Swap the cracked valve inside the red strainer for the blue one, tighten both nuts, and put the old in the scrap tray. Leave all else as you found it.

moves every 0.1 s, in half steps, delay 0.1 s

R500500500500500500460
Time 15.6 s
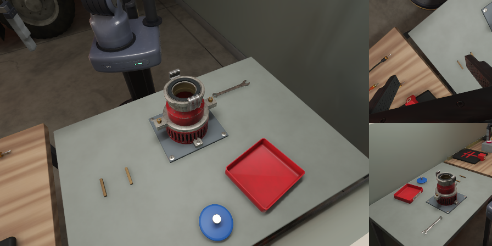C554 R399567351500600499599500510110e419491432

R503500501500502500460
R505500502500504500460
R516498501503512501500
R533498499507524501460
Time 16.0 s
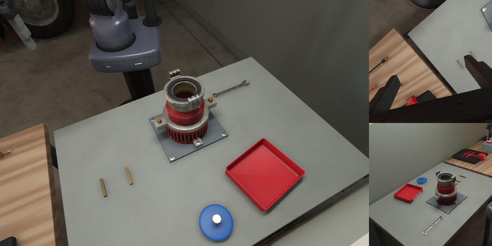C554 R401567351500600500600500506098e420491432

R555500497511540499460
R573500498513554498460
R587502498516562496460
R595510496517568494460
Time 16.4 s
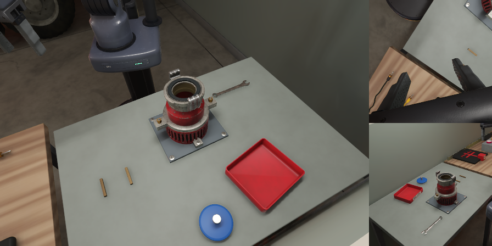C554 R416567350503600509595500469062e422492427

R598532494516572492462
R599556496515572490500
R597582497513572486500
R597602497511572486500
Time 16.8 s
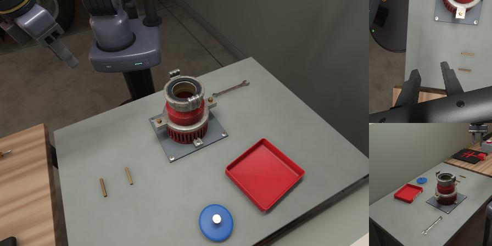C554 R435576349515598516570500429031e424494422

R597614497508572485500
R597620497507572483500
R589612497502566483500
R577606496501558484500
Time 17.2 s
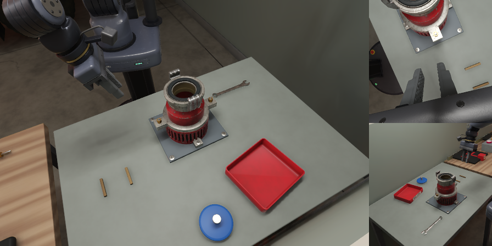C554 R459604348535593507519501402024e429499411

R557586498500544487500
R536560500498530492500
R518534500498518496500
R507514501
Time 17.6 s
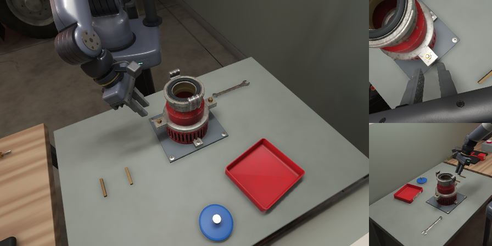C554 R468617348542591499496500400024e433502405

hold
hold
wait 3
R496498502
hold
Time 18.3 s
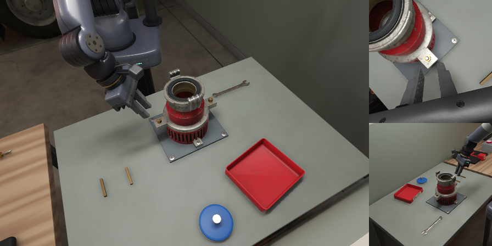C554 R469618347542591498494500400024e433502404

hold
hold
R502506504499500498500
R506514504
R513530504
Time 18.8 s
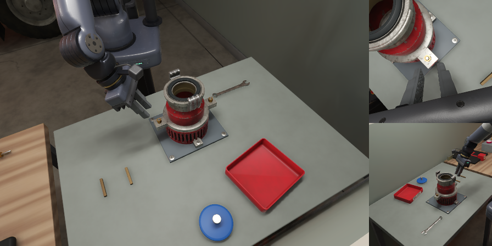C554 R469619348542591498494500400024e433502404

R518542504
R521548505
R518546504
R513532504
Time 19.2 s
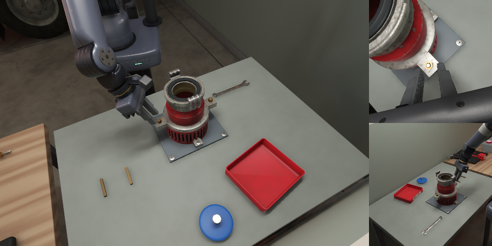C554 R473629349542591498494500400024e436506399

R506516504
hold
R501506502500500500476
hold
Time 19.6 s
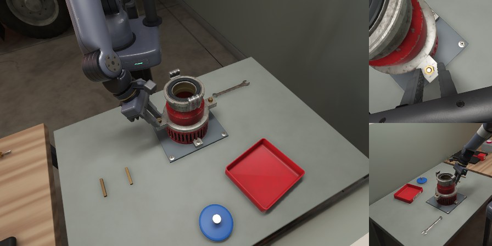C554 R474631349542591497494500400024e438508396

hold
hold
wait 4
R501506502500492500500
R501504502500480500500
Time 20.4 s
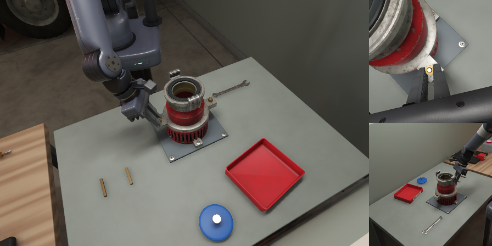C554 R474631349543590497494500400012e438508396

R501504502500450500500
R501502502500420500500
R501500502502404499500
R501500502502402499500
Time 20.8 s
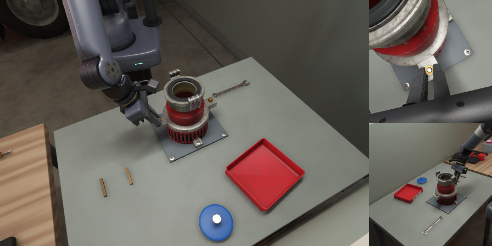C554 R474631349540591512529500404012e438512392

R499498503499398498500
R499496503499398498500
R497496504501404497500
R497494504502414499500
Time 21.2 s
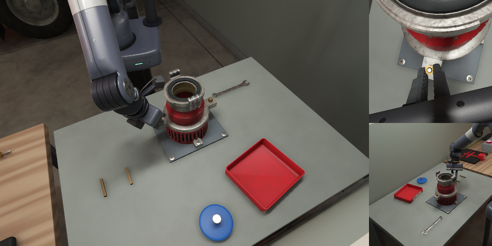C554 R475631348518591538591500458011e446521385

R497494504502444499500
R496494505502472499510
R496494505502500499509
R496494502500522500500
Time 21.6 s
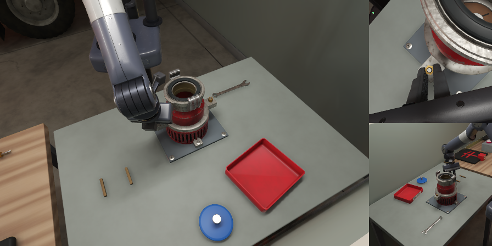C554 R475631349503591542600500492013e450523384

R498498501500552500500
R499498503500580500500
R498498501500598500500
R498498501500604500500
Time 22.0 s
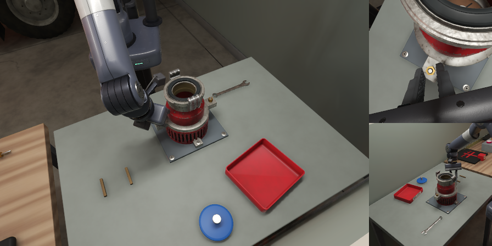C554 R475631349518590538590500457020e445520385

R499498503498606501500
R499498503498606501500
R499498503500606500500
R498498501500606500500
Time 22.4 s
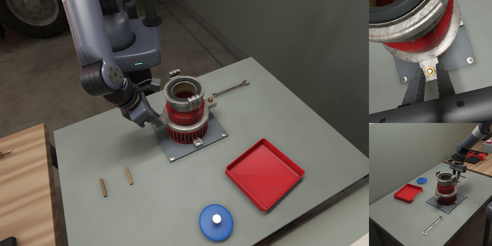C554 R475631349541591509521500402020e438510394

R498498501498600501500
R498498501498590501500
R498498501498566501500
R500500500500534500479
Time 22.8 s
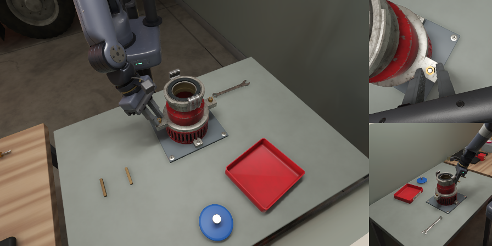C554 R475631349537591480452500412020e440505402

R500500500500508500500
R498498501500486500500
R498498501500450500500
R498498501500418500500
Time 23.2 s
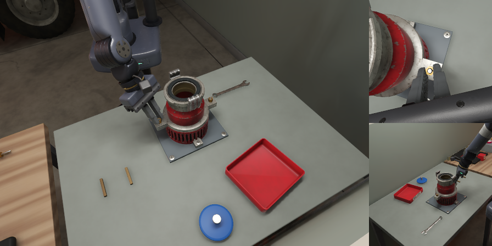C554 R475631349537591480453500412012e439505401

R500498500500398500500
R498498501499388498500
R498498501501386497500
R498498501501386497500
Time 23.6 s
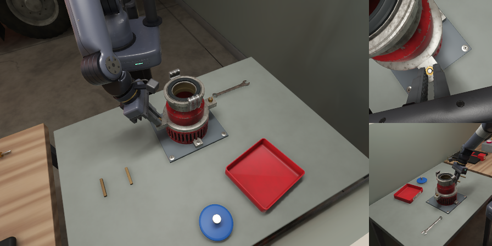C554 R475631349540591512528500404011e439512391

R498498501499386498500
R498498501499390498500
R496498502499398498500
R496498502502410499500
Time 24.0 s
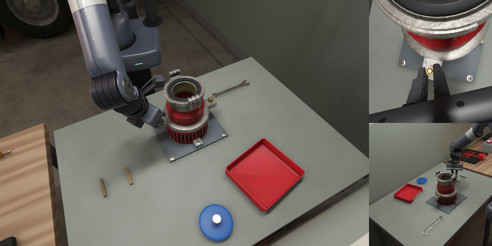C554 R475631349518591538591500458011e446521385

R496498502502442499500
R496498502500476500510
R496498502500502500509
R498498501499522498500
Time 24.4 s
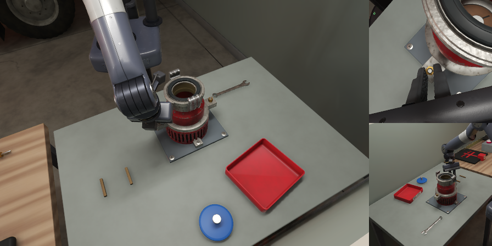C554 R475631349503590543600500492017e450523384

R498498501499554498500
R499498503500582500500
R499498503500598500500
R499498503498604501500
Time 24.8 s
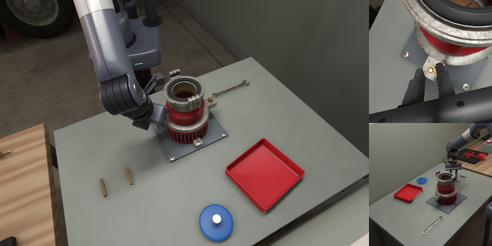C554 R475631349522590536585500448020e443518386

R499498503498606501500
R500498500500606500500
R500498500500606500500
R498498501500604500500
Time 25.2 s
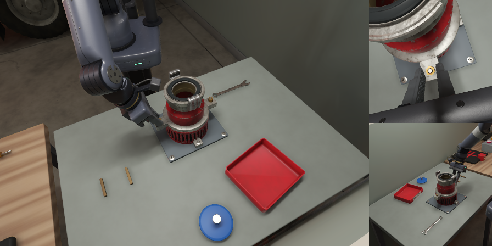C554 R475631349540591513531500405020e438512392

R499498503498600501500
R498500501498592501500
R498500501500566500500
R498498501500534500479
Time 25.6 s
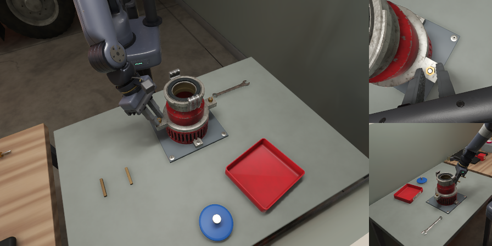C554 R475631349537590480452500412020e440505402

R498498501500508500500
R500498500500486500500
R500498500500450500500
R500498500500418500500
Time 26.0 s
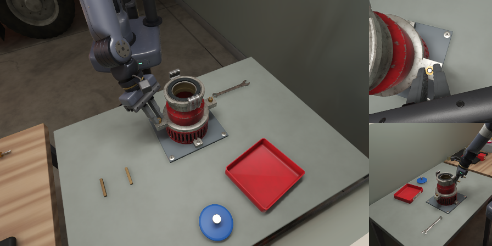C554 R475631349536591478448500414012e440505402

R500498500499396498500
R500498500499388498500
R500498500499386498500
R498498501501384497500
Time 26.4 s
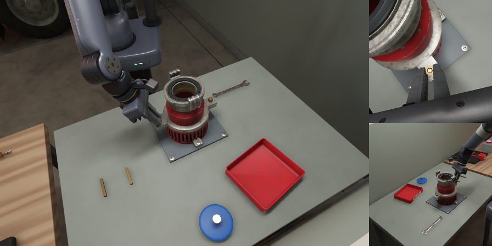C554 R475631349540591511527500404011e439512392

R499498503501384497500
R499498503501388497500
R497498504501394497500
R496498502501408497500
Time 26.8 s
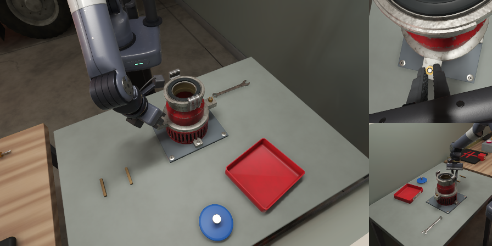C554 R475631349518591538590500457011e446521385

R496498502502440499500
R496498502500474500500
R495498503500490500500
hold
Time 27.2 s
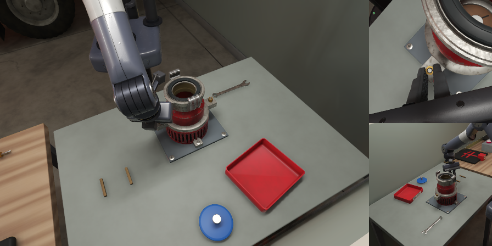C554 R475631349503591542600500493011e450523384

hold
R495498503500510500510
R495498503500526500509
R496498502500554500500
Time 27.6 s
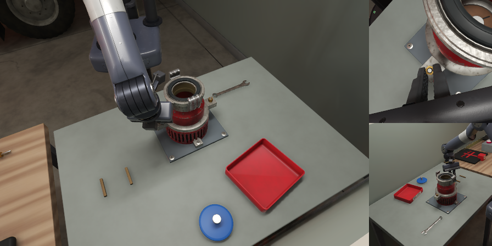C554 R475631349505590542599500488019e448522384

R499498503500582500500
R499498503500598500500
R499498503498604501500
R500498500498606501500
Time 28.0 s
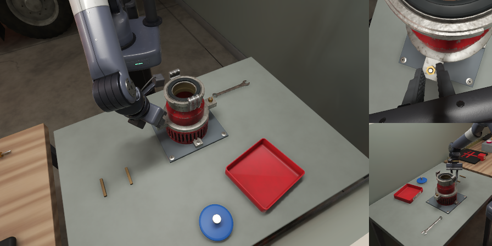C554 R475631349526590534580500440020e443518387

R500498500500606500500
R498498501500606500500
R498498501498606501500
R499498503498600501500
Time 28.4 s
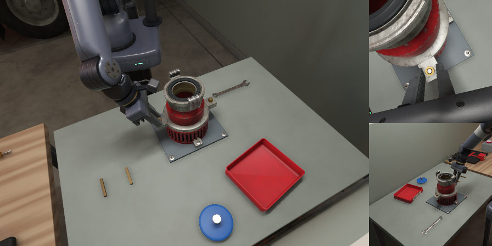C554 R475631349542590505512500401020e438510395

R499498503500590500500
R498498501500564500500
R499498498498536501479
R499500498498510501500
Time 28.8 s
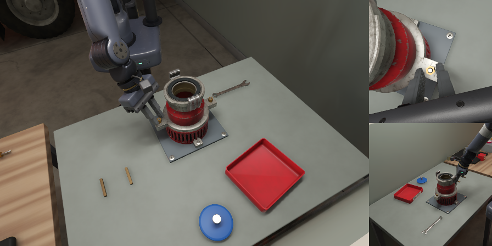C554 R475630349537590479449500414020e440505402

R498500501500486500500
R498500501500450500500
R500500500500418500500
R500500500500396500500
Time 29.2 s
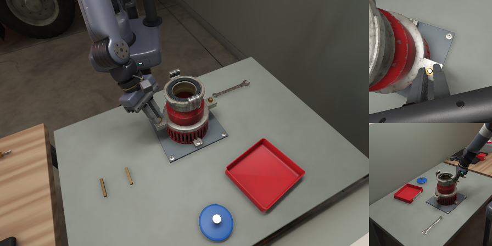C554 R475630349538591482459500409011e439505401

R500498500499388498500
R500498500501384497500
R500498500501386497500
R499498503499386498500
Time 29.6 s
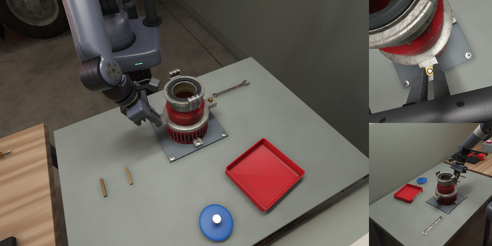C554 R475630349539591517539500408011e439512392

R498498501499386498500
R498498501501396497500
R498498501501410497500
R498498501500442500500
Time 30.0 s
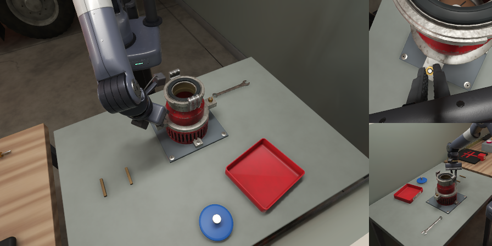C554 R475630349511590541597500475011e448522385

R498498501500476500510
R498498501500502500509
R498498501500524500500
R499498503500554500500
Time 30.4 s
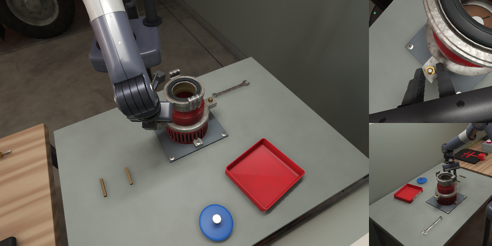C554 R475630349505590542599500488020e449523384

R497500504500582500500
R497500504497598499500
R498498501498604501500
R498496501500606500500
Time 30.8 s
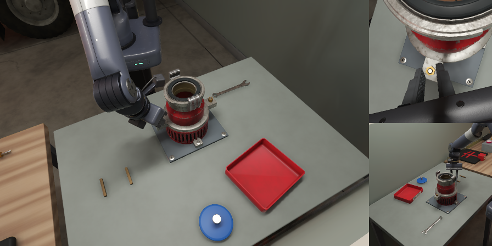C554 R475631349529591531574500432020e441516388

R498498501500606500500
R499498503498606501500
R499498503498604501500
R498498501500600500500
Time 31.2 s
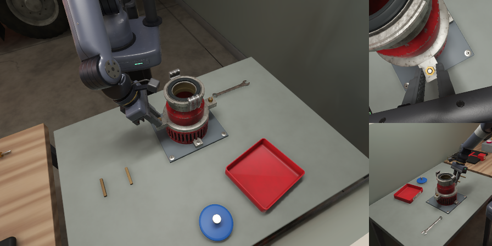C554 R475631349542591505511500401020e438509395

R497498499500592500500
R498498501498564501500
R500498500498536501479
R500500500500508500500
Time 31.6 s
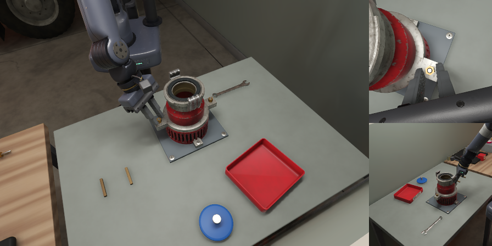C554 R475630349537590478449500414020e440504403

R498500501500486500500
R498500501500450500500
R500500500500418500500
R500498500500398500500
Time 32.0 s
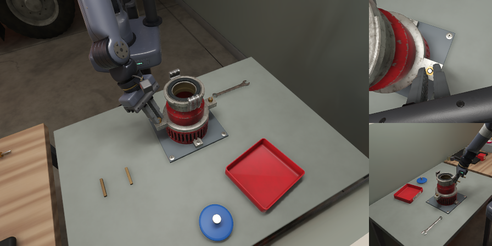C554 R475630349540591486467500406011e438506399

R500498500499388498500
R501498502501386497500
R501498502501386497500
R499498503501386497500
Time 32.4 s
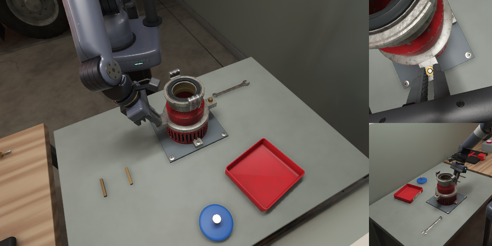C554 R475630349539591516538500407011e439512392

R499498503499386498500
R499498503501394497500
R498498501502410499500
R498498501502442499500
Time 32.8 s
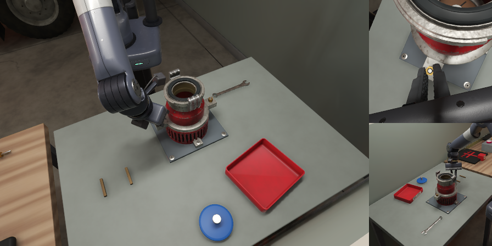C554 R475630349514591540594500466011e446521385

R498498501500476500510
R498498501499502498509
R498498501499522498500
R499498503500554500500
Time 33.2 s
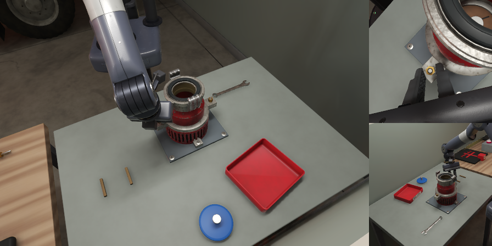C554 R475630349504591542600500490020e449523384

R497498504500582500500
R497498504500598500500
R499498503500604500500
R500498500500604500500
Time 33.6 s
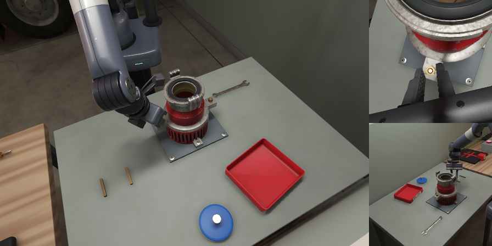C554 R475630349526590534580500439020e443518387

R498498501498604501500
R498498501498606501500
R498498501500606500500
R498500501500602500500
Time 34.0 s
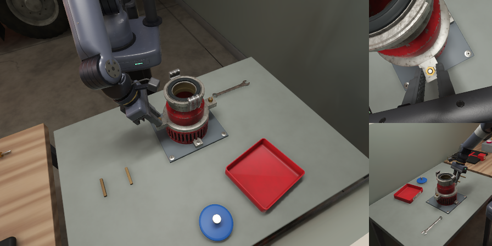C554 R475630349542591505513500401020e438509395

R498500501498592501500
R498498501498566501500
R498498501500538500500
R498498501500516500500
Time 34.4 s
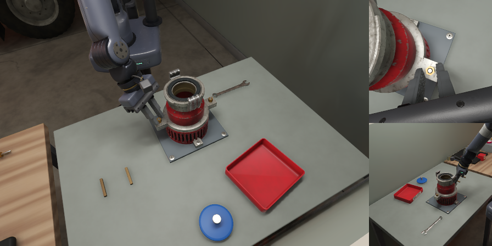C554 R475630349536590477446500416020e440504403

hold
hold
hold
R499500498500492500479
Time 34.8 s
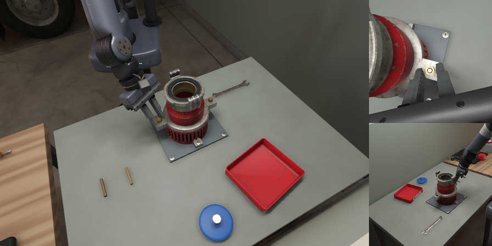C554 R475630349535590475443500418020e440504403

R499502498500480500500
R498500501500450500500
R497500499500418500500
R500500500500398500500
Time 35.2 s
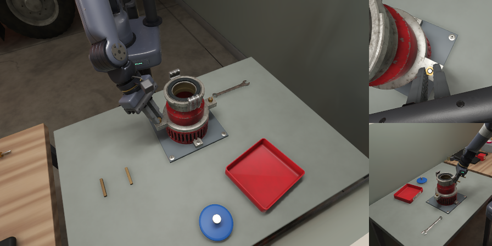C554 R475630349541591490476500403011e438506399

R500500500500390500500
R500500500500386500500
R498500501499384498500
R498500501501386497500
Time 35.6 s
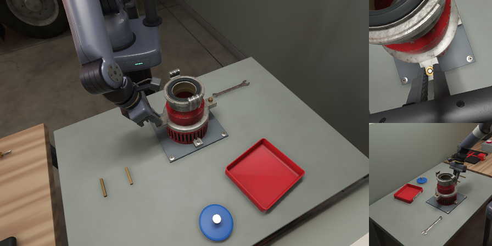C554 R475630349534591524557500418011e440514390

R498498501502386499500
R498498501499396498500
R498498501499410498500
R497498499500442500500
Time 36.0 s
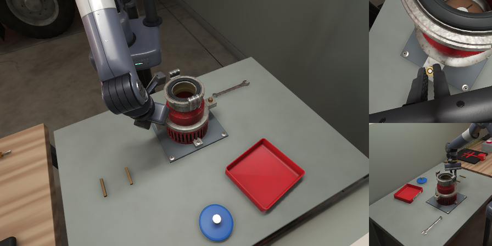C554 R475630349507591542598500482011e448522385

R497498499500476500510
R497498499499502498509
R498498501499522498500
R499500503500554500500
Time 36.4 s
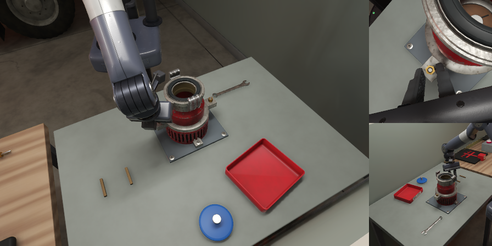C554 R475630348505591542599500488020e449523385

R497500504500582500500
R497498504500598500500
R499496503500604500500
R498498501500604500500
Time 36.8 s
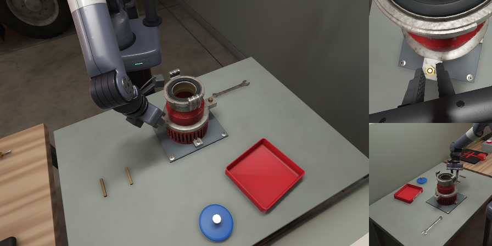C554 R475630349528591531574500432020e443518387

R498498501500608500500
R499498503498608501500
R498498501498606501500
R498498501500600500500
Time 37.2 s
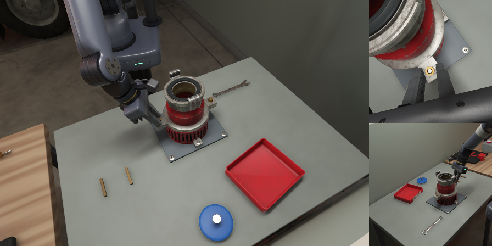C554 R475630349542591501502500400020e438510395

R498500501500592500500
R498500501498566501500
R498498501498536501479
R498498501500508500500
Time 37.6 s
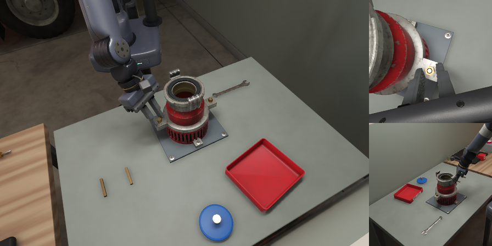C554 R475630349536591477446500416020e440505402

R500498500500484500500
R499498498500450500500
R499498498500418500500
R502498499499398498500
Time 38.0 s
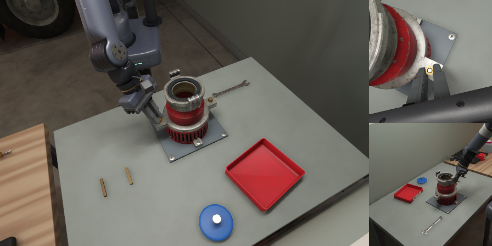C554 R475630349541591490476500403011e438506399

R500498500499388498500
R500498500499384498500
R500498500501384497500
R501498502501386497500
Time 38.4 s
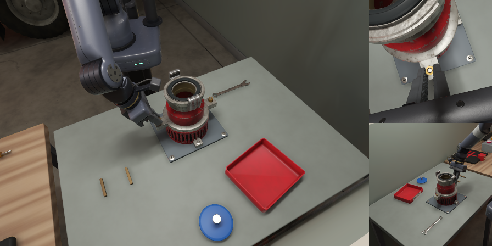C554 R475630349534591524557501418011e440515389

R501498502501388497500
R499498503501394497500
R498498501501408497500
R498498501501442497500
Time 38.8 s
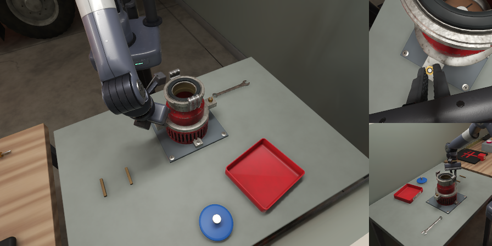C554 R475630349510591541597501474011e446521385

R498498501501474497510
R498498501502502499509
R498498501500522500500
R497498504499552498500
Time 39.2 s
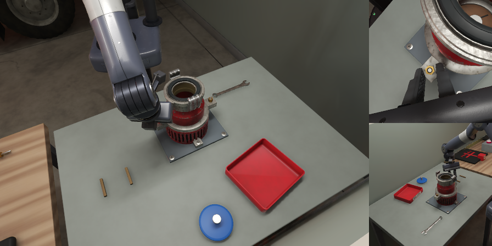C554 R475630349505590542599501488020e449523384

R497498504499582498500
R496498502500598500500
R498498501500604500500
R499498503498606501500
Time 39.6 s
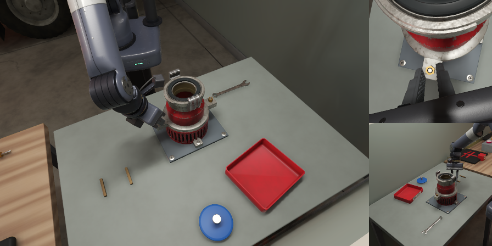C554 R475630349529591531573500432020e443518387

R499498503498604501500
R499498503500606500500
R498498501500606500500
R498498501498602501500
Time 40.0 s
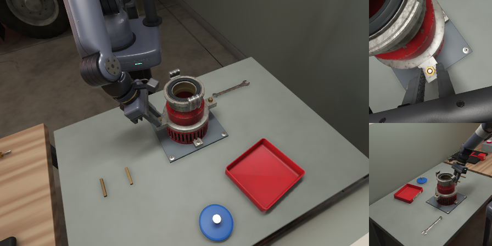C554 R475630349542591497492500400020e438508397

R498498501498592501500
R498498501500564500500
R498498501500536500500
R497500499500514500500
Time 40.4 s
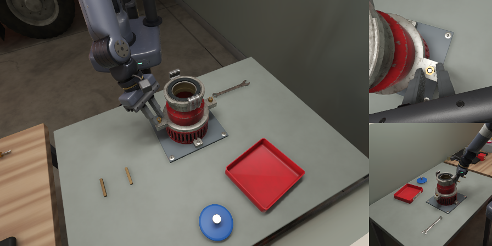C554 R475630349536591477446500416020e440504403

R500500500500504500500
hold
hold
R498498501500492500479
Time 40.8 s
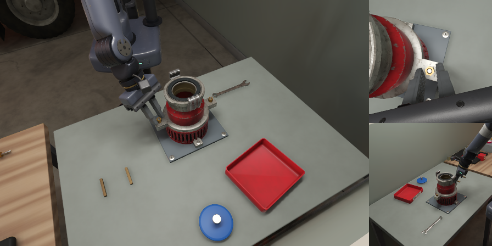C554 R475630349535591476443500418020e440504403

R498498501500480500500
R500498500500450500500
R499498498500418500500
R499498498499398498500
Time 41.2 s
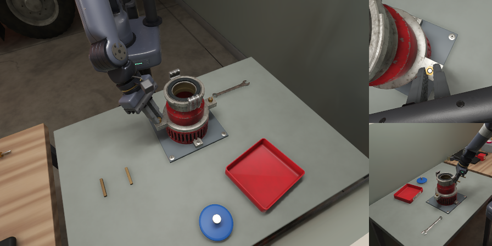C554 R475630349540591486467500406012e439505401

R500498500499388498500
R500498500499386498500
R500498500499384498500
R500498500499384498500
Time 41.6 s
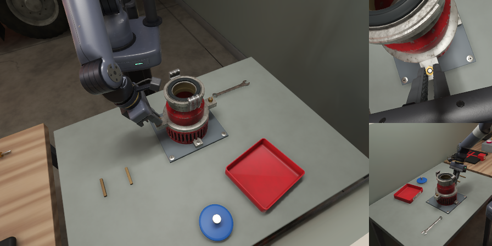C554 R475630349534591524558500418011e440514390

R498498501501388497500
R498498501501394497500
R498498501500410500500
R498494501500444500500
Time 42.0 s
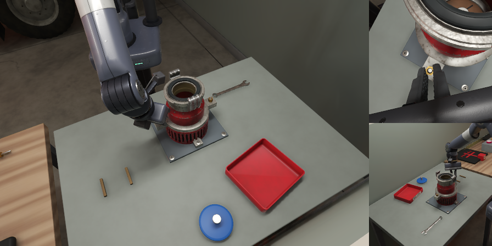C554 R475630349511591541597500475011e446521385

R498492501500474500500
R498494501
R498496501
R498496501500500500500
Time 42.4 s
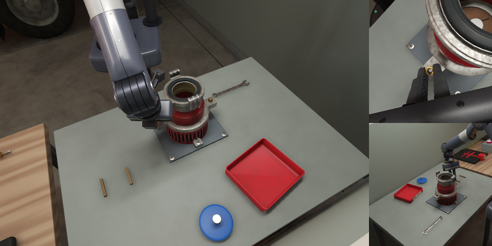C554 R475629349503591542600500494011e450522385

hold
hold
hold
R498492501
R496484500
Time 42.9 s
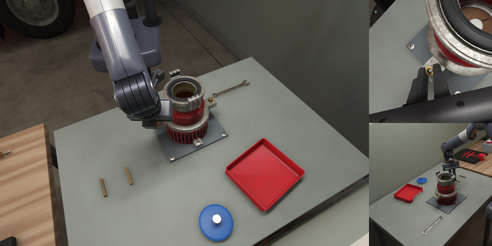C554 R475628349502591542600500494011e450522385

R483478498
R464480491
R439492486
R423508481
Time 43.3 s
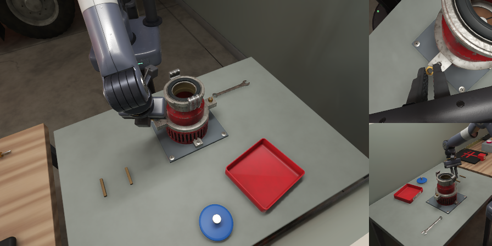C554 R468625347503591542600500494011e445520385

R426542482500502500500
R442578487
R465598493
R487600497
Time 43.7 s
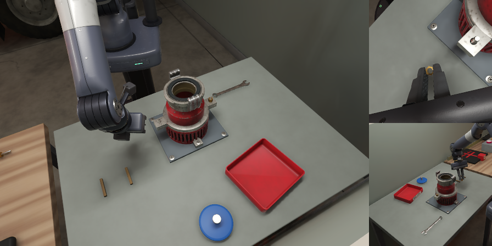C554 R455640343503590543600500493011e440528377

R498580501
R501554502
R499528503
R499512503
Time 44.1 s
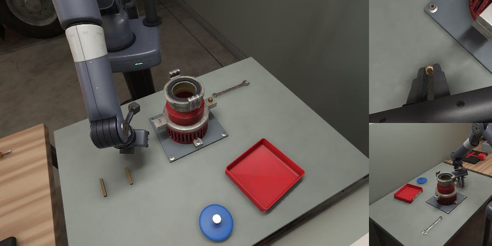C554 R455653343503590542600500493011e441536373

R499504503
hold
hold
R498500501500500500512
hold
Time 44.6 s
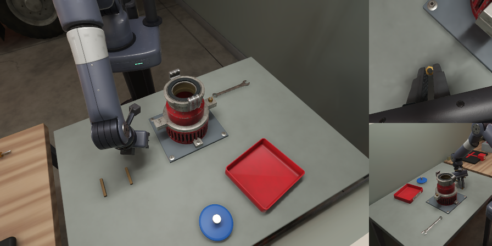C554 R455654343503591542600500493012e441537372

hold
hold
R499494503
R499490503
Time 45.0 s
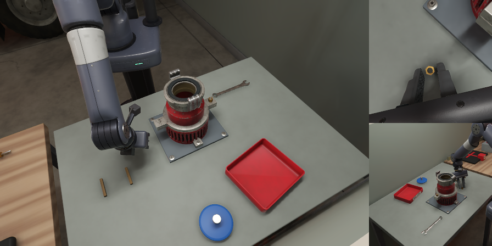C554 R455654343503591542600500493023e441537372

R501474502
R500452500
R498426501
R498402501
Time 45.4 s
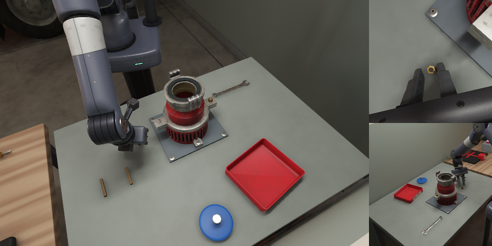C554 R455647343503591542600500493023e441533374

R501386502
R502382504500498500500
R511384508500490500500
R527386513502478499500
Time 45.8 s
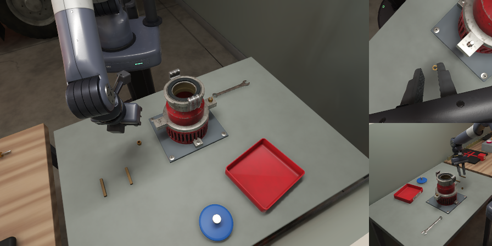C554 R456619344502591542600500496023e439517387

R549398522502462499500
R571420533500446500500
R588448540500436500500
R595474541502430499500
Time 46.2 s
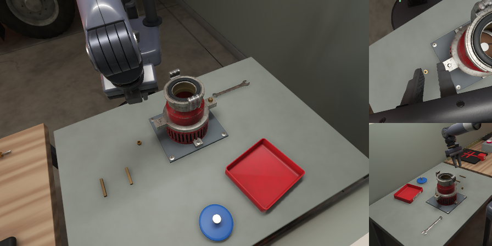C554 R468602349489591540596500527023e445512394

R598490542503426501500
R599496544500426500500
R597498545500428500500
R597500545500428500500
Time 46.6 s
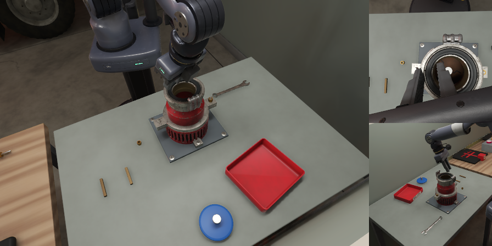C554 R490600358469591528568500574023e459512401

R595500541502430499500
R585500539501434497500
R571512533499444498500
R552534523500460500500
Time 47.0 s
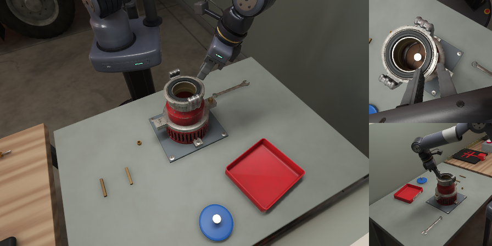C554 R511601367459591509522500598023e473515409

R529562512502478499500
R512586505501490497500
R502586504
R499564503
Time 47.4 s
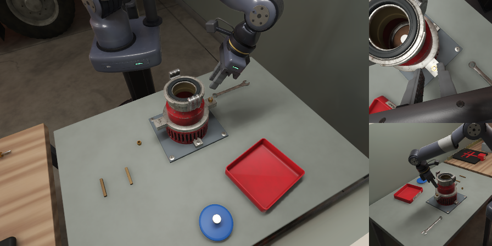C554 R517616369458591503506499600023e480521410

R496536502
hold
hold
R498498501
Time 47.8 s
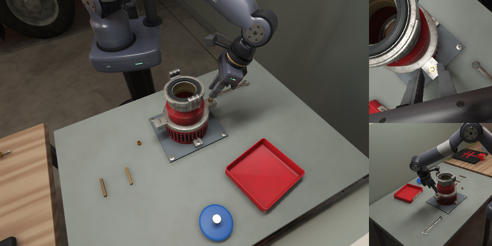C554 R517623369458591503507500600023e483524409

hold
R498506501
R498520501498500501500
R496532502
R497540504
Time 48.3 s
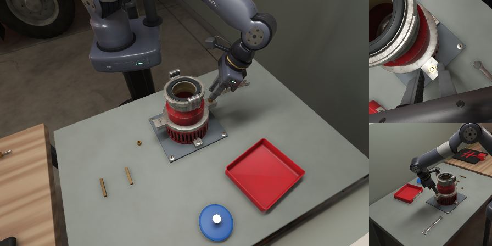C554 R517626369458591503507500600023e483526408

R499534503
R498518501
hold
R498500501500500500476
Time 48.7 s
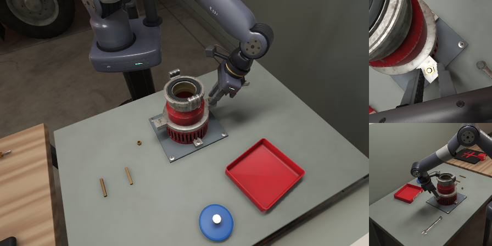C554 R517631369458591503507500600024e485529407

hold
hold
R496500502
hold
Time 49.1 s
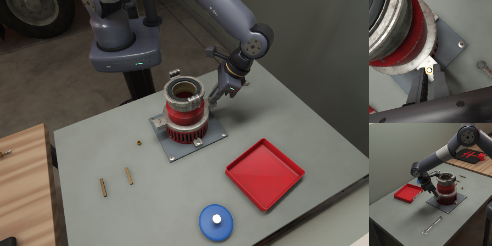C554 R517631369457590503507500600012e486529407

hold
R496500502500492500500
R496500502500480500500
R496500502502450499500
R496500500502420499500
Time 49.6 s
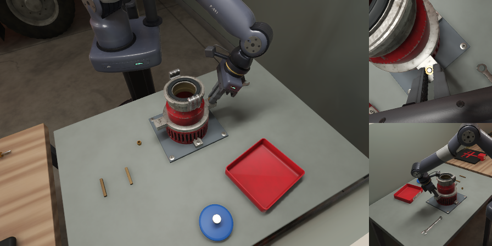C554 R517631369458590495488500599011e485527410

R496498500502404499500
R497498499502400499500
R497498499502400499500
R497496499502402499500
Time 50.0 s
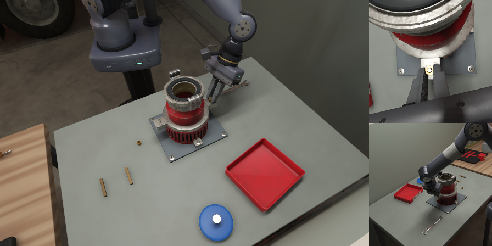C554 R517631370473591467424500565011e481518418

R499496498500406500500
R499496498501414502500
R499496498501442502500
R499496498500474500510
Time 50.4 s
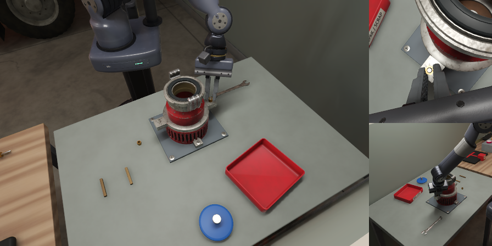C554 R516631370495591458401500513011e476512420

R499496498500502500509
R499496498500524500500
R497498499500554500500
R497498499500582500500
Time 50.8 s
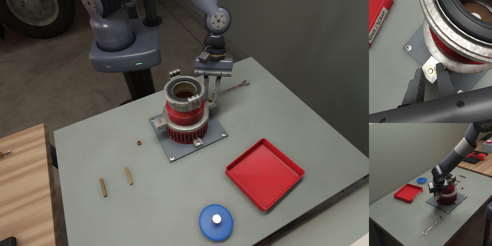C554 R516631369492591458402500520020e475511420

R498500501500598500500
R498500501500604500500
R498498501498606501500
R498498501498608501500
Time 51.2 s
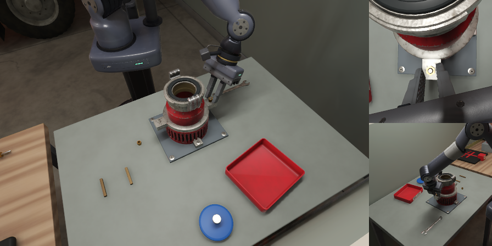C554 R516631369466591475441500581020e482519417

R496500502500608500500
R496500500500604500500
R497498499500600500500
R498498501500592500500
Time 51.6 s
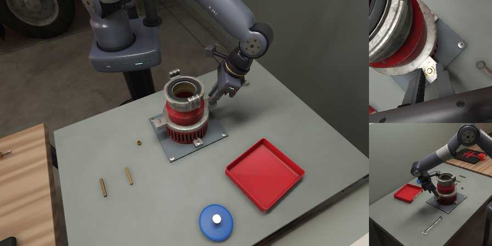C554 R516631369459591511526500597020e485530405

R498500501500566500500
R498500501500536500479
R499498503500508500500
R496498502500486500500
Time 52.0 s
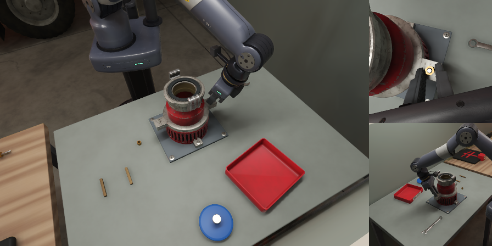C554 R516631369464590523555500584012e483532401

R497498504500450500500
R497498504500418500500
R496498502500396500500
R498498501502386499500
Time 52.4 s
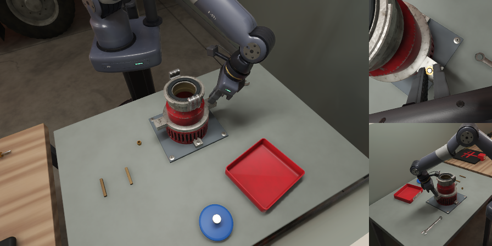C554 R517631369457591501504500600011e485528408

R498498501502386499500
R497498499502386499500
R497498499502384499500
R497498499500388500500
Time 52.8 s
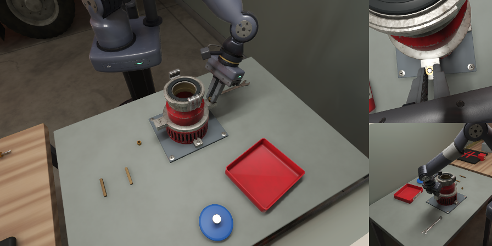C554 R516631370469591472434501575011e483520416

R499498498501396502500
R499498498501410502500
R499498498501444502500
R499498498500478500510
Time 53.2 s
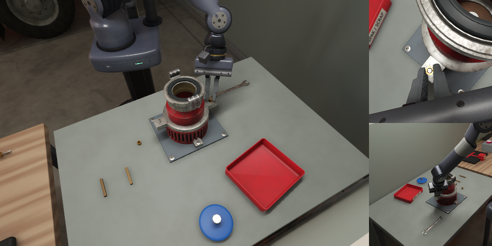C554 R516631370496590457400500509011e474511421

R499498498500502500509
R499498498500524500500
R498500501500556500500
R498498501500582500500
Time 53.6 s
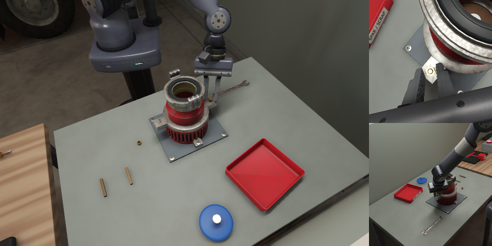C554 R516631369489590459404500527020e476512420

R498498501500598500500
R498498501500604500500
R497500499500606500500
R497500499500606500500
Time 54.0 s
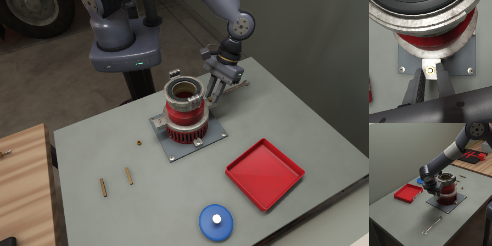C554 R517631369466591475441500581020e482519417

R498500501498606501500
R498498501498604501500
R496498502500600500500
R496500502500592500500
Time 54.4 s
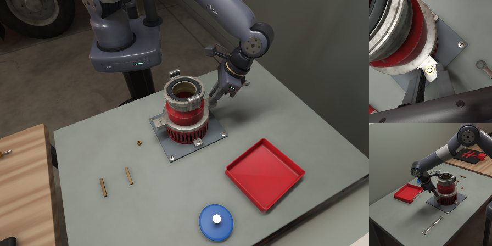C554 R517631369458591507517500599020e485528407

R498500501500566500500
R498498501500536500479
R498498501500508500500
R498500501500484500500
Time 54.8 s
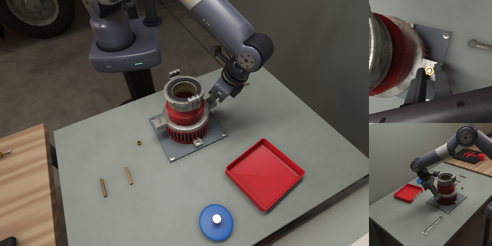C554 R516631369464590524555500583013e483531401

R499500503499450498500
R499500503499418498500
R498500501500398500500
R498500501502390499500
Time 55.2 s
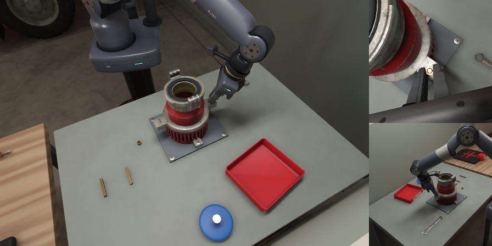C554 R516631369458591506514500599011e485530405

R498500501502384499500
R498500501502384499500
R497500499502386499500
R499500498503388501500
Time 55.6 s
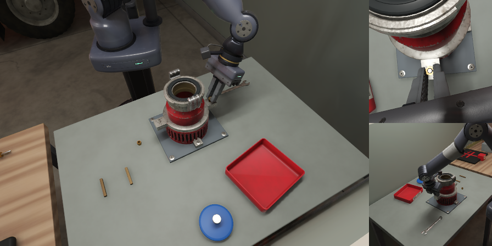C554 R516631369472591468426501567011e481518418

R499500498501396502500
R500500500503412501500
R500500500502442499500
R500500500500474500500
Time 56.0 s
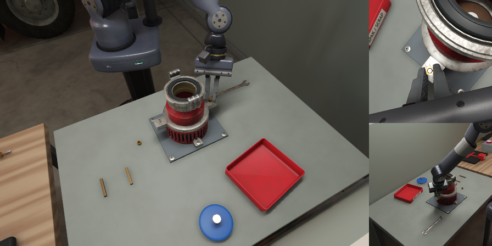C554 R516631370496591458400500509011e474511421

hold
hold
R500500500500510500510
R499500498500526500509
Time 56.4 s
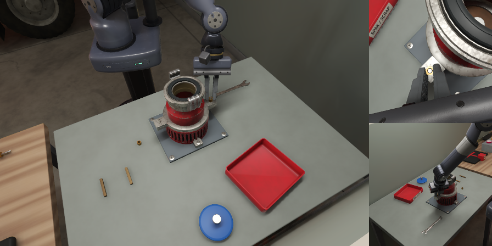C554 R516631370497591458400500508015e474510421

R499500498500556500500
R497498499500584500500
R498498501500598500500
R498498501498604501500
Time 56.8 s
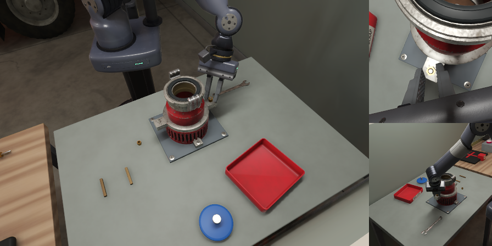C554 R517631369475591466420500559020e480516418

R498498501498606501500
R496500502500606500500
R496500502500606500500
R498498501500606500500
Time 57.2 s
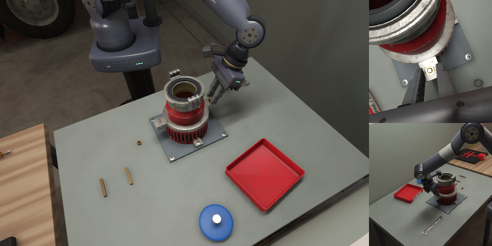C554 R516631369459591490477500597020e485524412

R498498501500602500500
R497500499498592501500
R497500499498564501500
R498498501500534500479
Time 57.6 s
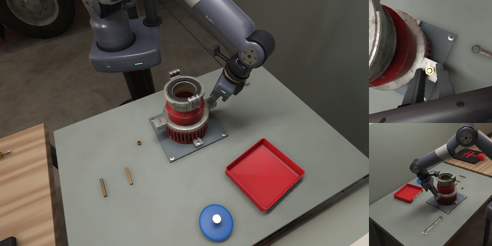C554 R517631369463590521550500586020e483531402

R497498504500510500500
R497500504499486498500
R497500504499450498500
R497500504500418500500
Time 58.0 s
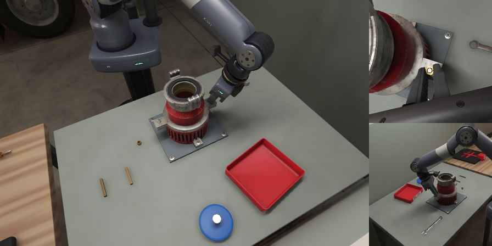C554 R517631369463591520547500588011e483531402

R496500502500396500500
R496500502502386499500
R496500502503384501500
R496500500501384502500
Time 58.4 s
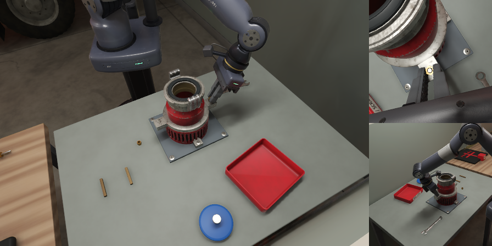C554 R517631369460591488473501596011e485525411

R496500500501382502500
R497500499501384502500
R497500499501394502500
R497500499501410502500
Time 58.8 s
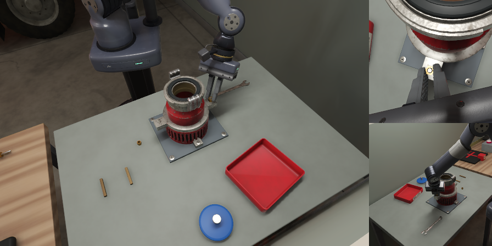C554 R516631370486590460406501534011e477513420

R497500499501440502500
R497500499501474502510
R497500499501502502509
R497500499501524502500
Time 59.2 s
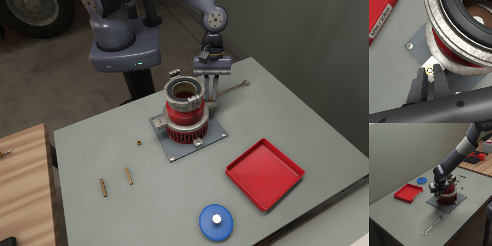C554 R516631369496590457400500509021e474510421

R498498501500554500500
R500498500500582500500
R500498500500598500500
R498498501500604500500
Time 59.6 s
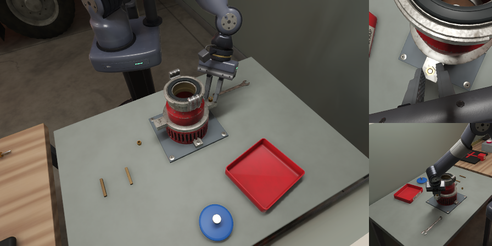C554 R517631369475591466420500560020e480516418

R496498500498606501500
R498500501498606501500
R498500501500606500500
R498500501500604500500
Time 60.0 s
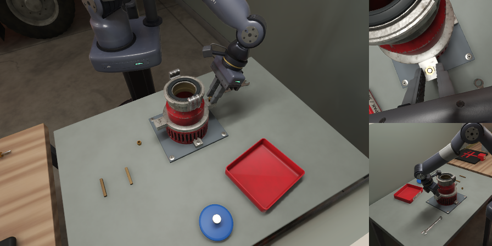C554 R517631369459591490478500598020e485524412

R497498499498600501500
R498498501498592501500
R498500501500566500500
R498500501500536500479
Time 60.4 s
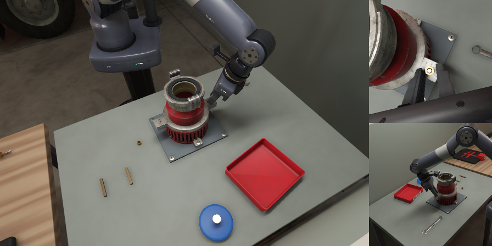C554 R517631369463590522551500586020e483531402

R498498501499508498500
R496498502499486498500
R497498504500450500500
R497498504500418500500
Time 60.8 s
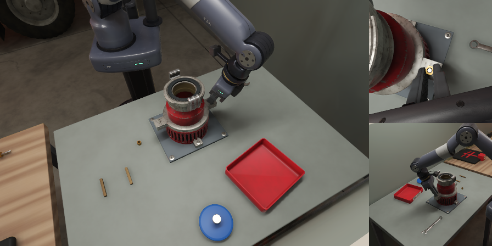C554 R517631369463591520547500588012e483531402

R496498502500396500500
R496498502501388502500
R496498502501386502500
R496498500503384501500
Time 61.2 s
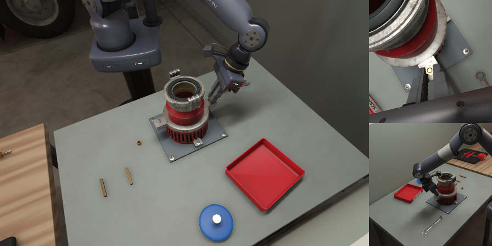C554 R517631369460591488473501596011e485526411

R496498500503382501500
R497498499501386502500
R497498499501396502500
R497498499501408502500
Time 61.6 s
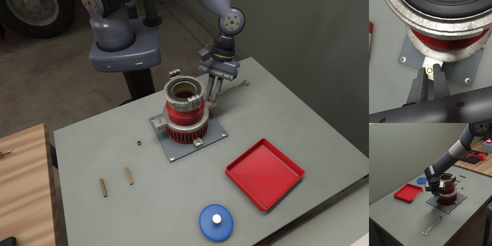C554 R516631370482591461410501543011e479515419

R497498499501440502500
R497498499501474502510
R497498499500502500509
R497498499500524500500
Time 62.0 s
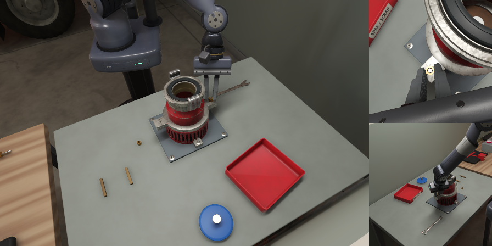C554 R516630369497590457400501509020e474510421

R498500501501554502500
R500500500500580500500
R500498500500598500500
R498498501500604500500
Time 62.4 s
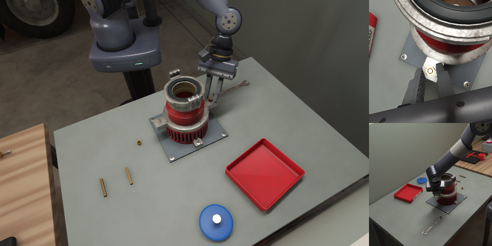C554 R516631369479591464414501551020e478514420

R498500501498606501500
R498500501498606501500
R497498499500606500500
R496498500500604500500
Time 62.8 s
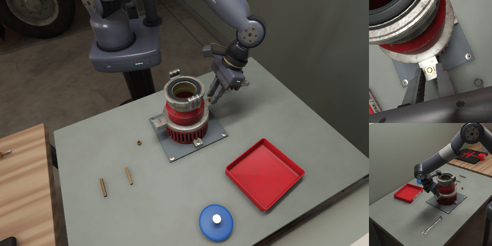C554 R517631369459591490477500597020e485524412

R496500502500602500500
R498500501500592500500
R498498501500564500500
R498498501500536500500
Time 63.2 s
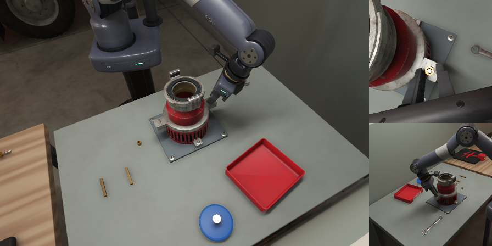C554 R516631369463590520547500588020e484531403

R499498503498516501500
R498500501
hold
hold
R496498502501492497479
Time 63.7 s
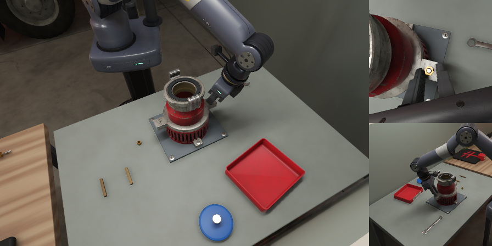C554 R517631369465590524557501582020e483531401

R496498502501480497500
R498498501500450500500
R498498501500418500500
R498498501502398499500
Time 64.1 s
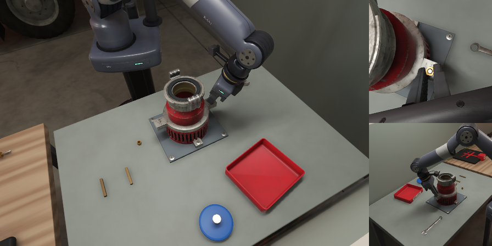C554 R516631369460591514532500595012e485529405

R498498501502390499500
R498498501502386499500
R498498501502386499500
R498498501502386499500
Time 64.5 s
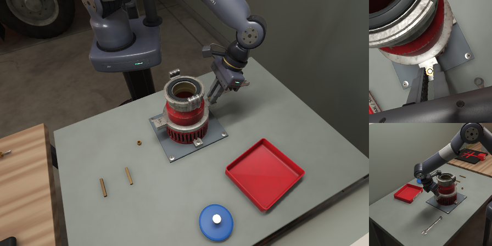C554 R516631369463591479451500587011e483520416

R498498501503390501500
R498498501503396501500
R498498501503410501500
R498498501501444502500
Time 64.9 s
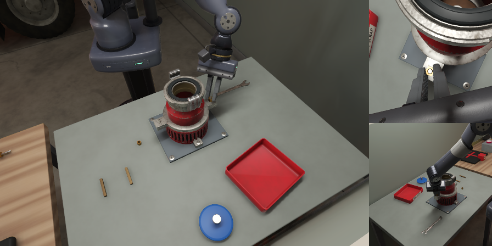C554 R516630369487591460405500532011e477513420

R498498501501476502510
R498498501501502502509
R498498501500524500500
R498500501500554500500
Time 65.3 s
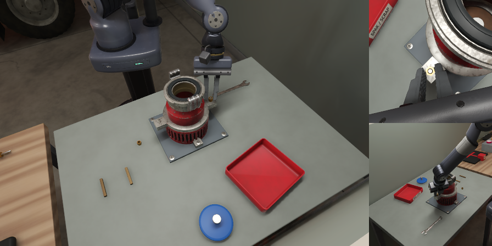C554 R516630369496591458400500508021e474510421

R497498499500582500500
R497498499500598500500
R498500501500606500500
R498500501500606500500
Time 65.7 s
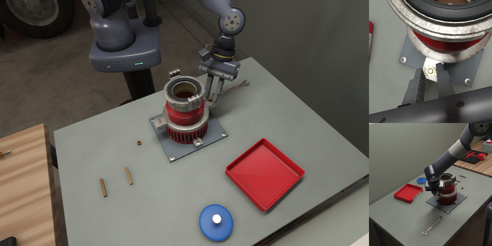C554 R516630369475591466419500559020e480516418

R498498501500604500500
R496498502498606501500
R498500501498606501500
R497500499500600500500
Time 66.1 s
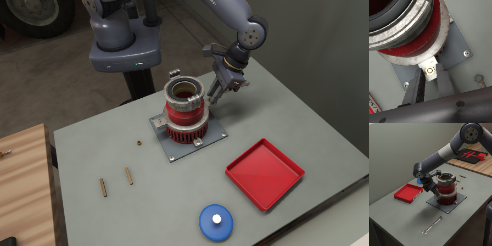C554 R516630370458591499498500600020e485528407

R497498499500590500500
R498498501500564500500
R499500503500536500479
R499500503500508500500
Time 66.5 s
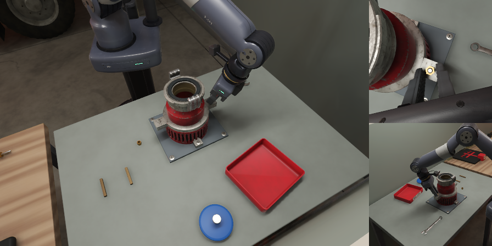C554 R516630369464591522550500586020e483531402

R498498501500486500500
R497498504499450498500
R496498502499418498500
R496498502500398500500
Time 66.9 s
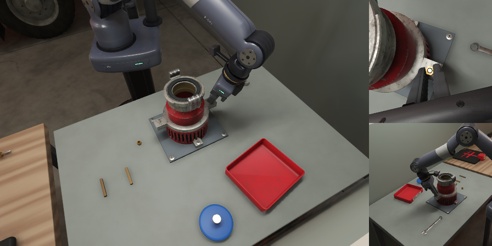C554 R517630369462591517540500592011e484530403

R496498502503390501500
R496498502503386501500
R496498500503384501500
R496498500501384502500
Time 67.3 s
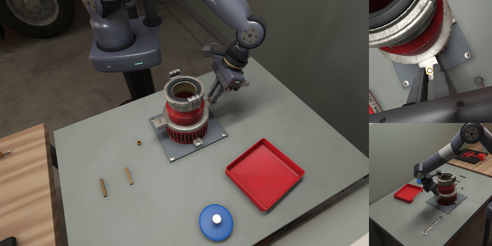C554 R517630369464591479451500587011e483520416

R497498499501388502500
R497498499503394501500
R497496499503412501500
R497494499501444502500
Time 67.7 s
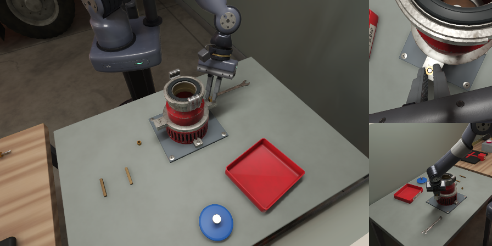C554 R516630370487591460405501532011e477513420

R497492499501474502500
hold
R497490499
R497490499498500501500
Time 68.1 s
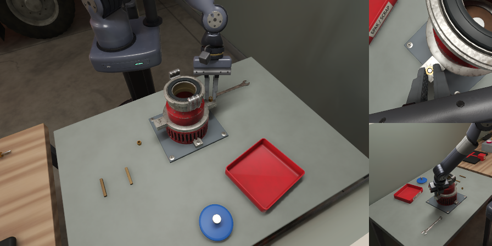C554 R516630370498591459400500505011e473510421

hold
hold
R497490499498512501510
R497490499498528501509
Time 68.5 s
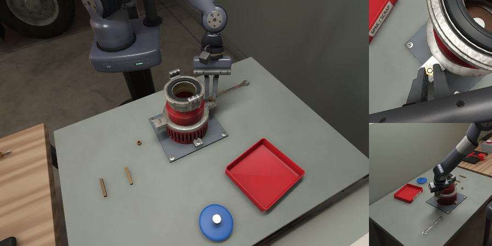C554 R516630370498591459400500505011e473510421

R498496501498556501500
R500502500498582501500
R500502500500598500500
R498502501500604500500
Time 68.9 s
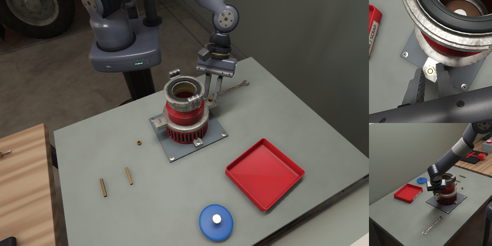C554 R516629369482591462410500543020e478513420

R498502501498606501500
R498502501498606501500
R498500501500606500500
R498500501500606500500
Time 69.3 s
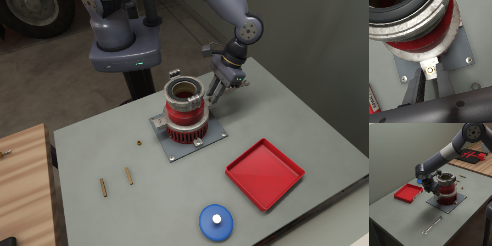C554 R517630369459591491478500597020e485526410

R496500500500600500500
R496502500500592500500
R498500501498564501500
R498500501498536501479
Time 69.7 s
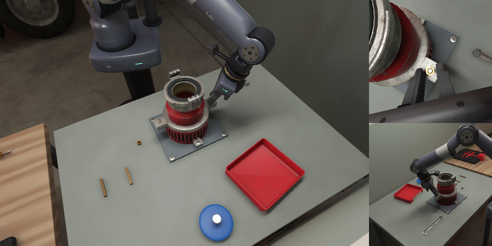C554 R516630369462591518542499591020e484530403

R499498503500510500500
R498498501500486500500
R499498503499450498500
R498498501501418497500
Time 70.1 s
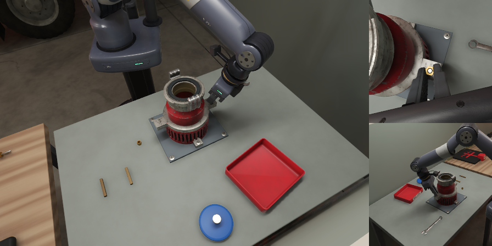C554 R516630369463591520547500588012e484530403

R498498501502396499500
R498498501500388500500
R498498501502386499500
R498498501503386501500
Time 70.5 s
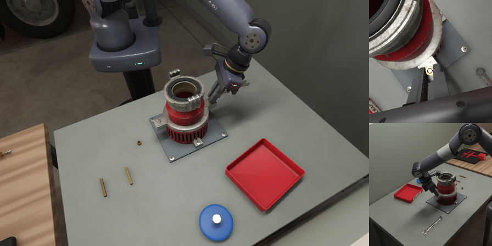C554 R516630369460591488471500596011e484523413

R497498499501386502500
R497498499503390501500
R498498501503396501500
R498496501500410500500
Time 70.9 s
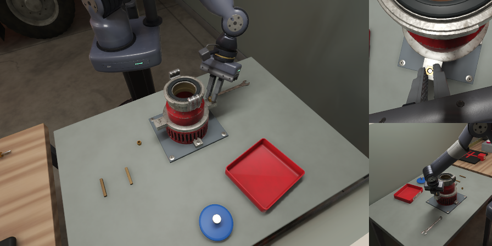C554 R516630369482591462409499541011e477513420

R498494501500442500500
R498494501500474500500
R498496501
R498496501
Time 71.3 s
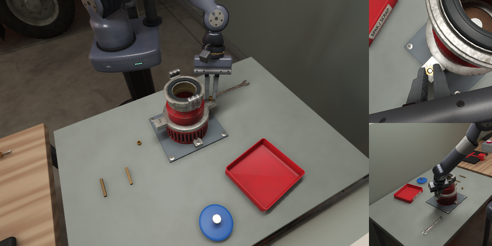C554 R516629370497591458400499506011e473510421

R497496499502500499500
hold
hold
hold
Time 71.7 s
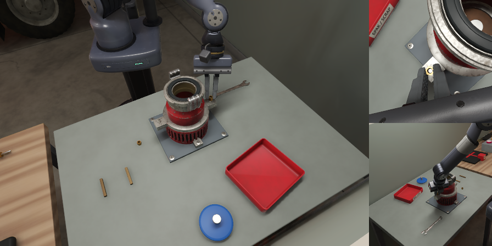C554 R516629369497591458400500506011e473509421

R498492501
R498482501
R503478501498506501500
R511480499498514501500
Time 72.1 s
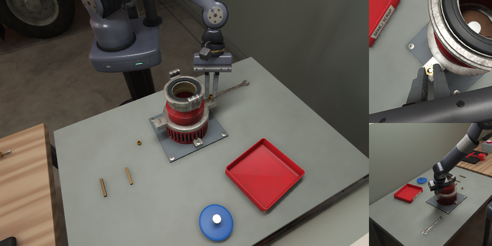C554 R517626369497591458400500507011e472508422

R526488498500534500500
R538496496500554500500
R549500495500566500500
R555500494499572498500
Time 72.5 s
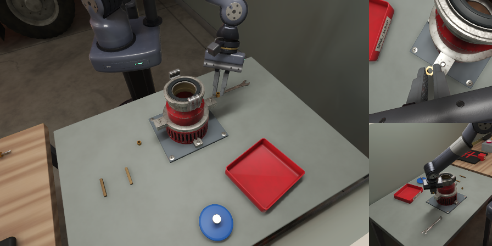C554 R523625369484591461407499536011e477512421

R555498494497572499500
R554502495498572501500
R547522496500564500500
R536546495499550498500
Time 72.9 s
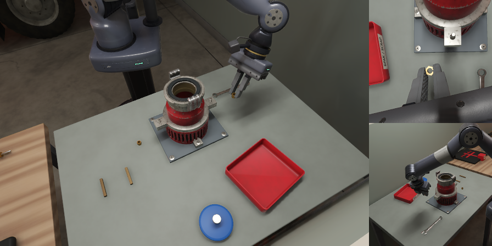C554 R536626367466591474439499579011e490527417

R521576496499530498500
R508596498500512500500
R502600499
R498582501499500498500
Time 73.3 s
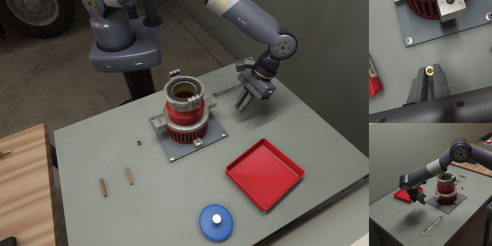C554 R540646367461590482456499590011e499548411

R498554501
R498526501
R498508501
R498502501
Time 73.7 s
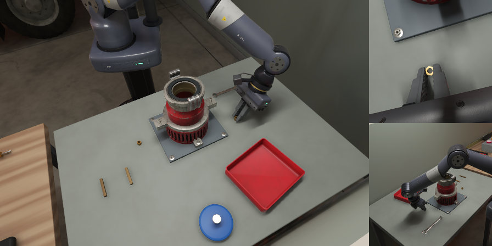C554 R540654367462591481456500590011e501552410

hold
hold
R498500501500500500512
hold
hold
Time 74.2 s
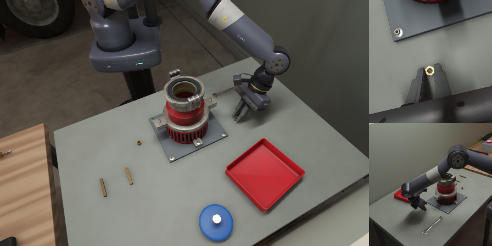C554 R540654367462591481456500590023e501553410

hold
R498496501
R498490501
R498474501
R498452501
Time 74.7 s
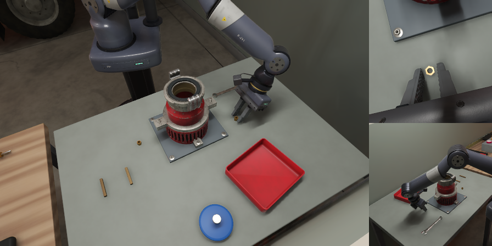C554 R540653367462591481456500590023e500551410

R498426501
R498402501
R496386502
R496380502502502499500
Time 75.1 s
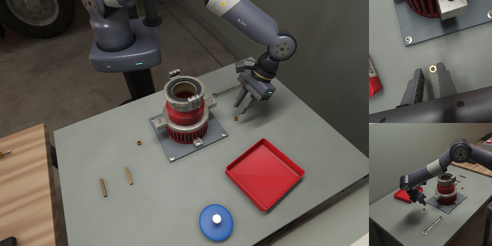C554 R540636367462591481456500590023e496539413

R491382500501510497500
R481386498502522495500
R470398498504538491524
R459418499504552487500
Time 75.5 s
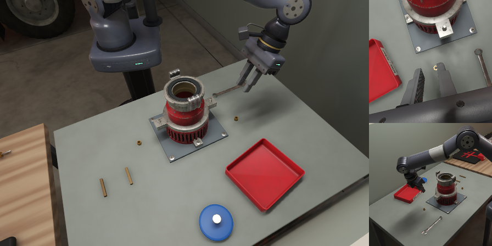C554 R538613367463592485463500593023e490530414

R451442496502562483500
R445466497500568482500
R444486495500572482500
R445496497497570481500
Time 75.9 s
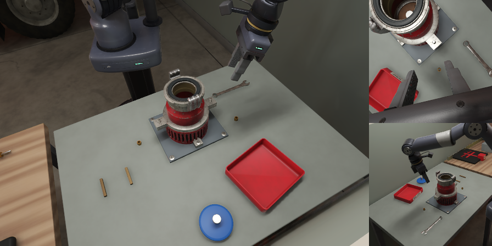C554 R527600366474596503514500599047e475516411

R445498497493570481500
R445498497489570483500
R445498497488570486500
R449498497486566487500
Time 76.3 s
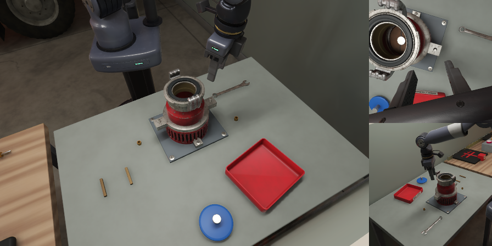C554 R516600365489599508558500582047e465509413

R455498496487556489500
R463500499489544492500
R475500499494530496500
R487498500497514499500
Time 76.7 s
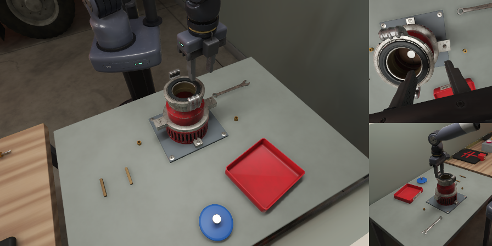C554 R507600364500600501587500550047e456502417

hold
hold
R498498501500500500500
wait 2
R496510502
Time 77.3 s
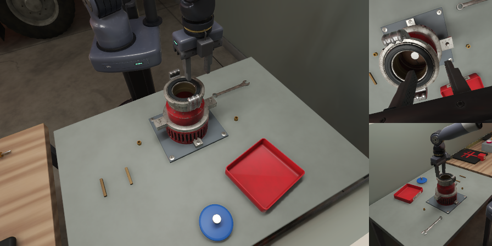C554 R506600364500600500590500544047e454501418

R497524504499502498500
R499542503
R501556502500502500500
R498556501
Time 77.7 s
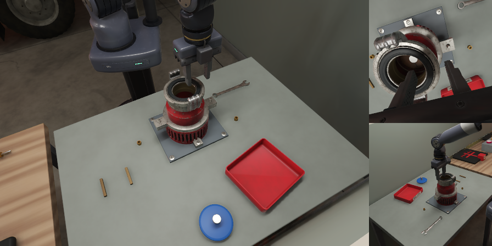C554 R506607364500600500590500543047e456502417

R498540501
R498520501
hold
R498500501
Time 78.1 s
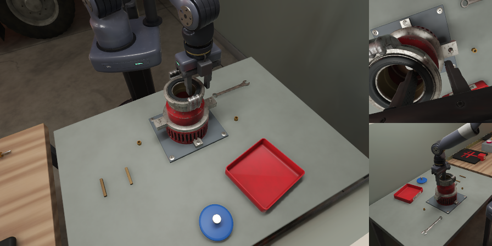C554 R506614364500600500590500543047e459505413

R498500501500500500460
R498498501500500500460
R498498501499500498460
R496498502499500498465
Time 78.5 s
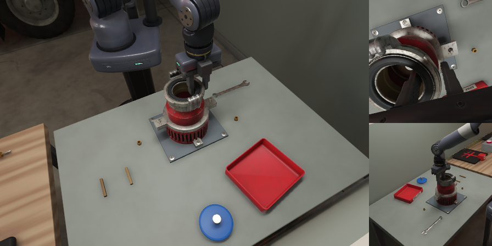C554 R506614364500600500590500543026e459505413

hold
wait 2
R498492501
R498486501
R498470501
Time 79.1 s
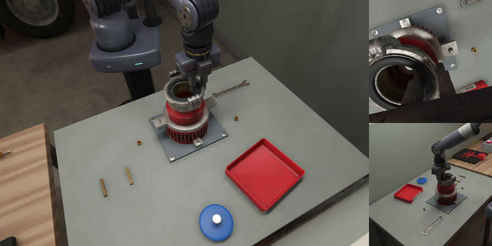C554 R506614364501600500590499543022e459505413

R498452501
R498440501
R501440502
R501446502
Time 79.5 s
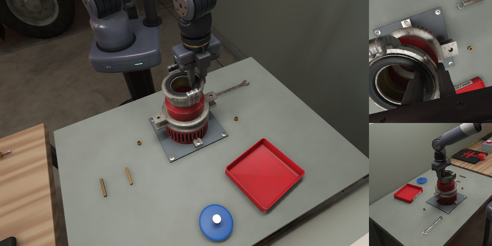C554 R506606364502600501590498543022e456502416

R499462498
R497480499497500504500
R496490500
hold
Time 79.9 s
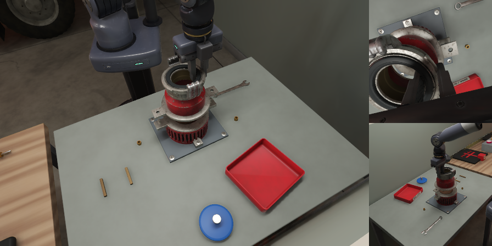C554 R506602364502600501590498543022e455501417

R496490500496500506500
hold
hold
R490490503
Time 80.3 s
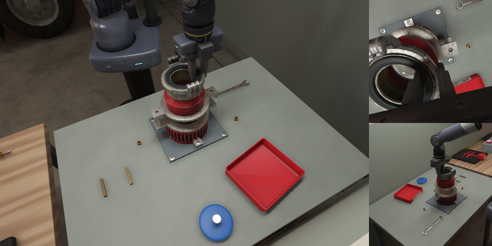C554 R506602364500600500590500543022e455501417

R476490501
R447490498
R415490496
R387490495
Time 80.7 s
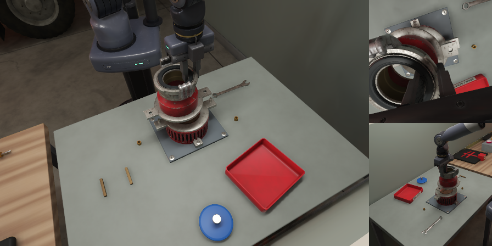C554 R496602363501600500590499543022e450499419

R371488494
R368488493
R366490493
R366492493
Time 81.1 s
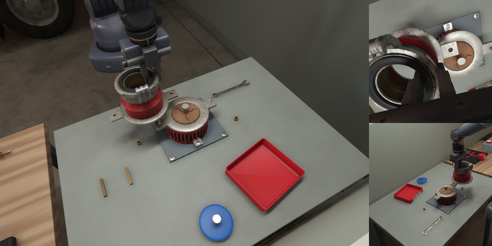C554 R471602362501600500590499543022e440495423

R368494493
R382510493
R398534494
R431568497
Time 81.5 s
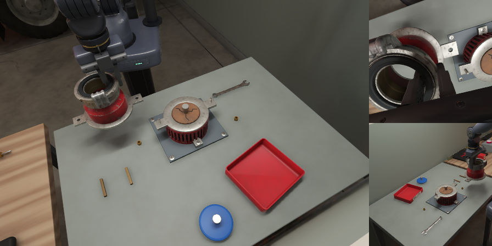C554 R444605360501600499590500543022e430493425

R463592499
R485602501
R496594500
R499568503
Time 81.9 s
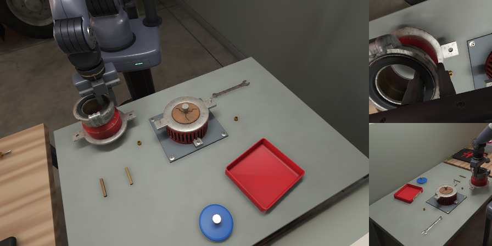C554 R437629360500600499590500543022e430501407

R501534502
R498512501
R498502501
hold
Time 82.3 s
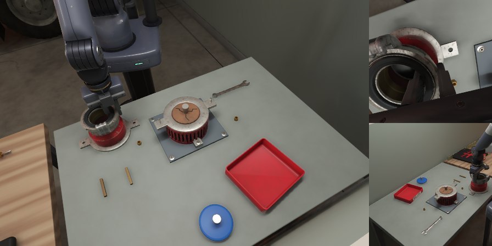C554 R437636360500600499591500542022e431504402

hold
R498504501500500500524
hold
hold
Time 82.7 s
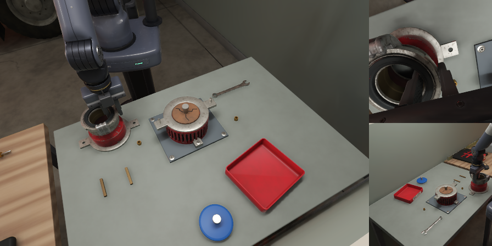C554 R437636360500600500591500542035e431504401

hold
hold
hold
R498490501
R498474501
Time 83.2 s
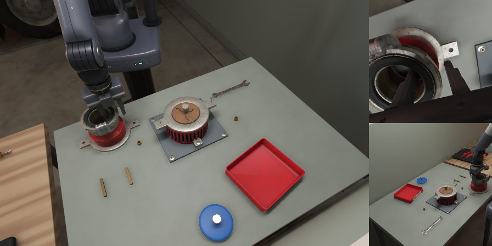C554 R437636360500600500590500543046e431504402

R499452503
R501428502
R520424503496500497500
R546442506490500494500
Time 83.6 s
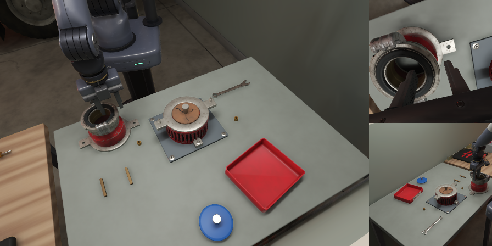C554 R437626360500600499590500543046e430499409

R579466509482500491494
R608486510476498488500
R625498512472498485500
R631500514469500484500
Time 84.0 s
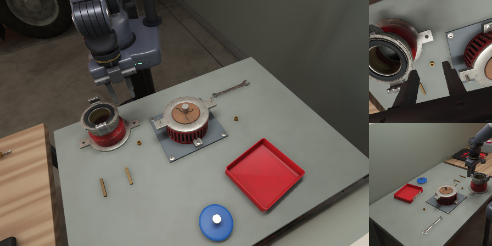C554 R453618361506599487590500543040e433495420

R628500513470500486500
R618502511473498487500
R604504510476498488500
R578506507481498489500
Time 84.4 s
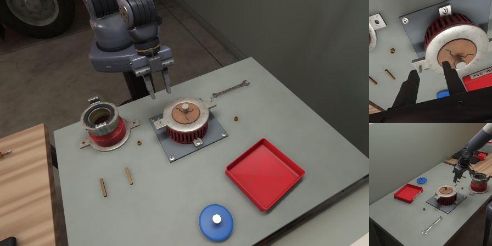C554 R481618363515593466590501543040e443495424

R550508506488498490500
R524506503
hold
hold
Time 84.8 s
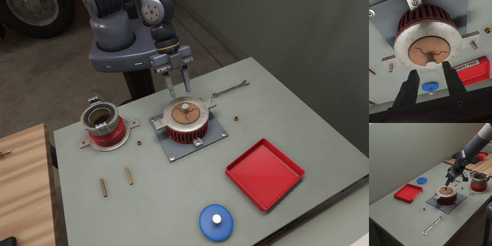C554 R493619365521588458590500544040e449497424

R500508496
R502520490
R506536481
R509546478
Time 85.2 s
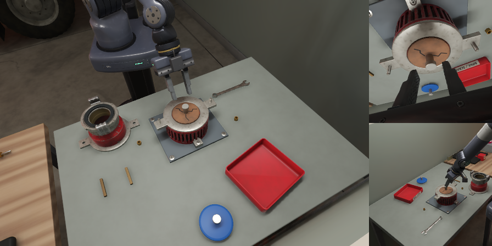C554 R494622363521588458590500544040e452500419

R509540482
R505524488
R500510496
hold
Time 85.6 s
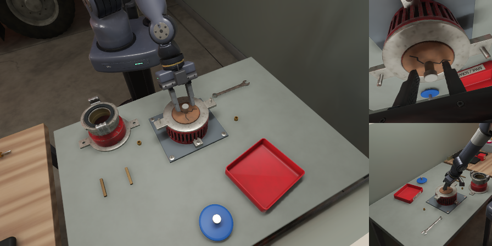C554 R496630360521588458590500544040e457503414

hold
R498498501500500500460
hold
hold
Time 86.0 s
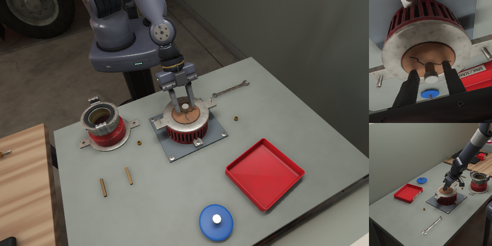C554 R496630360521588458590500544036e457504414

hold
hold
hold
R498498501
R498492501
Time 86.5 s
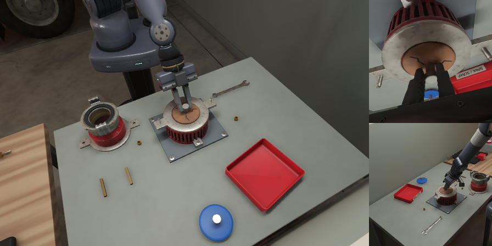C554 R496630359521588458590500544020e457504414

R498482501
R498464501
R498452501
R498450501
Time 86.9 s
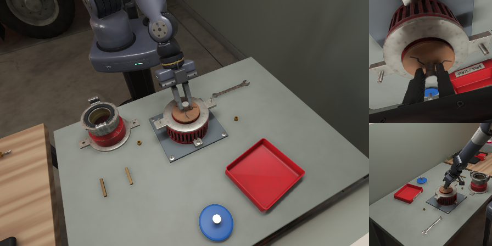C554 R496626359521588458590500544020e455502416

R498458501
R500472500
R499488498
R497496499
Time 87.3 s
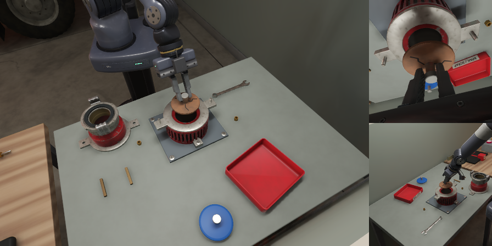C554 R496618360521588458590500544020e450498422

hold
hold
R503498496
R512498489
R535500473
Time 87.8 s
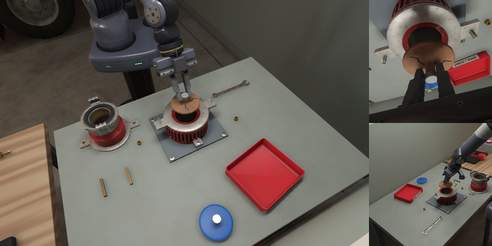C554 R496618359521588458590500544020e450498421

R558498452
R581498434
R595498422
R600498419
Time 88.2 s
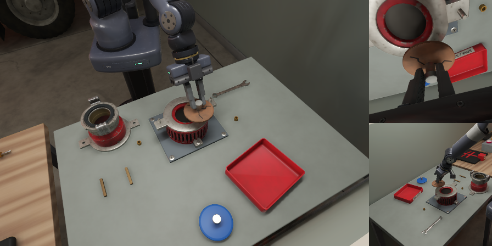C554 R511618347520588458590500544020e460506412

R600498419
R602498418
R600498419
R595506422
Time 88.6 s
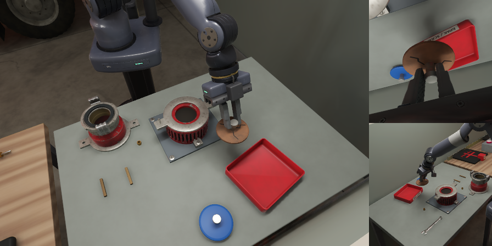C554 R531618331520589458590500544020e470517404

R587522428
R564558449
R538588469
R515602486
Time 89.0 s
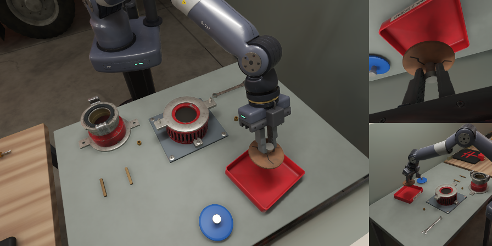C554 R549625316520589459590500544020e482537394

R503596496
R498572501
R498540501
R496518502
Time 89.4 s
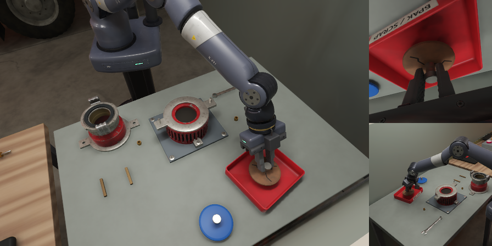C554 R552645314521588458590500544020e486552390

R496508502
R496504502500502500500
hold
hold
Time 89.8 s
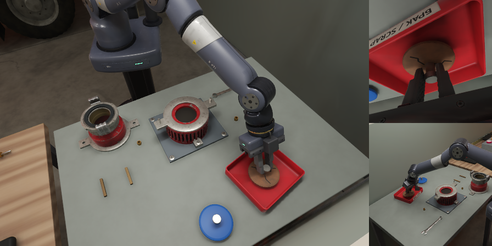C554 R552647314521588458590500544020e487553390

R496506502500500500520
hold
hold
R498496501
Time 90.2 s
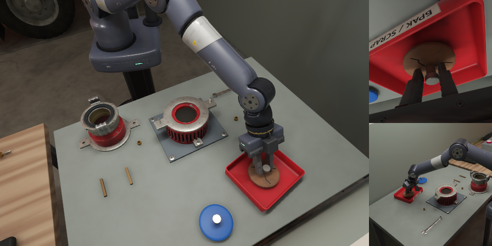C554 R552648314521588458590500544035e487554390

hold
hold
R496494502
R496480502
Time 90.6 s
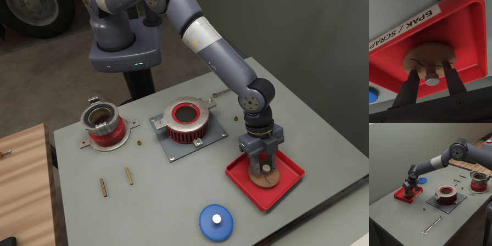C554 R552648314521588458590500544040e487553390

R498464501
R499448503
R496442500
R480456488
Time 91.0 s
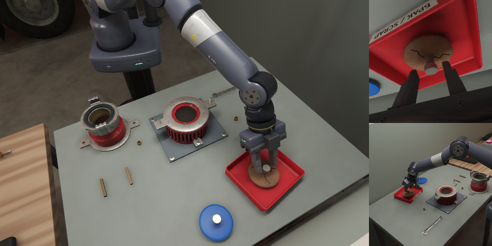C554 R552639314521588457590500544040e485547391

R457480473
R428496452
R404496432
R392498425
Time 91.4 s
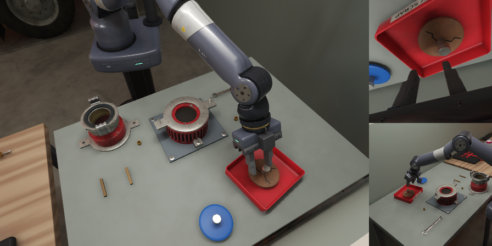C554 R543636308521588457590500544040e480544388

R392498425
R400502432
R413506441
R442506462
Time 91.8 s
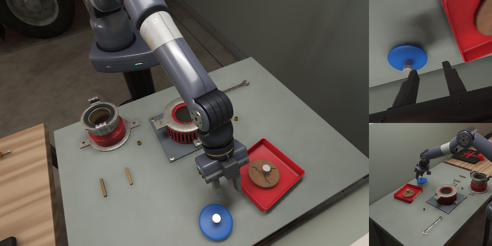C554 R520636292521588458590500544040e468544380

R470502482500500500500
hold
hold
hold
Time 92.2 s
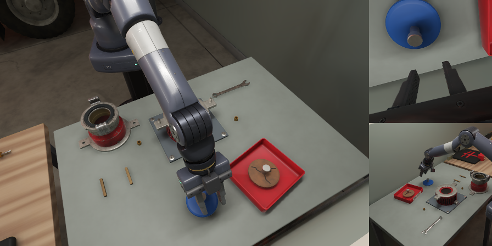C554 R512637286521588458590500544040e464545377

hold
R488498515
R477500530
R467504542
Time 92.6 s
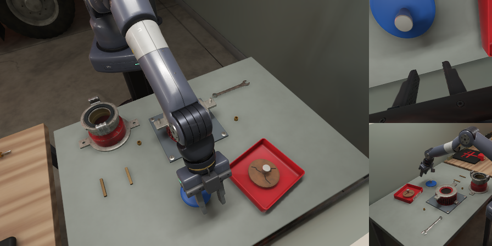C554 R511637287521588458590500544040e464544377

R466512547
R474530533
R488548515
R496546505
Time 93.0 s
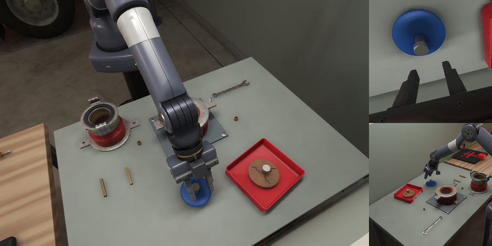C554 R505640295521588457590500544040e462537380

R499526503
R499510503
hold
R498498501
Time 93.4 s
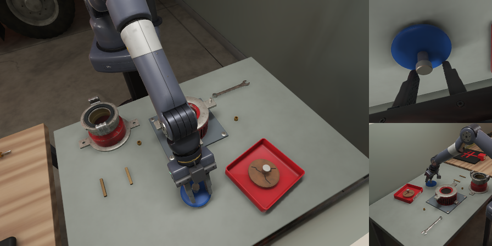C554 R505648296521588457590500544040e463541378

R498498501500500500460
hold
hold
hold
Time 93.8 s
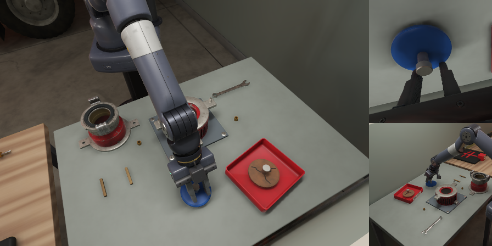C554 R505648296521588457590500544022e463541378

hold
hold
hold
R496498502
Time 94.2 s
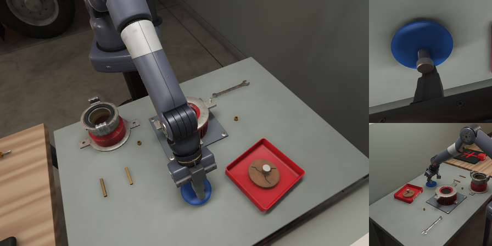C554 R505648296521588458590500544000e463541378

hold
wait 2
R498496501500500500540
R499496503
R496496506
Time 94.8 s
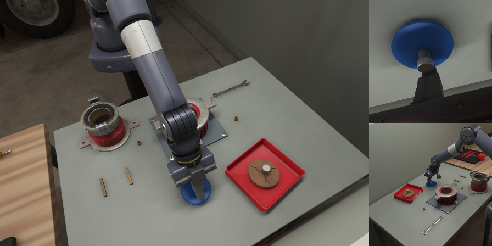C554 R505648296520588458590500544002e463541378

R493498513
R487498523
R484498531
R487496527
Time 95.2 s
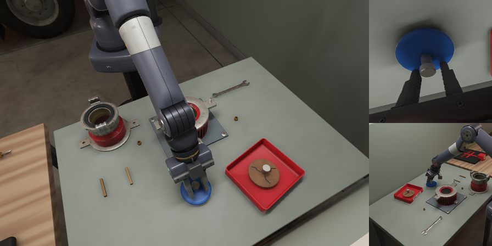C554 R503648299520588458590500544038e462539379

R490498516
R493498508
hold
hold
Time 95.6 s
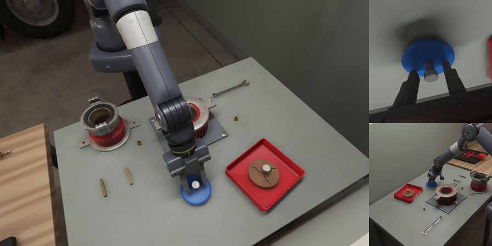C554 R502648302520588458590500544040e462536380

hold
R499498503500500500460
hold
hold
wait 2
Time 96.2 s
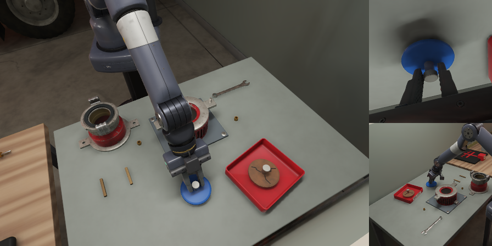C554 R502648302520588458590500544021e462536380

hold
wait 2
R496484502
R496464502
R497430504
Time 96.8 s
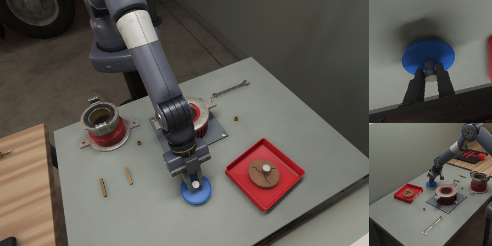C554 R502646302520588458590500544020e461534381

R497400513
R494386541
R491394574
R489424605
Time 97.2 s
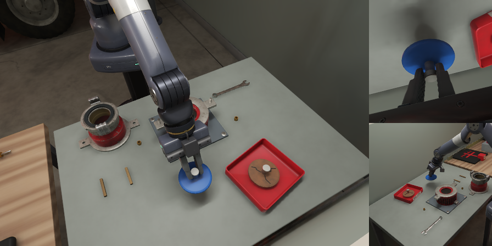C554 R501625309520588458590500544020e456517393

R487458624
R484482632
R484494634
R485500629
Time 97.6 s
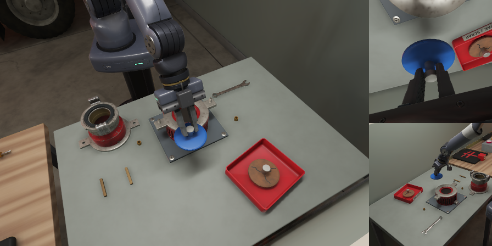C554 R499617332520588457590500544020e453506407

R487500619
R489504589
R493510556
R495524525
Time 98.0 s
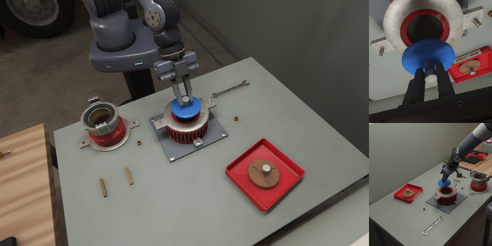C554 R497617356520588457590500544020e450499420

R497532508
R499526503
R500510500
hold
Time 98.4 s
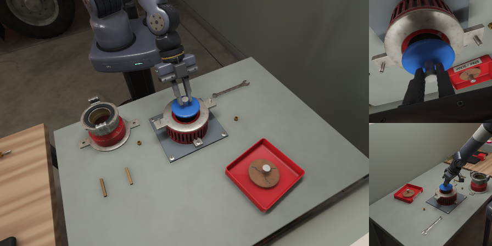C554 R496623359520588458590500544020e453500418

hold
hold
R497502499
R497508499
R497514499
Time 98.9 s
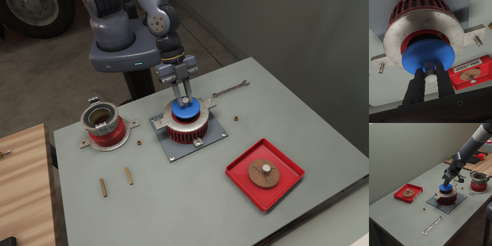C554 R496624359520588458590500544020e453501418

R497520499
R498524501
R498522501
R498514501
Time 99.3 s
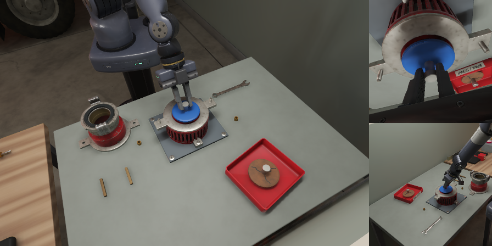C554 R496628359520588458590500544020e456503415

R499510503
hold
R498504501500498500500
R498504501
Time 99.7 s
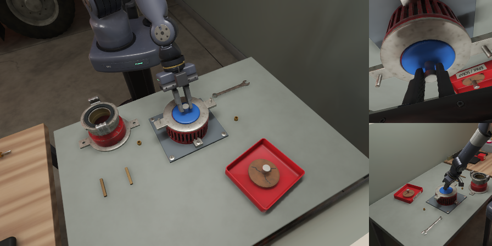C554 R496630359521588458590500544020e457504413

hold
R498504501500500500520
hold
hold
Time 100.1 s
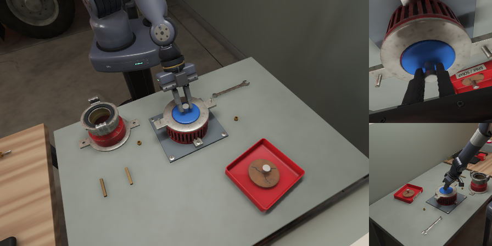C554 R496631359521588458590500544030e457504413

hold
hold
hold
R498496501
R498482501
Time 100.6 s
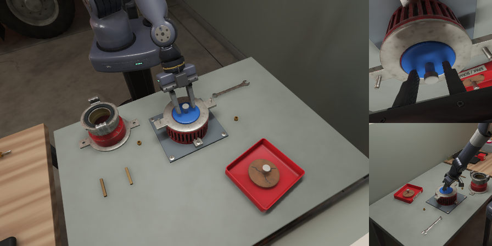C554 R496631359521588458590500544040e457504413

R496464502
R491446500
R479438499504500503508
R447454502512500505500
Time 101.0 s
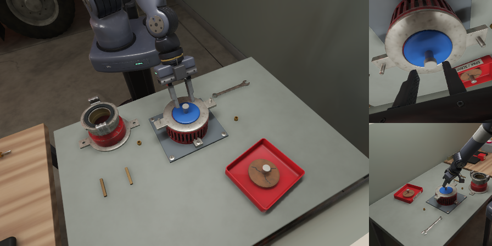C554 R495622359520588458590500544042e453501417

R416480503520500508500
R388494501524500512500
R373498502527500513500
R367500503530500514500
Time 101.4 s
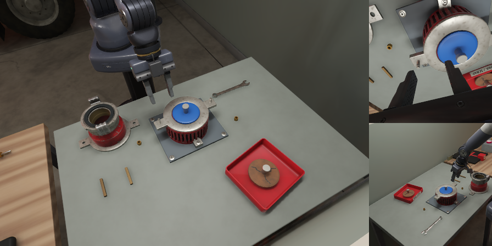C554 R472617359513596474590500544048e439496421

R367500503530502514500
R370500501528502515500
R381500500525500514500
R411506501519500511500
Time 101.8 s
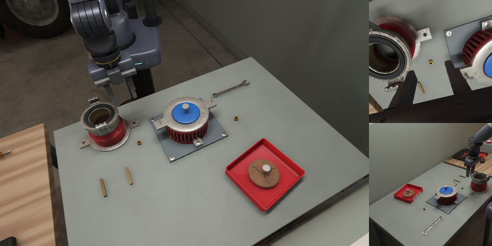C554 R448617359505600492590499543048e433495419

R442514501511500508500
R471516501505500506500
R489514501
R498508501
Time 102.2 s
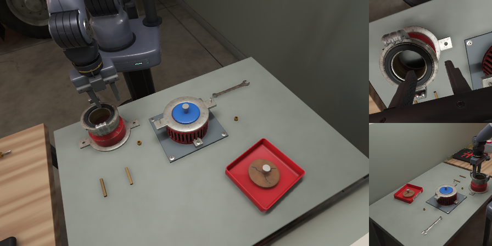C554 R437620360501600500590499543048e429497414

hold
hold
R500510500
R501524502
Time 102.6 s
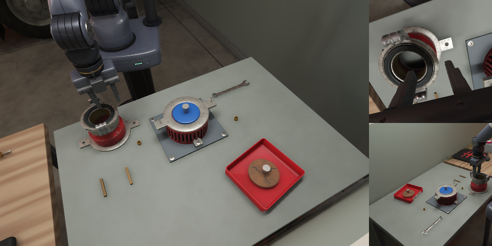C554 R437621360500600500590500543048e429497413

R499544503
R498556501
R500554500500502500500
R500542500
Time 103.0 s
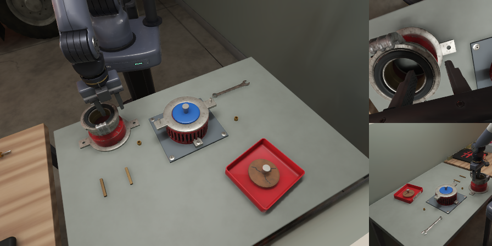C554 R437631360500600500591500543048e430501406

R498522501
R498506501
hold
R498498501500500500460
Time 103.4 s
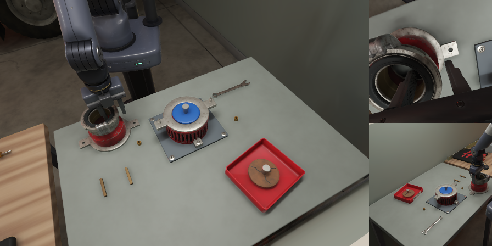C554 R437636360500600500591500542048e431504401

R498498501500500500460
R500498500498500501460
R501498502498500501466
hold
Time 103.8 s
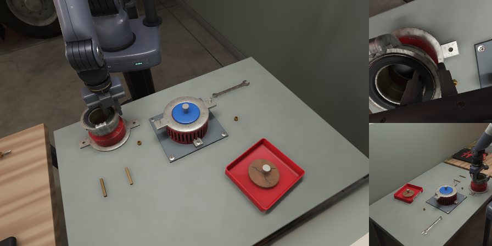C554 R437636360500600500591500542022e431504401

hold
R498500501500500500500
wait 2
R498488501
R498470501
R498432501
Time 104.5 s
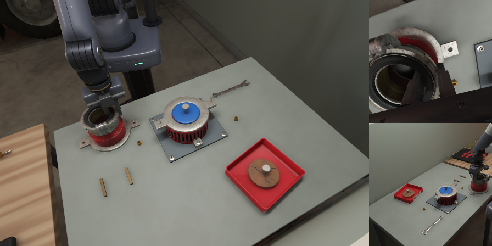C554 R437635360500600500591500542022e431504402

R499396498
R504372498
R512372501
R535398502
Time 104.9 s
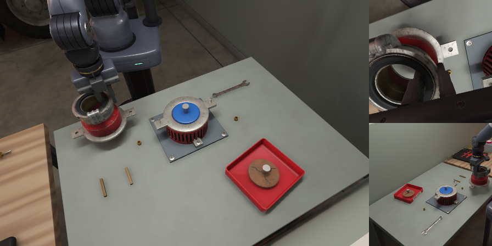C554 R438617360501600501591498541022e429496416

R563428504
R592458504
R611480506
R621492508
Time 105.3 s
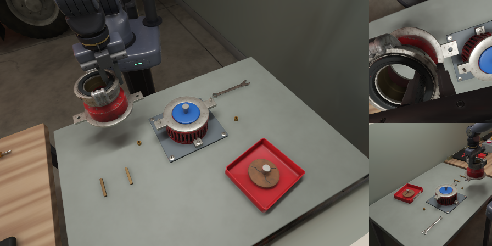C554 R454602361501600501591499542022e433493425

R621492508
R621492508
R619492509
R616492508
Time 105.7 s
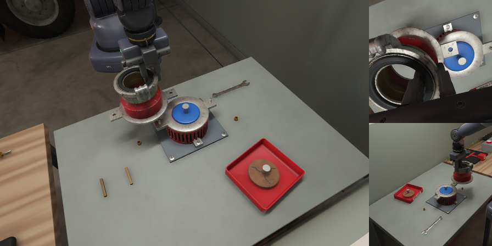C554 R478602362501600501591498542022e441496422

R612492508496498502500
R591492507
R563492504
R532502501
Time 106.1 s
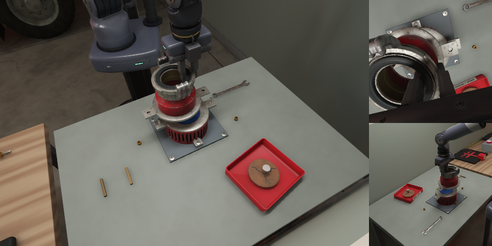C554 R501602364501600501591498542022e452500418

R510514502
R498516501
R496510502
R496500502
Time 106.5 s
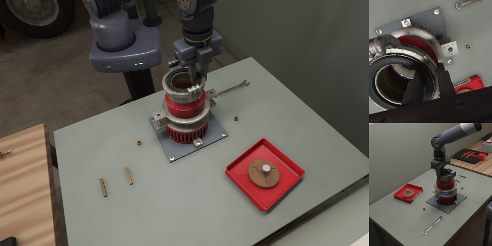C554 R506606364502600501590498543022e456502416

hold
R497490499498500505500
R496490500496500506500
R496490502
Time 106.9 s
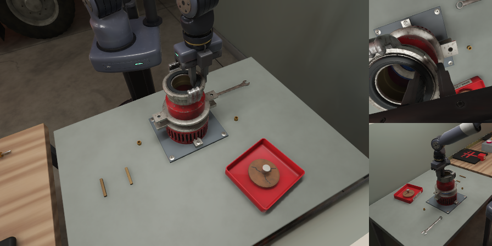C554 R506607364501600501591498542022e457503415

hold
hold
hold
R496490502498500505500
R496490500
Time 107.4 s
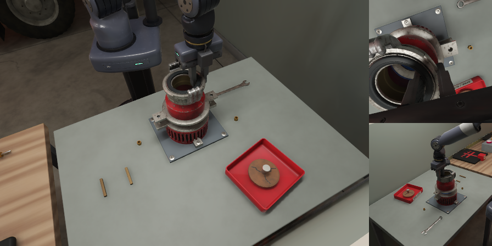C554 R506607364501600500591500542022e457503416

R496492500
R496496502
R496500502
R496502502
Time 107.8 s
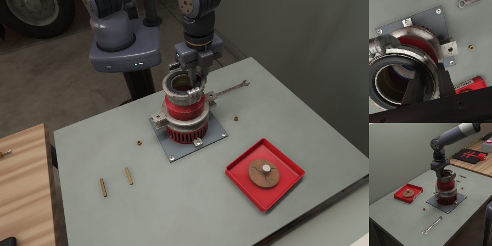C554 R506608364500600500591500542022e457503415

R496500502
R496498502
hold
hold
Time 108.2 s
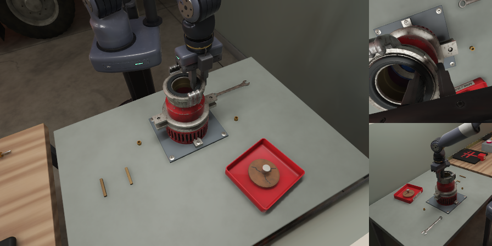C554 R506610364500600500591500542022e458504415

hold
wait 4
R496494502
R496498502
R496504502
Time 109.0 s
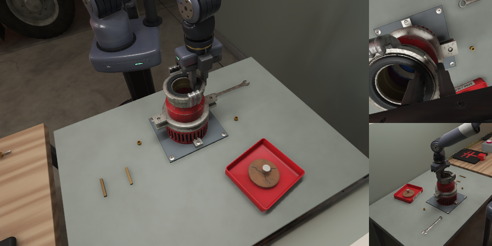C554 R506611364500600500591500542022e458504414

R496508502
R496506502
R496502502
hold
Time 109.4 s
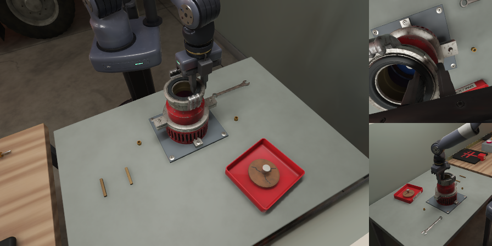C554 R506614364500600500591500542022e459505413

hold
R496500502499500503524
hold
hold
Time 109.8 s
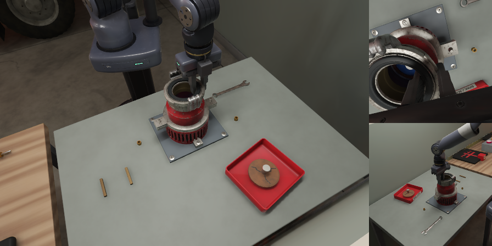C554 R506614364500600500591500542030e459505413

hold
R496500502500500500500
hold
R496496500
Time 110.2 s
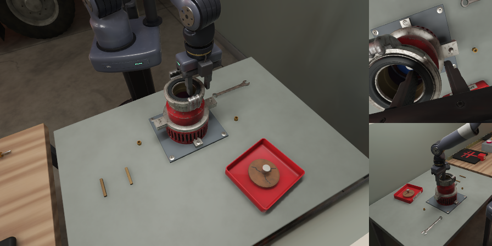C554 R506615364499600500591501542046e460505413

R496482502
R498464501
R498442501
R500432500500498500500
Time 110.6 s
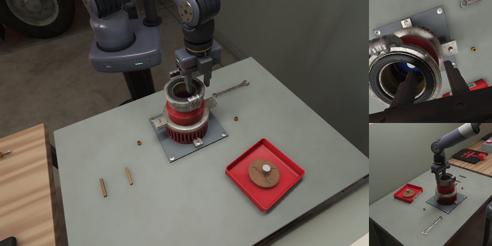C554 R506609364500600500591500542046e457503416

R504448503503490501500
R511474503505480502500
R523492502507466505500
R535498502511452508478
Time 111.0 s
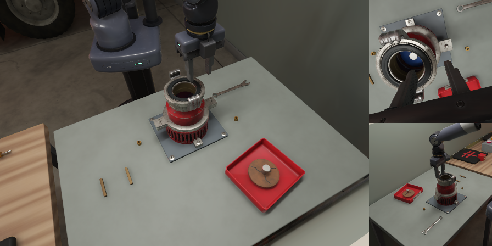C554 R507600364499600502587500549046e456502417

R543500505513440511500
R547498505514434513500
R550498506511430517500
R550498506509430518500
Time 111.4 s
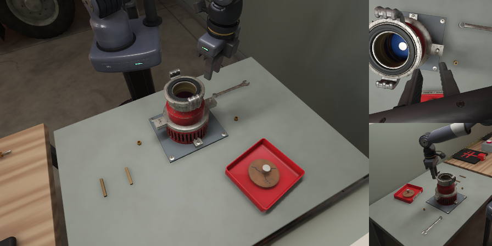C554 R518600365486599508553501585024e469511412

R550498506506430517500
R550500506505428518500
R550510506501428520500
R547524505498432519500
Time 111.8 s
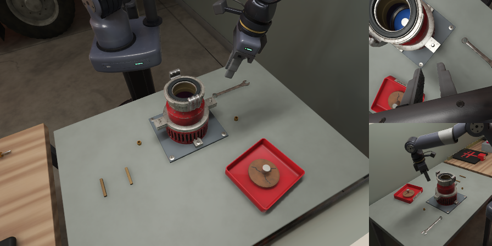C554 R530601366470595500501500600024e482522412

R543552505497440515500
R534580505497450513500
R522602504497466508500
R512610501497482504500
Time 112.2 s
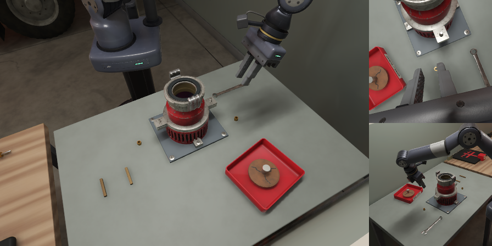C554 R539615367462591484460499592024e492532414

R503612501
R498606501499498498500
R498584501
R498558501
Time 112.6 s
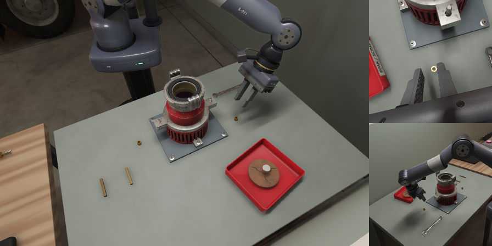C554 R540638367462591481455500590024e498543412

R498530501
R498510501
R498500501
hold
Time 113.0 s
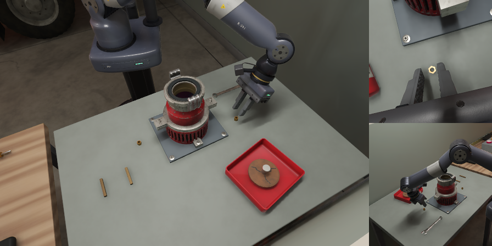C554 R540645367462591481455500590024e499546411

hold
R498510501
R498524501
R498538501
R498542501
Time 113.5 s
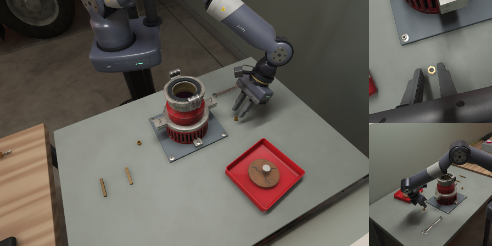C554 R540649367462591481456500590024e500549411

R498528501
R500510500500500500500
R500502500
hold
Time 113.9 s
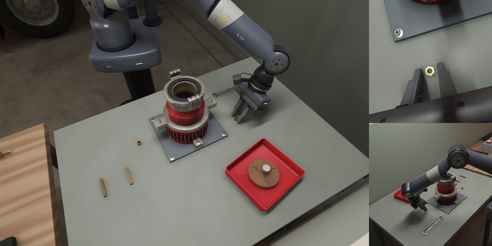C554 R540654367462591481456500590024e501552410

hold
R498498501500500500476
hold
hold
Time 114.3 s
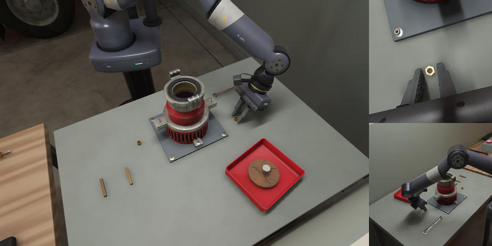C554 R540654367462591481456500590018e501552410

hold
hold
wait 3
R496484502
R498464501
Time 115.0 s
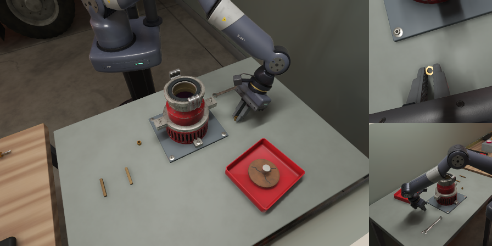C554 R540653367462591481456500590011e501552410

R498430501
R496400502
R489388501500490500500
R479396502500476500500
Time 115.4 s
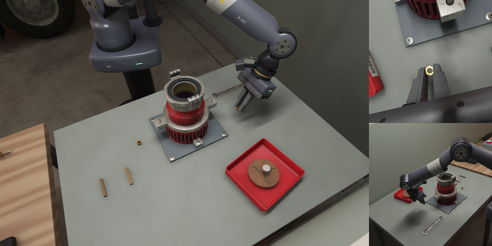C554 R539634367463591480453500588011e496539413

R464430505500458500500
R452462507501440502500
R443486507501430502500
R441496508500428500500
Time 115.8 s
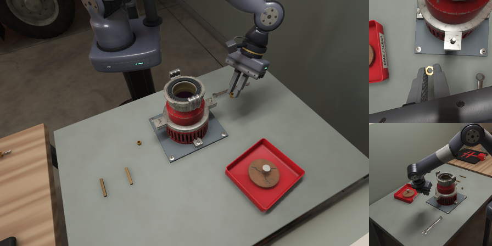C554 R530624368474591467421500561011e485521419

R441498508500428500500
R443500507500432500500
R454502506502444499500
R467504506502460499500
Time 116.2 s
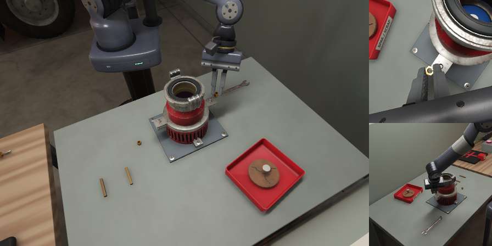C554 R519624369491590458402500520011e475511422

R481506503500480500500
R492508502
hold
R498502501500500500500
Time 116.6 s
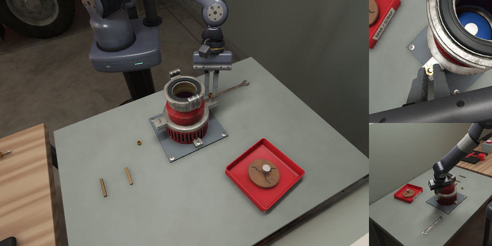C554 R516626370497591458400500507011e471508422

hold
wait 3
R499498498
R499500498
hold
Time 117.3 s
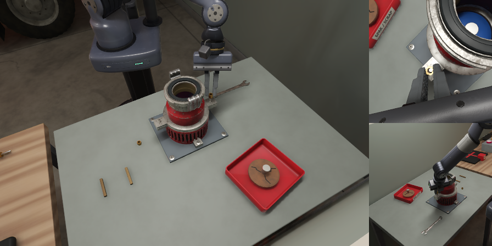C554 R516626369497591458400500507011e471508422

hold
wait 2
R499502503
R499508503
R498512501
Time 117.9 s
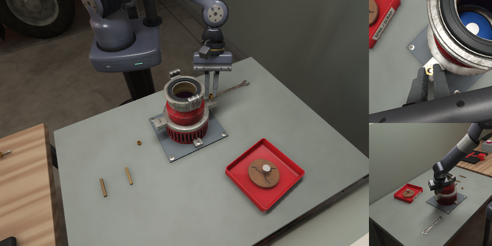C554 R516627369497591458400500507011e472508422

R498514501
R498514501
R498510501
hold
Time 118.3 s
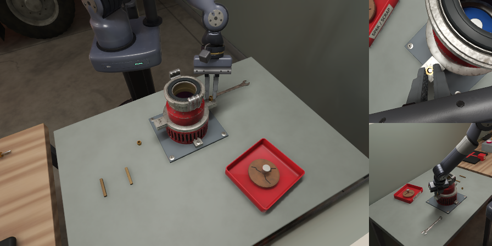C554 R516630370497591458400500507011e474510421

hold
R500502500500506500500
R499502498500518500500
R499500498500550500500
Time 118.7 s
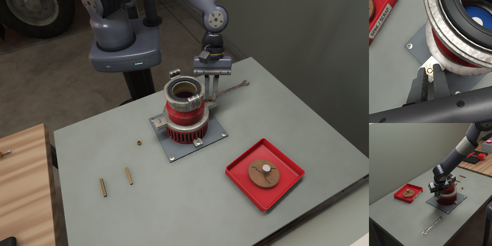C554 R516630370496591458401500510011e475511421

R499500498500582500500
R499500498500602500500
R499500498497610499500
R497500499497614499500
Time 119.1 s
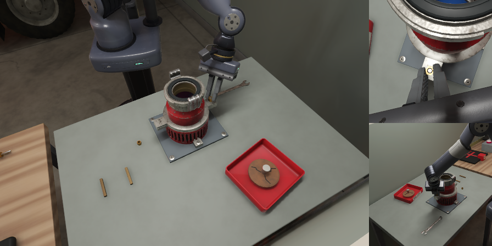C554 R516630370472591469426500567011e482519417

R497500499497616499500
R497500499498616501500
R497500499498614501500
R498500501498604501500
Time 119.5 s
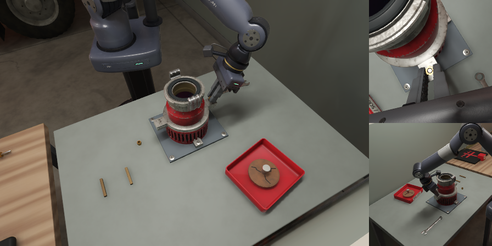C554 R517630369458591502503499600011e485529406

R498500501498590501500
R498498501498558501500
R498498501498526501510
R498498501498500501509
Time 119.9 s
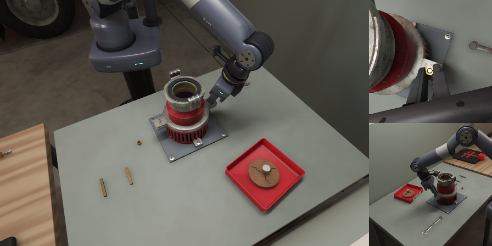C554 R516630369464591523553499585011e483531401

R498500501500478500500
R498500501500446500500
R496498502500418500500
R496496502500402500500
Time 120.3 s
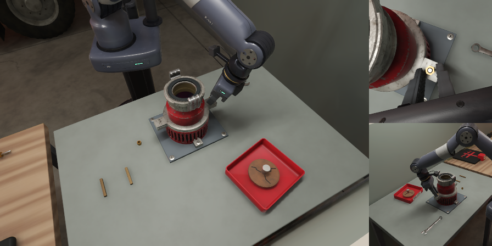C554 R517631369460591513530500595020e485529405

R498496501500396500500
R498498501500394500500
R498498501500394500500
R498498501502396499500
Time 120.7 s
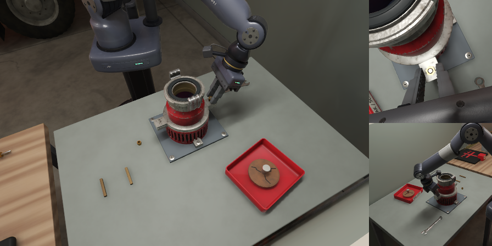C554 R516631369462591480453500588020e483521415

R498498501502396499500
R498498501500398500500
R499498503500408500500
R498498501502434499500
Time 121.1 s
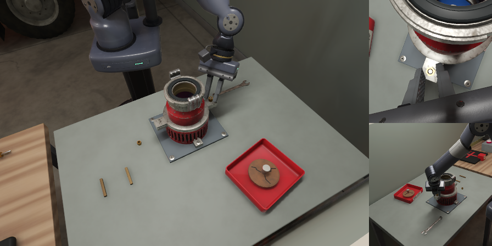C554 R516631369483591461408500539020e478514420

R498498501502464499479
R498500501499492498500
R498500501499516498500
R499500498500550500500
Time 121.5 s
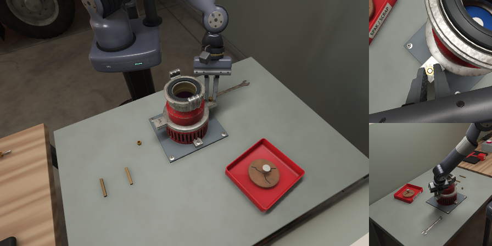C554 R516630369497591458400500508012e474510421

R499500498500582500500
R499500498498602501500
R499500498498614501500
R497500499497614499500
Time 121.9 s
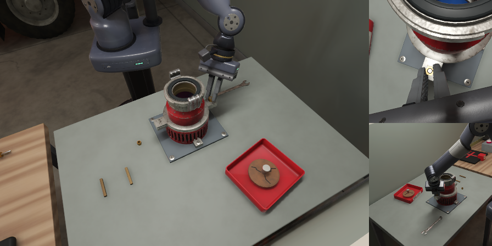C554 R516630369475591466419499558011e480516418

R497500499497614499500
R497500499497616499500
R497500499497614499500
R498500501498606501500
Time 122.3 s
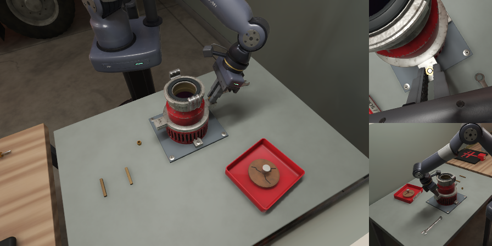C554 R516631369458591497491499600011e485526409

R498500501498592501500
R498500501498560501500
R498500501498526501510
R498500501498498501509
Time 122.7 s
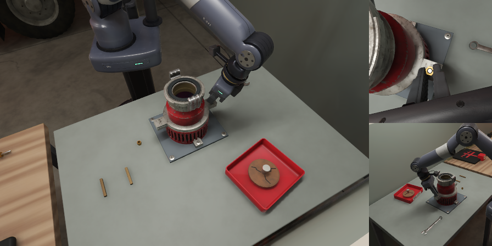C554 R516631369465591523554499584012e483531401

R498498501498478501500
R498498501500448500500
R498498501500418500500
R498496501500402500500
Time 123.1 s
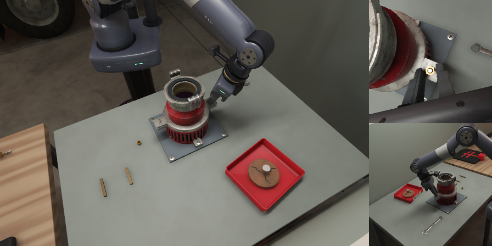C554 R516631369460591513530500595020e485529405

R498496501500396500500
R496498502500394500500
R498498501500394500500
R498498501502394499500
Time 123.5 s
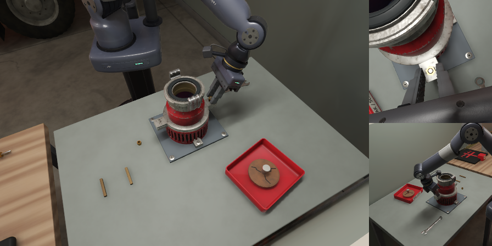C554 R516631369461591484462500593020e484523413

R498498501502396499500
R498498501500400500500
R498498501500410500500
R498498501500436500500
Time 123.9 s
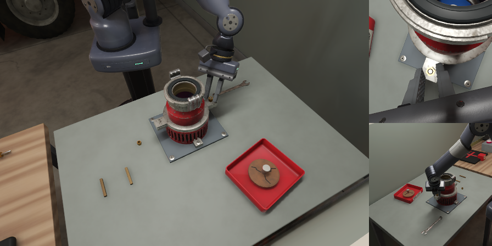C554 R516631369484591461408500538020e478514420

R498498501500464500479
R498500501500490500500
R500500500500514500500
R499500498500550500500
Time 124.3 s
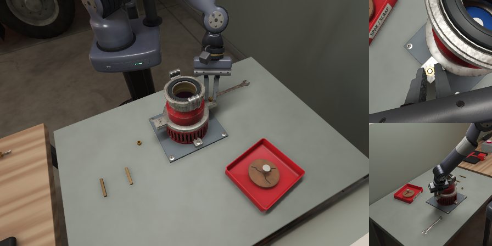C554 R516630369496591458400500509012e475511421

R499500498499584498500
R499500498499604498500
R499500498499612498500
R499500498497614499500
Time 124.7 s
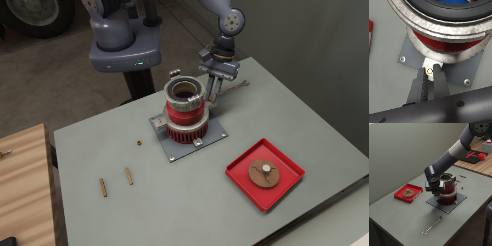C554 R516631369472591469425499566011e482519417

R499500498497616499500
R499500498497616499500
R500500500498614501500
R500500500498604501500
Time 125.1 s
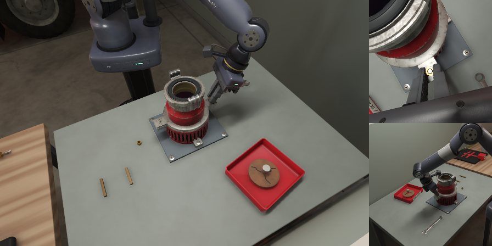C554 R516631369458591497492499600011e485527409

R500500500498592501500
R500500500498560501500
R500500500498528501500
hold
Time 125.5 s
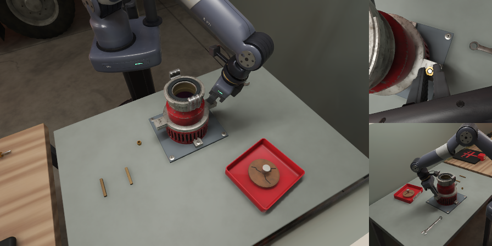C554 R516631369464590523554500584011e483531401

hold
R500500500499492498510
R500500500499476498509
R500500500500448500500
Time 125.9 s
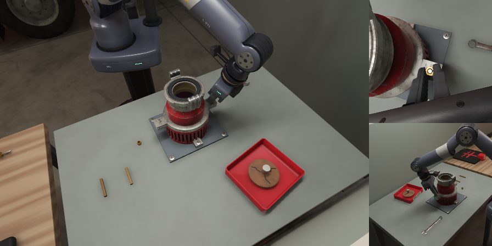C554 R516631369464591522551500586016e483531402

R498498501500420500500
R498496501500402500500
R496496502500396500500
R496498502500394500500
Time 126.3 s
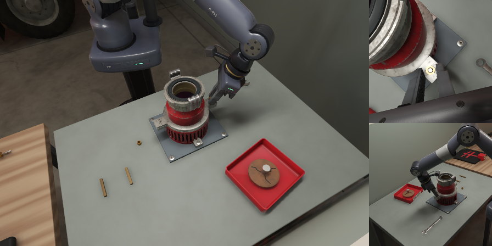C554 R516631369458591501502500600020e485528408

R498498501499394498500
R498498501502396499500
R498498501500396500500
R498498501500398500500
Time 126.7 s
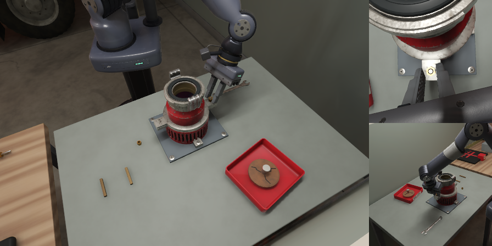C554 R516631369473591468423500563020e480516418

R499498503502408499500
R498498501502436499500
R498498501500464500479
R500500500500490500500
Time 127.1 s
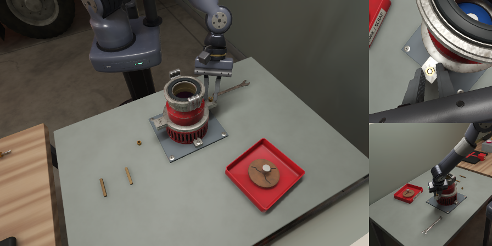C554 R516631369496591458400500510020e474510420

R500500500499514498500
R499500498499550498500
R499500498500584500500
R499500498500604500500
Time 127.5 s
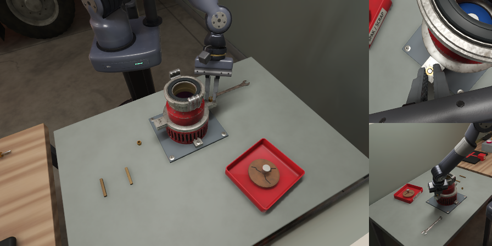C554 R516631369487591460405500531011e478514420

R499500498497614499500
R497500499497616499500
R497500499498614501500
R497500499498616501500
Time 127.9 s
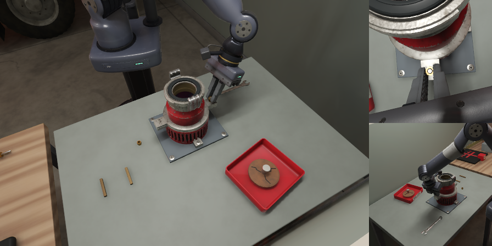C554 R516631369462591484460499592011e484524412

R497500499498614501500
R497500499498608501500
R497500499498590501500
R497500499498560501500
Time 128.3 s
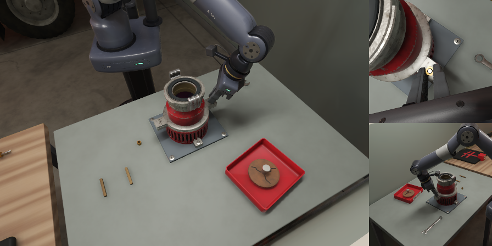C554 R516631369460591514531499595011e484530404

R497500499498526501510
R498500501498500501509
R498500501498478501500
R498498501500446500500
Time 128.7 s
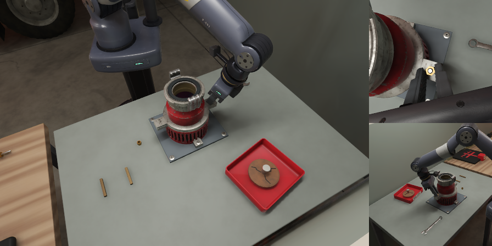C554 R516631369464591522552500586020e483531402

R498496501500418500500
R499496503500402500500
R499498503500398500500
R498498501500394500500
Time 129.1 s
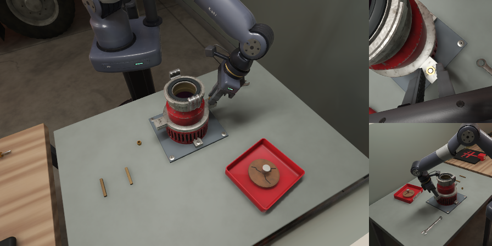C554 R516631369458591501502500600020e485528408

R498498501500394500500
R498498501500394500500
R498498501502396499500
R498498501502400499500
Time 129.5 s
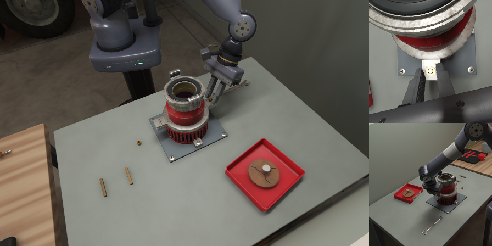C554 R516631369473591467422500563020e480516418

R498498501500408500500
R498498501500434500500
R498498501500466500479
R498500501500492500500
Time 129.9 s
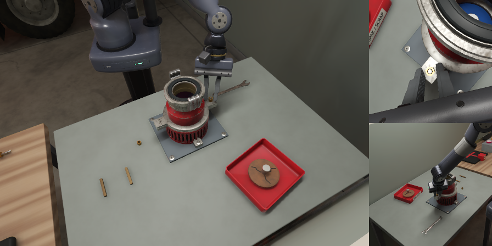C554 R516631369496591458400500510020e474511420

R500500500500514500500
R499500498499550498500
R499498498499582498500
R499498498499602498500
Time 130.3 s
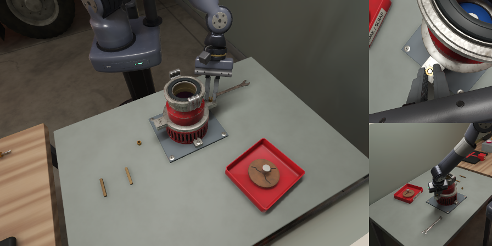C554 R516631369486591460405500532012e478514420

R499498498497612499500
R499498498497618499500
R497498499497616499500
R497498499497616499500
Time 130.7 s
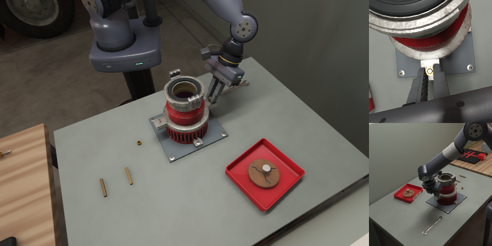C554 R516631369461591484460499592011e484524412

R497500499498614501500
R497500499498606501500
R497498499498590501500
R500498500498560501500
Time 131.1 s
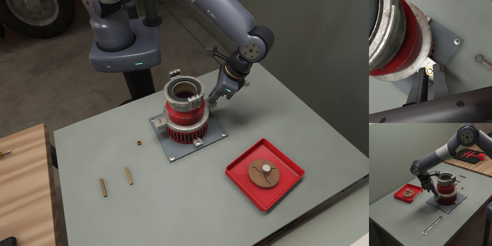C554 R516631369460591513530499595011e484530404

R500498500498528501510
R500498500498500501509
R498498501500480500500
R496500502500448500500
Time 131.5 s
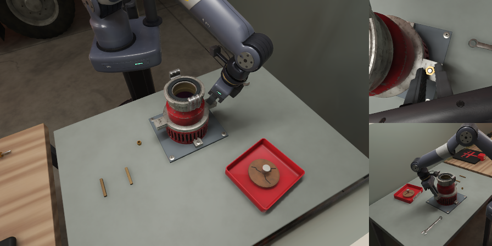C554 R516631369464591522551500586020e483531402

R498498501500418500500
R499498503500402500500
R498498501500396500500
R498498501500394500500
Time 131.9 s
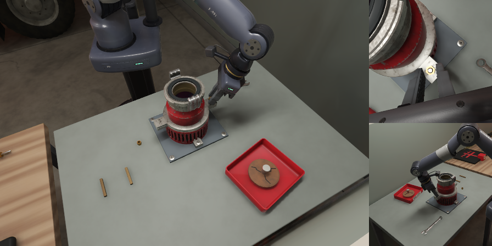C554 R516631369458591501502500600020e485528408

R498496501500396500500
R498498501500396500500
R498498501502396499500
R498498501502398499500
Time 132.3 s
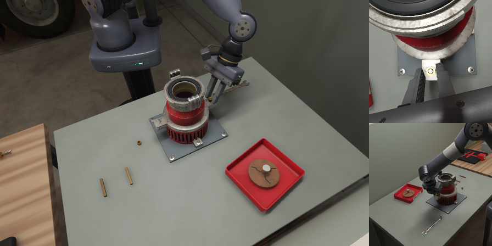C554 R516631369470591470429500571020e482519417

R498498501500408500500
R499498503500436500500
R499498503500462500500
hold
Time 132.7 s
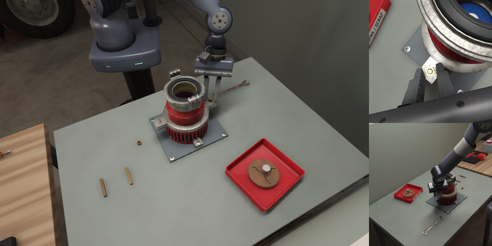C554 R516631369494591458401499513020e475511420

R497500499499496498500
R497500499
hold
R498498501502502499479
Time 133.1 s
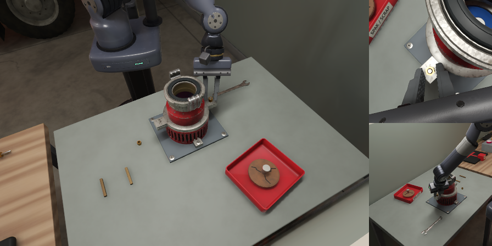C554 R516631369498590457400500505020e474510420

R498498501502508499500
R500498500500520500500
R500500500500550500500
R499500498500582500500
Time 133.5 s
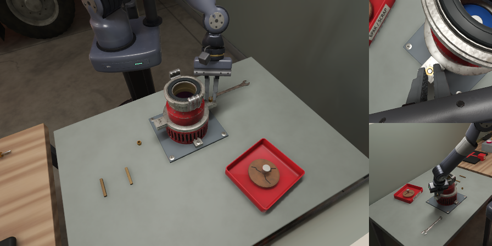C554 R516631369495591458401500513012e475511420

R499500498498602501500
R499498498498612501500
R499498498497614499500
R499498498497614499500
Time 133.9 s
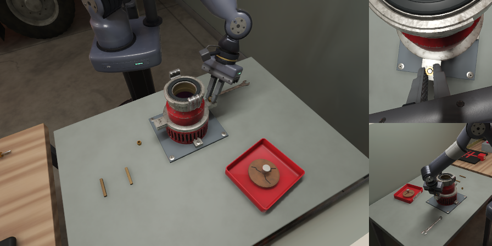C554 R516631369468591473434499575012e482519416

R497498499497616499500
R499500498497614499500
R498500501498606501500
R500500500498588501500
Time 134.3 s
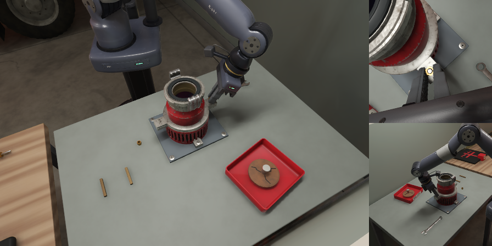C554 R516631369459591506514499599011e485529406

R500498500498558501500
R500498500498526501510
R500498500500500500509
R498500501500478500500
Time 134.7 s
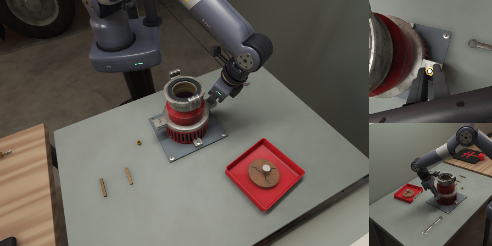C554 R516631369465591524556500583015e483531401

R496500502500446500500
R496498502499418498500
R498496501499402498500
R498496501500396500500
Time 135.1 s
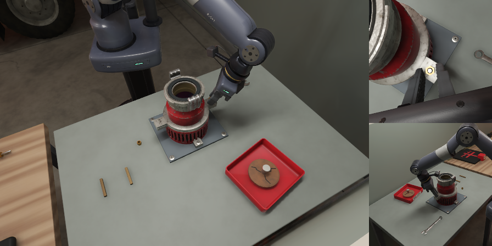C554 R516631369459591505512500599020e485528408

R498498501500394500500
R498498501500396500500
R498498501500394500500
R498498501500394500500
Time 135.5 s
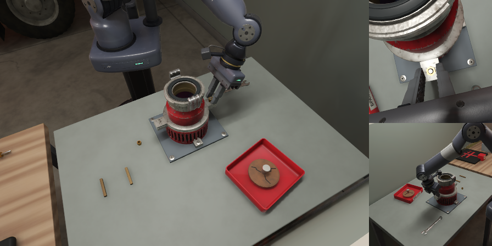C554 R516631369465591477446500584020e483521415

R498498501500400500500
R499498503502408499500
R499498503502434499500
R498498501500464500479
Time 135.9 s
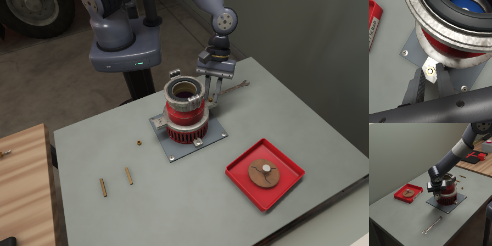C554 R516631369490591459403500523020e476512420

R498500501500492500500
R500500500500518500500
R499498498499550498500
R499498498499580498500
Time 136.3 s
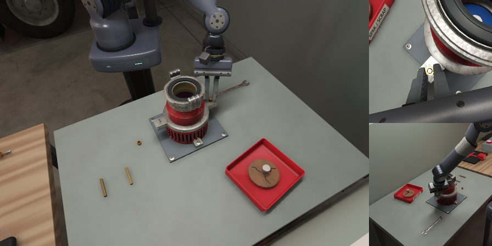C554 R516631370492591459402500518012e476512420

R499498498498596501500
R499498498498602501500
R499498498497600499500
R499498498497600499500
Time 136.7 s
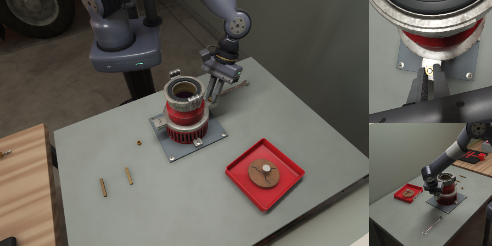C554 R516631369469591471430499572012e482519417

R497498499497598499500
R497498499497590499500
R498498501498560501500
R498498501498528501500
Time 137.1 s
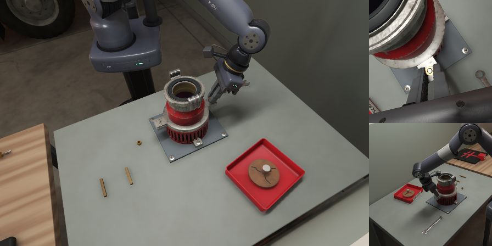C554 R516631369458591500499499600011e485528408

R498498501498510501500
hold
hold
R498498501500516500500
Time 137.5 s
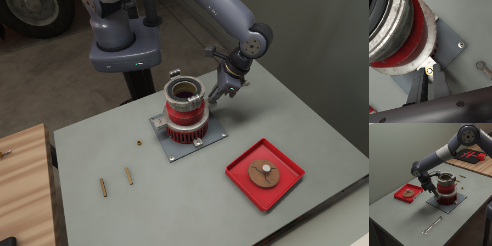C554 R516631369458591503507500600011e485528407

R498498501500534500500
R498498501498552501500
R498498501498562501500
R498498501500554500500
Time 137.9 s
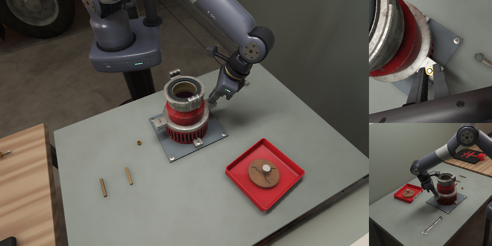C554 R516631369461591515536500593011e484531403

R498498501500536500500
R498498501500518500500
hold
hold
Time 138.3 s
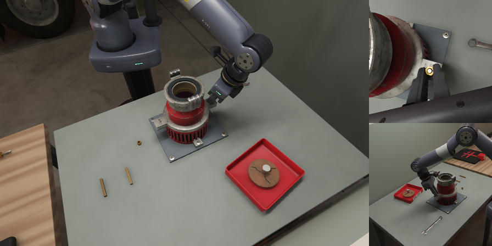C554 R516631369465591524556500583011e483531401

R498498501500498500510
R498498501500498500509
hold
hold
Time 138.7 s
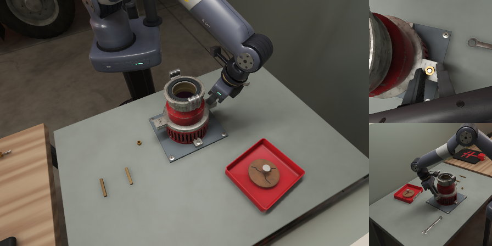C554 R517631369465591524556500583020e483531401

hold
R498498501500490500500
R498498501500476500500
R499498503499448498500
R499498503499420498500
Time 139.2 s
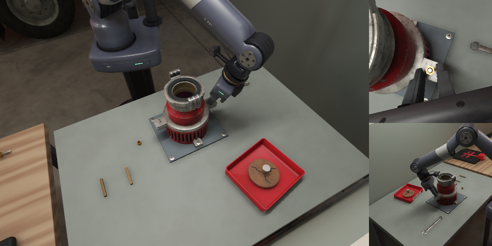C554 R516631369462591519544500590020e483531402

R498498501500402500500
R498498501500398500500
R496498502500394500500
R498496501500394500500
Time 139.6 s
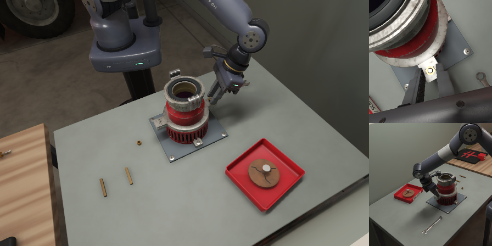C554 R516631369461591485463500593020e484523413

R498498501500394500500
R498498501500396500500
R498498501502400499500
R499498503502408499500
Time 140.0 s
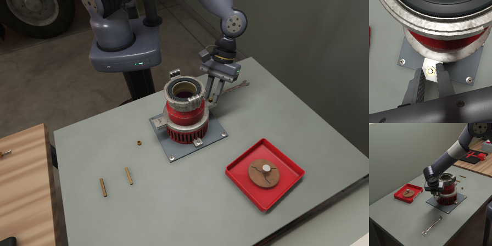C554 R516631369480591463412500547020e480516418

R498498501500436500500
R498498501500466500479
R500500500500486500500
hold
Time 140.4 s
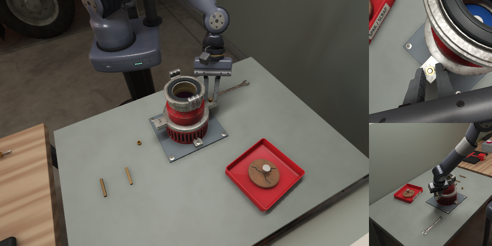C554 R516631370496591458400499507012e474511420

hold
hold
R500498500499516498500
R500498500499534498500
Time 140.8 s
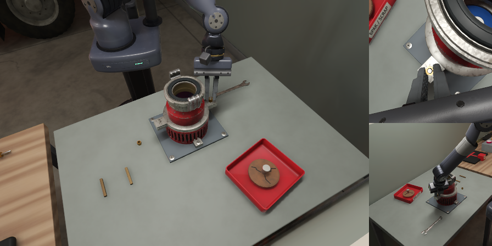C554 R516631370496591458400499508011e474511420

R500498500499552498500
R500498500499562498500
R500498500499554498500
R500498500500538500500
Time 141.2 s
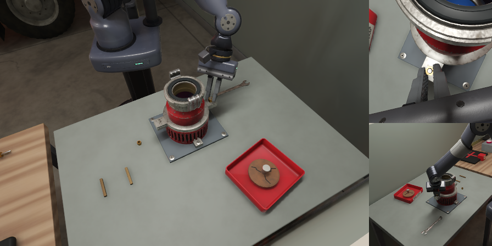C554 R516631370481591463411500545011e478514420

R500498500500520500500
hold
hold
R500498500500516500500
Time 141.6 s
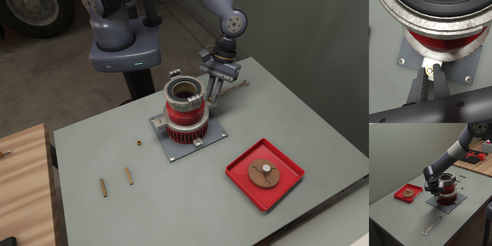C554 R516631370476591466417500556011e480516418

R500498500499532498500
R500498500497552499500
R500498500498564501500
R500498500500554500500
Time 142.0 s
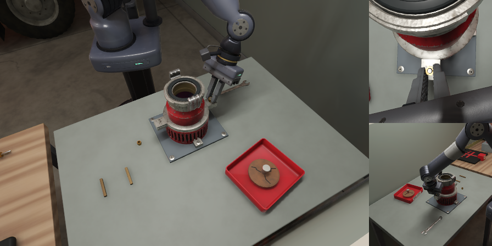C554 R516631369467591474437500577011e482519417

R500498500499536498500
R498498501499520498500
hold
hold
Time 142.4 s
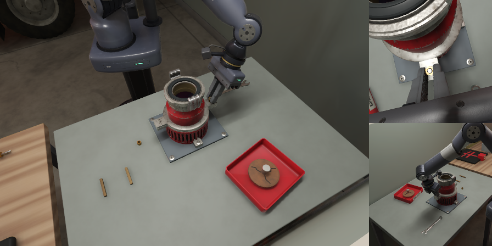C554 R516631369462591481455500589011e484522414

R498498501500514500500
R498498501500524500500
R498498501500526500500
R498498501499524498500
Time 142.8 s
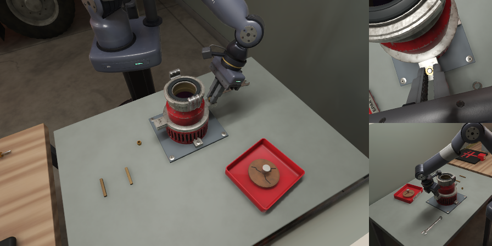C554 R516631369460591486466499594012e485524412

R498498501497516499500
hold
hold
R498498501500512500500
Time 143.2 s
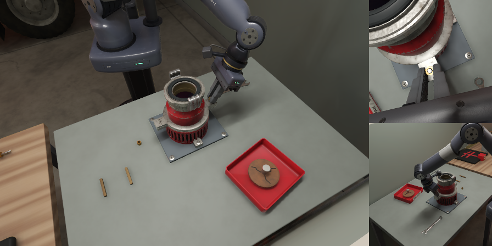C554 R516631369460591488471500596012e485524412

R498498501500520500500
R498498501500522500500
R498498501500522500500
hold
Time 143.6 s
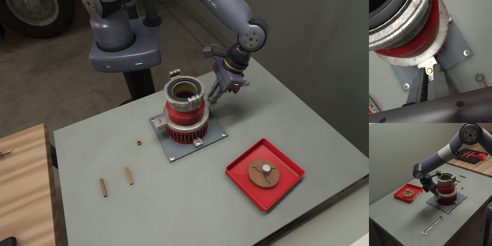C554 R516631369459591492481500598012e485526411

hold
R498498501499514498500
R498498501497522499500
R498498501498522501500
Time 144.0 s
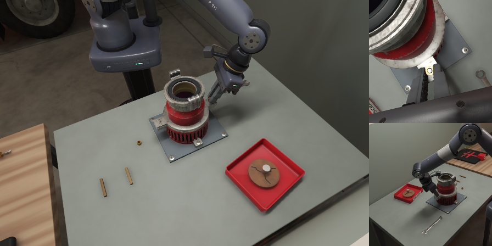C554 R517631369458591495488500599012e485526410

R498498501500520500500
R498498501500514500500
hold
hold
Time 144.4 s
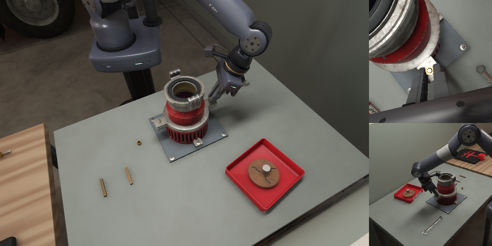C554 R517631369458591499498500600012e485528408

R498498501500504500512
hold
hold
hold
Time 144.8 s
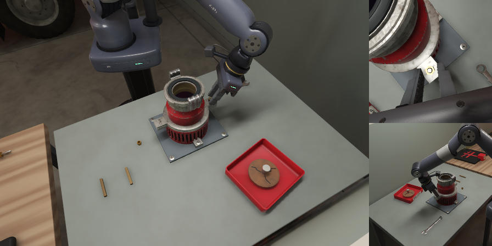C554 R517631369458591500499500600024e485528408

R498496501
R498484501
R498466501
R498432501
R496404500500502500500
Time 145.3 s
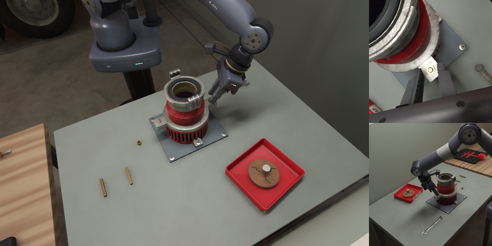C554 R517628369458591500500500600024e484526409

R487390496500510500500
R475396490500518500500
R455426483500534500500
R434458476500548500500
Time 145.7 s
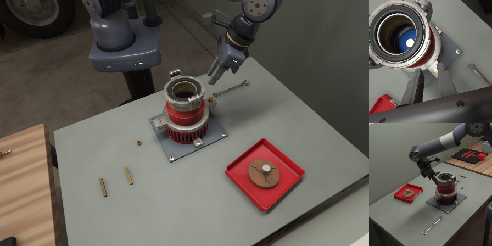C554 R513604368458591504510500600024e474515411

R417484466500560500500
R408494462500570500500
R404498462501574502500
R404498462501574502500
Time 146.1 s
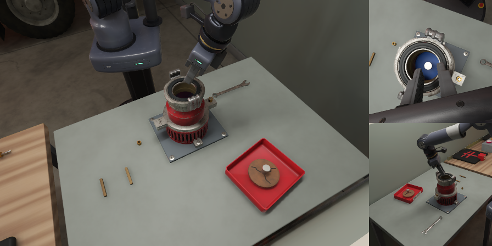C554 R495601360465591523555500584024e463513403

R404500462500572500500
R404502462498570501500
R404508462498572501500
R407520463500572500500
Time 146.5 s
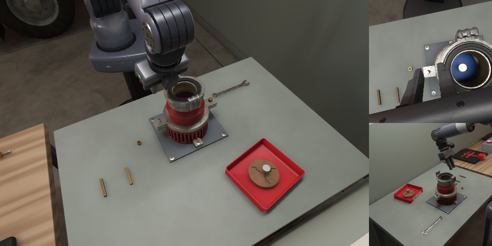C554 R474601351482591538591500542024e449511396

R417548466500562500500
R432576472500550500500
R451600483498536501500
R473612491498520501500
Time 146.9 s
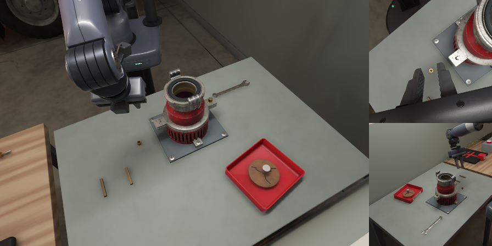C554 R459611345500590543600500502024e440514390

R488614499
R496610500500502500500
R498588501
R498562501
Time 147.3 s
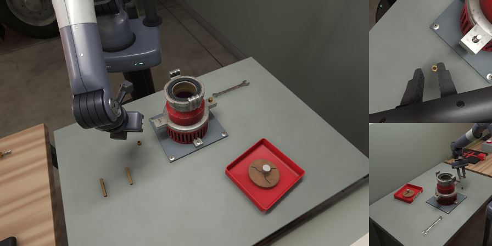C554 R455636343503590543600500492024e440526379

R501532502
R501512502
hold
R498498501
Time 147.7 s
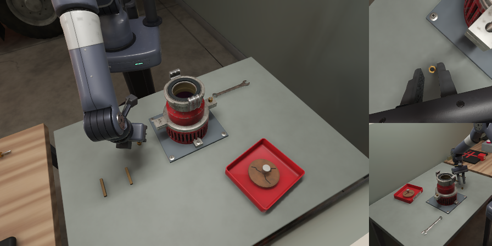C554 R455645343503590542600500492024e441531376

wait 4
R499498503
hold
R499498503
hold
R499498503
R499500503
R499510503
R499522503
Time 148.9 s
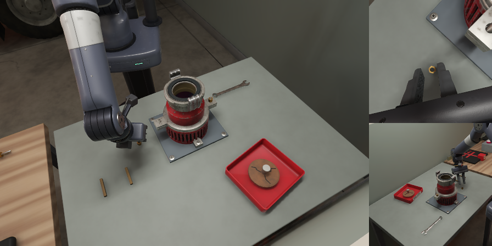C554 R455645343503591542600500492024e441531376

R498536501
R498542501
R498530501
R499514503
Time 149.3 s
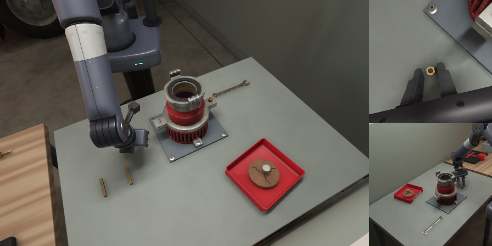C554 R455653343503590542600500492024e441536372

R499502503
hold
R498498501498500501476
hold
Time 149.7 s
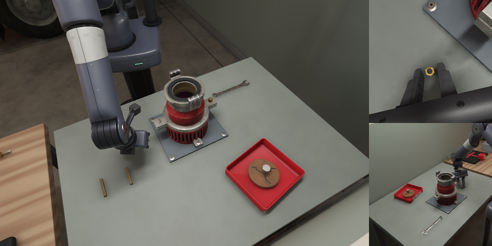C554 R455654343503591542600500492024e441536372

hold
hold
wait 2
R499484503
R499464503
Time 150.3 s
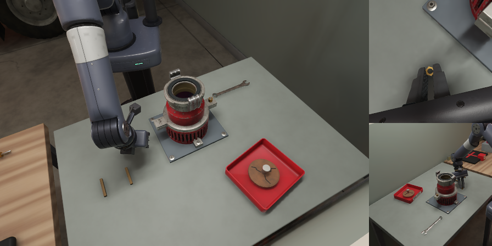C554 R455654343503591542600500492011e441536372

R500430500
R503402501
R522390509
R547396516
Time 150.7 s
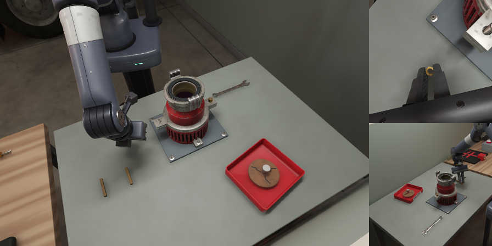C554 R455640343503591541600500492011e440527378

R569430521
R576466522
R563492517
R545504513
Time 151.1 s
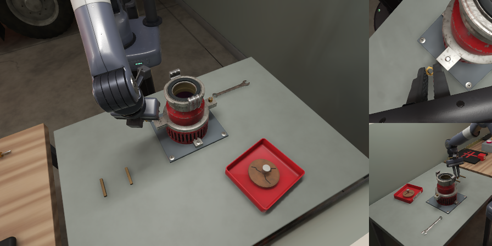C554 R469625347502591542600501493011e446520386

R522508509
R506506504
hold
hold
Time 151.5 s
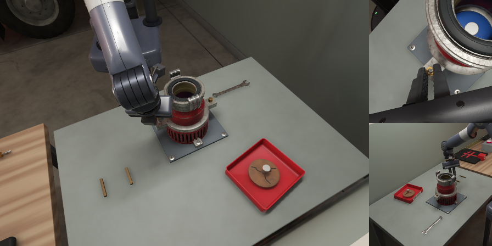C554 R475626349503591542600500492011e449521386

hold
R496500502
R496504502501498497500
R496508502
R496512502
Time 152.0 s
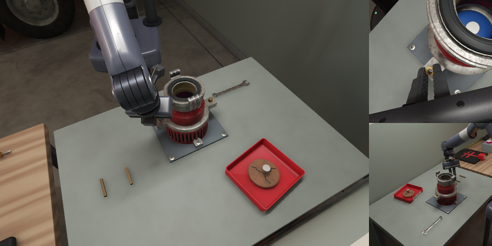C554 R475626349503591542600500493011e449521386

R498514501
R498514501
R498510501
R498506501
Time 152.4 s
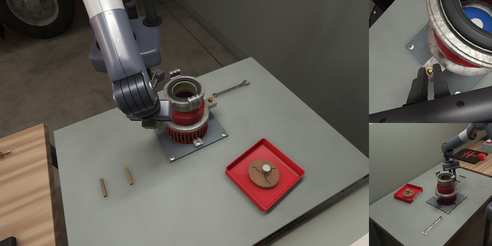C554 R475630349504591542600499493011e449523385

hold
hold
R498502501498508501500
R498502501498520501500
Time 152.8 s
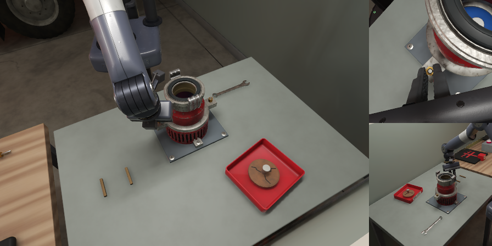C554 R475630349504591542600499491011e449523385

R496502502498550501500
R496502502498580501500
R496502502498600501500
R496502502499610503500
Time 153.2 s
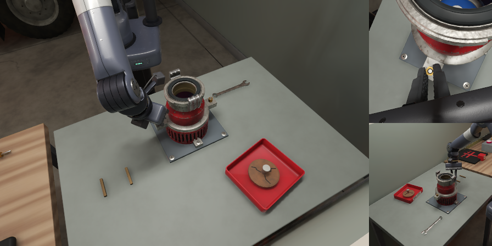C554 R475630349526591534581499441011e443518387

R496502502499614503500
R496502502499614503500
R496502502501614502500
R496502502501614502500
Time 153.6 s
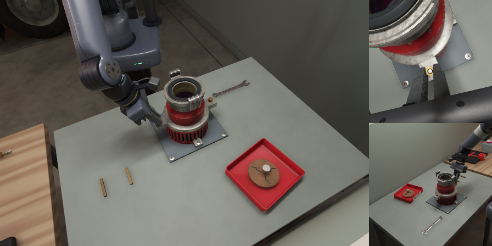C554 R475630349543590503509499400011e438509395

R496502500501606502500
R496502500501592502500
R496502500501560502500
R496502500501526502510
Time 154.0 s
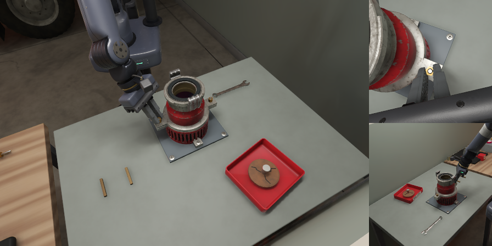C554 R475630349536590477447499415011e440504403

R496502500501500502509
R496500502503478501500
R499500503502446499500
R501500502500418500500
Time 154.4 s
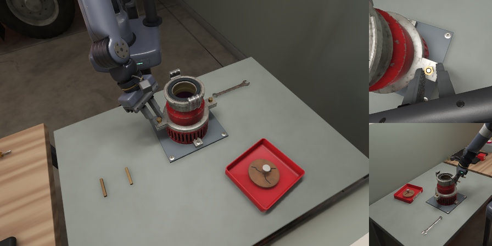C554 R474630349537591481456500410020e440505402

R500498500500402500500
R498498501500396500500
R498500501501396497500
R498500501502394499500
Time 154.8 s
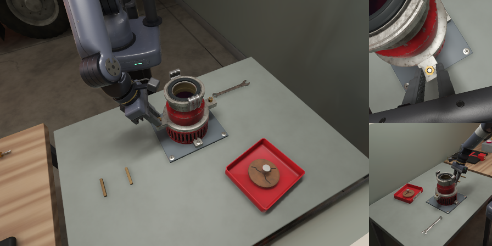C554 R475630349540591511528499404020e438510394

R499498503500394500500
R499498503500394500500
R499498503502400499500
R500500500502408499500
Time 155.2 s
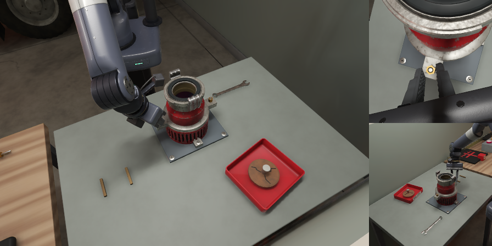C554 R475630349520591537588500453020e443518387

R500500500500434500500
R499498503500464500479
R497498504500490500500
R498498501499514498500
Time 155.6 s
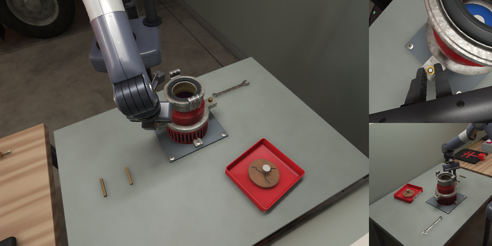C554 R475630349503591542600500493012e450523384

R496498502499550498500
R497500504500584500500
R497500504500604500500
R497500504500614500500
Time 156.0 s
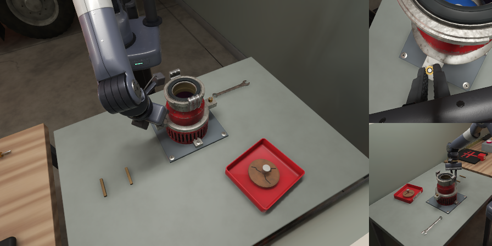C554 R475630349521591536587499451011e445520385

R497500504501616502500
R499500503501616502500
R499500503501616502500
R498500501501616502500
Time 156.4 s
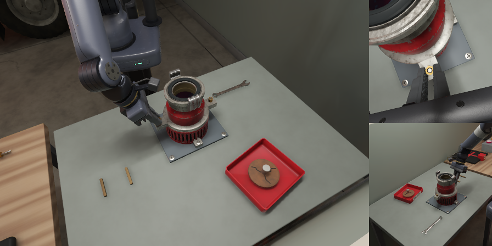C554 R475630349542590508520499402011e438511393

R498500501501606502500
R498500501501590502500
R497500499501558502500
R497500499500524500510
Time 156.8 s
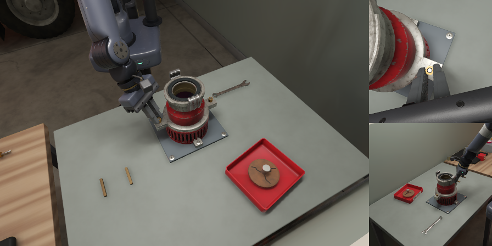C554 R475630349536591477447499415011e440504403

R497500499500498500509
R497500499500478500500
R498500501500446500500
R499498503500418500500
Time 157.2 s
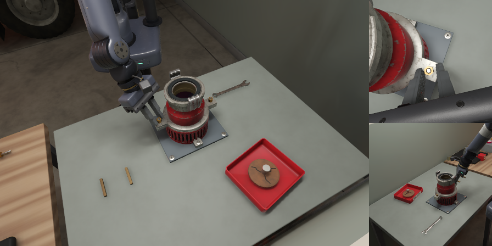C554 R474631349538591480455499411020e440505402

R500498500502402499500
R500498500502394499500
R498500501500392500500
R498500501500394500500
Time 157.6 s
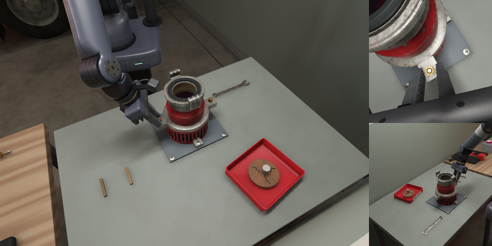C554 R475631349539591515538499407020e439512392

R499498503502396499500
R499498503502396499500
R499500503500400500500
R499500503499408498500
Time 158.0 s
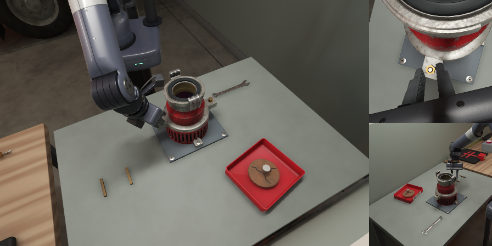C554 R475631349520591537588500452020e443518386

R499498503502434499500
R498498501500466500479
R498498501500490500500
R498498501500514500500
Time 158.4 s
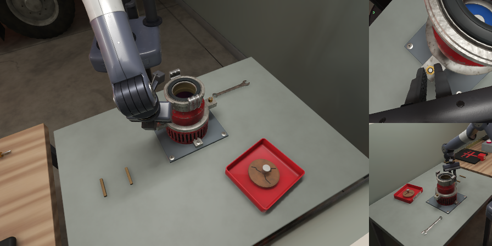C554 R475631349504591542600500493012e449523384

R496498502500550500500
R496498502500582500500
R497500504498602501500
R497500504498614501500
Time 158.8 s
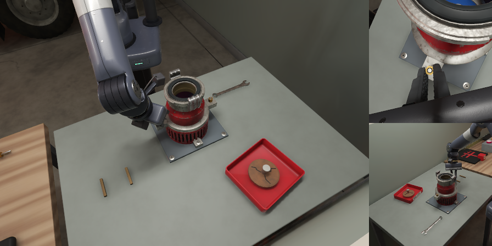C554 R475631349525591534582499442011e443518387

R497500504500616500500
R499500503501616502500
R499500503501616502500
R498500501501616502500
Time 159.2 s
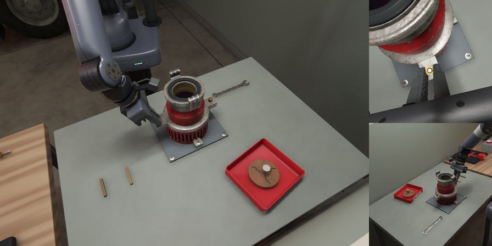C554 R475631349542591503509499400011e438509395

R498500501501606502500
R498500501501590502500
R497500499500558500500
R497500499500526500500
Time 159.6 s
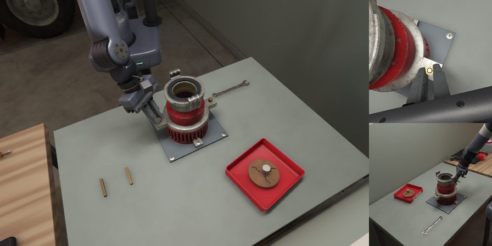C554 R475631349535591477447500416011e440505403

R497500499500508500500
hold
hold
R497500499500490500510
R497500499500474500509
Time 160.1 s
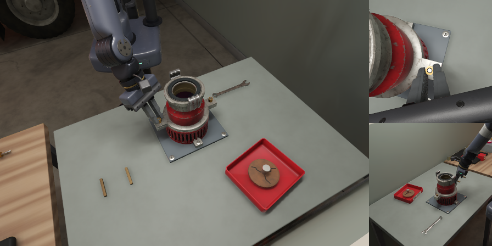C554 R475631349535591476444500417011e440504403

R497500499500444500500
R499500503500418500500
R500498500500402500500
R500498500502396499500
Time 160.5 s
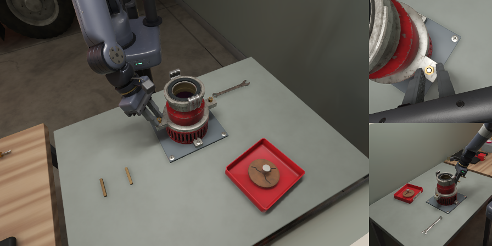C554 R474631349541591490479499402020e438507399

R498498501502394499500
R498500501502394499500
R499500503500394500500
R499498503499394498500
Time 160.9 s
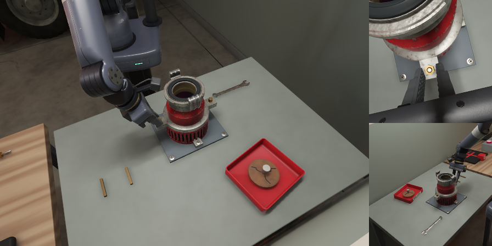C554 R475631349532591526563500423020e442516388

R499498503502400499500
R498498501502408499500
R500500500500436500500
R499498503500466500479
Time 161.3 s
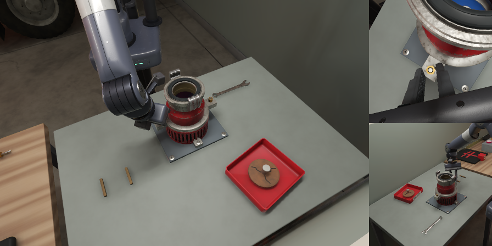C554 R475631349510591541597500477020e447522385

R497498504500492500500
R498498501499514498500
R496500502500550500500
R496500502500582500500
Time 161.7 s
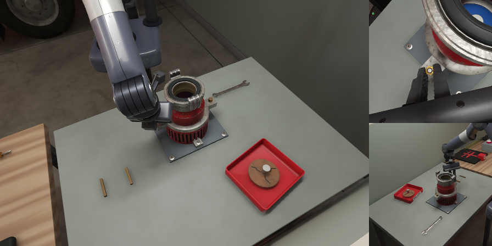C554 R475631349507591542599499484012e447522385

R497500504498604501500
R497500504498614501500
R497500504500616500500
R497500504501616502500
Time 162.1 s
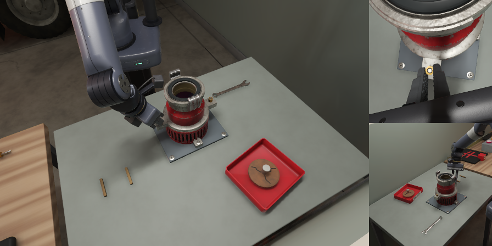C554 R475631349532591528567499426011e441516388

R499500503501616502500
R499500503501614502500
R498500501501608502500
R496500502500592500500
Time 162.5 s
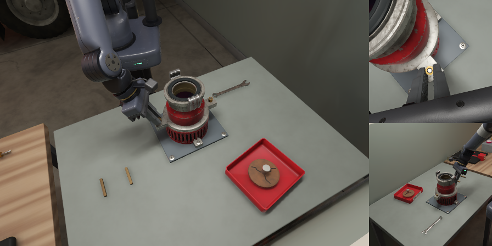C554 R475631349542591494488499401011e438507398

R496500502500560500500
R496500502500526500510
R498500501500500500509
R498498501500478500500
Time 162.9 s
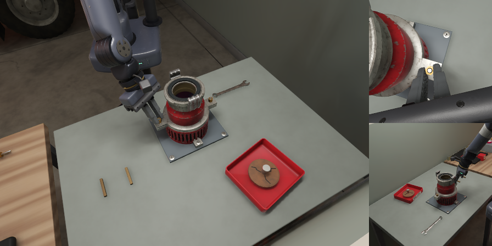C554 R474631349535591476445499416020e440505403

R498498501500448500500
R498500501502420499500
R499500498502402499500
R500500500500394500500
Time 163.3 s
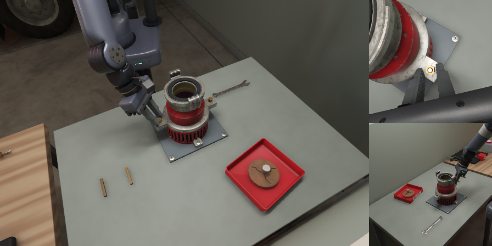C554 R475631349541591490478499402020e438507399

R498498501500394500500
R498498501502394499500
R498498501502394499500
R499500503500396500500
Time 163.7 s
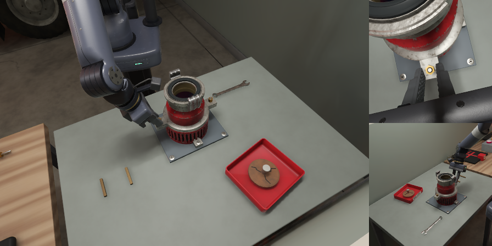C554 R475631349532591526564500423020e441517388

R499500503499400498500
R501498502502408499500
R500498500502434499500
R498498501500464500479
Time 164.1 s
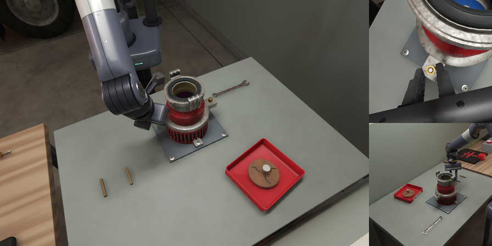C554 R475631349510591541597500477020e447522385

R497498504500490500500
R499498503500514500500
R496500502500550500500
R497500504500584500500
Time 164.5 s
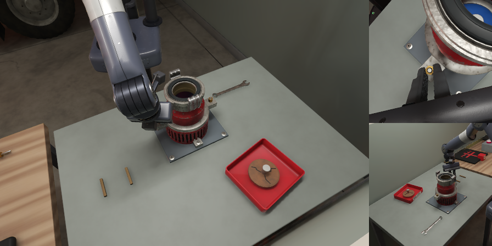C554 R475631349505591542599500488012e449523384

R497500504498602501500
R497500504498612501500
R497500504500614500500
R499500503500616500500
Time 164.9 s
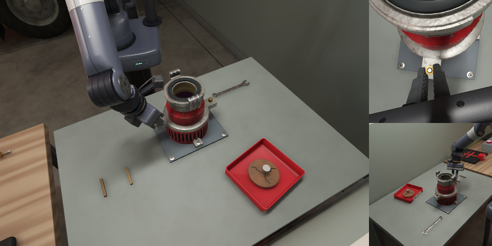C554 R475631349534591524559499419011e439514390

R499500503501616502500
R499500503501616502500
R499500503501606502500
R498500501501588502500
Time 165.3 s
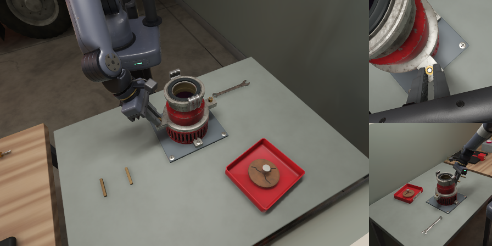C554 R475631349542591494487499401011e438507398

R498500501500556500500
R498500501500526500510
R498500501500500500509
R498500501500478500500
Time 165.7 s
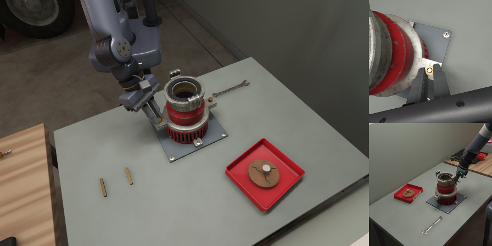C554 R474631349535591476445499417016e440504403

R500498500500446500500
R500498500500418500500
R497500499502402499500
R498500501502396499500
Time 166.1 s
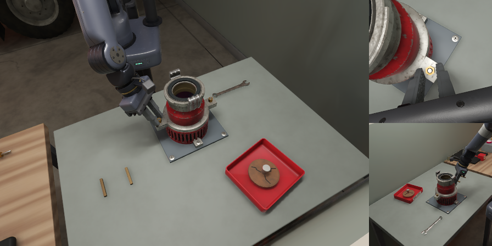C554 R475631349541591494488499401020e438508396

R498498501499394498500
R498498501499394498500
R498500501502394499500
R501500502502396499500
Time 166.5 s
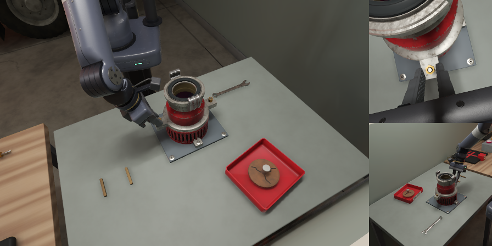C554 R474631349535591522556499417020e440514390

R501498502500400500500
R499498503500408500500
R498498501500434500500
R498498501500464500500
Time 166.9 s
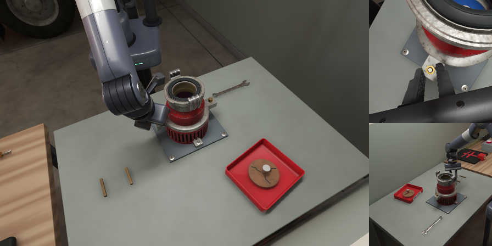C554 R475631349510591541597500477020e448522385

R499498503500486500500
hold
R498500501
hold
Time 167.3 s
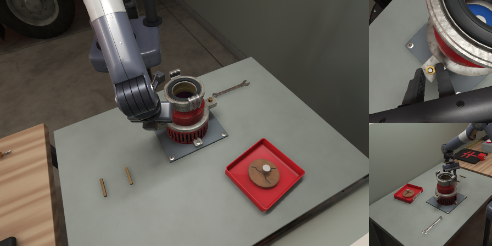C554 R475631349503591542600500494020e450523384

hold
hold
R499498503500506500479
R499496503500520500500
R499496503500550500500
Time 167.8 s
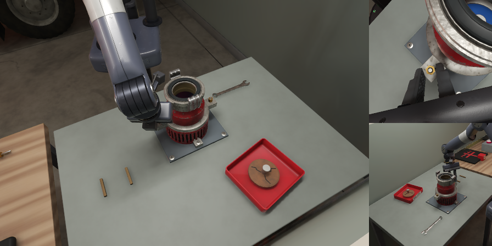C554 R475631349503591542600500492017e450523384

R497498504500582500500
R497498504500602500500
R497498504500610500500
R499498503500614500500
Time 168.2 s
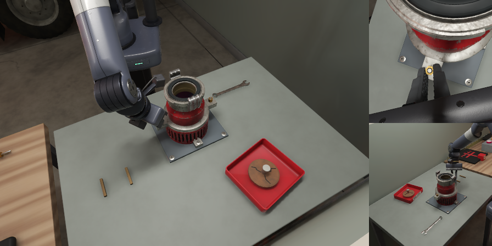C554 R475631349525591534581500441012e443518386

R499498503501614502500
R499498503501614502500
R499498503501612502500
R499498503501602502500
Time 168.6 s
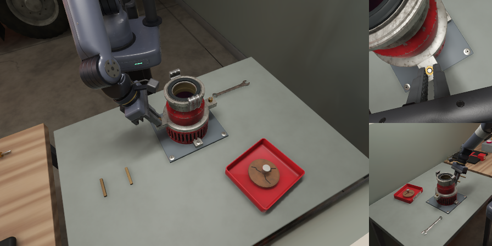C554 R475631349543590498496500400011e438508398

R499498503501588502500
R498498501500556500500
R498498501500524500510
R498498501500498500509
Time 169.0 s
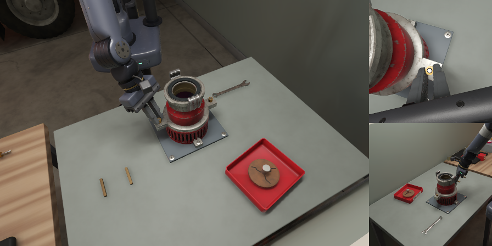C554 R475631349535591476445500417011e440505403

R498498501500476500500
R500500500500446500500
R501500502500418500500
R498498501502402499500
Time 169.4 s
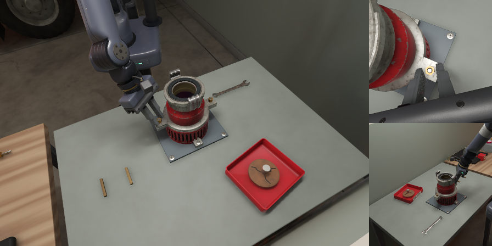C554 R475631349540591487469499405020e438507399

R498498501502394499500
R498500501500394500500
R498500501500396500500
R498498501502394499500
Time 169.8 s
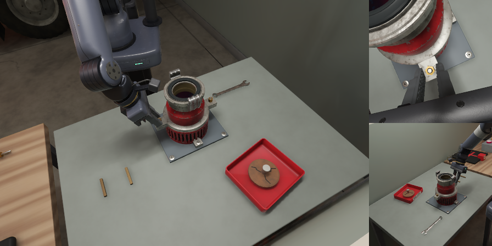C554 R475631349539591515537500407020e439512392

R500498500502394499500
R501500502501400497500
R499500503499408498500
R498498501500436500500
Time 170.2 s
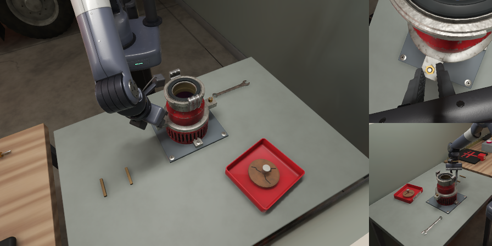C554 R475631349514591540595499469020e447522384

R499498503500466500479
R499498503500492500500
R498498501500514500500
R496498502500548500500
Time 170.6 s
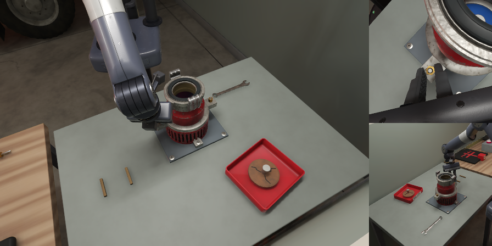C554 R475631349504591542599500490012e449523384

R496498502500582500500
R497498504500604500500
R497498504498612501500
R499498503499614503500
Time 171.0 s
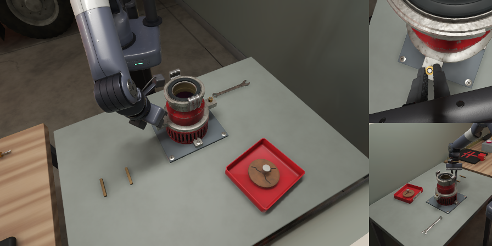C554 R475631349529591531575499434011e441516388

R499498503501616502500
R499498503500616500500
R499498503500614500500
R498498501501604502500
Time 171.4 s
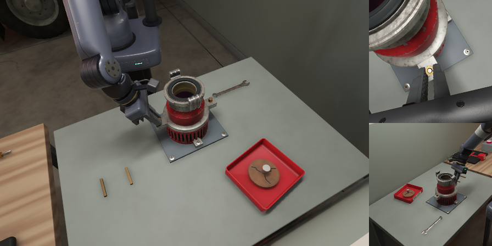C554 R475631349542591498497499400011e438508398

R498498501501590502500
R498498501500558500500
R498498501500526500500
R498498501500508500500
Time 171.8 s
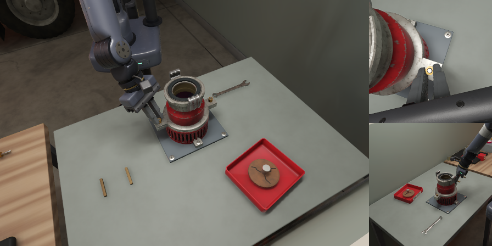C554 R475631349535591477446499416011e440505402

hold
hold
R498498501500500500510
R498498501500500500509
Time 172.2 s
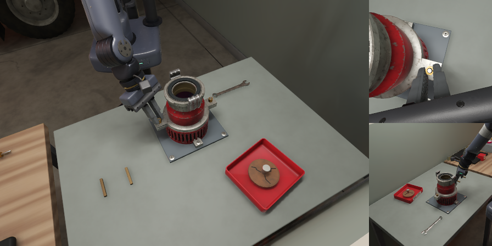C554 R475631349534591476443500418012e441504403

hold
hold
R498500501500494500500
R498500501500484500500
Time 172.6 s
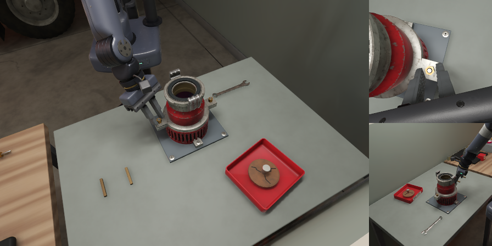C554 R475631349535591476445499417020e440505403

R498500501500462500500
R499498503500432500500
R500498500502410499500
R500498500501400497500
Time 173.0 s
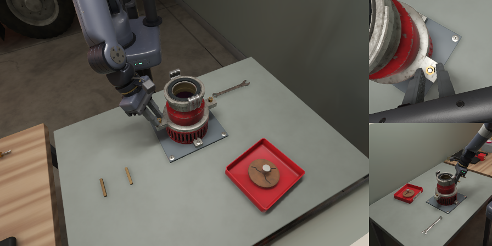C554 R475631349541591490479499402020e439506400

R498500501501396497500
R498500501500396500500
R498500501500396500500
R499498503500394500500
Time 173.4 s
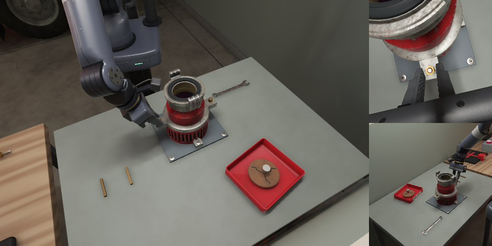C554 R475631349533591526562500422020e441515389

R499498503502398499500
R500498500502402499500
R500500500500420500500
R499498503500450500500
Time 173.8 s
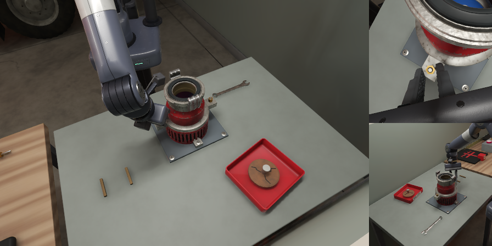C554 R475631348510591541597500476020e446521385

R499498503500476500479
hold
R498498501
hold
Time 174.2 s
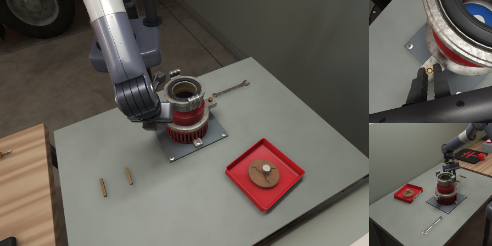C554 R475631349503591542600500492012e450523384

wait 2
R496498502499504498500
R496498502499512498500
R496498502500532500500
R496498502500560500500
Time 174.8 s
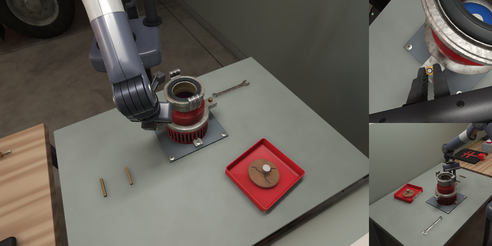C554 R475631349505591542599500488011e449523384

R496498502500576500500
R496498502500582500500
R497498504500582500500
R497498504498580501500
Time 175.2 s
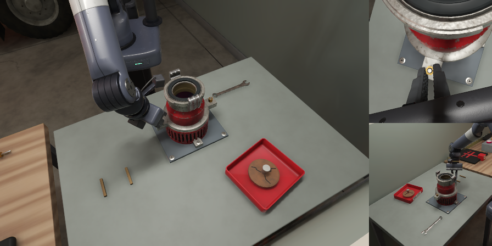C554 R475631349529591531575499434011e441517388

R496498502501566502500
R496498502501540502500
R498498501501520502500
hold
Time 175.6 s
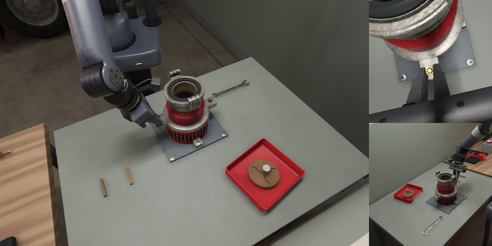C554 R475631349538591518544499410011e439513391

hold
R498498501500512500500
R498498501500520500500
R498498501500522500500
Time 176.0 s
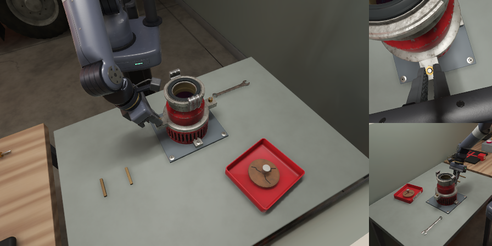C554 R475631349539591516539499408011e439512392

R498498501500518500500
R498498501500512500500
hold
hold
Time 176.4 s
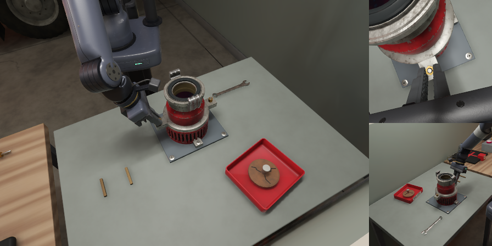C554 R475631349540591512531499405012e438512392

R498498501500512500500
R498498501500520500500
R498498501500522500500
R498498501500520500500
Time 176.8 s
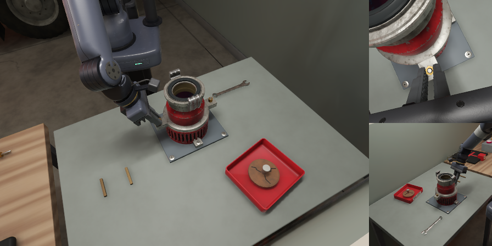C554 R475631349541591509523499403012e438511394

R498498501500514500500
hold
hold
R498498501500514500500
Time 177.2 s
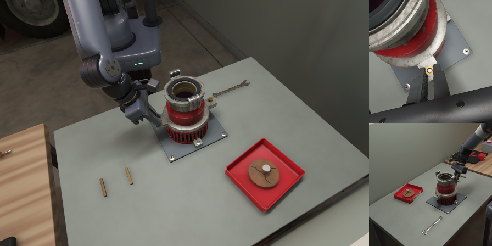C554 R475631349542591506517499402012e438510394

R498498501500522500500
R498498501502524499500
R498498501502520499500
R498498501501514502500
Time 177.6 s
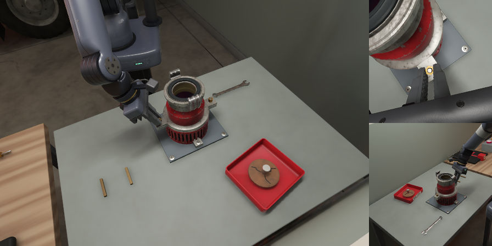C554 R475631349542591502507499400012e438509395

hold
hold
R498498501500504500514
hold
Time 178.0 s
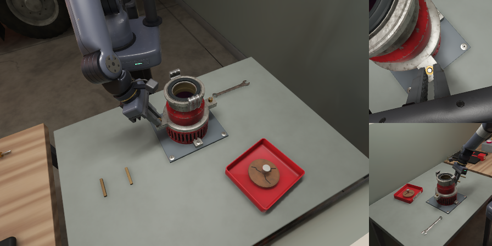C554 R475631349542591501503499400012e438509396

hold
R499500503
hold
R499494503
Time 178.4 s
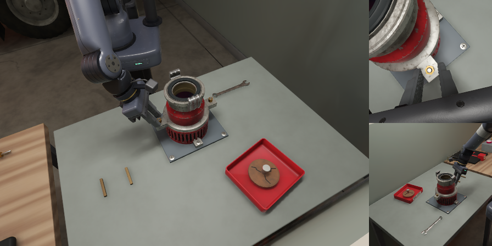C554 R475631349542591500502500400026e438509396

R496482502
R491462505
R480442508500500500540
R460418514500500500540
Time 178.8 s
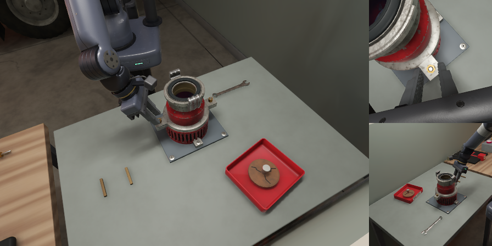C554 R474627349542591500501500400026e437506399

R442404519500500500540
R437406521500500500533
R443422520
R461448516
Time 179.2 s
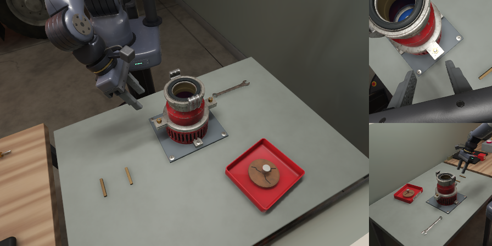C554 R463608353542591500501499400055e429497414

R481476507
hold
hold
hold
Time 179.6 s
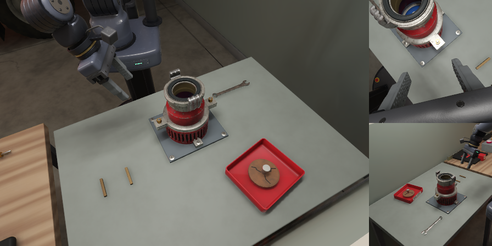C554 R458601355542591500501499400070e427495420

hold
hold
hold
hold
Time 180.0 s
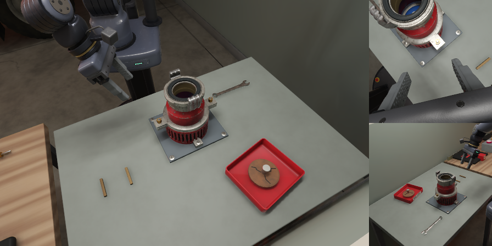C554 R458601355542591500501499400070e427495420

hold
hold
hold
hold
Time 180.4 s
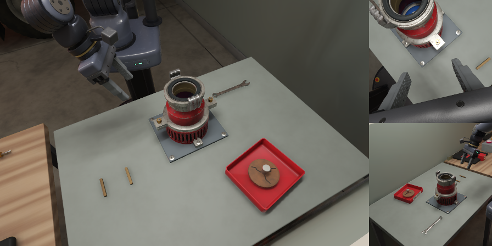C554 R458601355542591500501499400070e427495420

done
